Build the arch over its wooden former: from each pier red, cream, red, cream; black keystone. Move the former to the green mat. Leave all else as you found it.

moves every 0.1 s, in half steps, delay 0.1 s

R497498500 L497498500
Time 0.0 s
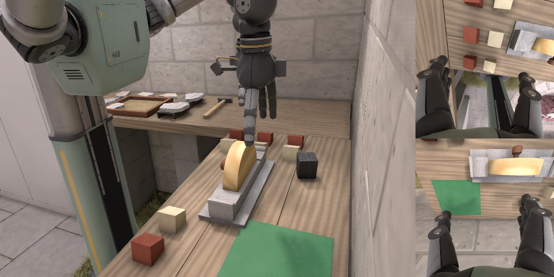C525 R521561392501600500534499594126t500425645i523574647m500574647r477574647e454468364 L528573486500600500466500406126t500576645i523426647m500426647r477426647e520475555

R497494500 L497494500
R499482501e504486502 L499482501e500486497
R499468501e506470503 L499468501e503470497
R497454503e504458502 L497456500e502458496
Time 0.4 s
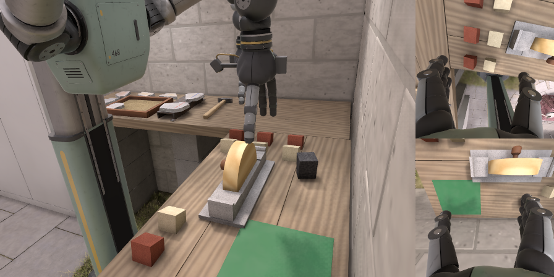C525 R521558392500600501534499594126t500425645i523574647m500574647r477574647e454465364 L528569486500600500466500406126t500576645i523426647m500426647r477426647e520472555

R496446501e503454503 L497446500e500454497
R497448500e503456503 L497448500e499456499
R497454500e503460503 L499454501e500458497
R497458500e506462503 L499458501e500460497
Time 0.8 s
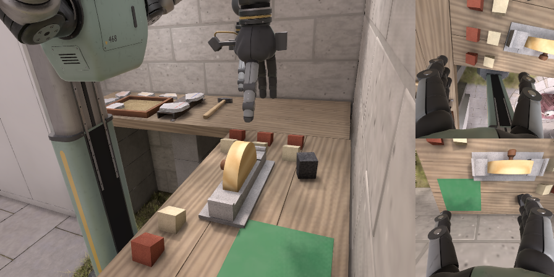C525 R521548392501600501534499594126t500425645i523574647m500574647r477574647e454457364 L528559486501600500466500406126t500576645i523426647m500426647r477426647e519464555

R497460500e506462503 L497460500e503462497
R497458500e506460503 L497458500e503462497
R497458500e506460503 L497456500e503460497
R499460501e506462503 L496460501e502460496
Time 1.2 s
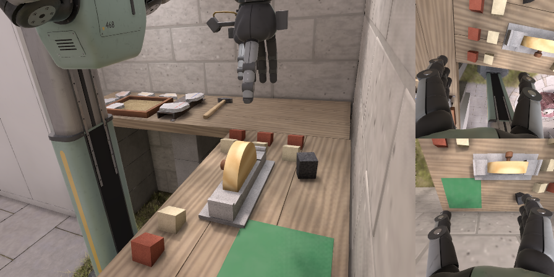C525 R521538392500600500534499594126t500425645i523574647m500574647r477574647e454446364 L528549486500600500466500406126t500576645i523426647m500426647r477426647e520453555

R499468501e507466502 L496468501e503464494
R497482500e508480500 L499482501e506478495
hold
hold
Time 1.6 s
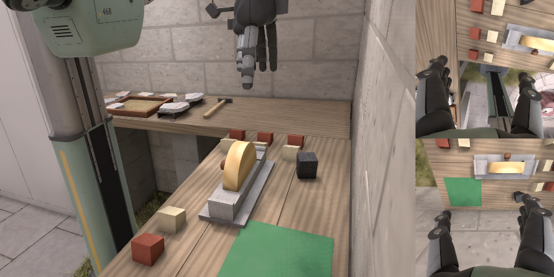C525 R521534392500600500534500594126t500425645i523574647m500574647r477574647e455441364 L528545486500600500466500406126t500576645i523426647m500426647r477426647e520448555

hold
hold
R493500501500502500500 L496500501500498500500
R482512495501510499500t500503500i500496500m500496500r500496500 L493518507501484499500t500496500i500504500m500504500r500504500
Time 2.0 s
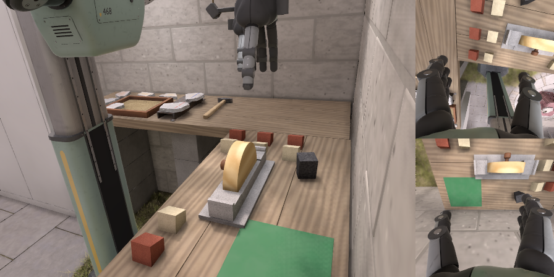C525 R521534392500600500535499594126t500425645i523574647m500574647r477574647e454441364 L528545486500600500466500406126t500576645i523426647m500426647r477426647e520448555

R467528487501522499500t500507500i500493500m500493500r500493500 L489542515501464499500t500493500i500507500m500507500r500507500
R446550476501538499500t500510500i500490500m500490500r500490500 L483570523503440497500t500490500i500510500m500510500r500510500
R428566468503552500500t500510500i500490500m500490500r500490500 L480592532504422496500t500489500i500510500m500510500r500510500
R418574466503558500500t500509500i500490500m500490500r500490500 L478604536505412493500t500491500i500511500m500511500r500511500e519562497
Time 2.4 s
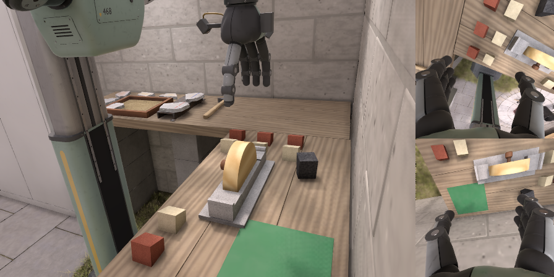C525 R511544387501600502559498581111t500434646i523563647m500563647r477563647e447448354 L526560491501600502507502400112t500566645i523437647m500437647r477437647e523457556

R415576466504558499500t500507499i500490499m500490499r500490499e442550445 L476608538505408493500t500492500i500511500m500511500r500511500
R414578465506560500500t500506499i500489499m500489499r500489499 L474612540505406493500t500494500i500511500m500511500r500511500
R415576466504560502500t500506500i500496500m500496500r500496500 L477608537503410492500t500494500i500504500m500504500r500504500
R417578468504560502500t500507500i500496500m500496500r500496500e434572457 L480598534502420490500t500493500i500504500m500504500r500504500
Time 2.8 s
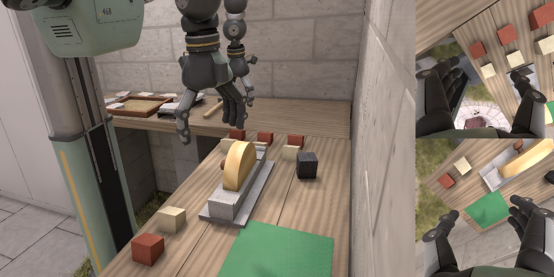C525 R495559381502600505585496552093t500441645i523552646m500552646r477552646e437456344 L522581498503600507563503422093t500558646i523448647m500448647r477448647e526468555

R417578468504560502500t500508499i500496500m500496500r500496500e427574461 L485584528500434492500t500492499i500504500m500504500r500504500e504570504
R415580466504560502500t500504500i500494500m500494500r500494500e418576466 L489564521500456494500t500499500i500503500m500503500r500503500e497566506
R417580465504558502500t500498500i500499500m500499500r500499500e416570476 L492544512502474496500t500488500i500509500m500509500r500509500e498546504
R419580468504556502500t500499500i500499500m500499500r500499500e419566485 L496520504t500501500i500501500m500501500r500501500e500522497
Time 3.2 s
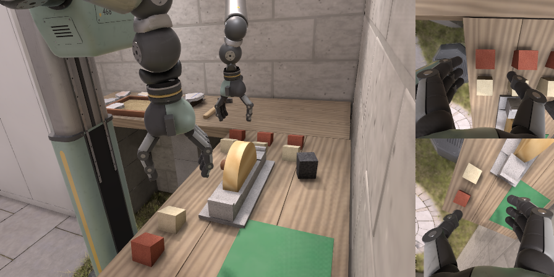C525 R478577373503600507599496509083t500447645i523548646m500548646r477548646e420472336 L519599503504599509589500455084t500553645i523451647m500451647r477451647e526484556

R422582468504556502500t500503500e424556494 L497506500500498500500t500498500
R431576471504550502500t500514500i500493500m500493500r500493500 Lt500501499
R442564477503542503500t500503500i500501500m500501500r500501500 L500498503
R457546485503530503500t500501500i500502500m500502500r500502500
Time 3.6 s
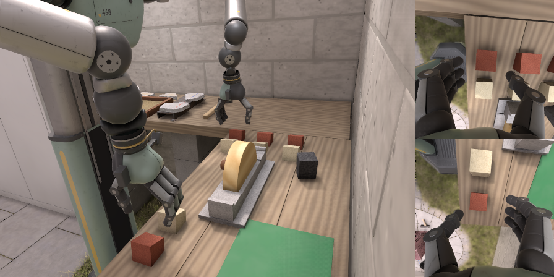C525 R462594366505600509595498470075t500452645i523545646m500545646r477545646e403484333 L519600503505599510591500458080t500550645i523453647m500453647r477453647e526487556

R471530489501520501500i500503500m500503500r500503500
R485514495500510500500
hold
hold
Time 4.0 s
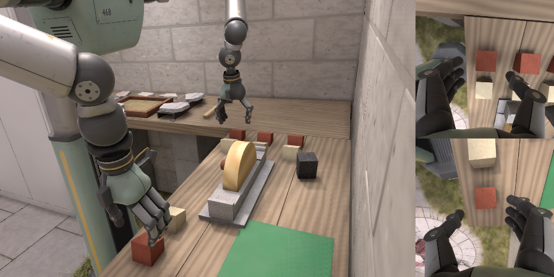C525 R457601364505599509591500458079t500451645i523547646m500547646r477547646e397486334 L519600503505599510591500458080t500550645i523453647m500453647r477453647e526487556

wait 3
R498496504 L497498503
hold
R498496504
hold
hold
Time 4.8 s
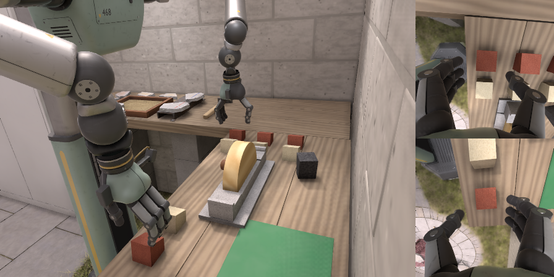C525 R457600364505599509591500458079t500451645i523547646m500547646r477547646e397486334 L519600503505599510590500457080t500550645i523453647m500453647r477453647e526487556

R504512507t500503500i500498500m500498500r500498500 L499498501
R509528513t500506500i500494500m500494500r500494500
R509544516501500501500t500509500i500491500m500491500r500491500
R506552513t500510500i500489500m500489500r500489500
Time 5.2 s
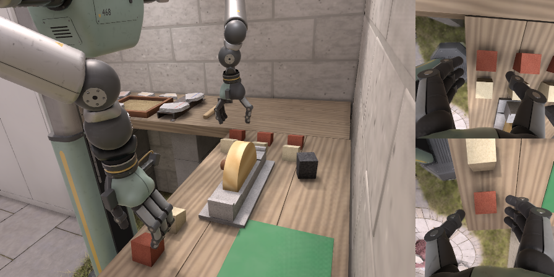C525 R458604366504599509591500458073t500454645i523544646m500544646r477544646e400487334 L519600503505599510591500457080t500550645i523453647m500453647r477453647e526487556

R502546509t500508500i500489500m500489500r500489500
R500534506t500509500i500489500m500489500r500489500
R497518503t500504500i500495500m500495500r500495500
Rt500505500i500496500m500496500r500496500
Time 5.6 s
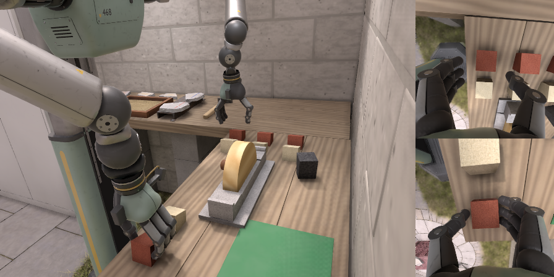C525 R459614367504599510591501458051t500463645i523532647m500532647r477532647e407491334 L519600503505599510590500457080t500550645i523453647m500453647r477453647e526487556

Rt500505500r500501500
Rt500513497i500494499m500494499r500494499
Rt500524492i500488497m500488497r500487497
Rt500529489i500484496m500484496r500484496
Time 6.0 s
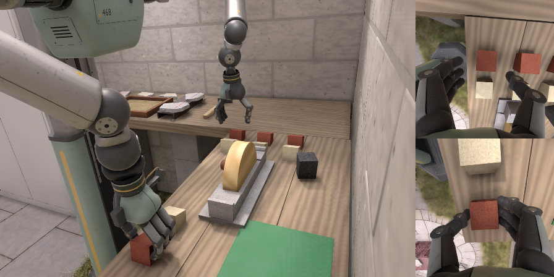C525 R459614367504599510591501458046t500467645i523530647m500530647r477531646e407492334 L519600503505599510590500457080t500550645i523453647m500453647r477453647e526487556

Rt500525492i500486497m500486497r500486497
Rt500523493m500485497
R500494503t500520494i500487497m500487497r500487497
R504478504t500518495i500488498r500488498
R510458508m500488498r500489498
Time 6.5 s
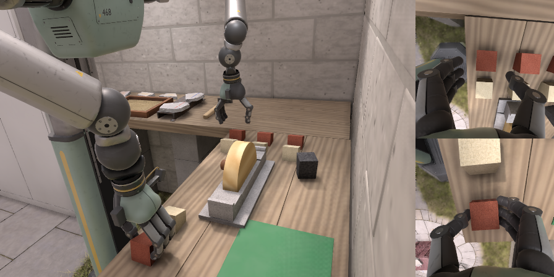C525 R459612367504599510591501458044t500468644i523530646m500530646r477530646e407491334 L519600503505599510590500457080t500550645i523453647m500453647r477453647e526487556

R520436517t500517496i500489498m500489498
R536420527
R559426541t500517496r500490498
R578444553t500517496i500490498m500490498
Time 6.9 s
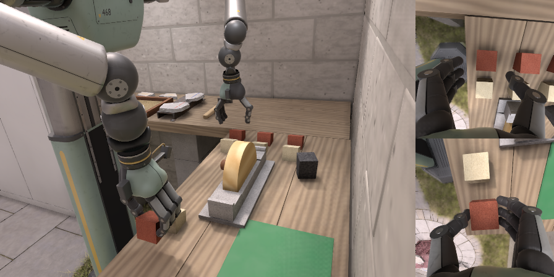C525 R465600371504599510591500458045t500467645i523530647m500530647r477530647e407488334 L519600503505599510590500457080t500550645i523453647m500453647r477453647e526487556

R588466558t500516496r500491498
R591478561
R590486564i500491498m500491498
R588490561 L497498503
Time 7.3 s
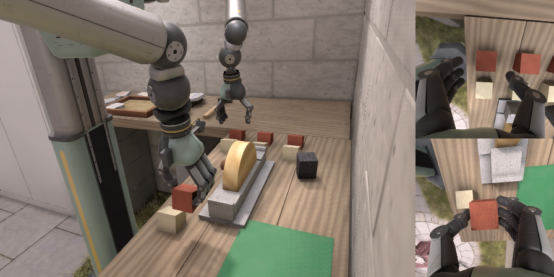C525 R484593384504599510591501458045t500467645i523530647m500530647r477530647e426487337 L519600503504599510590500457080t500550645i523453647m500453647r477453647e526487556

R579496555e591504541
R567502547e577504541
R547506533499502499500e552508531
R530508521e533510521
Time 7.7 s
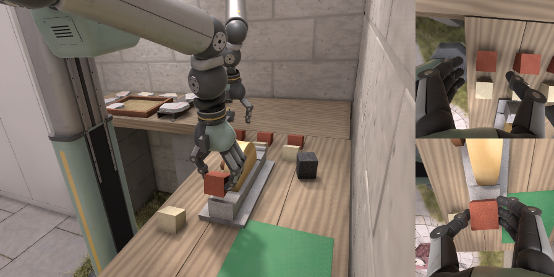C525 R502593396504599510591501458045t500467645i523530647m500530647r477530647e448488347 L519600504504599510590500457080t500550645i523453647m500453647r477453647e526486556

R511506509e515508511
Re507502505
hold
hold
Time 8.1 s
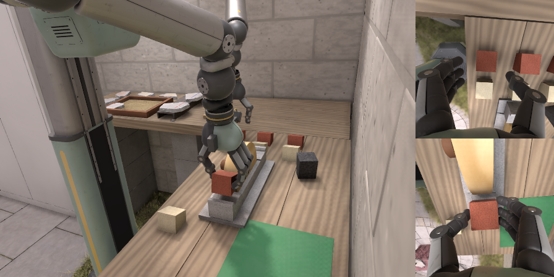C525 R503595397504599510590501457045t500467645i523530647m500530647r477530647e450489348 L519600503505599510590500457080t500550645i523453647m500453647r477453647e526486556

hold
hold
hold
R497498500
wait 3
R498508504
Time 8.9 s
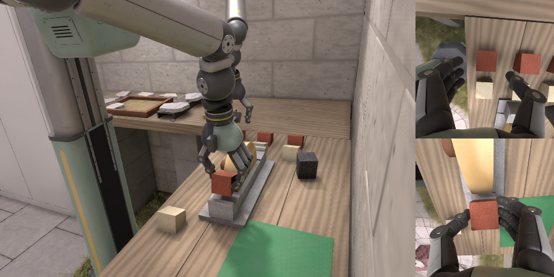C525 R503595396504599510590501457045t500467645i523530647m500530647r477530647e450489348 L519600503505599510590500457080t500550645i523453647m500453647r477453647e526487556

R498520507500500497500
R498524507
R498520504
R498514504
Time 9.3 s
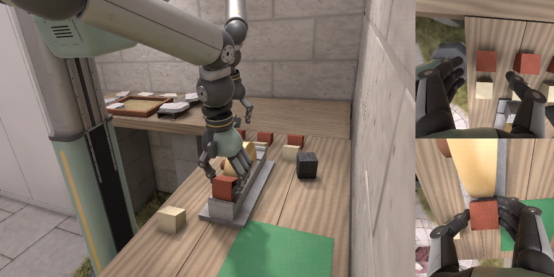C525 R504600398505599510590500457045t500467645i523530647m500530647r477530646e450492349 L519600503505599510590500457080t500550645i523453647m500453647r477453647e526487556

R499510501
hold
R497500500
hold
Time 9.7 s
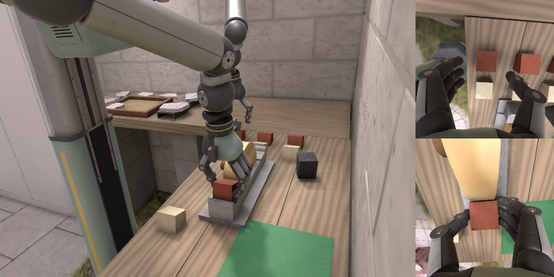C525 R504601398505599510590500457045t500467645i523530647m500530647r477530646e451493349 L519600504505599510590500457080t500550645i523453647m500453647r477453647e526487556

hold
Rt500508499i500495499m500495499r500496499
Rt500501500i500499500m500499500r500500501
R499496499t500499500i500501500m500501500r500501500
Ri500501500m500501500
R497496500t500500499i500501500m500501500r500501500
R497492500t500499500i500502500m500502500r500501500
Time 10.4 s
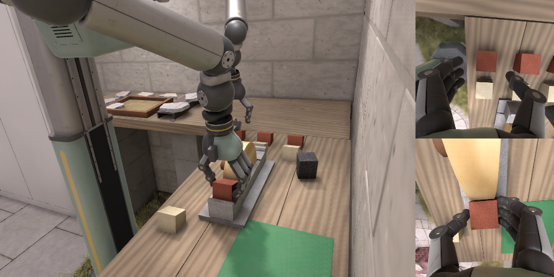C525 R504601398505599510590500457049t500465645i523531647m500531647r477531647e451493349 L519600503505599510590500457080t500550645i523453647m500453647r477453647e526487556

R496480498t500496500i500505500m500505500r500505500
R490462495501500499500t500491500i500509500m500509500r500508500
R469442487507500496500t500489500i500511500m500511500r500511500e455466468
R445434475513500494500t500488500i500512500m500512500r500512500
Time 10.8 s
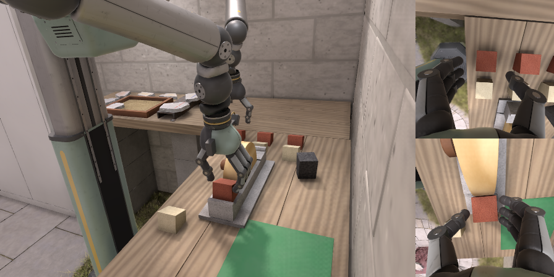C525 R501593396506599512590499457063t500458645i523539647m500539647r477539647e446489345 L519600504504599510590500457080t500550645i523453647m500453647r477453647e526486556

R417448465519498491500t500492500i500509500m500509500r500509500
R400478458525498488500
R397512458527500489500
R401538460526500490500
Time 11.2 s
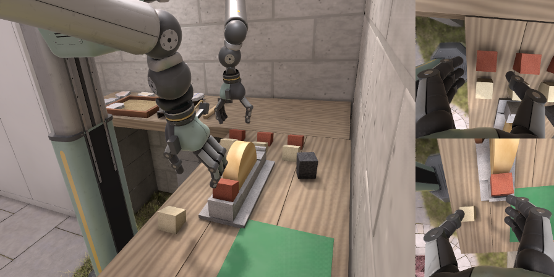C525 R485587389513596525591499458078t500451645i523547647m500547647r477547647e423486336 L519600503505599510590500457080t500550645i523453647m500453647r477453647e526486556

R415548466522500491500
R432546473517500492500
R451534482513500494500
R464524487509500495500
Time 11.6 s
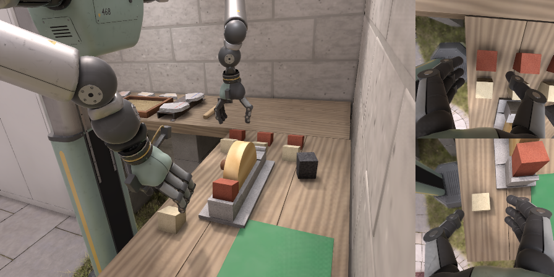C525 R467598382520589540591499458079t500451645i523547647m500548647r477547647e394489334 L519600503505599510591500457080t500550645i523453647m500453647r477453647e526486556

R482512495
hold
hold
hold
hold
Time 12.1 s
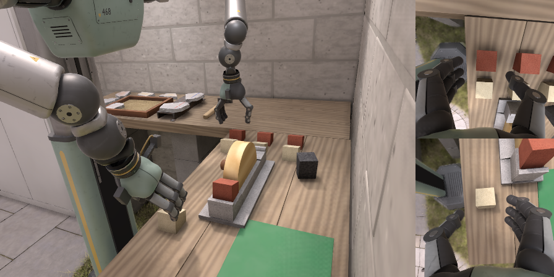C525 R465599381521588542591499458079t500451645i523547647m500548647r477547647e392490334 L519600503505599510590500457080t500550645i523453647m500453647r477453647e526487556

hold
hold
R498498504
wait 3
R499498501 L504516507499498499500t500495500i500503500m500503500r500503500
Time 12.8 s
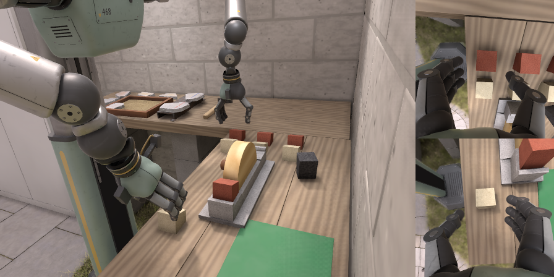C525 R465599381521588542591499458079t500451645i523547647m500548647r477547647e392490334 L519600503505599510590500457080t500550645i523453647m500453647r477453647e526487556

L508534512t500492500i500506500m500506500r500506500
L506548513t500489500i500510500m500510500r500510500
L504554510t500490500i500511500m500511500r500511500
L501548507t500491500i500512500m500512500r500512500
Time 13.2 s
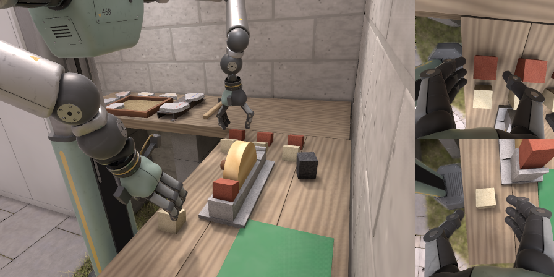C525 R465599381521588542591499458079t500451645i523547647m500548647r477547647e392490334 L520608505505599509591500458065t500542645i523459647m500459647r477459647e526490557

L500538506t500490500i500506500m500506500r500506500
L498520504t500495500i500505500m500505500r500505500e496520501
L500504503501498499500t500495500i500504500m500504500r500504500
Lt500497499i500503499m500502499r500502499
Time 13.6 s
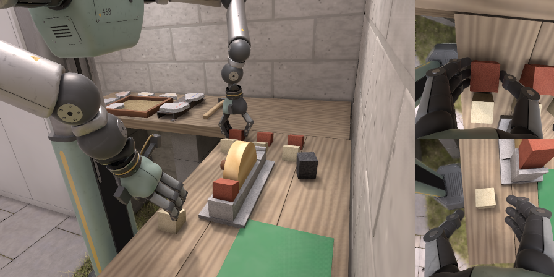C525 R465599381521588542591499458079t500451645i523547647m500548647r477547647e392490334 L521615506505599509591499458049t500534645i523468647m500468647r477468647e525496556

Lt500485496i500507498m500507498r500507498
Lt500475492i500513497m500513497r500513497
L499498501t500473491i500514497m500514497r500514497
Li500515497m500515497r500515497
Lt500476493i500514497m500514497r500514497
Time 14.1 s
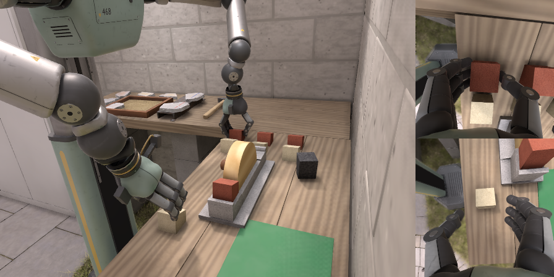C525 R465599381521588542591499458079t500451645i523547647m500548647r477547647e392490334 L521615506505599510591499459044t500532644i523470646m500470646r477470646e525496556

L499494501t500479494i500513498m500513498r500512498
L500478497497494500500t500480495i500512498m500512498
L501456489496482498500t500481495i500511498m500511498r500511498
L501434475494456497500
L503420459494432497500t500482496i500510498m500510498r500510498
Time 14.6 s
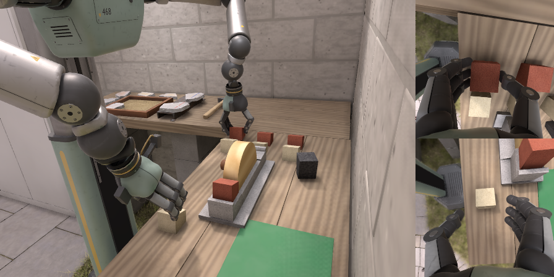C525 R465599381521588542591499458079t500451645i523547647m500548647r477547647e392490334 L521610505505599509594498465045t500532644i523470647m500470647r477470647e525494557

L507430451493416495500t500483496m500509498r500509498
L508452447492410497500t500484496i500509498e508488473
L505474446492410500500
L508486447493408498500
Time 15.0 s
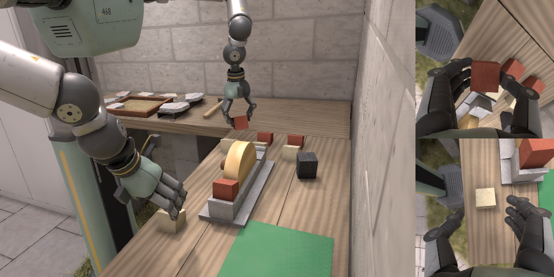C525 R465599381521588542591499458079t500451645i523547647m500548647r477547647e392490334 L522597494503600505597495522045t500532645i523470647m500470647r477470647e526490555

L508492447493408498500
L507494448492408500500
L507494448493410501500t500485496m500508498r500508498e504514466
L507492448494410503500i500508498e505512463
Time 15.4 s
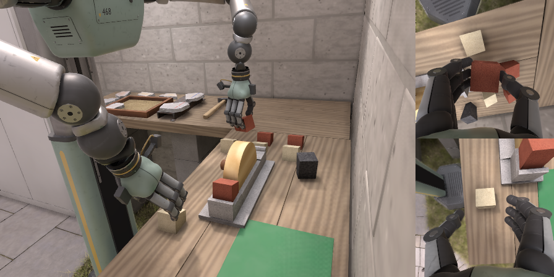C525 R465599381521588542591499458079t500451645i523547647m500548647r477547647e392490334 L524595481501600501554499584045t500532645i523470647m500470647r477470647e528494546

L507492445494408503500e506500459
L505494446494408503500t500484496e506494459
L508492447496410504500e503504465
L507492448495410507500e500516467
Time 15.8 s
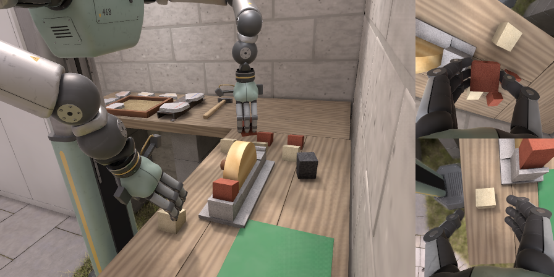C525 R465599381521588542591499458079t500451645i523547647m500548647r477547647e392490334 L526594468499600497489503599045t500532645i523470647m500470647r477470647e529495538

L507494448495408507500
L507498448495410507500
L506502454495418507500t500483496i500509498m500509498r500509498
L505508461497428506500
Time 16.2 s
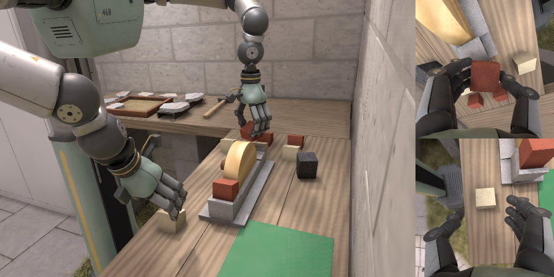C525 R465599381521588542591499458079t500451645i523547647m500548647r477547647e392490334 L527593456497600492429503571045t500532645i523470647m500470647r477470647e528500531

L501508472498448504500
L501506483498466504500
L500502492499482501500
hold
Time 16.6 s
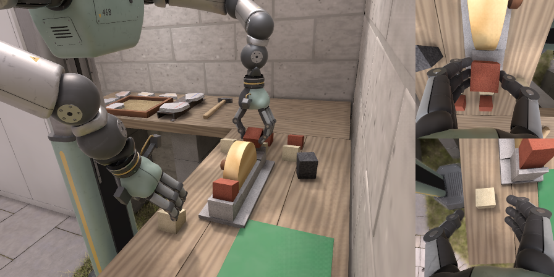C525 R465599381521588542591499458079t500451645i523547647m500548647r477547647e392490334 L528595450496599490409501542045t500532645i523470647m500470647r477470647e527504528

L500498503500500500500
hold
hold
L493506495
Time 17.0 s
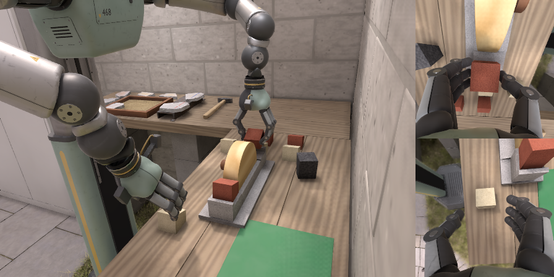C525 R465599381521588542591499458079t500451645i523547647m500548647r477547647e392490334 L528596450496599490409501541045t500532645i523470647m500470647r477470647e527504528

L489516488
L489522488501502501500e495508477
L493522493e497504479
L497518497
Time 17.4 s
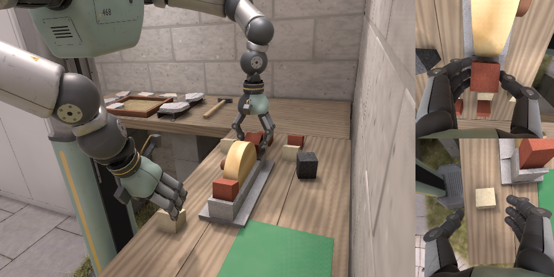C525 R465599381521588542591499458079t500451645i523547647m500548647r477547647e392490334 L527600448495599491409500542045t500532645i523470647m500470647r477470647e526505524

L497512503
L498506504
hold
hold
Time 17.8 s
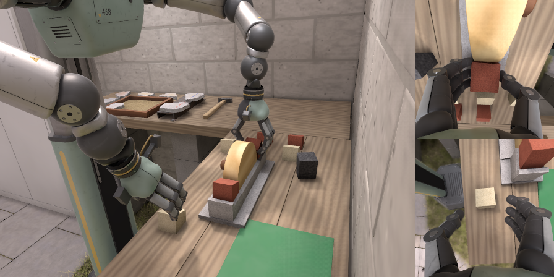C525 R465599381521588542591499458079t500451645i523547647m500548647r477547647e392490334 L527602447495599491409500542045t500532645i523470646m500470647r477470647e526506523

hold
Lt500492498i500505499m500505499r500504499
L500496503t500499500i500500501m500500501r500500501
Lt500501500i500499500m500499500r500499500
hold
L498496504t500501500i500499500m500499500r500499500
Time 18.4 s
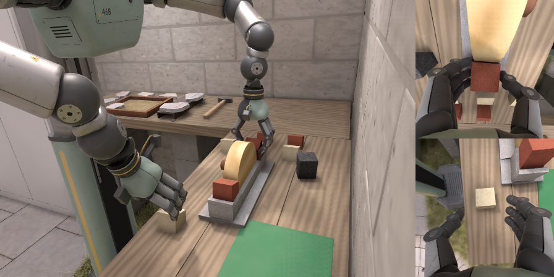C525 R465599381521588542591499458079t500451645i523547647m500548647r477547647e392490334 L527602447495599491409500542048t500534645i523469647m500469647r477469647e526506523

L498492504i500499500m500499500r500499500
L501474504t500505500i500495500m500495500r500495500
L510456508t500509500i500492500m500492500r500492500
L533438516507500496500t500511500i500489500m500489500r500489500e512450495
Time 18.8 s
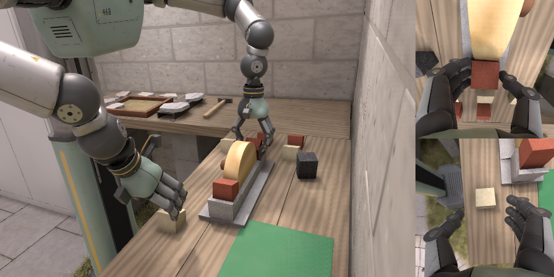C525 R465599381521588542591499458079t500451645i523547647m500548647r477547647e392490334 L527600447495599491409500542051t500536645i523467647m500467647r477467647e527505524

L558432525514498495500t500512500i500488500m500488500r500488500e515414472
L588462531520498492500e508422458
L600506533523500490500t500505500e496466445
L595538533522500488500e490502436
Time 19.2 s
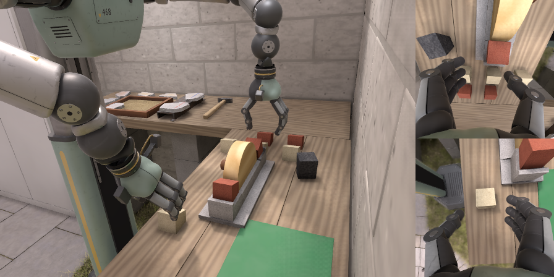C525 R465599381521588542591499458079t500451645i523547647m500548647r477547647e392490334 L539588452499600499409500541075t500547645i523454647m500455647r477455647e529491520

L577550528517500490500
L554544521515500492500r500499500
L535532514509500495500
L515514508
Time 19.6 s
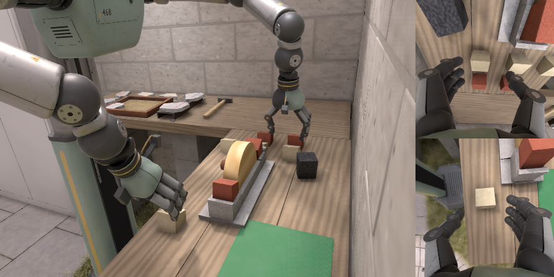C525 R465599381521588542591499458079t500451645i523547647m500548647r477547647e392490334 L557597458505599514409499541079t500549645i523453647m500453647r477453647e526493509

L503504506500500497500
hold
hold
L500518503t500498500i500501500m500501500r500501500
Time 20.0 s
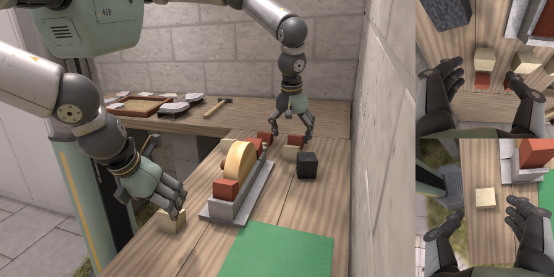C525 R465599381521588542591499458079t500451645i523547647m500548647r477547647e392490334 L559599459507599515409500541079t500549645i523453647m500453647r477452647e526495507

L501538504t500495500i500505500m500505500r500505500
L502552509t500491500i500508500m500508500r500508500
L504556510500500497500t500489500i500511500m500511500r500510500
L502550511t500491500i500511500m500511500r500511500
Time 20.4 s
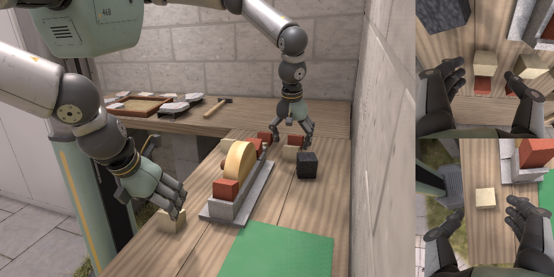C525 R465599381521588542591499458079t500451645i523547647m500548647r477547647e392490334 L560608459507599515409500540068t500544645i523458647m500458647r477458647e524502505

L501538507t500491500i500511500m500511500r500512500
L500518506t500496500i500505500m500505500r500505500
Lt500495500i500505500m500505500r500505500
Lt500495500
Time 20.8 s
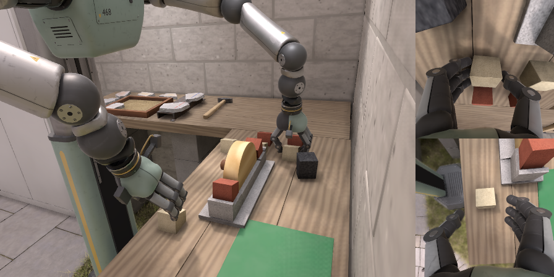C525 R465599381521588542591499458079t500451645i523547647m500548647r477547647e392490334 L561615460508598515409501540050t500536645i523468647m500468647r477468647e522505503

Lt500488497i500507498m500507498r500507498
Lt500477493i500512497m500512497r500512497
Lt500472490i500515496m500515496r500515496
Lt500476492i500512497m500513497r500513497
Lt500478493i500513497
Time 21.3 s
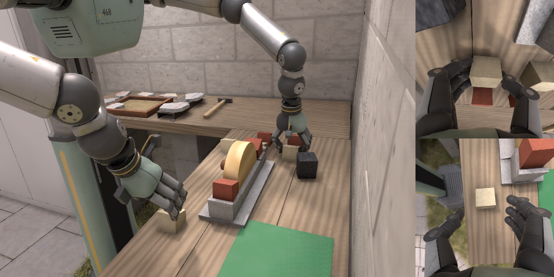C525 R465599381521588542591499458079t500451645i523547647m500548647r477547647e392490334 L560615460508598515409501541045t500532644i523471647m500470647r477470647e522505504

Lt500480495i500512498m500512498r500512498
Lt500481496i500511498r500511498
Lt500482496m500511498
L498496504t500483496i500510498m500510498r500510498
Lt500484496i500509498m500509498r500509498
Lt500485496i500508498m500508498r500508498
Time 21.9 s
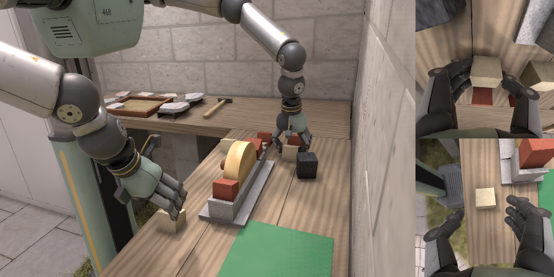C525 R465599381521588542591499458079t500451645i523547647m500548647r477547647e392490334 L560615461508598515409501541045t500533645i523471647m500471647r477470647e522505504

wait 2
L494476500501510501500
L489452499501524504500
L480430493502548509500e517442509
L471418492505570512500e515430508
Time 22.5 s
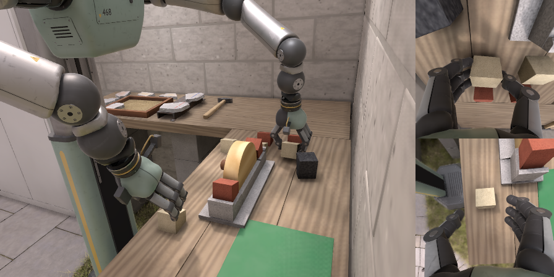C525 R465599381521588542591499458079t500451645i523547647m500548647r477547647e392490334 L560610460508598515412500548045t500533645i523471647m500471647r477470647e524501505

L465410488506582513500e511424506
L462412488508588515500e506426500
Re507498499 L462422485508590515500e502432493
L464434487508588515500e499438490
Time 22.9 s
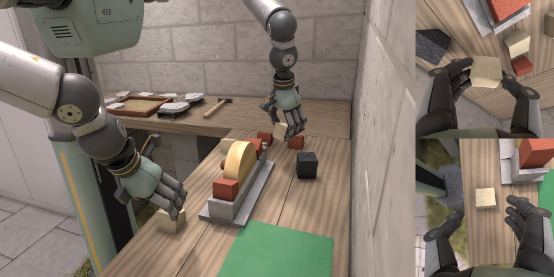C525 R465599381521588542591499458079t500451645i523547647m500548647r477547647e392489334 L552590457508599515462489592045t500533645i523471647m500471647r477470647e527482508

L462448488508588515500
L464460487505588514500
L464476487506590516500
L467486487508588515500e487472471
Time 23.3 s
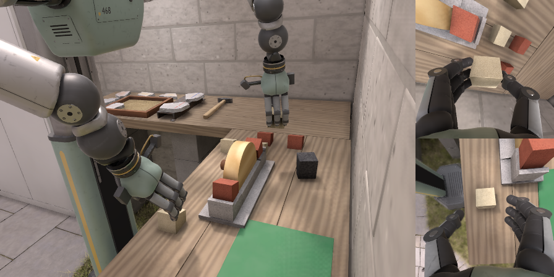C525 R465599381521588542591499458079t500451645i523547647m500548647r477547647e393489334 L545581454508599514520484597045t500533645i523471647m500471647r477470647e526474507

L462492485508588515500e486474470
L462496485506588513500e486478470
L465502486506588513500e486482470
L464510487505590514500e486488470
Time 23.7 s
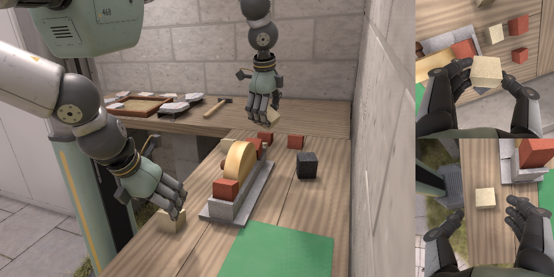C525 R465599381521588542591499458079t500451645i523547647m500548647r477547647e392489334 L538580450508599515577484562045t500533645i523471647m500471647r477470647e524468501

L464516487505590514500e489500473
L465522488506588513500e491516473
L468522489505578512500
L472520490504566510500
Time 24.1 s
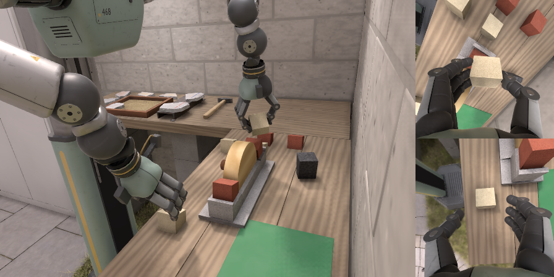C525 R465599381521588542591499458079t500451645i523547647m500548647r477547647e392489334 L530584447508599515600492500045t500533645i523471647m500471647r477470647e522467496

L479514492504552507500
L486506496504534504500
L492500500500518503500
L497498503
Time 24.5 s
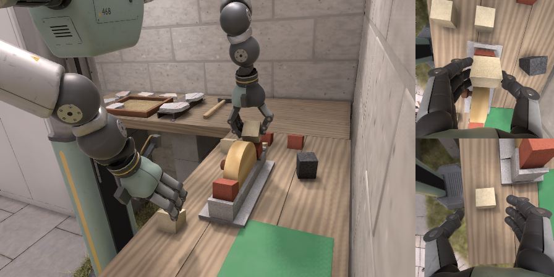C525 R465599381521588542591499458079t500451645i523547647m500548647r477547647e393489334 L525587445508599515592498461045t500533645i523471647m500471647r477470647e520468491

L500498503500500500500
hold
hold
L498506504
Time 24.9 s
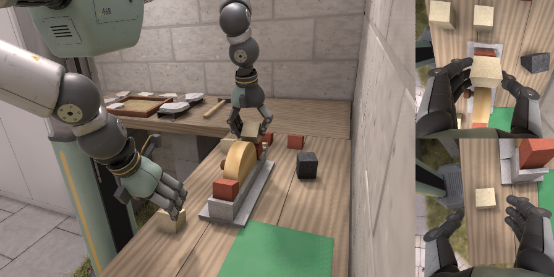C525 R465599381521588542591499458079t500451645i523547647m500548647r477547647e393489334 L525588444508599515591499459045t500533645i523471647m500471647r477470647e520468491

L497516506500498500500e502526496
L497520506e502532496
L497518503e503530500
L499512501500500500500e501520499
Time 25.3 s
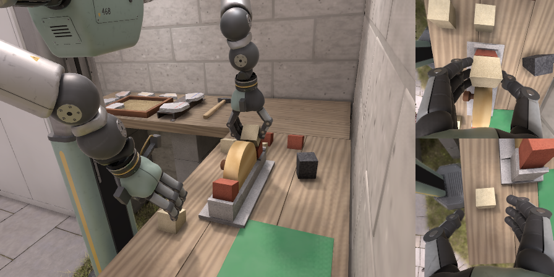C525 R465599381521588542591499458079t500451645i523547647m500548647r477547647e392489334 L525592445508599515591499459045t500533645i523471647m500471647r477470647e520473491

L499506501
hold
hold
L498498504
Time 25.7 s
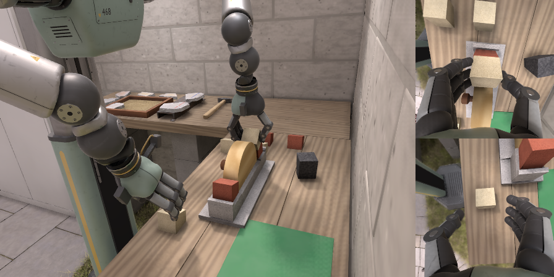C525 R465599381521588542591499458079t500451645i523547647m500548647r477547647e392489334 L525593444508599515591499459045t500533645i523471647m500471647r477470647e520474491

L498498504
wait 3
L498500504t500484496m500509498
hold
hold
Lt500488498i500506499m500507499r500506499
Lt500496500i500502500m500502500r500502500
L498498504t500501500i500499500m500499500r500499500
hold
L497496503i500499500m500499500r500499500
L499492501t500501500i500499500m500499500r500499500
L497476500t500502500i500497500m500497500r500497500
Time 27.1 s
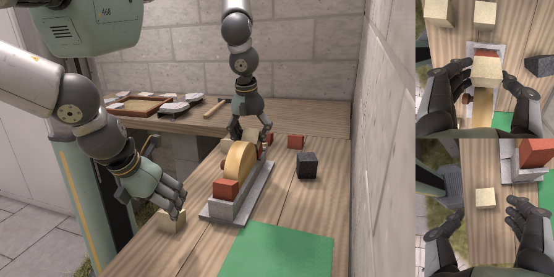C525 R465599381521588542591499458079t500451645i523547647m500548647r477547647e393489334 L525593445508599515591499459049t500536645i523470647m500469647r477469647e520474491

L497452500t500507500i500492500m500492500r500492500
L501418507499500501500t500510500i500489500m500489500r500489500
L506402524497500503500t500511500i500488500m500488500r500488500
L517436560490500504500t500510500i500489500m500489500r500489500
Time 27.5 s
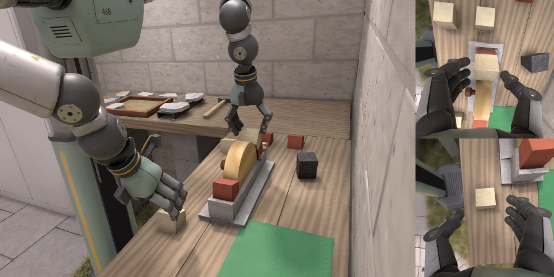C525 R465599381521588542591499458079t500451645i523547647m500548647r477547647e392489334 L525580445507599515591499459064t500542645i523461647m500461647r477461647e522463497

L531490596487500506500t500506500
L536540605485500508500
L532570595487500506500e527552607
L523586576490500504500e520572584
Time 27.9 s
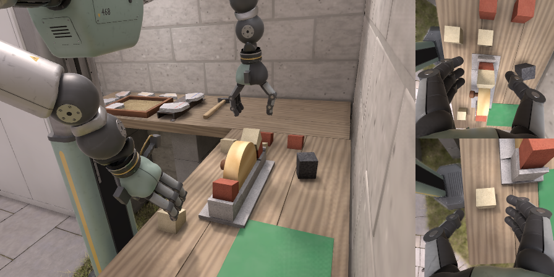C525 R465599382521588542591499458079t500451645i523547647m500548647r477547647e393489334 L532581464503600505591499459079t500549645i523453647m500453647r477452647e529466523

L515584552493500504500e512584564
L508568530496500501500e506580543
L505548517e502562523
L502522509
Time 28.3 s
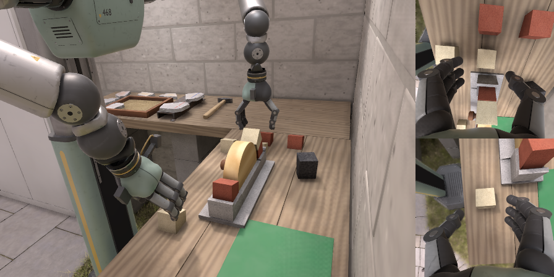C525 R465599381521588542591499458079t500451645i523547647m500548647r477547647e392489334 L535596473501600501591500459080t500549645i523452647m500452647r477452647e530479532

hold
L499498501
hold
hold
hold
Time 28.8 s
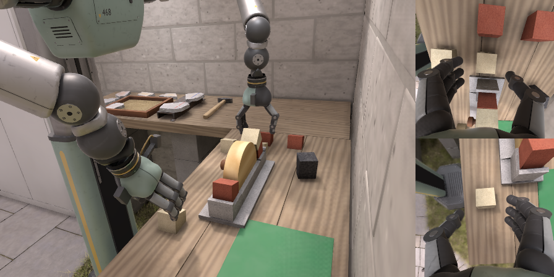C525 R465599381521588542591499458079t500451645i523547647m500548647r477547647e392489334 L535599474501600501591499459080t500549645i523452647m500452647r477452647e530483533

hold
L499498501
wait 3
L501518501t500496500i500503500m500503500r500503500
L504536502497500500500t500492500i500507500m500506500r500507500
L504550502t500489500i500510500m500510500r500510500
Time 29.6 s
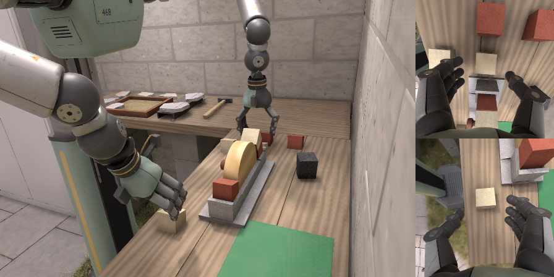C525 R465599381521588542591499458079t500451645i523547647m500548647r477547647e392489334 L536603474501600500591499459075t500547645i523455647m500455647r477455647e530486533

L503556503t500490500i500511500m500511500r500511500
L500552503t500492500i500511500m500512500r500511500e495548491
L499538501t500492500i500505500m500506500r500506500e494542500
L499520501t500495500i500505500m500505500r500505500e496526501
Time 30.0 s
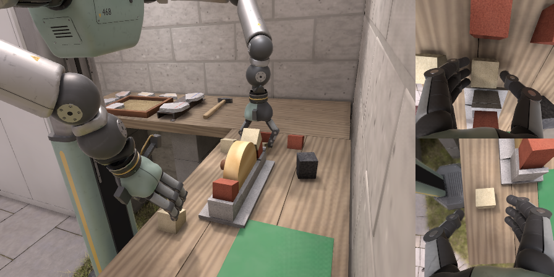C525 R465599381521588542591499458079t500451645i523547647m500548647r477547647e392489334 L536614474501600500591499459052t500537645i523467647m500467647r477467647e529494531

Lt500495500i500504500m500504500r500504500
Lt500496499i500503499m500503499r500502499
Lt500487497i500507499m500507499r500507499
Lt500477493i500511497m500511497r500511497
Lt500475492i500512497m500513497r500513497
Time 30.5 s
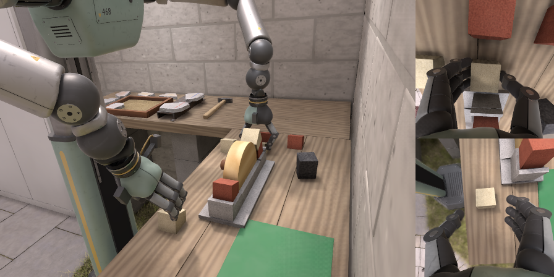C525 R465599381521588542591499458079t500451645i523547647m500548647r477547647e392489334 L536615473501600500591499459045t500532645i523469647m500469647r477469646e529496532

Li500513497m500513497r500513497
Lt500479494i500512498r500512498
L497494503t500481495i500511498m500511498r500511498
L497476500t500482495i500510498r500510498
L496454496t500483495m500510498
L492424488499500501500t500483496i500509498
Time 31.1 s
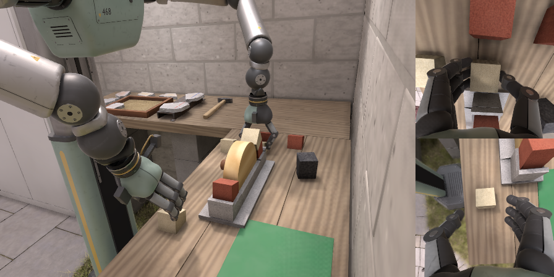C525 R465599381521588542591499458079t500451645i523547647m500548647r477547647e392489334 L536612473501600499591499459045t500532645i523470647m500470647r477470646e529493533

L488400481496500501500t500484496r500509498
L488390478
L487386474497502503500
L485388468496502504500e499440496
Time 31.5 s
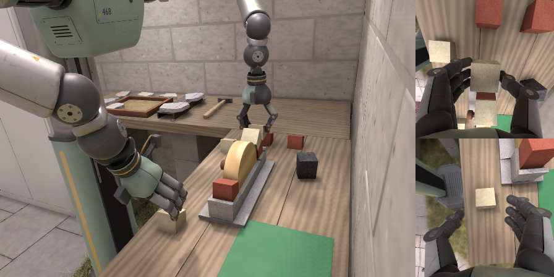C525 R465599381521588542591499458079t500451645i523547647m500548647r477547647e392489334 L534591469501600497591498459045t500532645i523470647m500470647r477470646e530481535

L481392458494500503500e498440489
L472416439493500504500e497456467
L463442418490500504500
L458474406488500505500m500509498
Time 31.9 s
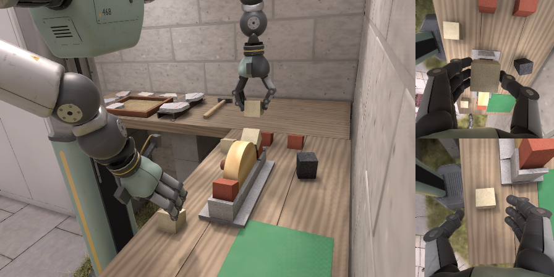C525 R465599381521588542591499458079t500451645i523547647m500548647r477547647e392489334 L530572459498600493591499459045t500532645i523470647m500470647r477470646e530472532

L454494396487500506500
L454506396485500508500
L455508397486500505500
L454508396486500505500
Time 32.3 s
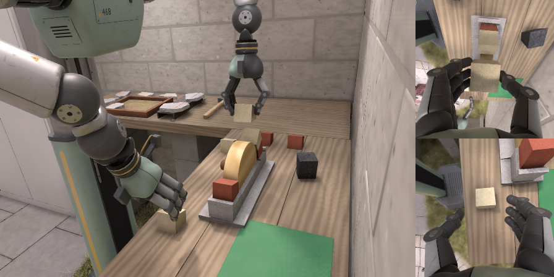C525 R465599381521588542591499458079t500451645i523547647m500548647r477547647e392489334 L520570437494599485591499459045t500532645i523470647m500470647r477470646e529475518

L453512397486500505500e485526427
L454524402486500505500e481534428
L459538410487500506500e476540435
L467552428488500505500
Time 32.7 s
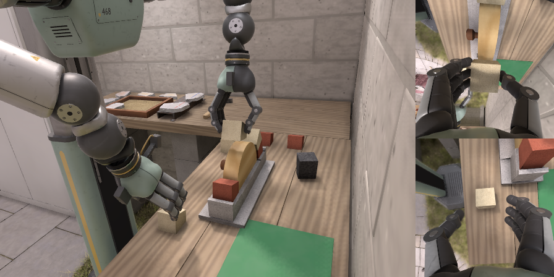C525 R465599381521588542591499458079t500451645i523547647m500548647r477547647e392489334 L510573414490596475591499459045t500532645i523470647m500470647r477470646e525481503

L477556448491500502500
L485550468
L492536483496500501500
L496516493
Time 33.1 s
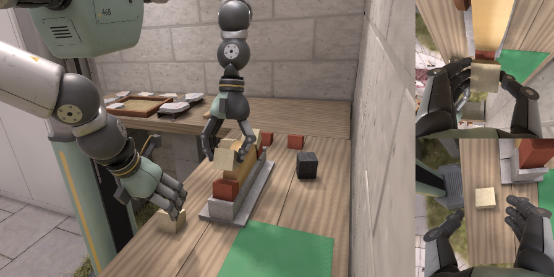C525 R465599381521588542591499458079t500451645i523547647m500548647r477547647e392489334 L505586400487594470591499459045t500532645i523470647m500470647r477470646e520492492

hold
L498496504
hold
hold
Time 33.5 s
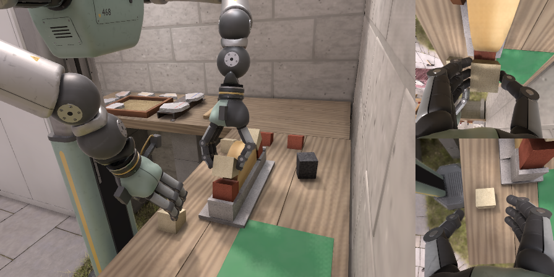C525 R465599381521588542591499458079t500451645i523547647m500548647r477547647e392489334 L504588399487594469591499459045t500532645i523470647m500470647r477470646e520492492

hold
L500506506
L500516508
L499520511
L500516508499498499500
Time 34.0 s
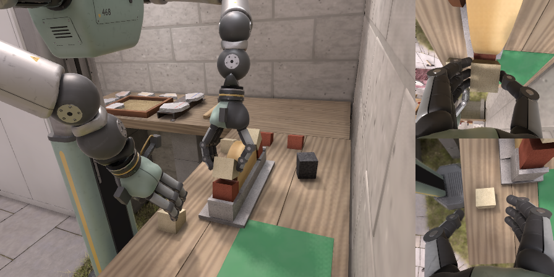C525 R465599381521588542591499458079t500451645i523547647m500548647r477547647e392489334 L504590400487594469591499459045t500532645i523470647m500470647r477470646e520494492

L500512506
L498508504500500500500
hold
hold
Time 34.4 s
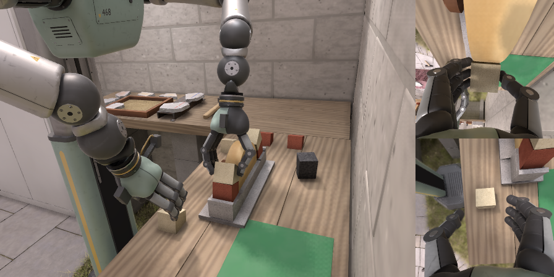C525 R465599381521588542591499458079t500451645i523547647m500548647r477547647e392489334 L505593401487594468591499459045t500532645i523470647m500470647r477470646e520496493

Lt500488498i500507499m500507499r500507499
L498496504t500496500i500502500m500502500r500502500
Lt500501500i500499500m500499500r500499500
L500496503
L500494503i500499500m500499500r500499500
L501492504t500500499i500499500m500499500r500499500
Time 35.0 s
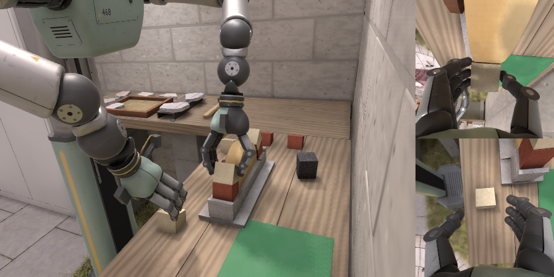C525 R465599381521588542591499458079t500451645i523547647m500548647r477547647e392489334 L505593401487594469591499459048t500534645i523468647m500468647r477468647e520496493

L501478510t500502500i500497500m500497500r500497500
L505460517500498500500t500507500i500494500m500494500r500493500
L513436526504488502500t500511500i500491500m500491500r500491500
L522422536510474505500t500512500i500489500m500489500r500489500
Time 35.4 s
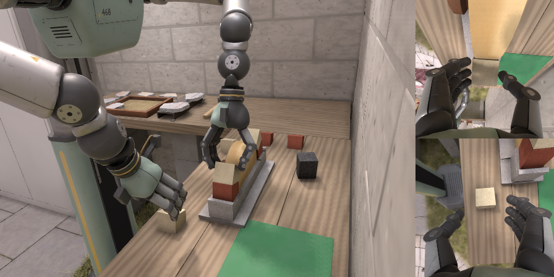C525 R465599381521588542591499458079t500451645i523547647m500548647r477547647e392489334 L505589402487594468592499460053t500536645i523466647m500466647r477465647e522493495

L536440551519450509500t500510500i500489500m500489500r500490500
L551466565528424513500t500507500e508478517
L558484569531414510500r500496500
L558488569529412506500e503482506
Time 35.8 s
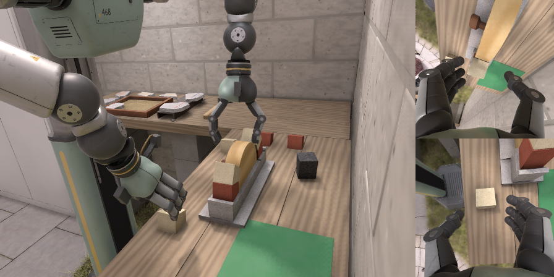C525 R465599381521588542591499458079t500451645i523547647m500548647r477547647e392489334 L513577413491597477600508496076t500548645i523454647m500454647r477454647e525486501

Re500504500 L555490572527410503500e503464503
L555490572526410498500e501448499
L557488572524408494500e495442491
L557492572522408491500e492448488
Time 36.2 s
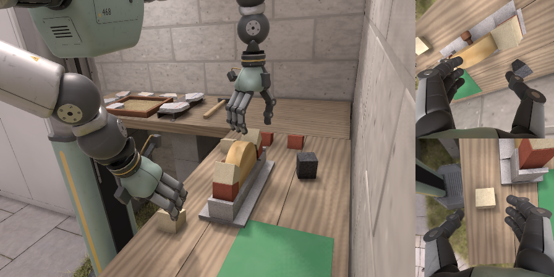C525 R465599381521588542591499458079t500451645i523547647m500548647r477547647e392489334 L526574428498600493580505559080t500549645i523452647m500452647r477452647e526479503

L559492574520408487500e493460493
L560490572518408484500e495472494
L556500571518410481500e493482490
L556512571517410477500e494498484
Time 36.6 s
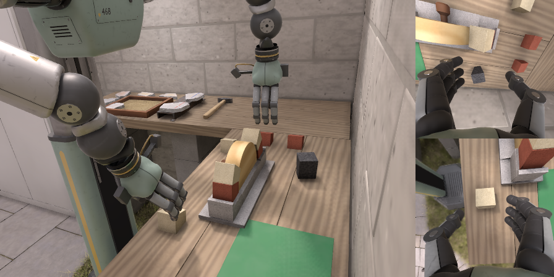C525 R465599381521588542591499458079t500451645i523547647m500548647r477547647e392489334 L539573443506599510524489596080t500549645i523452647m500452647r477452647e525469502

L556530571513412472500e498522486
L555554572513414469500e498540483
L555572569510418467500e494554473
L552580566509422465500
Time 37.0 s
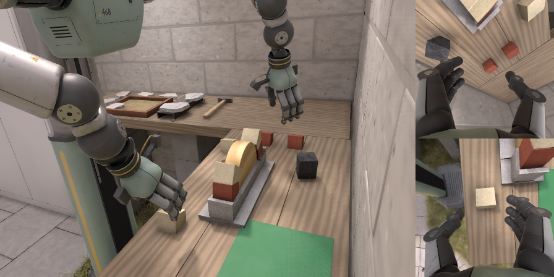C525 R465599381521588542591499458079t500451645i523547647m500548647r477547647e392490334 L552579459512596526457481588080t500549645i523452647m500452647r477452647e524473500

L545576559506432465500
L537566550506444468500
L528550540504456475500
L517532528501472483500
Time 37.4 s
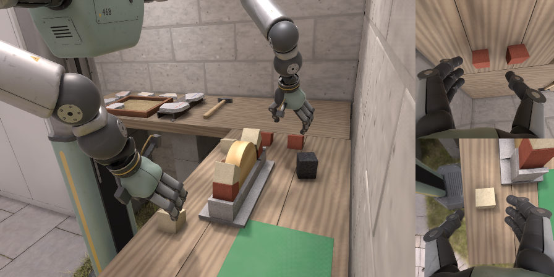C525 R465599381521588542591499458079t500451645i523547647m500548647r477547647e392489334 L563597472518590541413495550080t500549645i523452647m500452647r477452647e522491495

L508516515499486490500
L501504507
hold
hold
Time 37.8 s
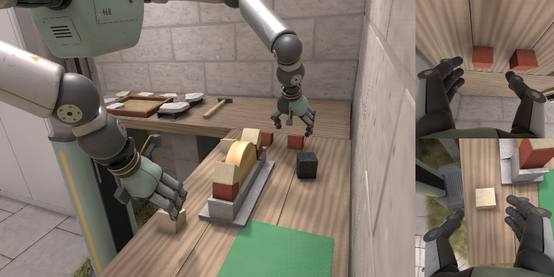C525 R465599381521588542591499458079t500451645i523547647m500548647r477547647e392489334 L565600475519588542409500541080t500549645i523452647m500452647r477452647e522493495

L505516506t500497500i500501500m500501500r500501500
L511536509500500497500t500494500i500505500m500505500r500505500
L513550518t500490500i500508500m500508500r500508500
L515552522t500489500i500511500m500511500r500511500
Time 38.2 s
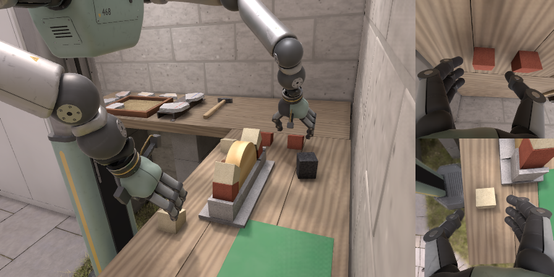C525 R465599381521588542591499458079t500451645i523547647m500548647r477547647e392489334 L567604475520588542409501541077t500547645i523453647m500453647r477454647e521497494

L510546523i500511500m500511500r500511500
L506534519t500491500i500512500m500512500r500512500e487544498
L504518513t500496500i500505500m500505500r500505500e490532501
Lt500495500i500505500m500505500r500505500
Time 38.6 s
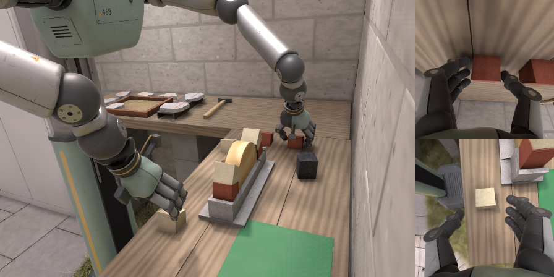C525 R465599381521588542591499458079t500451645i523547647m500548647r477547647e392489334 L570614479520588543409501541054t500537645i523466647m500466647r477466647e518506494

Lt500499500i500501500m500501500r500501500
Lt500490498i500505499m500505499r500505499
Lt500479494i500511497m500511497r500511497
Lt500470490i500516496m500516496r500516496
Lt500474492i500514497m500514497r500514497
Lt500476493r500514497
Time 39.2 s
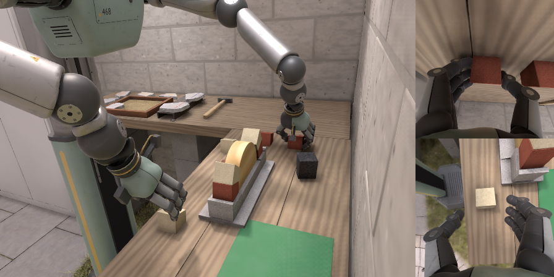C525 R465599381521588542591499458079t500451645i523547647m500548647r477547647e392489334 L570615480520588543409501541045t500533645i523471646m500471646r477470646e518507494

Lt500478493i500512497m500512497r500513497
Lt500480495i500511498m500511498r500512498
Lt500481495r500511498
L496496504t500482495i500510498m500510498
Lr500510498
Lt500483496
Lt500484496i500509498m500509498
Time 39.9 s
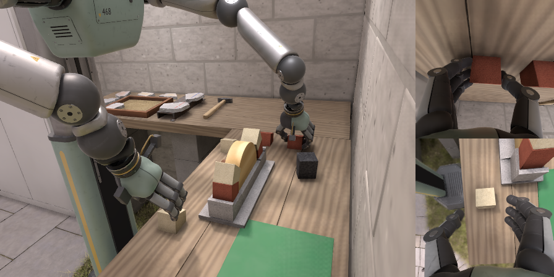C525 R465599381521588542591499458079t500451645i523547647m500548647r477547647e392489334 L570615480520588542409501541045t500533645i523471647m500470647r477470647e518507495

hold
L496486501500504503500
L492468497501512507500
L481446488503530516500
L466428474507554526500r500509498
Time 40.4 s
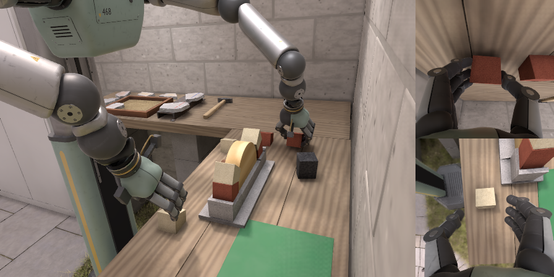C525 R465599381521588542591499458079t500451645i523547647m500548647r477547647e392489334 L568609478520589541414495551045t500533645i523470647m500470647r477470647e521501497

L456420464510570534500
L451418461510578537500e509418495
L450420459508580539500
L451422461508582539500
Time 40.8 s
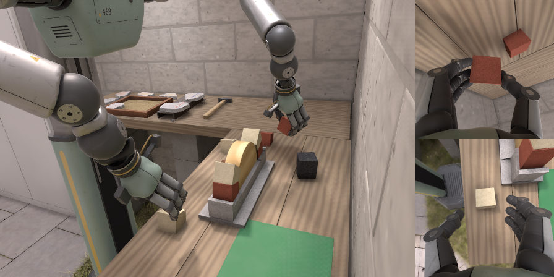C525 R465599381521588542591499458079t500451645i523547647m500548647r477547647e392489334 L559594470519591537452475584045t500533645i523470647m500470647r477470647e524487498

L452422460510582537500
L452422462508582536500e488432484
L452422460507582534500e484428485
L452420459506584533500e481430485
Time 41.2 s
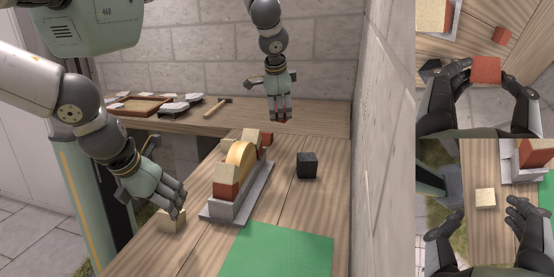C525 R465599381521588542591499458079t500451645i523547647m500548647r477547647e392489334 L548576460516594532526465590045t500533645i523470647m500470647r477470647e522467497

L452426459506584530500e478436485
L451436458506586530500e475444482
L451458461506586530500e476460476
L454488461504584529500e479478473
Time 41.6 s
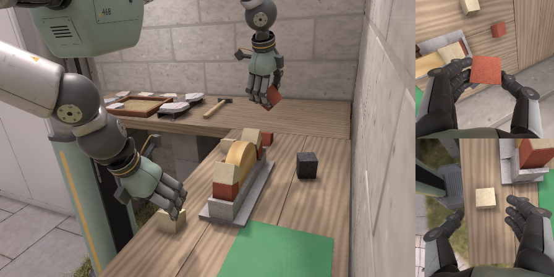C525 R465599381521588542591499458079t500451645i523547647m500548647r477547647e392489334 L537563451513595527581474553045t500533645i523470647m500470647r477470647e517455494

L452518459503588527500e480496466
L454546461502586526500e489526464
L455560462502582523500e499550469
L461558466501574518500e503560473
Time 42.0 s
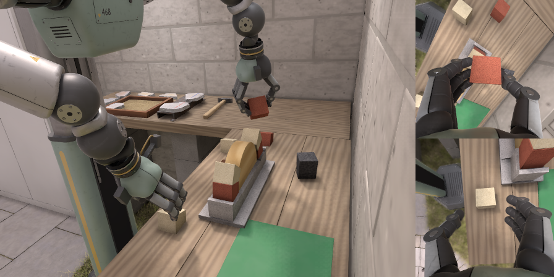C525 R465599381521588542591499458079t500451645i523547647m500548647r477547647e392490334 L528570442511597522599489499045t500533645i523470647m500470647r477470647e515455489

L469544474499558514500e500544479
L477532483499542511500e497528484
L486516491500524506500e498524489
L493506498500510503500
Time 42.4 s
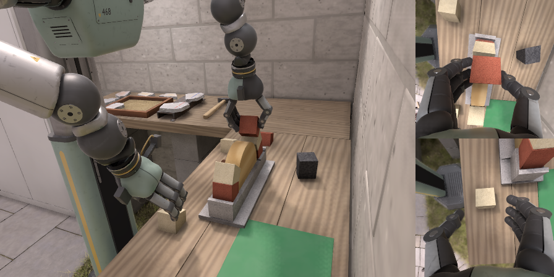C525 R465599381521588542591499458079t500451645i523547647m500548647r477547647e392490334 L522580436509598519592499460045t500533645i523470647m500470647r477470647e515466484

L497498503
hold
hold
L498504510
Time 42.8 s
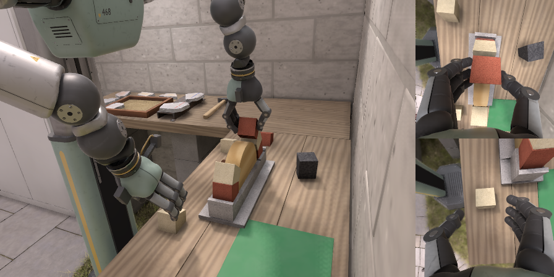C525 R465599381521588542591499458079t500451645i523547647m500548647r477547647e392489334 L522580436509598519591500459045t500533645i523470647m500470647r477470647e515466484

L496514514
L496518514500502500500
L499516511
L498510507
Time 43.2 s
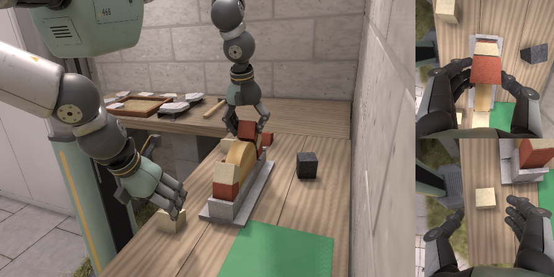C525 R465599381521588542591499458079t500451645i523547647m500548647r477547647e392489334 L522583438509598519591500458045t500533645i523470647m500470647r477470647e516468485

L498508504e503516500
Le503516500
hold
hold
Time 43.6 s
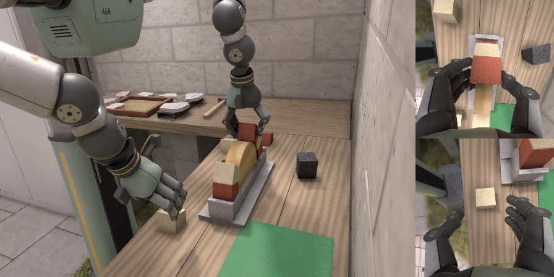C525 R465599381521588542591499458079t500451645i523547647m500548647r477547647e392489334 L522585438509598519591500458045t500533645i523470647m500470647r477470647e517471486

hold
Lt500492498i500505499m500505499r500505499
Lt500499500i500501500m500501500r500501500
L498496504t500501500i500499500m500499500r500499500
Li500499500m500499500r500499500
L500496503t500500499i500499500m500499500r500499500
L499492501t500501500i500498500m500498500r500498500
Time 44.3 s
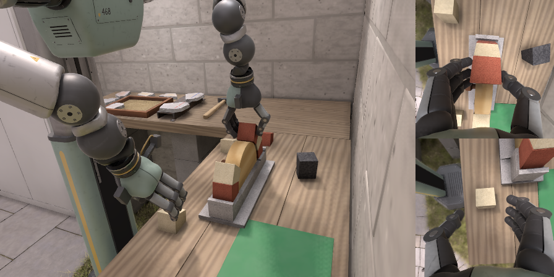C525 R465599381521588542591499458079t500451645i523547647m500548647r477547647e392489334 L522585439509598519591500458049t500535645i523469647m500469647r477469647e517470486

L499478501t500504500i500494500m500495500r500495500
L500462506t500509500i500491500m500491500r500491500
L508446533501500499500t500511500i500489500m500489500r500489500
L521436565504500496500t500512500i500488500m500488500r500488500
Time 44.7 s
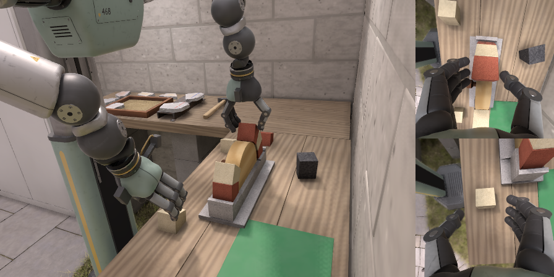C525 R465599381521588542591499458079t500451645i523547647m500548647r477547647e392489334 L522579439509598519591500458059t500540645i523463647m500463647r477463647e517468487

L533442589506500497500m500491500r500491500
L538456601506498497500t500505500e518456570
L540474607507498496500e515466567
L539490608510500496500
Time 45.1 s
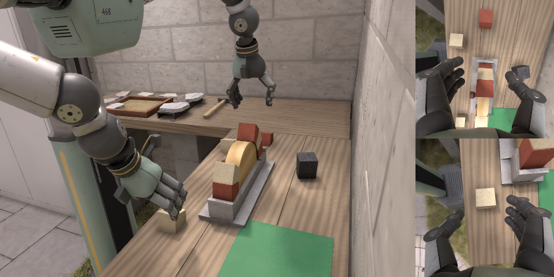C525 R465599381521588542591499458079t500451645i523547647m500548647r477547647e392489334 L530568459512597523591499459079t500549645i523453647m500453647r477453647e521457501

L535524598509500498500
L530560581506500497500
L524586565506500497500
L520598552e520580517
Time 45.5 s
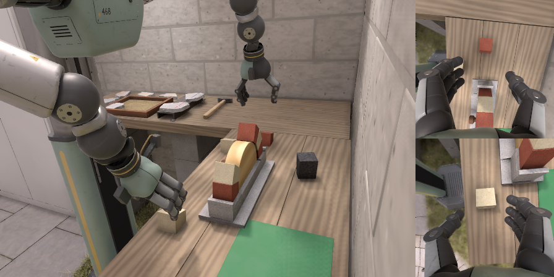C525 R465599381521588542591499458079t500451645i523547647m500548647r477547647e392489334 L538576478514595528591499459079t500549645i523453647m500452647r477452647e525458513

L515594543503500497500e520592525
L511580536e513588520
L509558527e506558513
L505540520500500497500e504540510
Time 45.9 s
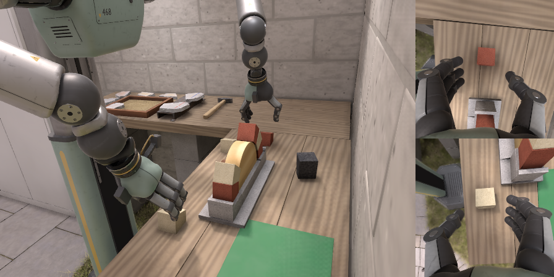C525 R465599381521588542591499458079t500451645i523547647m500548647r477547647e392489334 L541596487514594530591499459079t500549645i523453647m500452647r477452647e529475518

L501518510e503522506
L498506504e500510500
L499498501500500500500e501504499
Le501504499
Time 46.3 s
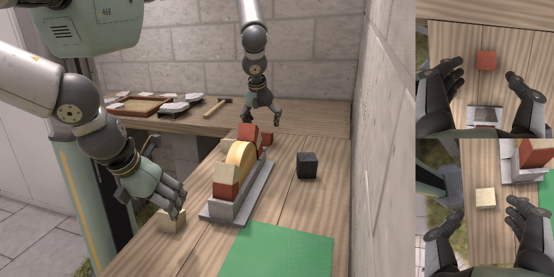C525 R465599381521588542591499458079t500451645i523547647m500548647r477547647e392489334 L542599488515594531591498459079t500549645i523453647m500452647r477452647e529481519

hold
L500500503
hold
L503508506t500495500i500503500m500503500r500503500
L507524510t500491500i500507500m500507500r500506500
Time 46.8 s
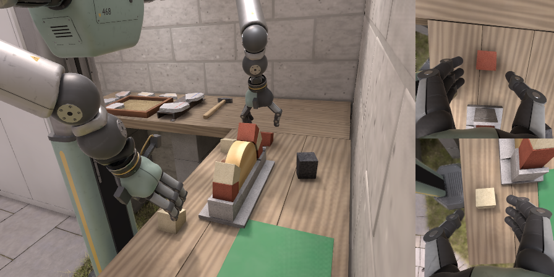C525 R465599381521588542591499458079t500451645i523547647m500548647r477547647e392489334 L542600488515594531591498459079t500549645i523453647m500453647r477453647e529482519

L511542515t500489500i500510500m500510500r500510500e500544508
L512554519t500490500i500511500m500511500r500511500e498558513
L510554523t500490500i500512500m500511500r500512500e496560517
L508544517t500499500i500501500m500501500r500501500e495550513
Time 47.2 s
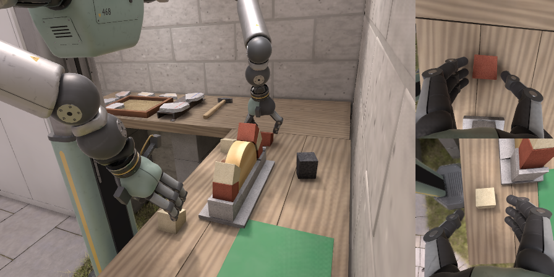C525 R465599381521588542591499458079t500451645i523547647m500548647r477547647e392489334 L545609491515594531591499459058t500539645i523463647m500463647r477463647e529489521

L504528513500502500500t500491499i500504499m500505499r500504499
L500510506t500499500i500502500m500502500r500502500
L498502504t500496500i500505500m500505500r500505500
Lt500495500i500502500m500502500r500502500
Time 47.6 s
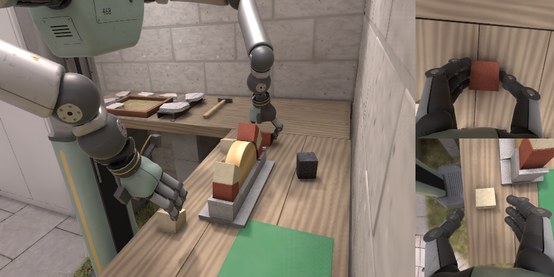C525 R465599381521588542591499458079t500451645i523547647m500548647r477547647e392489334 L545615493515594531591499458049t500534645i523468646m500467647r477467647e529495523

Lt500482495i500508498m500508498r500508498
Lt500471490i500513497m500514497r500514497
Lt500471489i500515496m500515496r500515496
Lt500472491i500515497m500515497r500515497
Lt500475492i500514497m500514497r500514497
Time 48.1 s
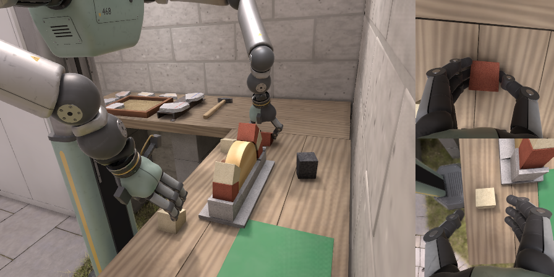C525 R465599381521588542591499458079t500451645i523547647m500548647r477547647e392489334 L546615493515594531591499458044t500531644i523469646m500469646r477469646e529495523

L494488497t500477493i500513497m500513497r500513497
L492468488497500500500t500479494i500512498r500512498
L486444470491500502500m500512498
L476424446488498505500t500480494i500511498
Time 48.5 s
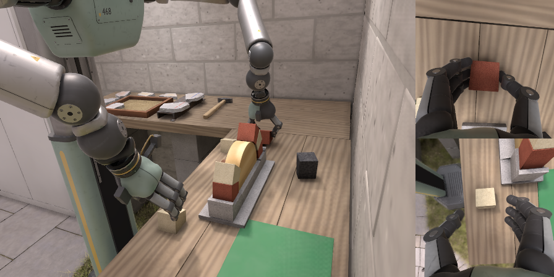C525 R465599381521588542591499458079t500451645i523547647m500548647r477547647e392489334 L544609490515595528591499458045t500531644i523469646m500469646r477469646e529492524

L467414428485500508500r500511498
L464412419483500508500t500480495m500511498
L464412419483500508500t500481495
Re504500499 L464412419481500509500e498446483
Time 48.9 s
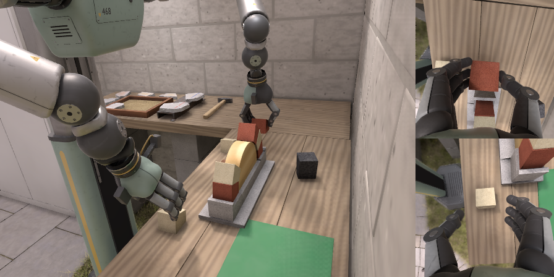C525 R465599381521588542591499458079t500451645i523547647m500548647r477547647e392489334 L537593475510598519591498459045t500531644i523469646m500469647r477469647e530484524

L463414420481500509500i500510498r500510498e495436477
L463414420483500508500e494442478
L463414420483500508500t500482495m500510498e494458481
L461414419481500509500e488446475
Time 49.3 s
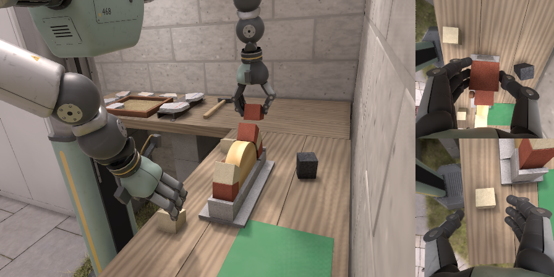C525 R465599381521588542591499458079t500451645i523547647m500548647r477547647e393489334 L528572454504600504591498459045t500531644i523469646m500469647r477469647e529470519

L463418418481500509500e486444472
L462422416481500509500e487462474
L459448410480500510500e493492471
L458490403477500510500e496522460
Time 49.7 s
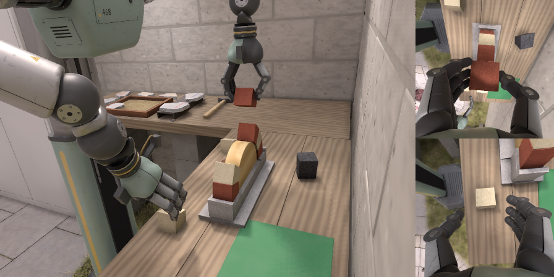C525 R465599381521588542591499458079t500451645i523547647m500548647r477547647e392489334 L520557435497599489591499459045t500531644i523469646m500469647r477469647e526462513

L460538409478500509500e498550453
L463570415481500509500e498566453
L468582426483500508500
L473576438484500506500
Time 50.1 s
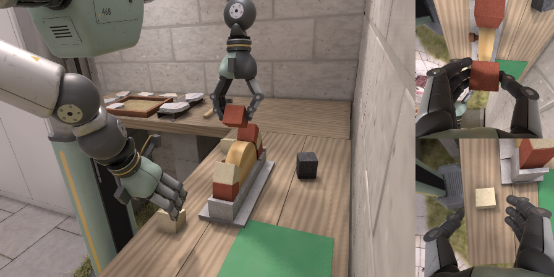C525 R465599381521588542591499458079t500451645i523547647m500548647r477547647e393489334 L512567417490597478591500459045t500531644i523469646m500469647r477469647e526470505

L475562452487500504500
L482546468489498502500
L490526483
L497510494
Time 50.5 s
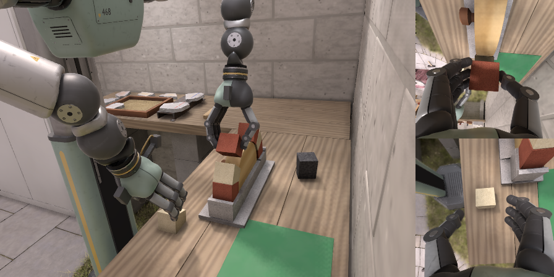C525 R465599381521588542591499458079t500451645i523547647m500548647r477547647e392489334 L508580407488594469591499459045t500531644i523469646m500469647r477469647e524483499

hold
hold
hold
L497506506499502501500
L497516506498502504500
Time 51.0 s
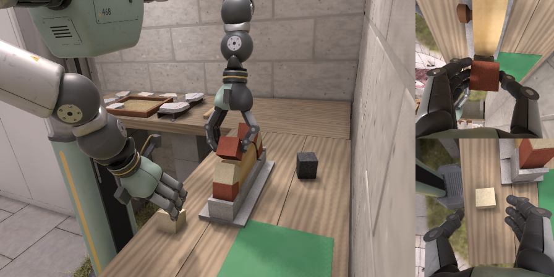C525 R465599381521588542591499458079t500451645i523547647m500548647r477547647e392489334 L508581406488594469591499459045t500531644i523469646m500469647r477469647e524484498

L498520507
L498516504
L498512504
L499508501
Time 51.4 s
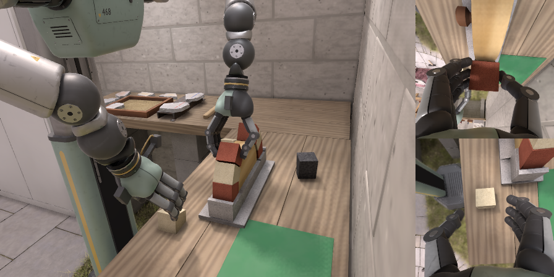C525 R465599381521588542591499458079t500451645i523547647m500548647r477547647e392489334 L508585407486594469591500459045t500531644i523469646m500469647r477469647e524487499

hold
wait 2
L497500503t500491498i500505499m500505499r500505499
L497498503500500500500t500500501i500501500m500500501r500500501
Lt500501500i500499500m500499500r500499500
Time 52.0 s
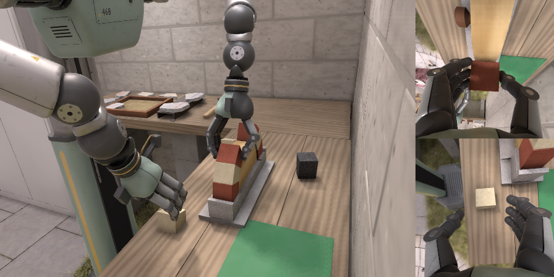C525 R465599381521588542591499458079t500451645i523547647m500548647r477547647e393489334 L508586407486594469591500459048t500533645i523468647m500468647r477468647e524488499

hold
L498496504t500500499i500499500m500499500r500499500
L500492506t500501500i500498500m500498500r500498500
L502476509t500505500i500495500m500495500r500495500
L508458515t500509500i500492500m500492500r500492500
L519432524500498500500t500512500i500490500m500490500r500490500
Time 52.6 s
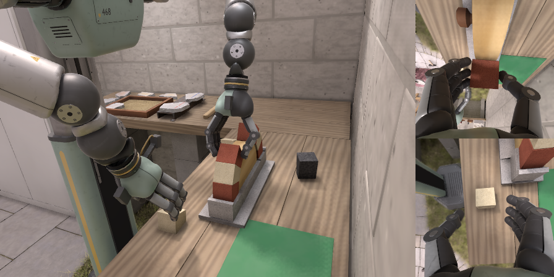C525 R465599381521588542591499458079t500451645i523547647m500548647r477547647e392489334 L508582408486594469591500459054t500536645i523465647m500465647r477465647e525485501

L537416531503494500500t500512500i500488500m500489500r500489500
L567434541504488499500t500509500e510450534
L594460550504484499500i500495500
L608480559504482499500
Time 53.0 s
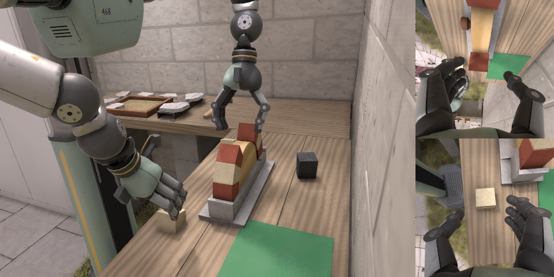C525 R465599381521588542591499458079t500451645i523547647m500548647r477547647e393489334 L517569414488594469593500463075t500547645i523454647m500454647r477454647e527477507

L609488558504482499500
L608504556506482497500m500499500
L601528554506482497500
L588558550504484499500
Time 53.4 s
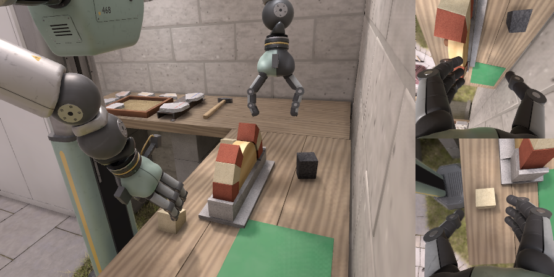C525 R465599381521588542591499458079t500451645i523547647m500548647r477547647e393488334 L541567425492596471597501476079t500549645i523453647m500453647r477453647e529474516

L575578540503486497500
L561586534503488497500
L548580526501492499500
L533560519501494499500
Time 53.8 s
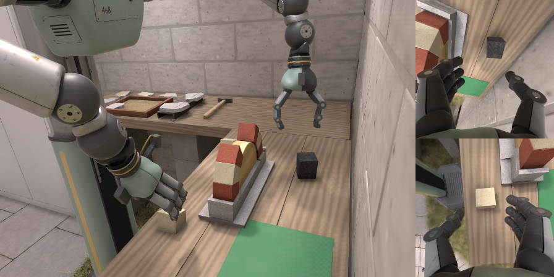C525 R465599381521588542591499458079t500451645i523547647m500548647r477547647e393488334 L558582434496596474599501486079t500549645i523453647m500452647r477453647e529483515

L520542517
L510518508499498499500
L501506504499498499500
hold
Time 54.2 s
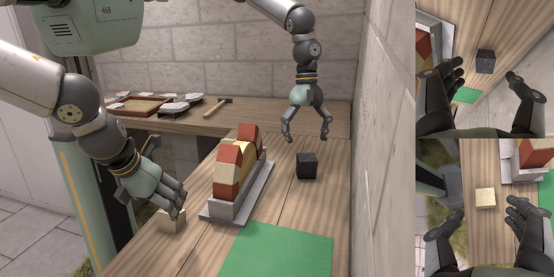C525 R465599381521588542591499458079t500451645i523547647m500548647r477547647e393488334 L564593437497597474599501489079t500549645i523453647m500452647r477453647e528490513

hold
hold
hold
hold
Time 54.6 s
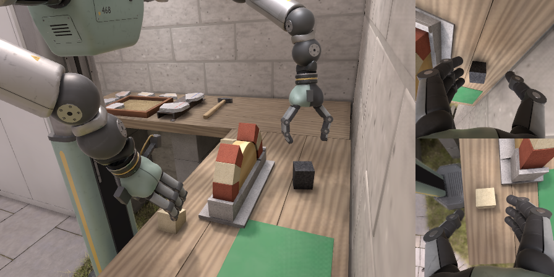C525 R465599381521588542591499458079t500451645i523547647m500548647r477547647e393488334 L564593437497596474599500490079t500549645i523453647m500452647r477453647e528490513

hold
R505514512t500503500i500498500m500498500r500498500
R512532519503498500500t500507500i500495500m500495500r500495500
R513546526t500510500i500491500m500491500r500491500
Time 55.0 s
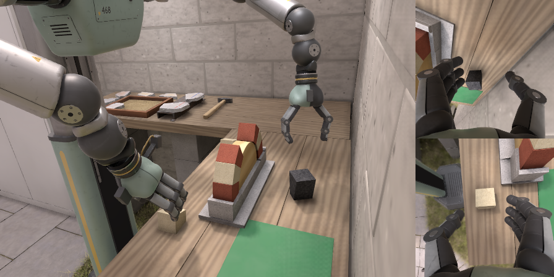C525 R466601382521588542591498458079t500451645i523547647m500547647r477547647e394489334 L564592437498596474599500490079t500549645i523453647m500452647r477453647e528490513

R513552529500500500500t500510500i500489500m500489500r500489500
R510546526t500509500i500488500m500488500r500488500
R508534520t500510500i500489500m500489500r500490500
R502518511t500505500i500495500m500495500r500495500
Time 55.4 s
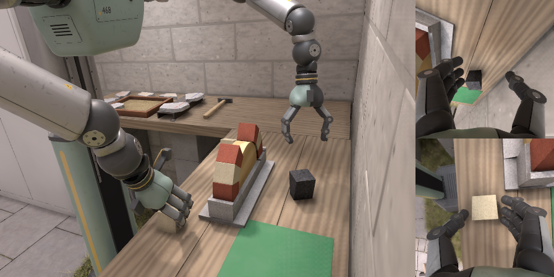C525 R469611387520588543591500458058t500461645i523536647m500536647r477536647e404495335 L564593437497597474599500490079t500549645i523453647m500452647r477453647e528490513

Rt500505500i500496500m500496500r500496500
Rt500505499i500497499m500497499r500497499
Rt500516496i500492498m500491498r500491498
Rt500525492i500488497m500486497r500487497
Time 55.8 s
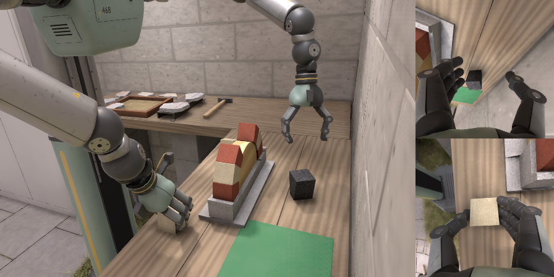C525 R469614388520588543591499458047t500466645i523530647m500531647r477531647e406496335 L564592437497596474599500490079t500549645i523453647m500452647r477453647e528490513

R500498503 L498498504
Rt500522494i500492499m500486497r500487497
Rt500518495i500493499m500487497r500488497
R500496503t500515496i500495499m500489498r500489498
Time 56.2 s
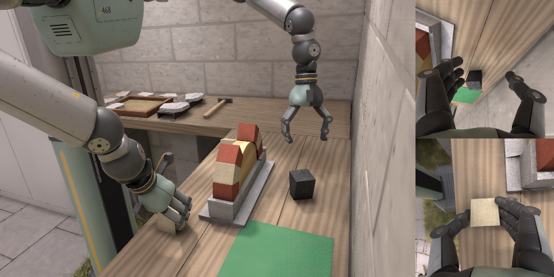C525 R469613388520588543591499458044t500468644i523526646m500531647r477530647e405496335 L564592437497597474599500490079t500549645i523453647m500452647r477453647e528490513

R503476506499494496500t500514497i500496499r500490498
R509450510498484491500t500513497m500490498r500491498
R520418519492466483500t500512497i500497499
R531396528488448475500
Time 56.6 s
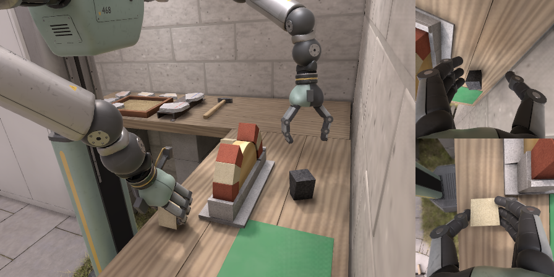C525 R470609389521588543593496463045t500468644i523526646m500531647r477530647e404494334 L564592437497597474599500490079t500549645i523453647m500452647r477453647e528490513

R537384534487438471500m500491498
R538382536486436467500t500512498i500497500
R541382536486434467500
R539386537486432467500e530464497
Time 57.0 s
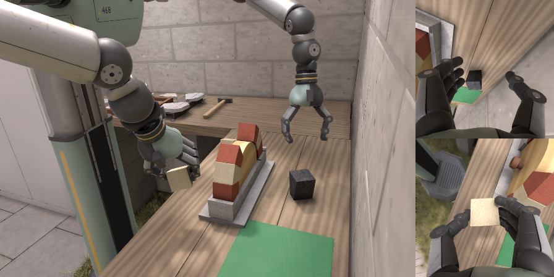C525 R478582396522587543595471512045t500468645i523526646m500531647r477530647e403486333 L564592437497596474599500490079t500549645i523453647m500452647r477453647e528490514

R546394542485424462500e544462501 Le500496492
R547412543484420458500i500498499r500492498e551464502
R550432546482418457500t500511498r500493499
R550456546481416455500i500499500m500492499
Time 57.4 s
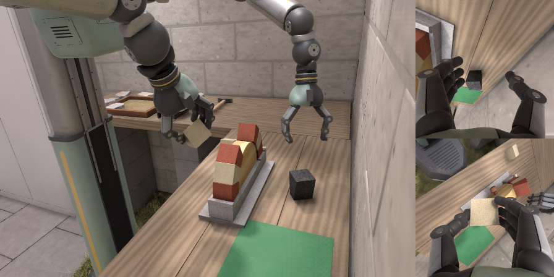C525 R487563404522587545567453558045t500467645i523526646m500530647r477530646e410479334 L564592437497596474599500490079t500549645i523453647m500452647r477453647e528488513

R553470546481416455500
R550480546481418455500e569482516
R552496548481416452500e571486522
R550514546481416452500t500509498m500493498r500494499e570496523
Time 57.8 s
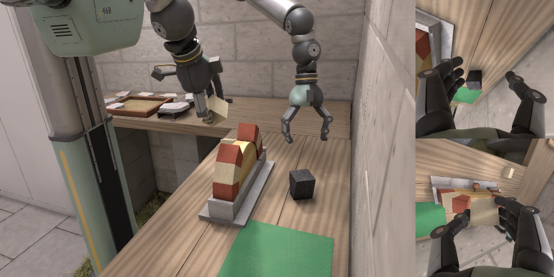C525 R498556413522586546502453588045t500467645i523526646m500530647r477530647e424475336 L564592437497597474599500490079t500549645i523453647m500452647r477453647e528488513

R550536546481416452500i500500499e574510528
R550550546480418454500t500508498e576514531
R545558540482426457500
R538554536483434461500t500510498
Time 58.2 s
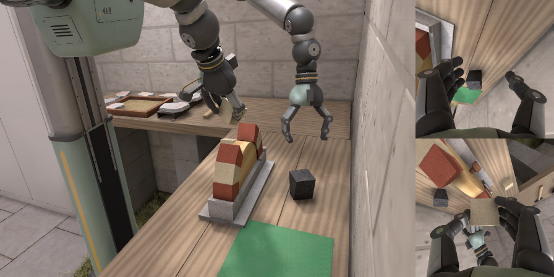C525 R511565424523585547431480569046t500467645i523526646m500530647r477530647e443477344 L564592437497596474599500490079t500549645i523453647m500452647r477453647e528489513

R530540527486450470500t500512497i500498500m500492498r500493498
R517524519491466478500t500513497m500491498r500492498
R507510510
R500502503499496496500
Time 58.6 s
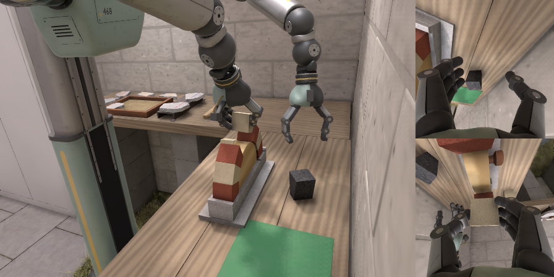C525 R517573429524585548410500544045t500468645i523526646m500530647r477530647e450480347 L564593437497596474599500490079t500549645i523453647m500452647r477453647e528488513

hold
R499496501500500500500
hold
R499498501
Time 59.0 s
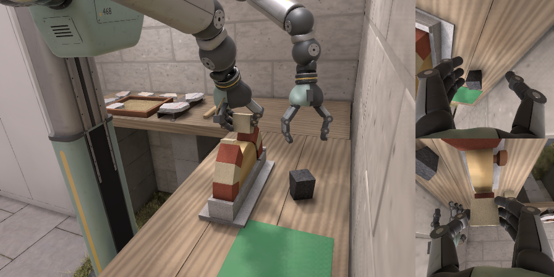C525 R517573429524584548409502542045t500468645i523526646m500530647r477530647e450480348 L564592437497596474599500490079t500549645i523453647m500452647r477453647e528488513

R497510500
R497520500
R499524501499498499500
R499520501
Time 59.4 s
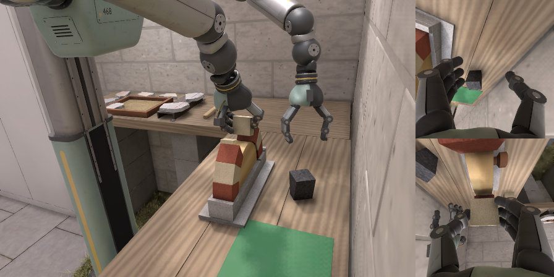C525 R517576429524584548409502542045t500468645i523526646m500530647r477530647e450482348 L564592437497596474599500490079t500549645i523453647m500452647r477453647e528488513

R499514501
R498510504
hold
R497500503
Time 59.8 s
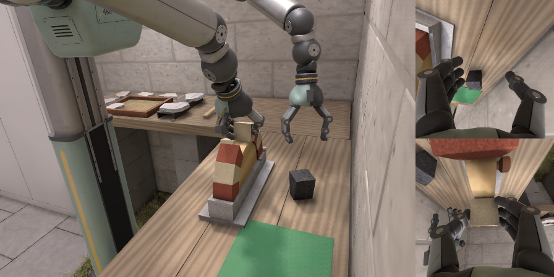C525 R518580429524585548409502541045t500467645i523526646m500530647r477530646e451484349 L564592437497596474599500490079t500549645i523453647m500452647r477453647e528488513

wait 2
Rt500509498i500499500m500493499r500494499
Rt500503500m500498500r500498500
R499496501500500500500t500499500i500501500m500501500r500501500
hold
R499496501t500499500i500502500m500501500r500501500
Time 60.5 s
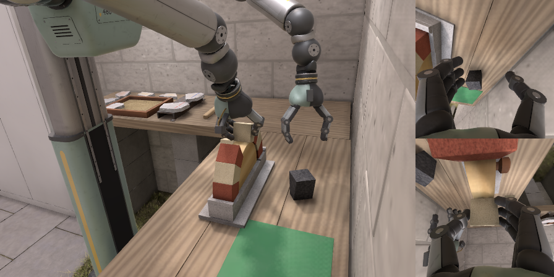C525 R517580429524585548409502541048t500466645i523526646m500532647r477531647e451484349 L564592437497596474599500490079t500549645i523453647m500452647r477453647e528489513

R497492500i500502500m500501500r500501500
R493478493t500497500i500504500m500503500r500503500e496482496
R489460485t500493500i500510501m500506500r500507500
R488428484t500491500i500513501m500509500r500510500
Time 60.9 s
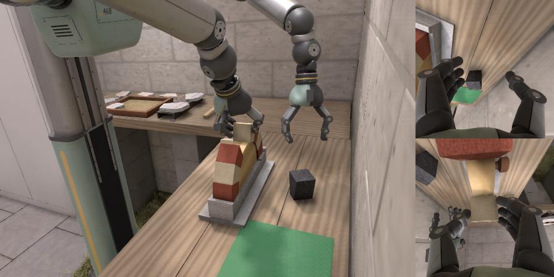C525 R517575427524584548409502541053t500463645i523531646m500534647r477534647e449480347 L564592437497596474599500490079t500549645i523453647m500452647r477453647e528488513

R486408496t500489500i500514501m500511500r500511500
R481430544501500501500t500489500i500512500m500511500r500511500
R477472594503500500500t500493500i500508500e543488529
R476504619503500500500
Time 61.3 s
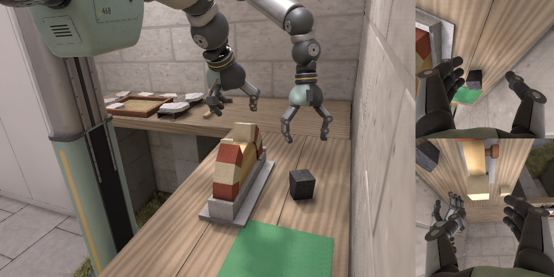C525 R513562432524584549409502542075t500453645i523545647m500545647r477545647e447474346 L564592437498597474599500490079t500549645i523453647m500452647r477453647e528488513

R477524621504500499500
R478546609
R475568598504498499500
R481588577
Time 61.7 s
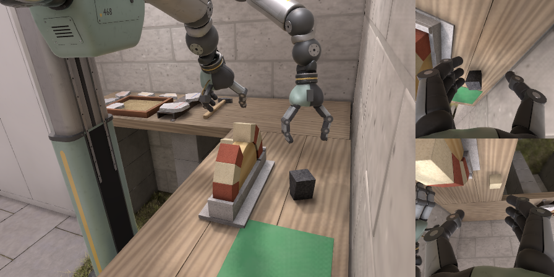C525 R509569457524583551409501541079t500451645i523547647m500548647r477548647e461480356 L564592437497596474599500490079t500549645i523453647m500452647r477453647e528489513

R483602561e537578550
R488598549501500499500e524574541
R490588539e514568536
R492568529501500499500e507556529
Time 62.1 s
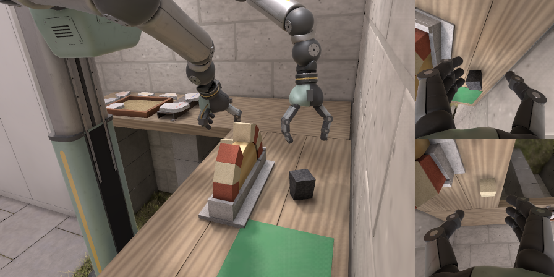C525 R506590470524582552409500541079t500451645i523547647m500548647r477548647e469496367 L564592437497596474599500490079t500549645i523453647m500452647r477453647e528489513

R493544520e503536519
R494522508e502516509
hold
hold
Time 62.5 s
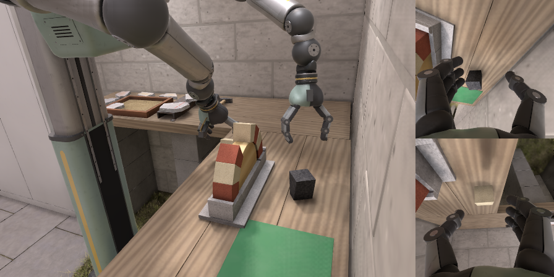C525 R505599474524582552409501541079t500451645i523547647m500548647r477548647e470504371 L564592437497596474599500490079t500549645i523453647m500452647r477453647e528489513

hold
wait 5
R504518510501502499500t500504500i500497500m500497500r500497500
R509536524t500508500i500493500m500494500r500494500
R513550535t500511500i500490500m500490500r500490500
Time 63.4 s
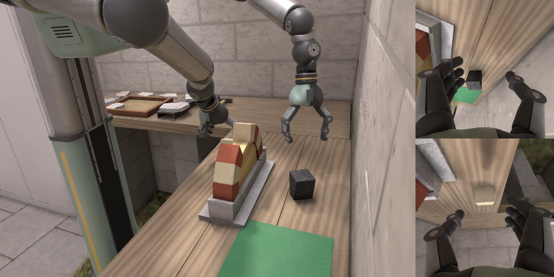C525 R506600474525581553409501541078t500452645i523547647m500548647r477548647e470505372 L564592437497596474599500490079t500549645i523453647m500452647r477453647e528489513

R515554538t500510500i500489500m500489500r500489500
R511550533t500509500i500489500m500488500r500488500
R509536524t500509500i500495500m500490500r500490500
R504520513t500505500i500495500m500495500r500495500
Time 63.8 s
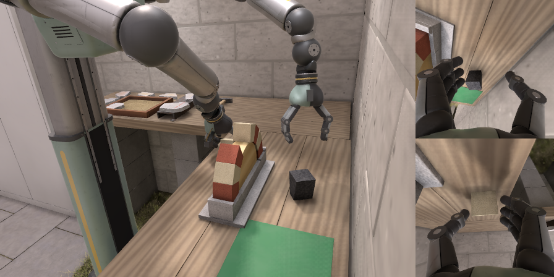C525 R509613482525581553409501542053t500463645i523534647m500534647r477534647e473515382 L564592438497596474599500490079t500549645i523453647m500452647r477453647e528489513

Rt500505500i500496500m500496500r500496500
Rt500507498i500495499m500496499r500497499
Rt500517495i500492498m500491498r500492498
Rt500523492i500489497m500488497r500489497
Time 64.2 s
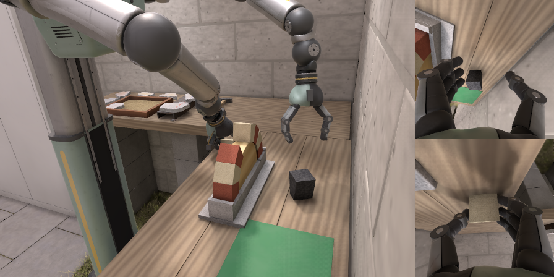C525 R510614483525581553409501542046t500467645i523531647m500531647r477530646e473516383 L564592437497596474599500490079t500549645i523453647m500452647r477453647e528489513

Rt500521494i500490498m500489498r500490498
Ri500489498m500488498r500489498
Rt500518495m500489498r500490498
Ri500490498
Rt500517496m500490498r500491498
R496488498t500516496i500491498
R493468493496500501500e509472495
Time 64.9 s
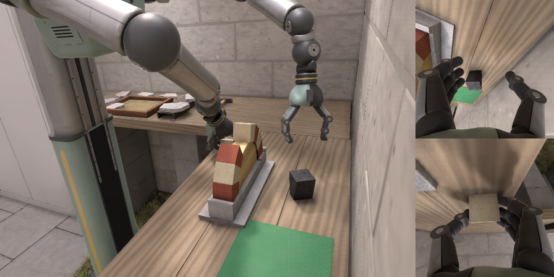C525 R510614483525581553409501542045t500468645i523531647m500530647r477530646e473516383 L564592437497596474599500490079t500549645i523453647m500452647r477453647e528489513

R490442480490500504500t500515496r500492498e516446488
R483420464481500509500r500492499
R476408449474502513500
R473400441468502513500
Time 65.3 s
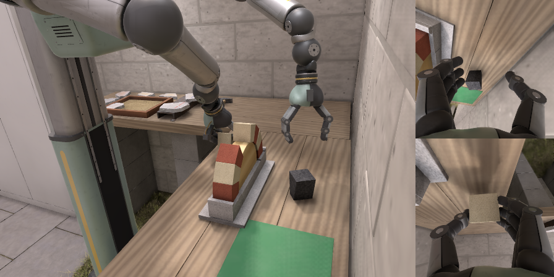C525 R507601477521587544409500542045t500468645i523530646m500530647r477529646e476501380 L564592437497596474599500490079t500549645i523453647m500452647r477453647e528489513

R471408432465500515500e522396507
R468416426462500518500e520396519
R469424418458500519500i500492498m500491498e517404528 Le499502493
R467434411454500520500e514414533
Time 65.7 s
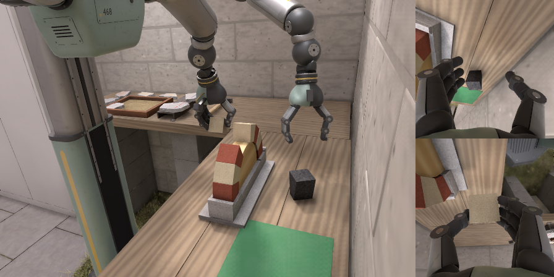C525 R501585464512596524409501542045t500468645i523530646m500530647r477529647e480485381 L564592437497596474599500490079t500549645i523453647m500452647r477453647e528489513

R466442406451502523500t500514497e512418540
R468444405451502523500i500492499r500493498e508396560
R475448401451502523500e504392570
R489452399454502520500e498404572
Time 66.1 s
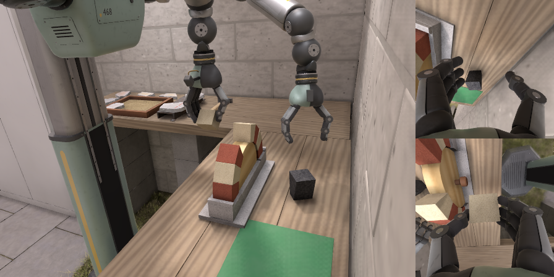C525 R494573444497599490409501542045t500468645i523530646m500530647r477529647e482465389 L564593437497597474599500490079t500549645i523453647m500452647r477453647e528488513

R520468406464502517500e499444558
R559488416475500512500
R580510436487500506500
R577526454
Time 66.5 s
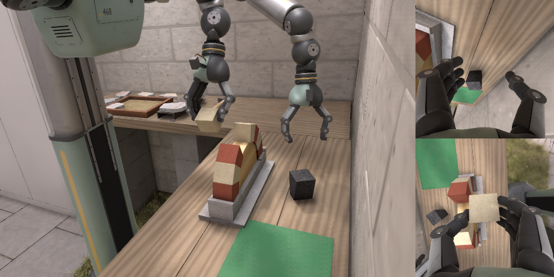C525 R500567421484592464410501543045t500468645i523530647m500530647r477529646e482453401 L564592438497596474599500490079t500549645i523453647m500452647r477453647e528488513

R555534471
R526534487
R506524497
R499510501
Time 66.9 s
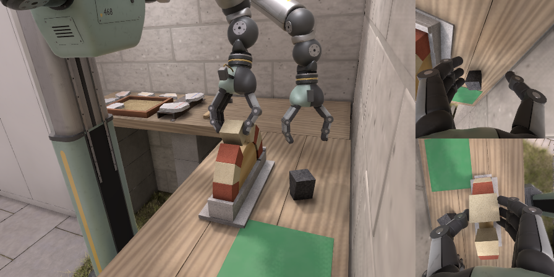C525 R511574416483591463410501543045t500468645i523530647m500530647r477529646e484458403 L564593437497596474599500490079t500549645i523453647m500452647r477453647e528488513

hold
hold
hold
R497506500500498500500
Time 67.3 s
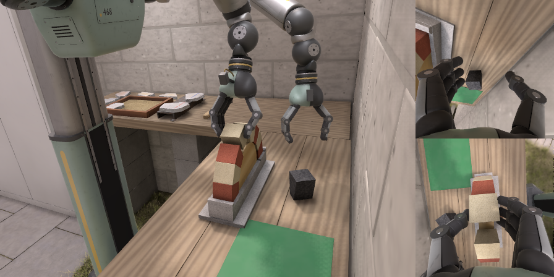C525 R511575416484591463410501543045t500468645i523530647m500530647r477529646e485460403 L564592437497596474599500490079t500549645i523453647m500452647r477453647e528488513

R497514500499498501500
R497518500
R497516500
R496512501
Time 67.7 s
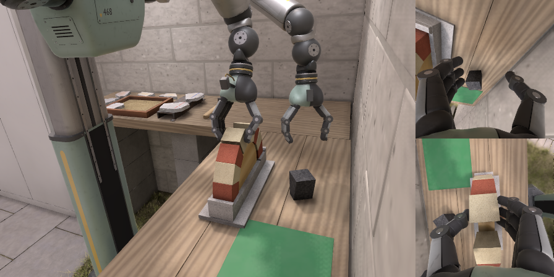C525 R511579416483591462409501542045t500468645i523530647m500530647r477529646e486463404 L564592437497596474599500490079t500549645i523453647m500452647r477453647e528488513

R497506500
hold
R496502498
hold
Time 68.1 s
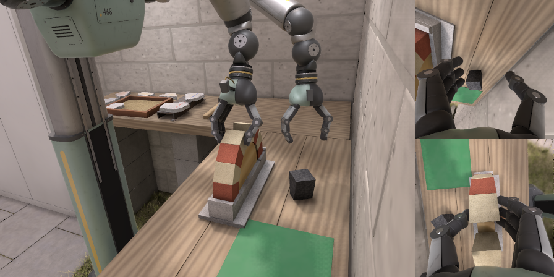C525 R511580416483591462409501542045t500467645i523530647m500530647r477529646e486464404 L564592438497596474599500490079t500549645i523453647m500452647r477453647e528488513

hold
Ri500495499r500496500
Rt500507501i500504502m500499501r500504502
Rt500489505i500525504m500514504r500527504
Rt500469503i500553494m500533502r500558493
R496502498t500459499i500562483m500538499r500559486
Rt500466496i500547480m500527497
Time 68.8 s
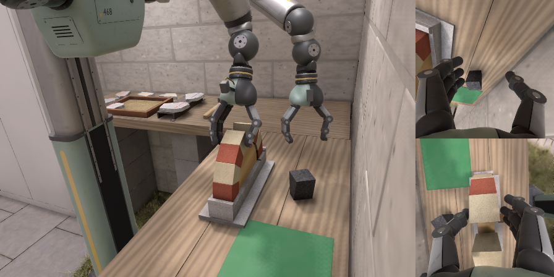C525 R511580416483591462409501542068t500459649i523554650m500544650r477556650e486464404 L564593437497596474599500490079t500549645i523453647m500452647r477453647e528488513

Rt500482496m500516496
Rt500491497i500510492m500507498r500512491
Rr500509493
Rt500499499m500499500 L497498500
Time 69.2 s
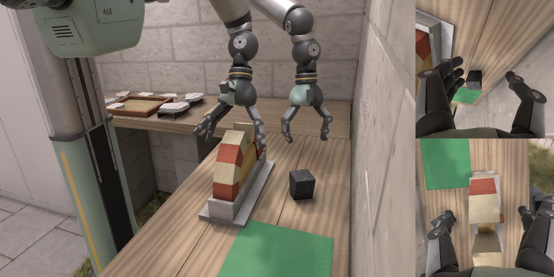C525 R511580416483591462409501542126t500428646i523601631m500572647r477596634e486464404 L564592437497596474599500490079t500549645i523453647m500452647r477453647e528488513

R499496501t500504499m500494500
R498492504t500507500m500491500
Rt500509500m500490500
R499496501500500503500t500510500m500490500
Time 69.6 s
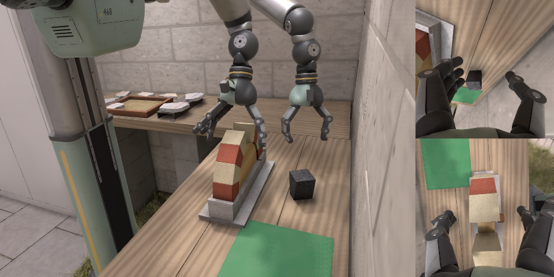C525 R511580416483591462409501542117t500432645i523603629m500566647r477603629e486463405 L564592437497596474599500490079t500549645i523453647m500452647r477453647e528488513

R497496500t500509500m500489500
R497494500500500500500t500507499m500489499
R498486504t500506499m500490499
R502474509t500506499m500496500
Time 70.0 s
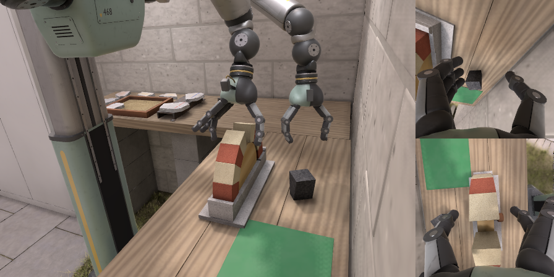C525 R511579417483591462409500542094t500441645i523603629m500553647r477603629e486463405 L564592437497596474599500490079t500549645i523453647m500452647r477453647e528488513

R505458514t500507500m500497501e496472517
R506446519t500500501m500493500
R506440519t500509501i500498502m500476498r500498502
R502444514t500500499i500500499m500500499r500499500
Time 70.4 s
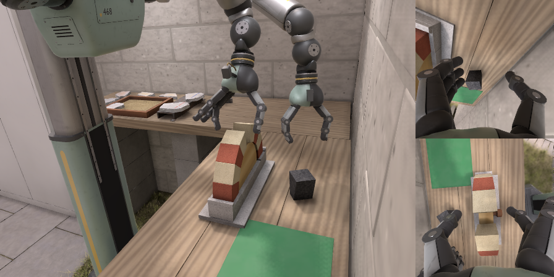C525 R512571419483591462409501542084t500446645i523603629m500548647r477603629e485457407 L564592437497596474599500490079t500549645i523453647m500452647r477453647e528488513

R501452510t500503499m500506500
R500464506t500504499m500510501r500501499
R499480501t500502500i500504496m500506500r500504496
Ri500504496r500504496
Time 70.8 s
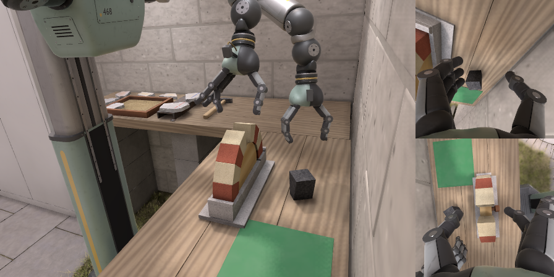C525 R513561422483591462409500542079t500449645i523599632m500546647r477599633e483451408 L564592437497596474599500490079t500549645i523453647m500452647r477453647e528488513

R499498499m500502500r500504496
Rr500502498
R497496500
R499480501501500499500
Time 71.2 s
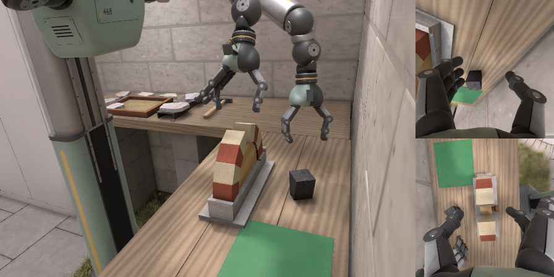C525 R513560422483591462409500542080t500450645i523599632m500548647r477599632e483450408 L564592437497596474599500490079t500549645i523453647m500452647r477453647e528488513

R500468497506500497500e488472492
R493480460513500494500r500502498e474468445
R481500420522500491500
R474518397526500490500
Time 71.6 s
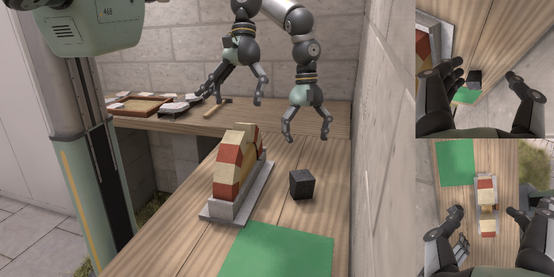C525 R514556419485593466409501542080t500450645i523599632m500548647r477598633e480445403 L564592438497596474599500490079t500549645i523453647m500452647r477453647e528488513

R473530393527500489500r500505495e438528346
R473534392526500487500e424552342
R474530397525500488500e412564353
R475524410522500491500e414560384
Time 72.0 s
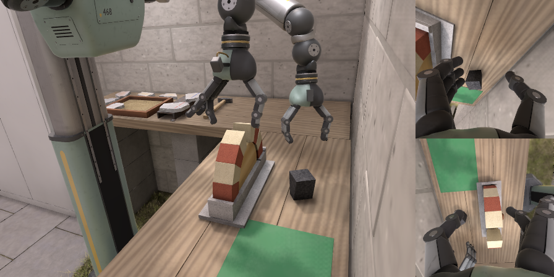C525 R509562397493599485409500542080t500450645i523599632m500548647r477598633e465449370 L564592437497596474599500490079t500549645i523453647m500452647r477453647e528488513

R478518423519500491500e421554413
R484512444513500494500e440540443
R490506463509500495500e462518470
R495502483e484506488
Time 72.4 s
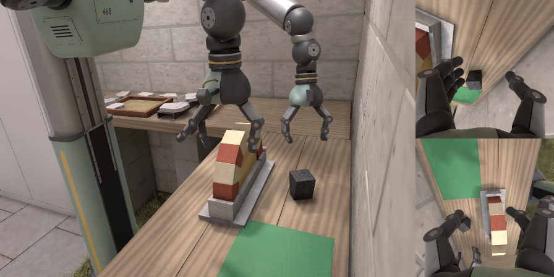C525 R505566380499600499409500541080t500450645i523599632m500548647r477598633e448460349 L564592437498597474599500490079t500549645i523453647m500452647r477453647e528488513

hold
hold
hold
hold
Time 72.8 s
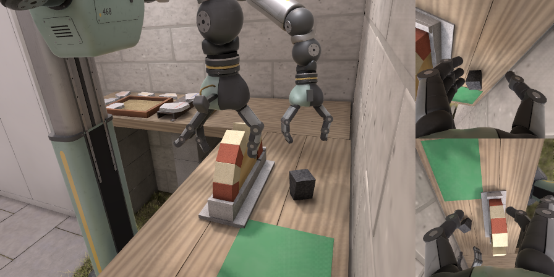C525 R505567377501600501409500541080t500450645i523599632m500548647r477598633e445461347 L564592437497596474599500490079t500549645i523453647m500452647r477453647e528488513

hold
hold
R498498504
hold
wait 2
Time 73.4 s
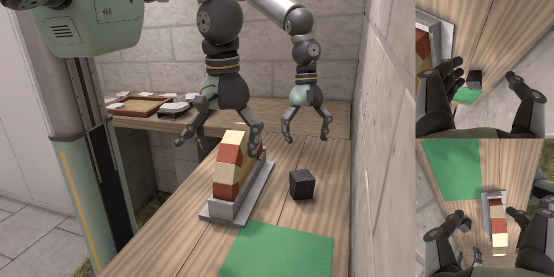C525 R505567378501600501409500541080t500450645i523599632m500548647r477598633e445461347 L564592437497596474599500490079t500549645i523453647m500452647r477453647e528488513

L489494485500496500500
L480490464500492500500
L470488441501488499500
L464488425501484499500
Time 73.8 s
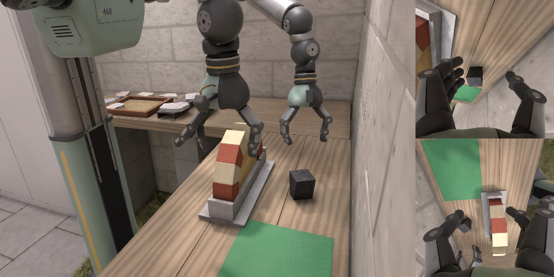C525 R505567378501600501409500541080t500450645i523599632m500548647r477598633e445461347 L561591430499597474600500495079t500549645i523453647m500452647r477453647e527489508

L461494422499484499500
L464502430499486499500
L473506449500490500500
L483506469500492500500
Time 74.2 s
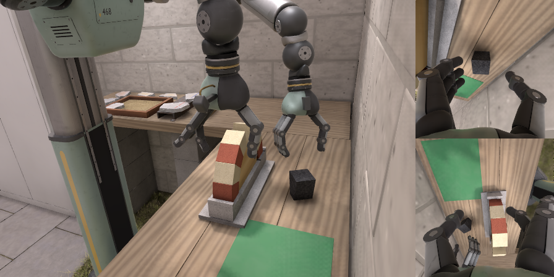C525 R505567377501600501409500541080t500450645i523599632m500548647r477598633e445461347 L553591414502597474600500506079t500549645i523453647m500452647r477453647e522491496

L491504487
hold
hold
hold
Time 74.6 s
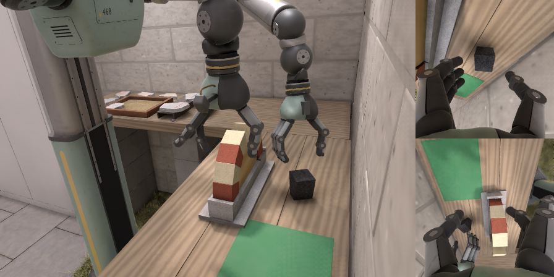C525 R505567378501600501409500541080t500450645i523599632m500548647r477598633e445461347 L552592412502597474600500508079t500549645i523453647m500452647r477453647e521492494

L497514500t500498500i500502500m500501500r500501500
L497534494499498499500t500494500i500505500m500505500r500505500
L496550490t500491500i500508500m500508500r500508500
L498556489t500489500i500510500m500510500r500511500
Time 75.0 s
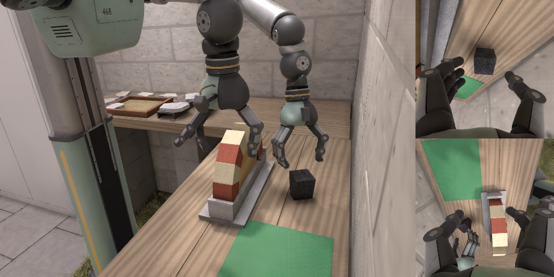C525 R505567378501600501409500541080t500450645i523599632m500548647r477598633e445461347 L552599410503596474600499508071t500545645i523457647m500456647r477457647e519497491

L499548490t500491500i500511500m500511500r500511500
L499534493t500490500i500511500m500512500r500511500
L499516499t500496500i500505500m500505500r500505500
L497504503t500495500i500505500m500505500r500505500
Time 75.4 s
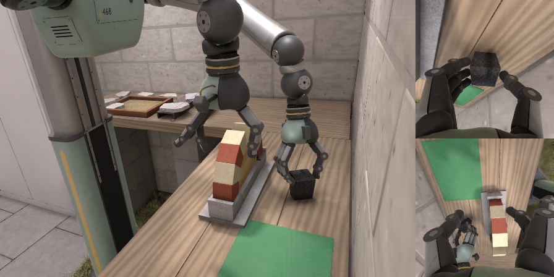C525 R505567377501600501409500541080t500450645i523599632m500548647r477598633e445461347 L552607408503596474600499508050t500535645i523468647m500468647r477468647e514503485

Lt500499500i500501500m500501500r500501500
Lt500492499i500504499m500505499r500505499
Lt500481495i500510498m500511498r500511498
Lt500471490i500516496m500517496r500517496
L498498504t500474491m500515496r500515496
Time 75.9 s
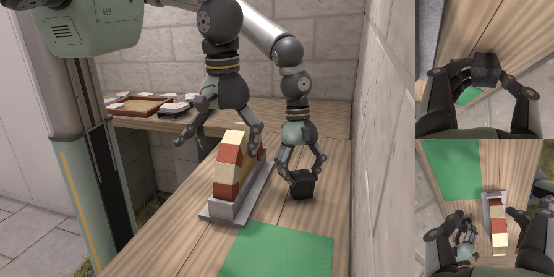C525 R505567377501600501409500541080t500450645i523599632m500548647r477598633e445461347 L553607408503596474600499508046t500533645i523469647m500469647r477469647e514503485

Lt500476492r500515496
L494494503t500480494i500512497m500512497r500512497
L493476504500502500500t500481495i500511498m500511498r500511498
L490452507t500482496i500510498m500510498
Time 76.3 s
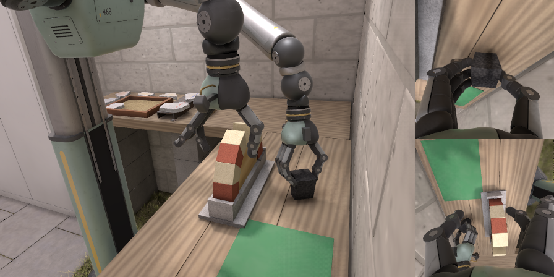C525 R505567378501600501409500541080t500450645i523599632m500548647r477598633e445461347 L552607408503596474600499508045t500532644i523470646m500470647r477470647e515502486

L483422510500506500500t500483496r500510498
L472398514500510500500
L468384515500512500500t500483496i500509498
L464384517500514500500m500509498
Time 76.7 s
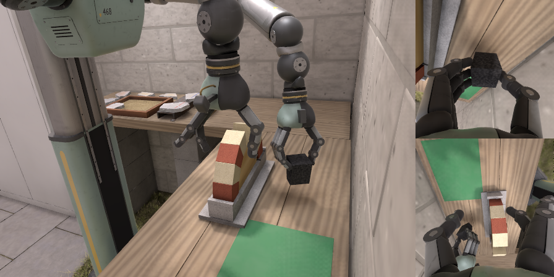C525 R505567377501600501409500541080t500450645i523599632m500548647r477598633e445461347 L549593410502596474600499504045t500533645i523470646m500470647r477470647e521493493

Re506504503 L461384517500514500500t500484496r500509498e517426531
L460386518501514501500e510424526
L452390519501518501500
L442396523500522500500
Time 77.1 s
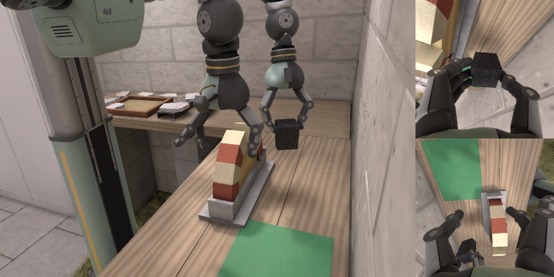C525 R505566377501600501409500541080t500450645i523599632m500548647r477598633e445460347 L540566413500597474600499493045t500533645i523470646m500470647r477470647e525473503

L425422530500528500500
L413450536500534503500
L418494534500532503500
L428526528499528501500
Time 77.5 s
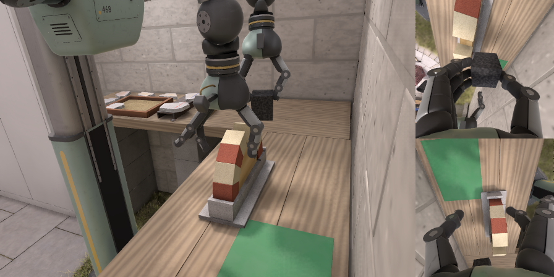C525 R505567378501600501409500541080t500450645i523599632m500548647r477598633e445460347 L524552419494597475596499471045t500533645i523470646m500470647r477470647e527467511

L450536519499520501500
L468528513500512500500e500512500
L484514509e499504499
Le500504500
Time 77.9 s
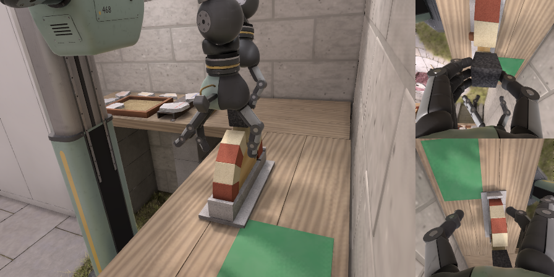C525 R505567377501600501409500541080t500450645i523599632m500548647r477598633e445461347 L515559422491596475591498459045t500533645i523470646m500470647r477470647e527470512

hold
hold
hold
L499496501
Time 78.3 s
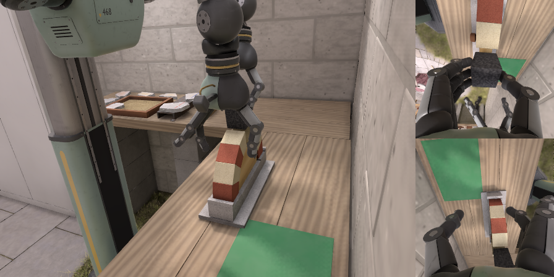C525 R505567378501600501409500541080t500450645i523599632m500548647r477598633e445461347 L514560423491597476591499459045t500533645i523470646m500470647r477470647e527470512

L499504501
L501516504
L501528507
L500532506501500501500
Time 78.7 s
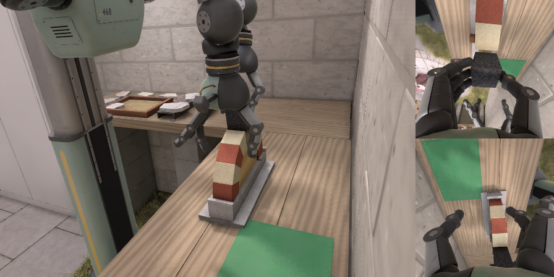C525 R505567377501600501409500541080t500450645i523599632m500548647r477598633e445461347 L514563423491597476591499459045t500533645i523470646m500470647r477470647e528472512

L498532504
L500528503
L498524504
L498516504
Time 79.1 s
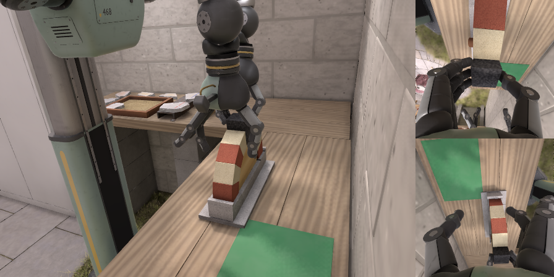C525 R505567377501600501409500541080t500450645i523599632m500548647r477598633e445461347 L515571423490597476591500459045t500533645i523470646m500470647r477470647e528477511

L498508504
L498502504
hold
hold
L500502503t500492498i500504499m500505499r500505499
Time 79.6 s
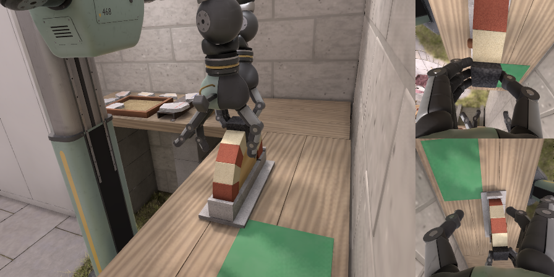C525 R505567377501600501409500541080t500450645i523599632m500548647r477598633e445461347 L515572423490597476591499459045t500533645i523470646m500470647r477470647e528478510

Lt500501500i500500501m500500501r500500501
L498500504i500499500m500499500r500499500
L498498504
Lt500501500i500499499m500499499r500499499
L500494506i500499500m500499500r500499500
L501482510t500505500i500495500m500495500r500495500e502484509
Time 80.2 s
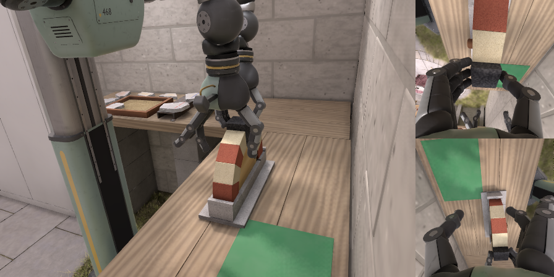C525 R505567377501600501409500541080t500450645i523599632m500548647r477598633e445461347 L515572423490597476591499459050t500535645i523468646m500468647r477468647e528478511

L503468519t500509500i500492500m500491500r500491500
L509456546506500497500t500511500i500489500m500489500r500489500
L512450573510500496500t500512500i500488500m500488500r500488500
L518464594513500494500i500491500m500491500r500491500
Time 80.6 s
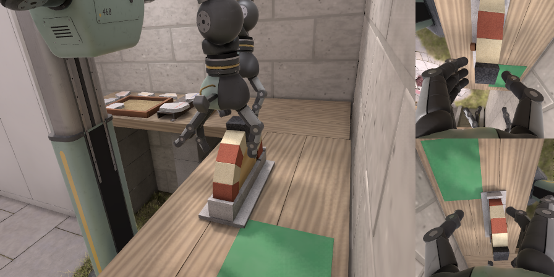C525 R505567377501600501409500541080t500450645i523599632m500548647r477598633e445461347 L516565430491597479591499459066t500543645i523460647m500459647r477459647e528473514

L519484604516500494500t500505500i500494500
L519508607517500492500e501480548
L519522601517500492500
L515524591516500494500
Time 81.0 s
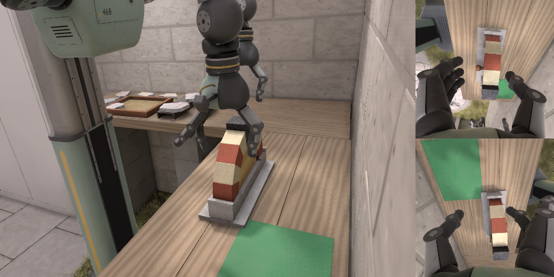C525 R505567378501600501409500541080t500450645i523599632m500548647r477598633e445461347 L521563452497599490591499459079t500549645i523452647m500452647r477452647e529467527

L513520577513500496500
L510514559510500496500
L507508540507500496500
L502502520
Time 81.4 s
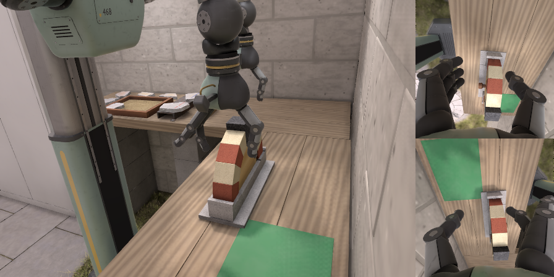C525 R505567378501600501409500541080t500450645i523599632m500548647r477598633e445461347 L524568467500600498591499459079t500549645i523452647m500452647r477452647e529467535

hold
hold
hold
hold
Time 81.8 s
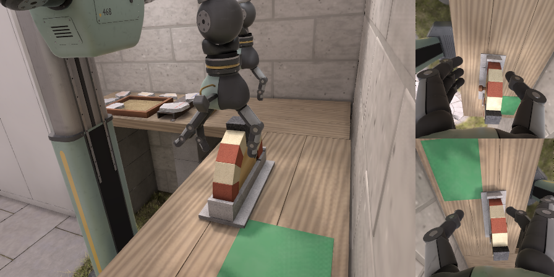C525 R505567378501600501409500541080t500450645i523599632m500548647r477598633e445461347 L524568468500600499591499459079t500549645i523452647m500452647r477452647e529467536

L499500501
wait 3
R481510509503516492500t500503500i500504497m500496500
R462526518506532483500t500505500m500495500
R441544524511548474500t500504500m500495500e411562446
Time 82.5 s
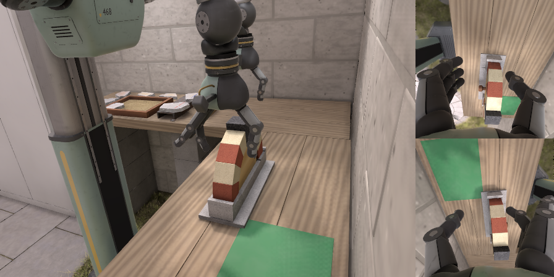C525 R504568378503600502411502545080t500451645i523599632m500548647r477598633e443462346 L525568468500600499591499459079t500549645i523452647m500452647r477452647e529467536

R428552531517560465500t500503500m500495500e385580445
R423556535524564464500t500502500m500495500
R424556542530566465500t500502500
R437548544534562466500t500502500 L499500501
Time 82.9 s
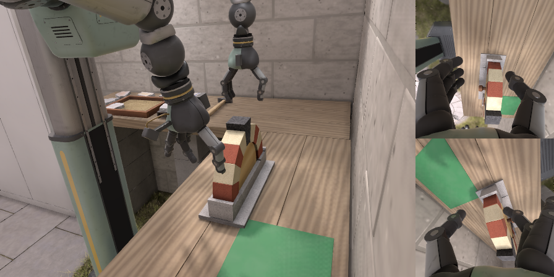C525 R488580385531595509444510582069t500455645i523603629m500541647r477598633e413481334 L524568468500600499591499459079t500549645i523452647m500452647r477452647e529467536

R451540547538560468500t500504500
R465532548538554471500t500502500m500495500r500504496
R476524548540550472500t500510499i500497503m500483497r500502498
R488518552544546474500t500502500i500500499m500501500r500505496
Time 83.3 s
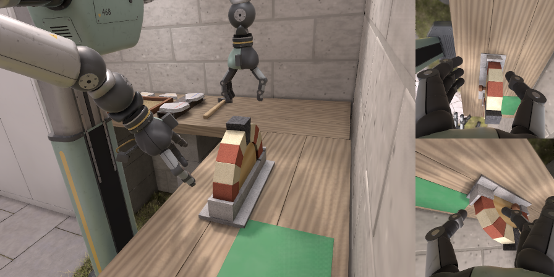C525 R480587394553584514481496598064t500457645i523603629m500539647r477598633e396489334 L524568468500600499591499459079t500549645i523452647m500452647r477452647e529467536

R497512559550546471500m500505500e521550505
R504508564554546470500i500501499
R508508568559544470500i500504496
R512512570564538469500i500504496
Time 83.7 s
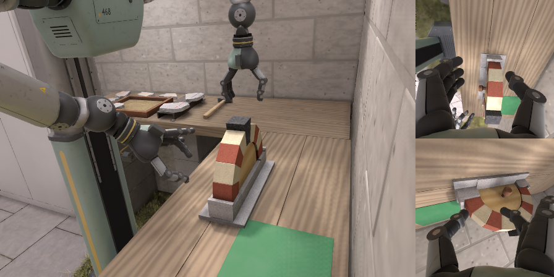C525 R480590407576563519514456589061t500460645i523600632m500538646r477601631e400505337 L524568468500600499591499459079t500549645i523452647m500452647r477452647e529467536

R515516570567534469500
R519524566566530472500i500502498
R530538557564524475500e524612565
R533544543552518480500
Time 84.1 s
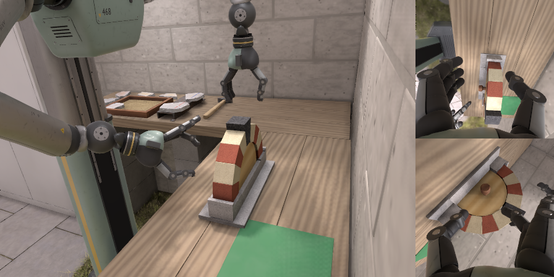C525 R484594421591535523519416551062t500459645i523600632m500539646r477602630e408529348 L524568468500600499591499459079t500549645i523452647m500452647r477452647e529467536

R527540524535510487500
R518526511517504492500
R507512505506502497500
R501502501
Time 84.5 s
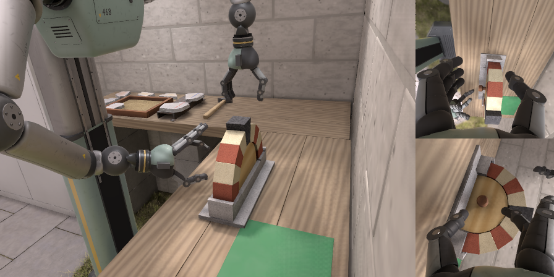C525 R489601425595522523514406530062t500459645i523599632m500539646r477602630e410538355 L524568468500600499591499459079t500549645i523452647m500452647r477452647e529467536

hold
hold
R514506503t500503500m500497501
R529512506499500499500t500505500m500495501
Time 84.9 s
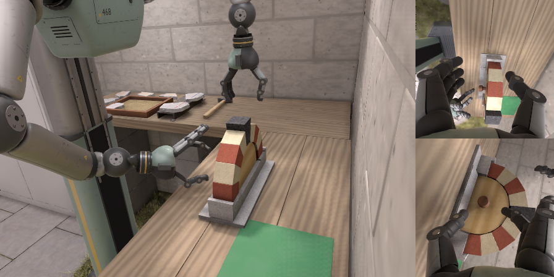C525 R491602425595522523514406530061t500460645i523599632m500539646r477602630e410539355 L524568468500600499591499459079t500549645i523452647m500452647r477452647e529467536

R541514509497500497500m500495500
R543512512t500505500m500495500
R539508510t500505500m500495500
R528506510t500505500m500495500e525504510
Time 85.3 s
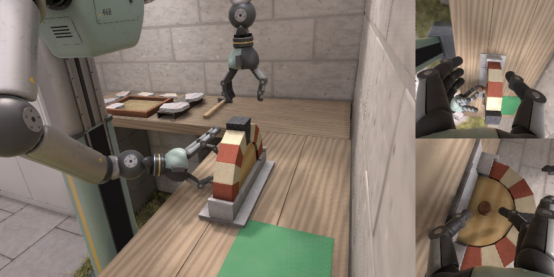C525 R500605427595520522513406531050t500465645i523599632m500533647r477602630e415542359 L524568468500600499591499459079t500549645i523452647m500452647r477452647e529467536

R515502505t500505500m500495500
Rt500505500m500495500
Rt500505500m500495500
Rt500506500m500495500
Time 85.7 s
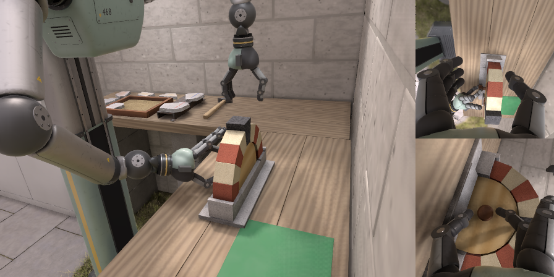C525 R502605427595521522513406531041t500469645i523599632m500528647r477602630e417542360 L524568468500600499591499459079t500549645i523452647m500452647r477452647e529467536

Rt500506500m500495500
Rt500506500m500495500
Rt500506500m500495500
Rt500506500m500499500
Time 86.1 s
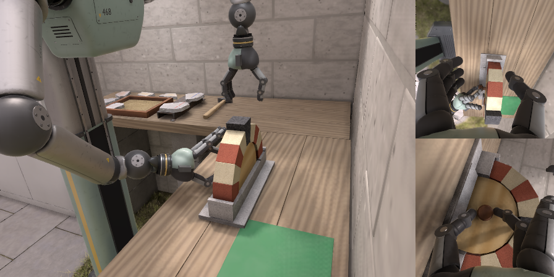C525 R502605427595521522513406531028t500477645i523599632m500522647r477602630e417542359 L524568468500600499591499459079t500549645i523452647m500452647r477452647e529467536

Rt500506500
Rt500506498m500489497
R497498503t500517492i500500499m500470487r500498502
R491500505t500528486i500497502m500456475r500495504
R485502508t500530484i500495504m500455472r500492506
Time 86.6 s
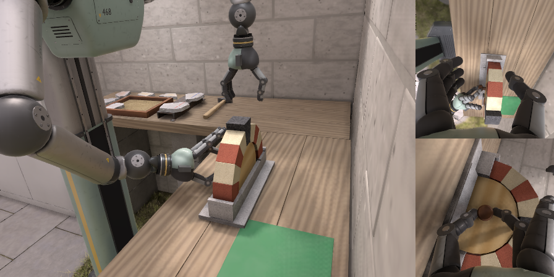C525 R502605428595521522513406531023t500480645i523596635m500520646r477600632e417542360 L524568468500600499591499459079t500549645i523452647m500452647r477452647e529467536

R480502510t500531484i500495504m500455472r500493505
R474502513i500497502r500493505
R470504514t500530484i500498501r500493504
R467504517i500498501r500493504
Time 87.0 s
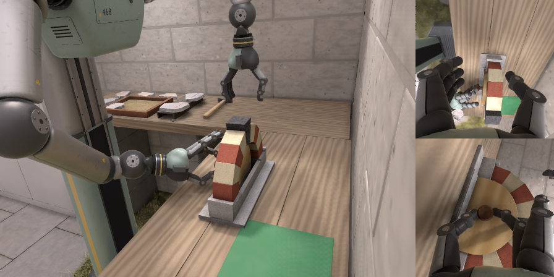C525 R497606430595521522513406531022t500480644i523590639m500520646r477591638e414544361 L524568468500600499591499459079t500549645i523452647m500452647r477452647e529467536

R462502518i500496502r500493504
R458500519i500495503r500493504e469510507
R455492519i500495503r500493504e464508503
R454482515i500495503r500493503e469502499
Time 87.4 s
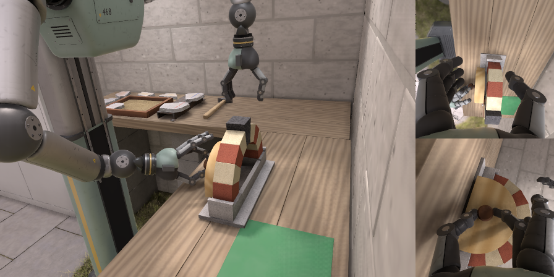C525 R489607433595521522514406531022t500480644i523586641m500520646r477583642e410545362 L524568468500600499591499459079t500549645i523452647m500452647r477452647e529467536

R455468501e460488485
R457458485e453474472
R456454470
R457456455500500500500
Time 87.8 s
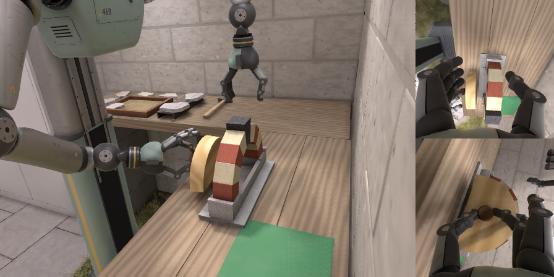C525 R480600432595522522514406531022t500480644i523582644m500520646r477577645e401543359 L524568468500600499591499459079t500549645i523452647m500452647r477452647e529467536

R457460444
R459466437501500499500
R457470429501500499500
R456472421500500500500e467426460
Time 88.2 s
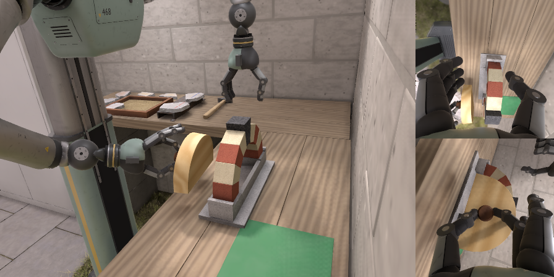C525 R469592417595522522515406530022t500480644i523582644m500520646r477577645e390527347 L524568468500600499591499459079t500549645i523452647m500452647r477452647e529467536

R456474416501500501500
R459474410
R459474407500500500500
R462472405501500501500
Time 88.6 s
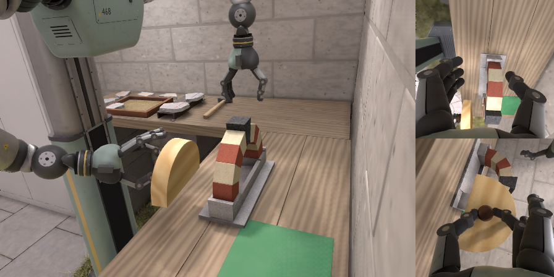C525 R460587397594524523517406529022t500480644i523582644m500520646r477577645e382509340 L524568468500600499591499459079t500549645i523452647m500452647r477452647e529467536

R479472400501500501500
R501476400500500503500
R534480410501500504500
R561484418501502504500
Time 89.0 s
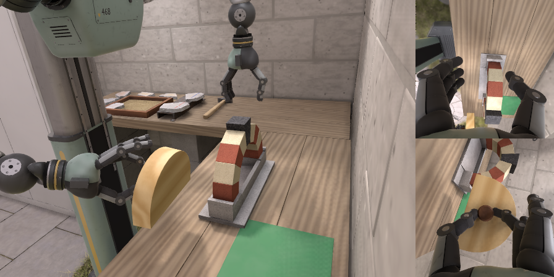C525 R460582376593527524520406528022t500480644i523582644m500520646r477577645e375493339 L524568468500600499591499459079t500549645i523452647m500452647r477452647e529467536

R581488437503502503500
R592494449501500504500
R598500457501500504500
R597506461501500504500
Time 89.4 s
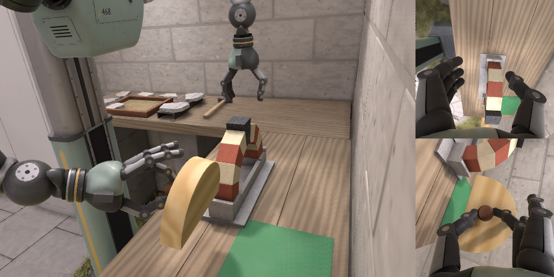C525 R480581363592530524523406526022t500481644i523582644m500520646r477577645e378493338 L524568468500600499591499459079t500549645i523452647m500452647r477452647e529467536

R596516466
R596526472500502503500e565544495
R591542482t500529485m500454471
R581552491
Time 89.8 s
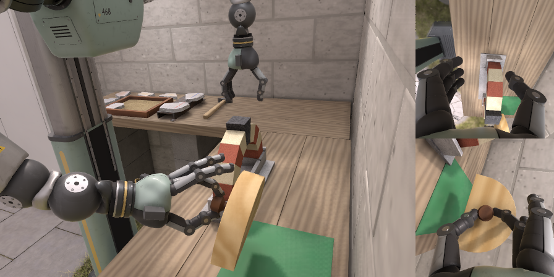C525 R499586357592532524526407525022t500481644i523582644m500520646r477577645e387499337 L524568468500600499591499459079t500549645i523452647m500452647r477452647e529467536

R561560499
R544556501
R521546502
R508530503
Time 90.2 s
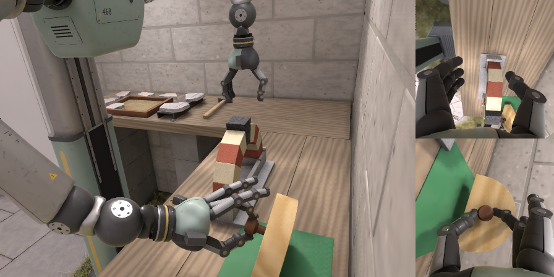C525 R512600356592532524526407525022t500480644i523582644m500520646r477577645e402514340 L524568468500600499591499459079t500549645i523452647m500452647r477452647e529467536

R500514503499500499500
hold
R497498503
hold
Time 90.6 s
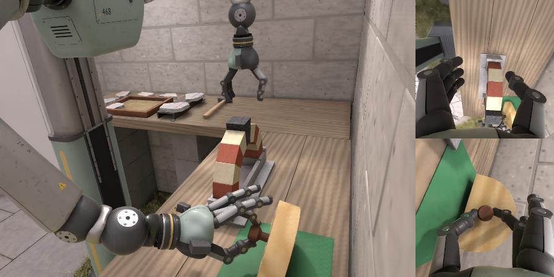C525 R512603356592532524526407525022t500480644i523582644m500520646r477577645e403516341 L524568468500600499591499459079t500549645i523452647m500452647r477452647e529467536

R499498501
R501506504497504494500
R503518506496506490500
R501522507495506491500
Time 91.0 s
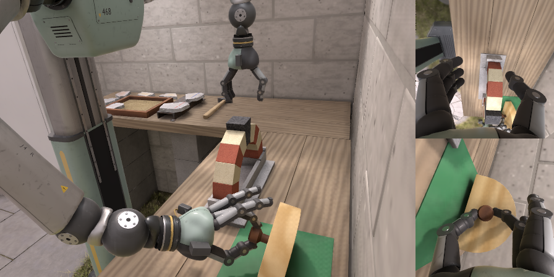C525 R513604356593530522524406525022t500480644i523582644m500520646r477577645e404517341 L524568468500600499591499459079t500549645i523452647m500452647r477452647e529467536

R500518506496504493500
R498512504497502494500
R498508504
hold
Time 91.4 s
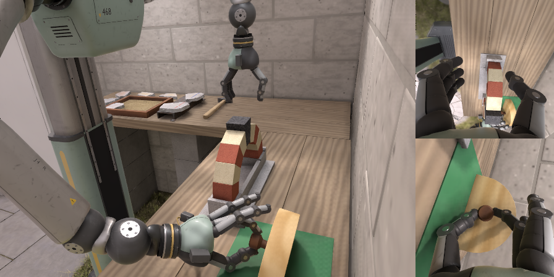C525 R513608356595526519521406526022t500481644i523582644m500520646r477577645e406524345 L524568468500600499591499459079t500549645i523452647m500452647r477452647e529467536

hold
hold
R497502503t500522490m500463481
R496500501t500508498m500486496e508498500
R496500501t500499500m500499500
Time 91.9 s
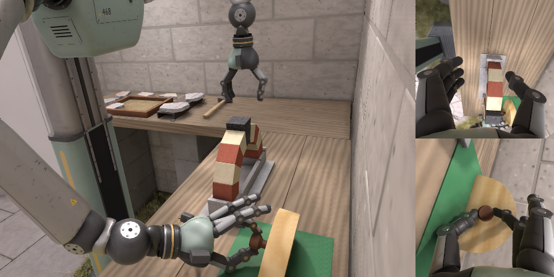C525 R513609356595526520521406526023t500481644i523582644m500521647r477577645e406524345 L524568468500600499591499459079t500549645i523452647m500452647r477452647e529467536

Rm500500499
R496500501t500499499m500499499
R494498503t500499500m500499499
Rt500497500i500501499m500500499r500502499
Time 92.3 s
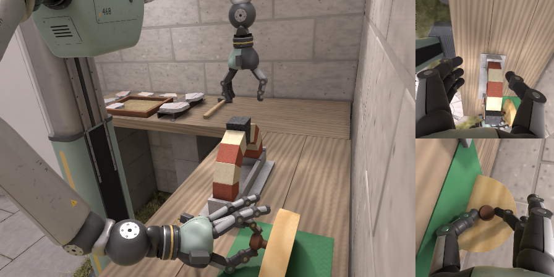C525 R513609356595526519521406526028t500479644i523582644m500525647r477577645e407524345 L524568468500600499591499459079t500549645i523452647m500452647r477452647e529467536

R493496501t500493500i500508495m500503499r500509495
R479490498t500489501i500512492m500508499r500514493
R462482494t500487501i500513491m500512500r500518490
R442468490500500500500t500486501i500513491m500512500
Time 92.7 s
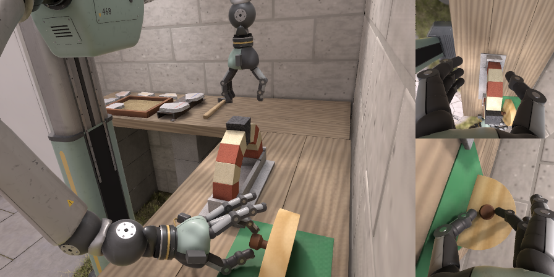C525 R509608356594526519521406526040t500472644i523590639m500530646r477588640e403522343 L524568468500600499591499459079t500549645i523452647m500452647r477452647e529467536

R430452488t500486500i500509493m500511500r500510492
R427438488t500489500i500506495r500506495
R437432490i500503497
R442428490500500500500
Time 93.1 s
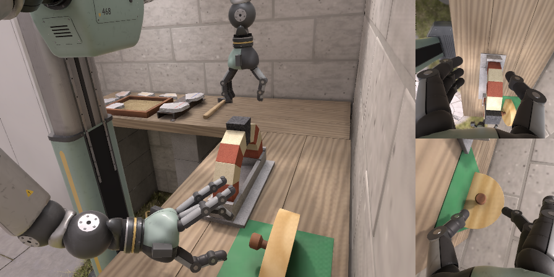C525 R495597353594527519521406526066t500458645i523601631m500542646r477599632e391509339 L524568468500600499591499459079t500549645i523452647m500452647r477452647e529467536

R447432492r500503497
R456446494
R466460496
R484478501r500503497
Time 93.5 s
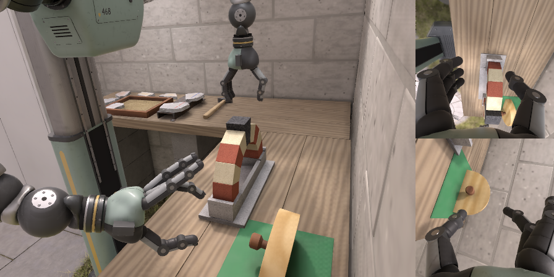C525 R485586351594527519522406527069t500456645i523602629m500542646r477601631e382498337 L524568468500600499591499459079t500549645i523452647m500452647r477452647e529467536

R496492501
hold
hold
hold
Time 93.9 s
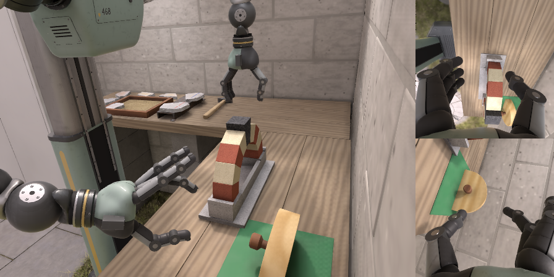C525 R483583350594527519521406526069t500456645i523602629m500542646r477601631e381496337 L524568468500600499591499459079t500549645i523452647m500452647r477452647e529467536

Rr500503497
hold
hold
hold
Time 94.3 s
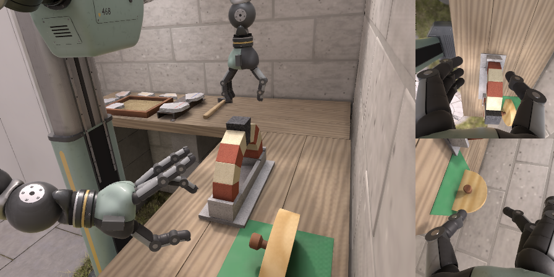C525 R483583350594527519521406526069t500456645i523602629m500542646r477601631e381496337 L524568468500600499591499459079t500549645i523452647m500452647r477452647e529467536

hold
hold
hold
hold
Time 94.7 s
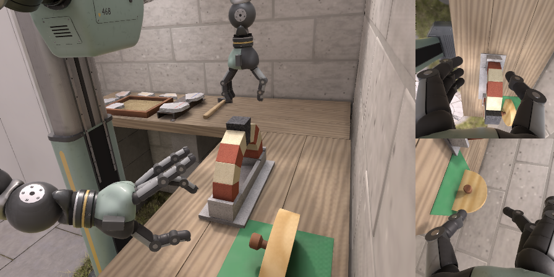C525 R483583350594527519521406526069t500456645i523602629m500542646r477601631e381496337 L524568468500600499591499459079t500549645i523452647m500452647r477452647e529467536

done
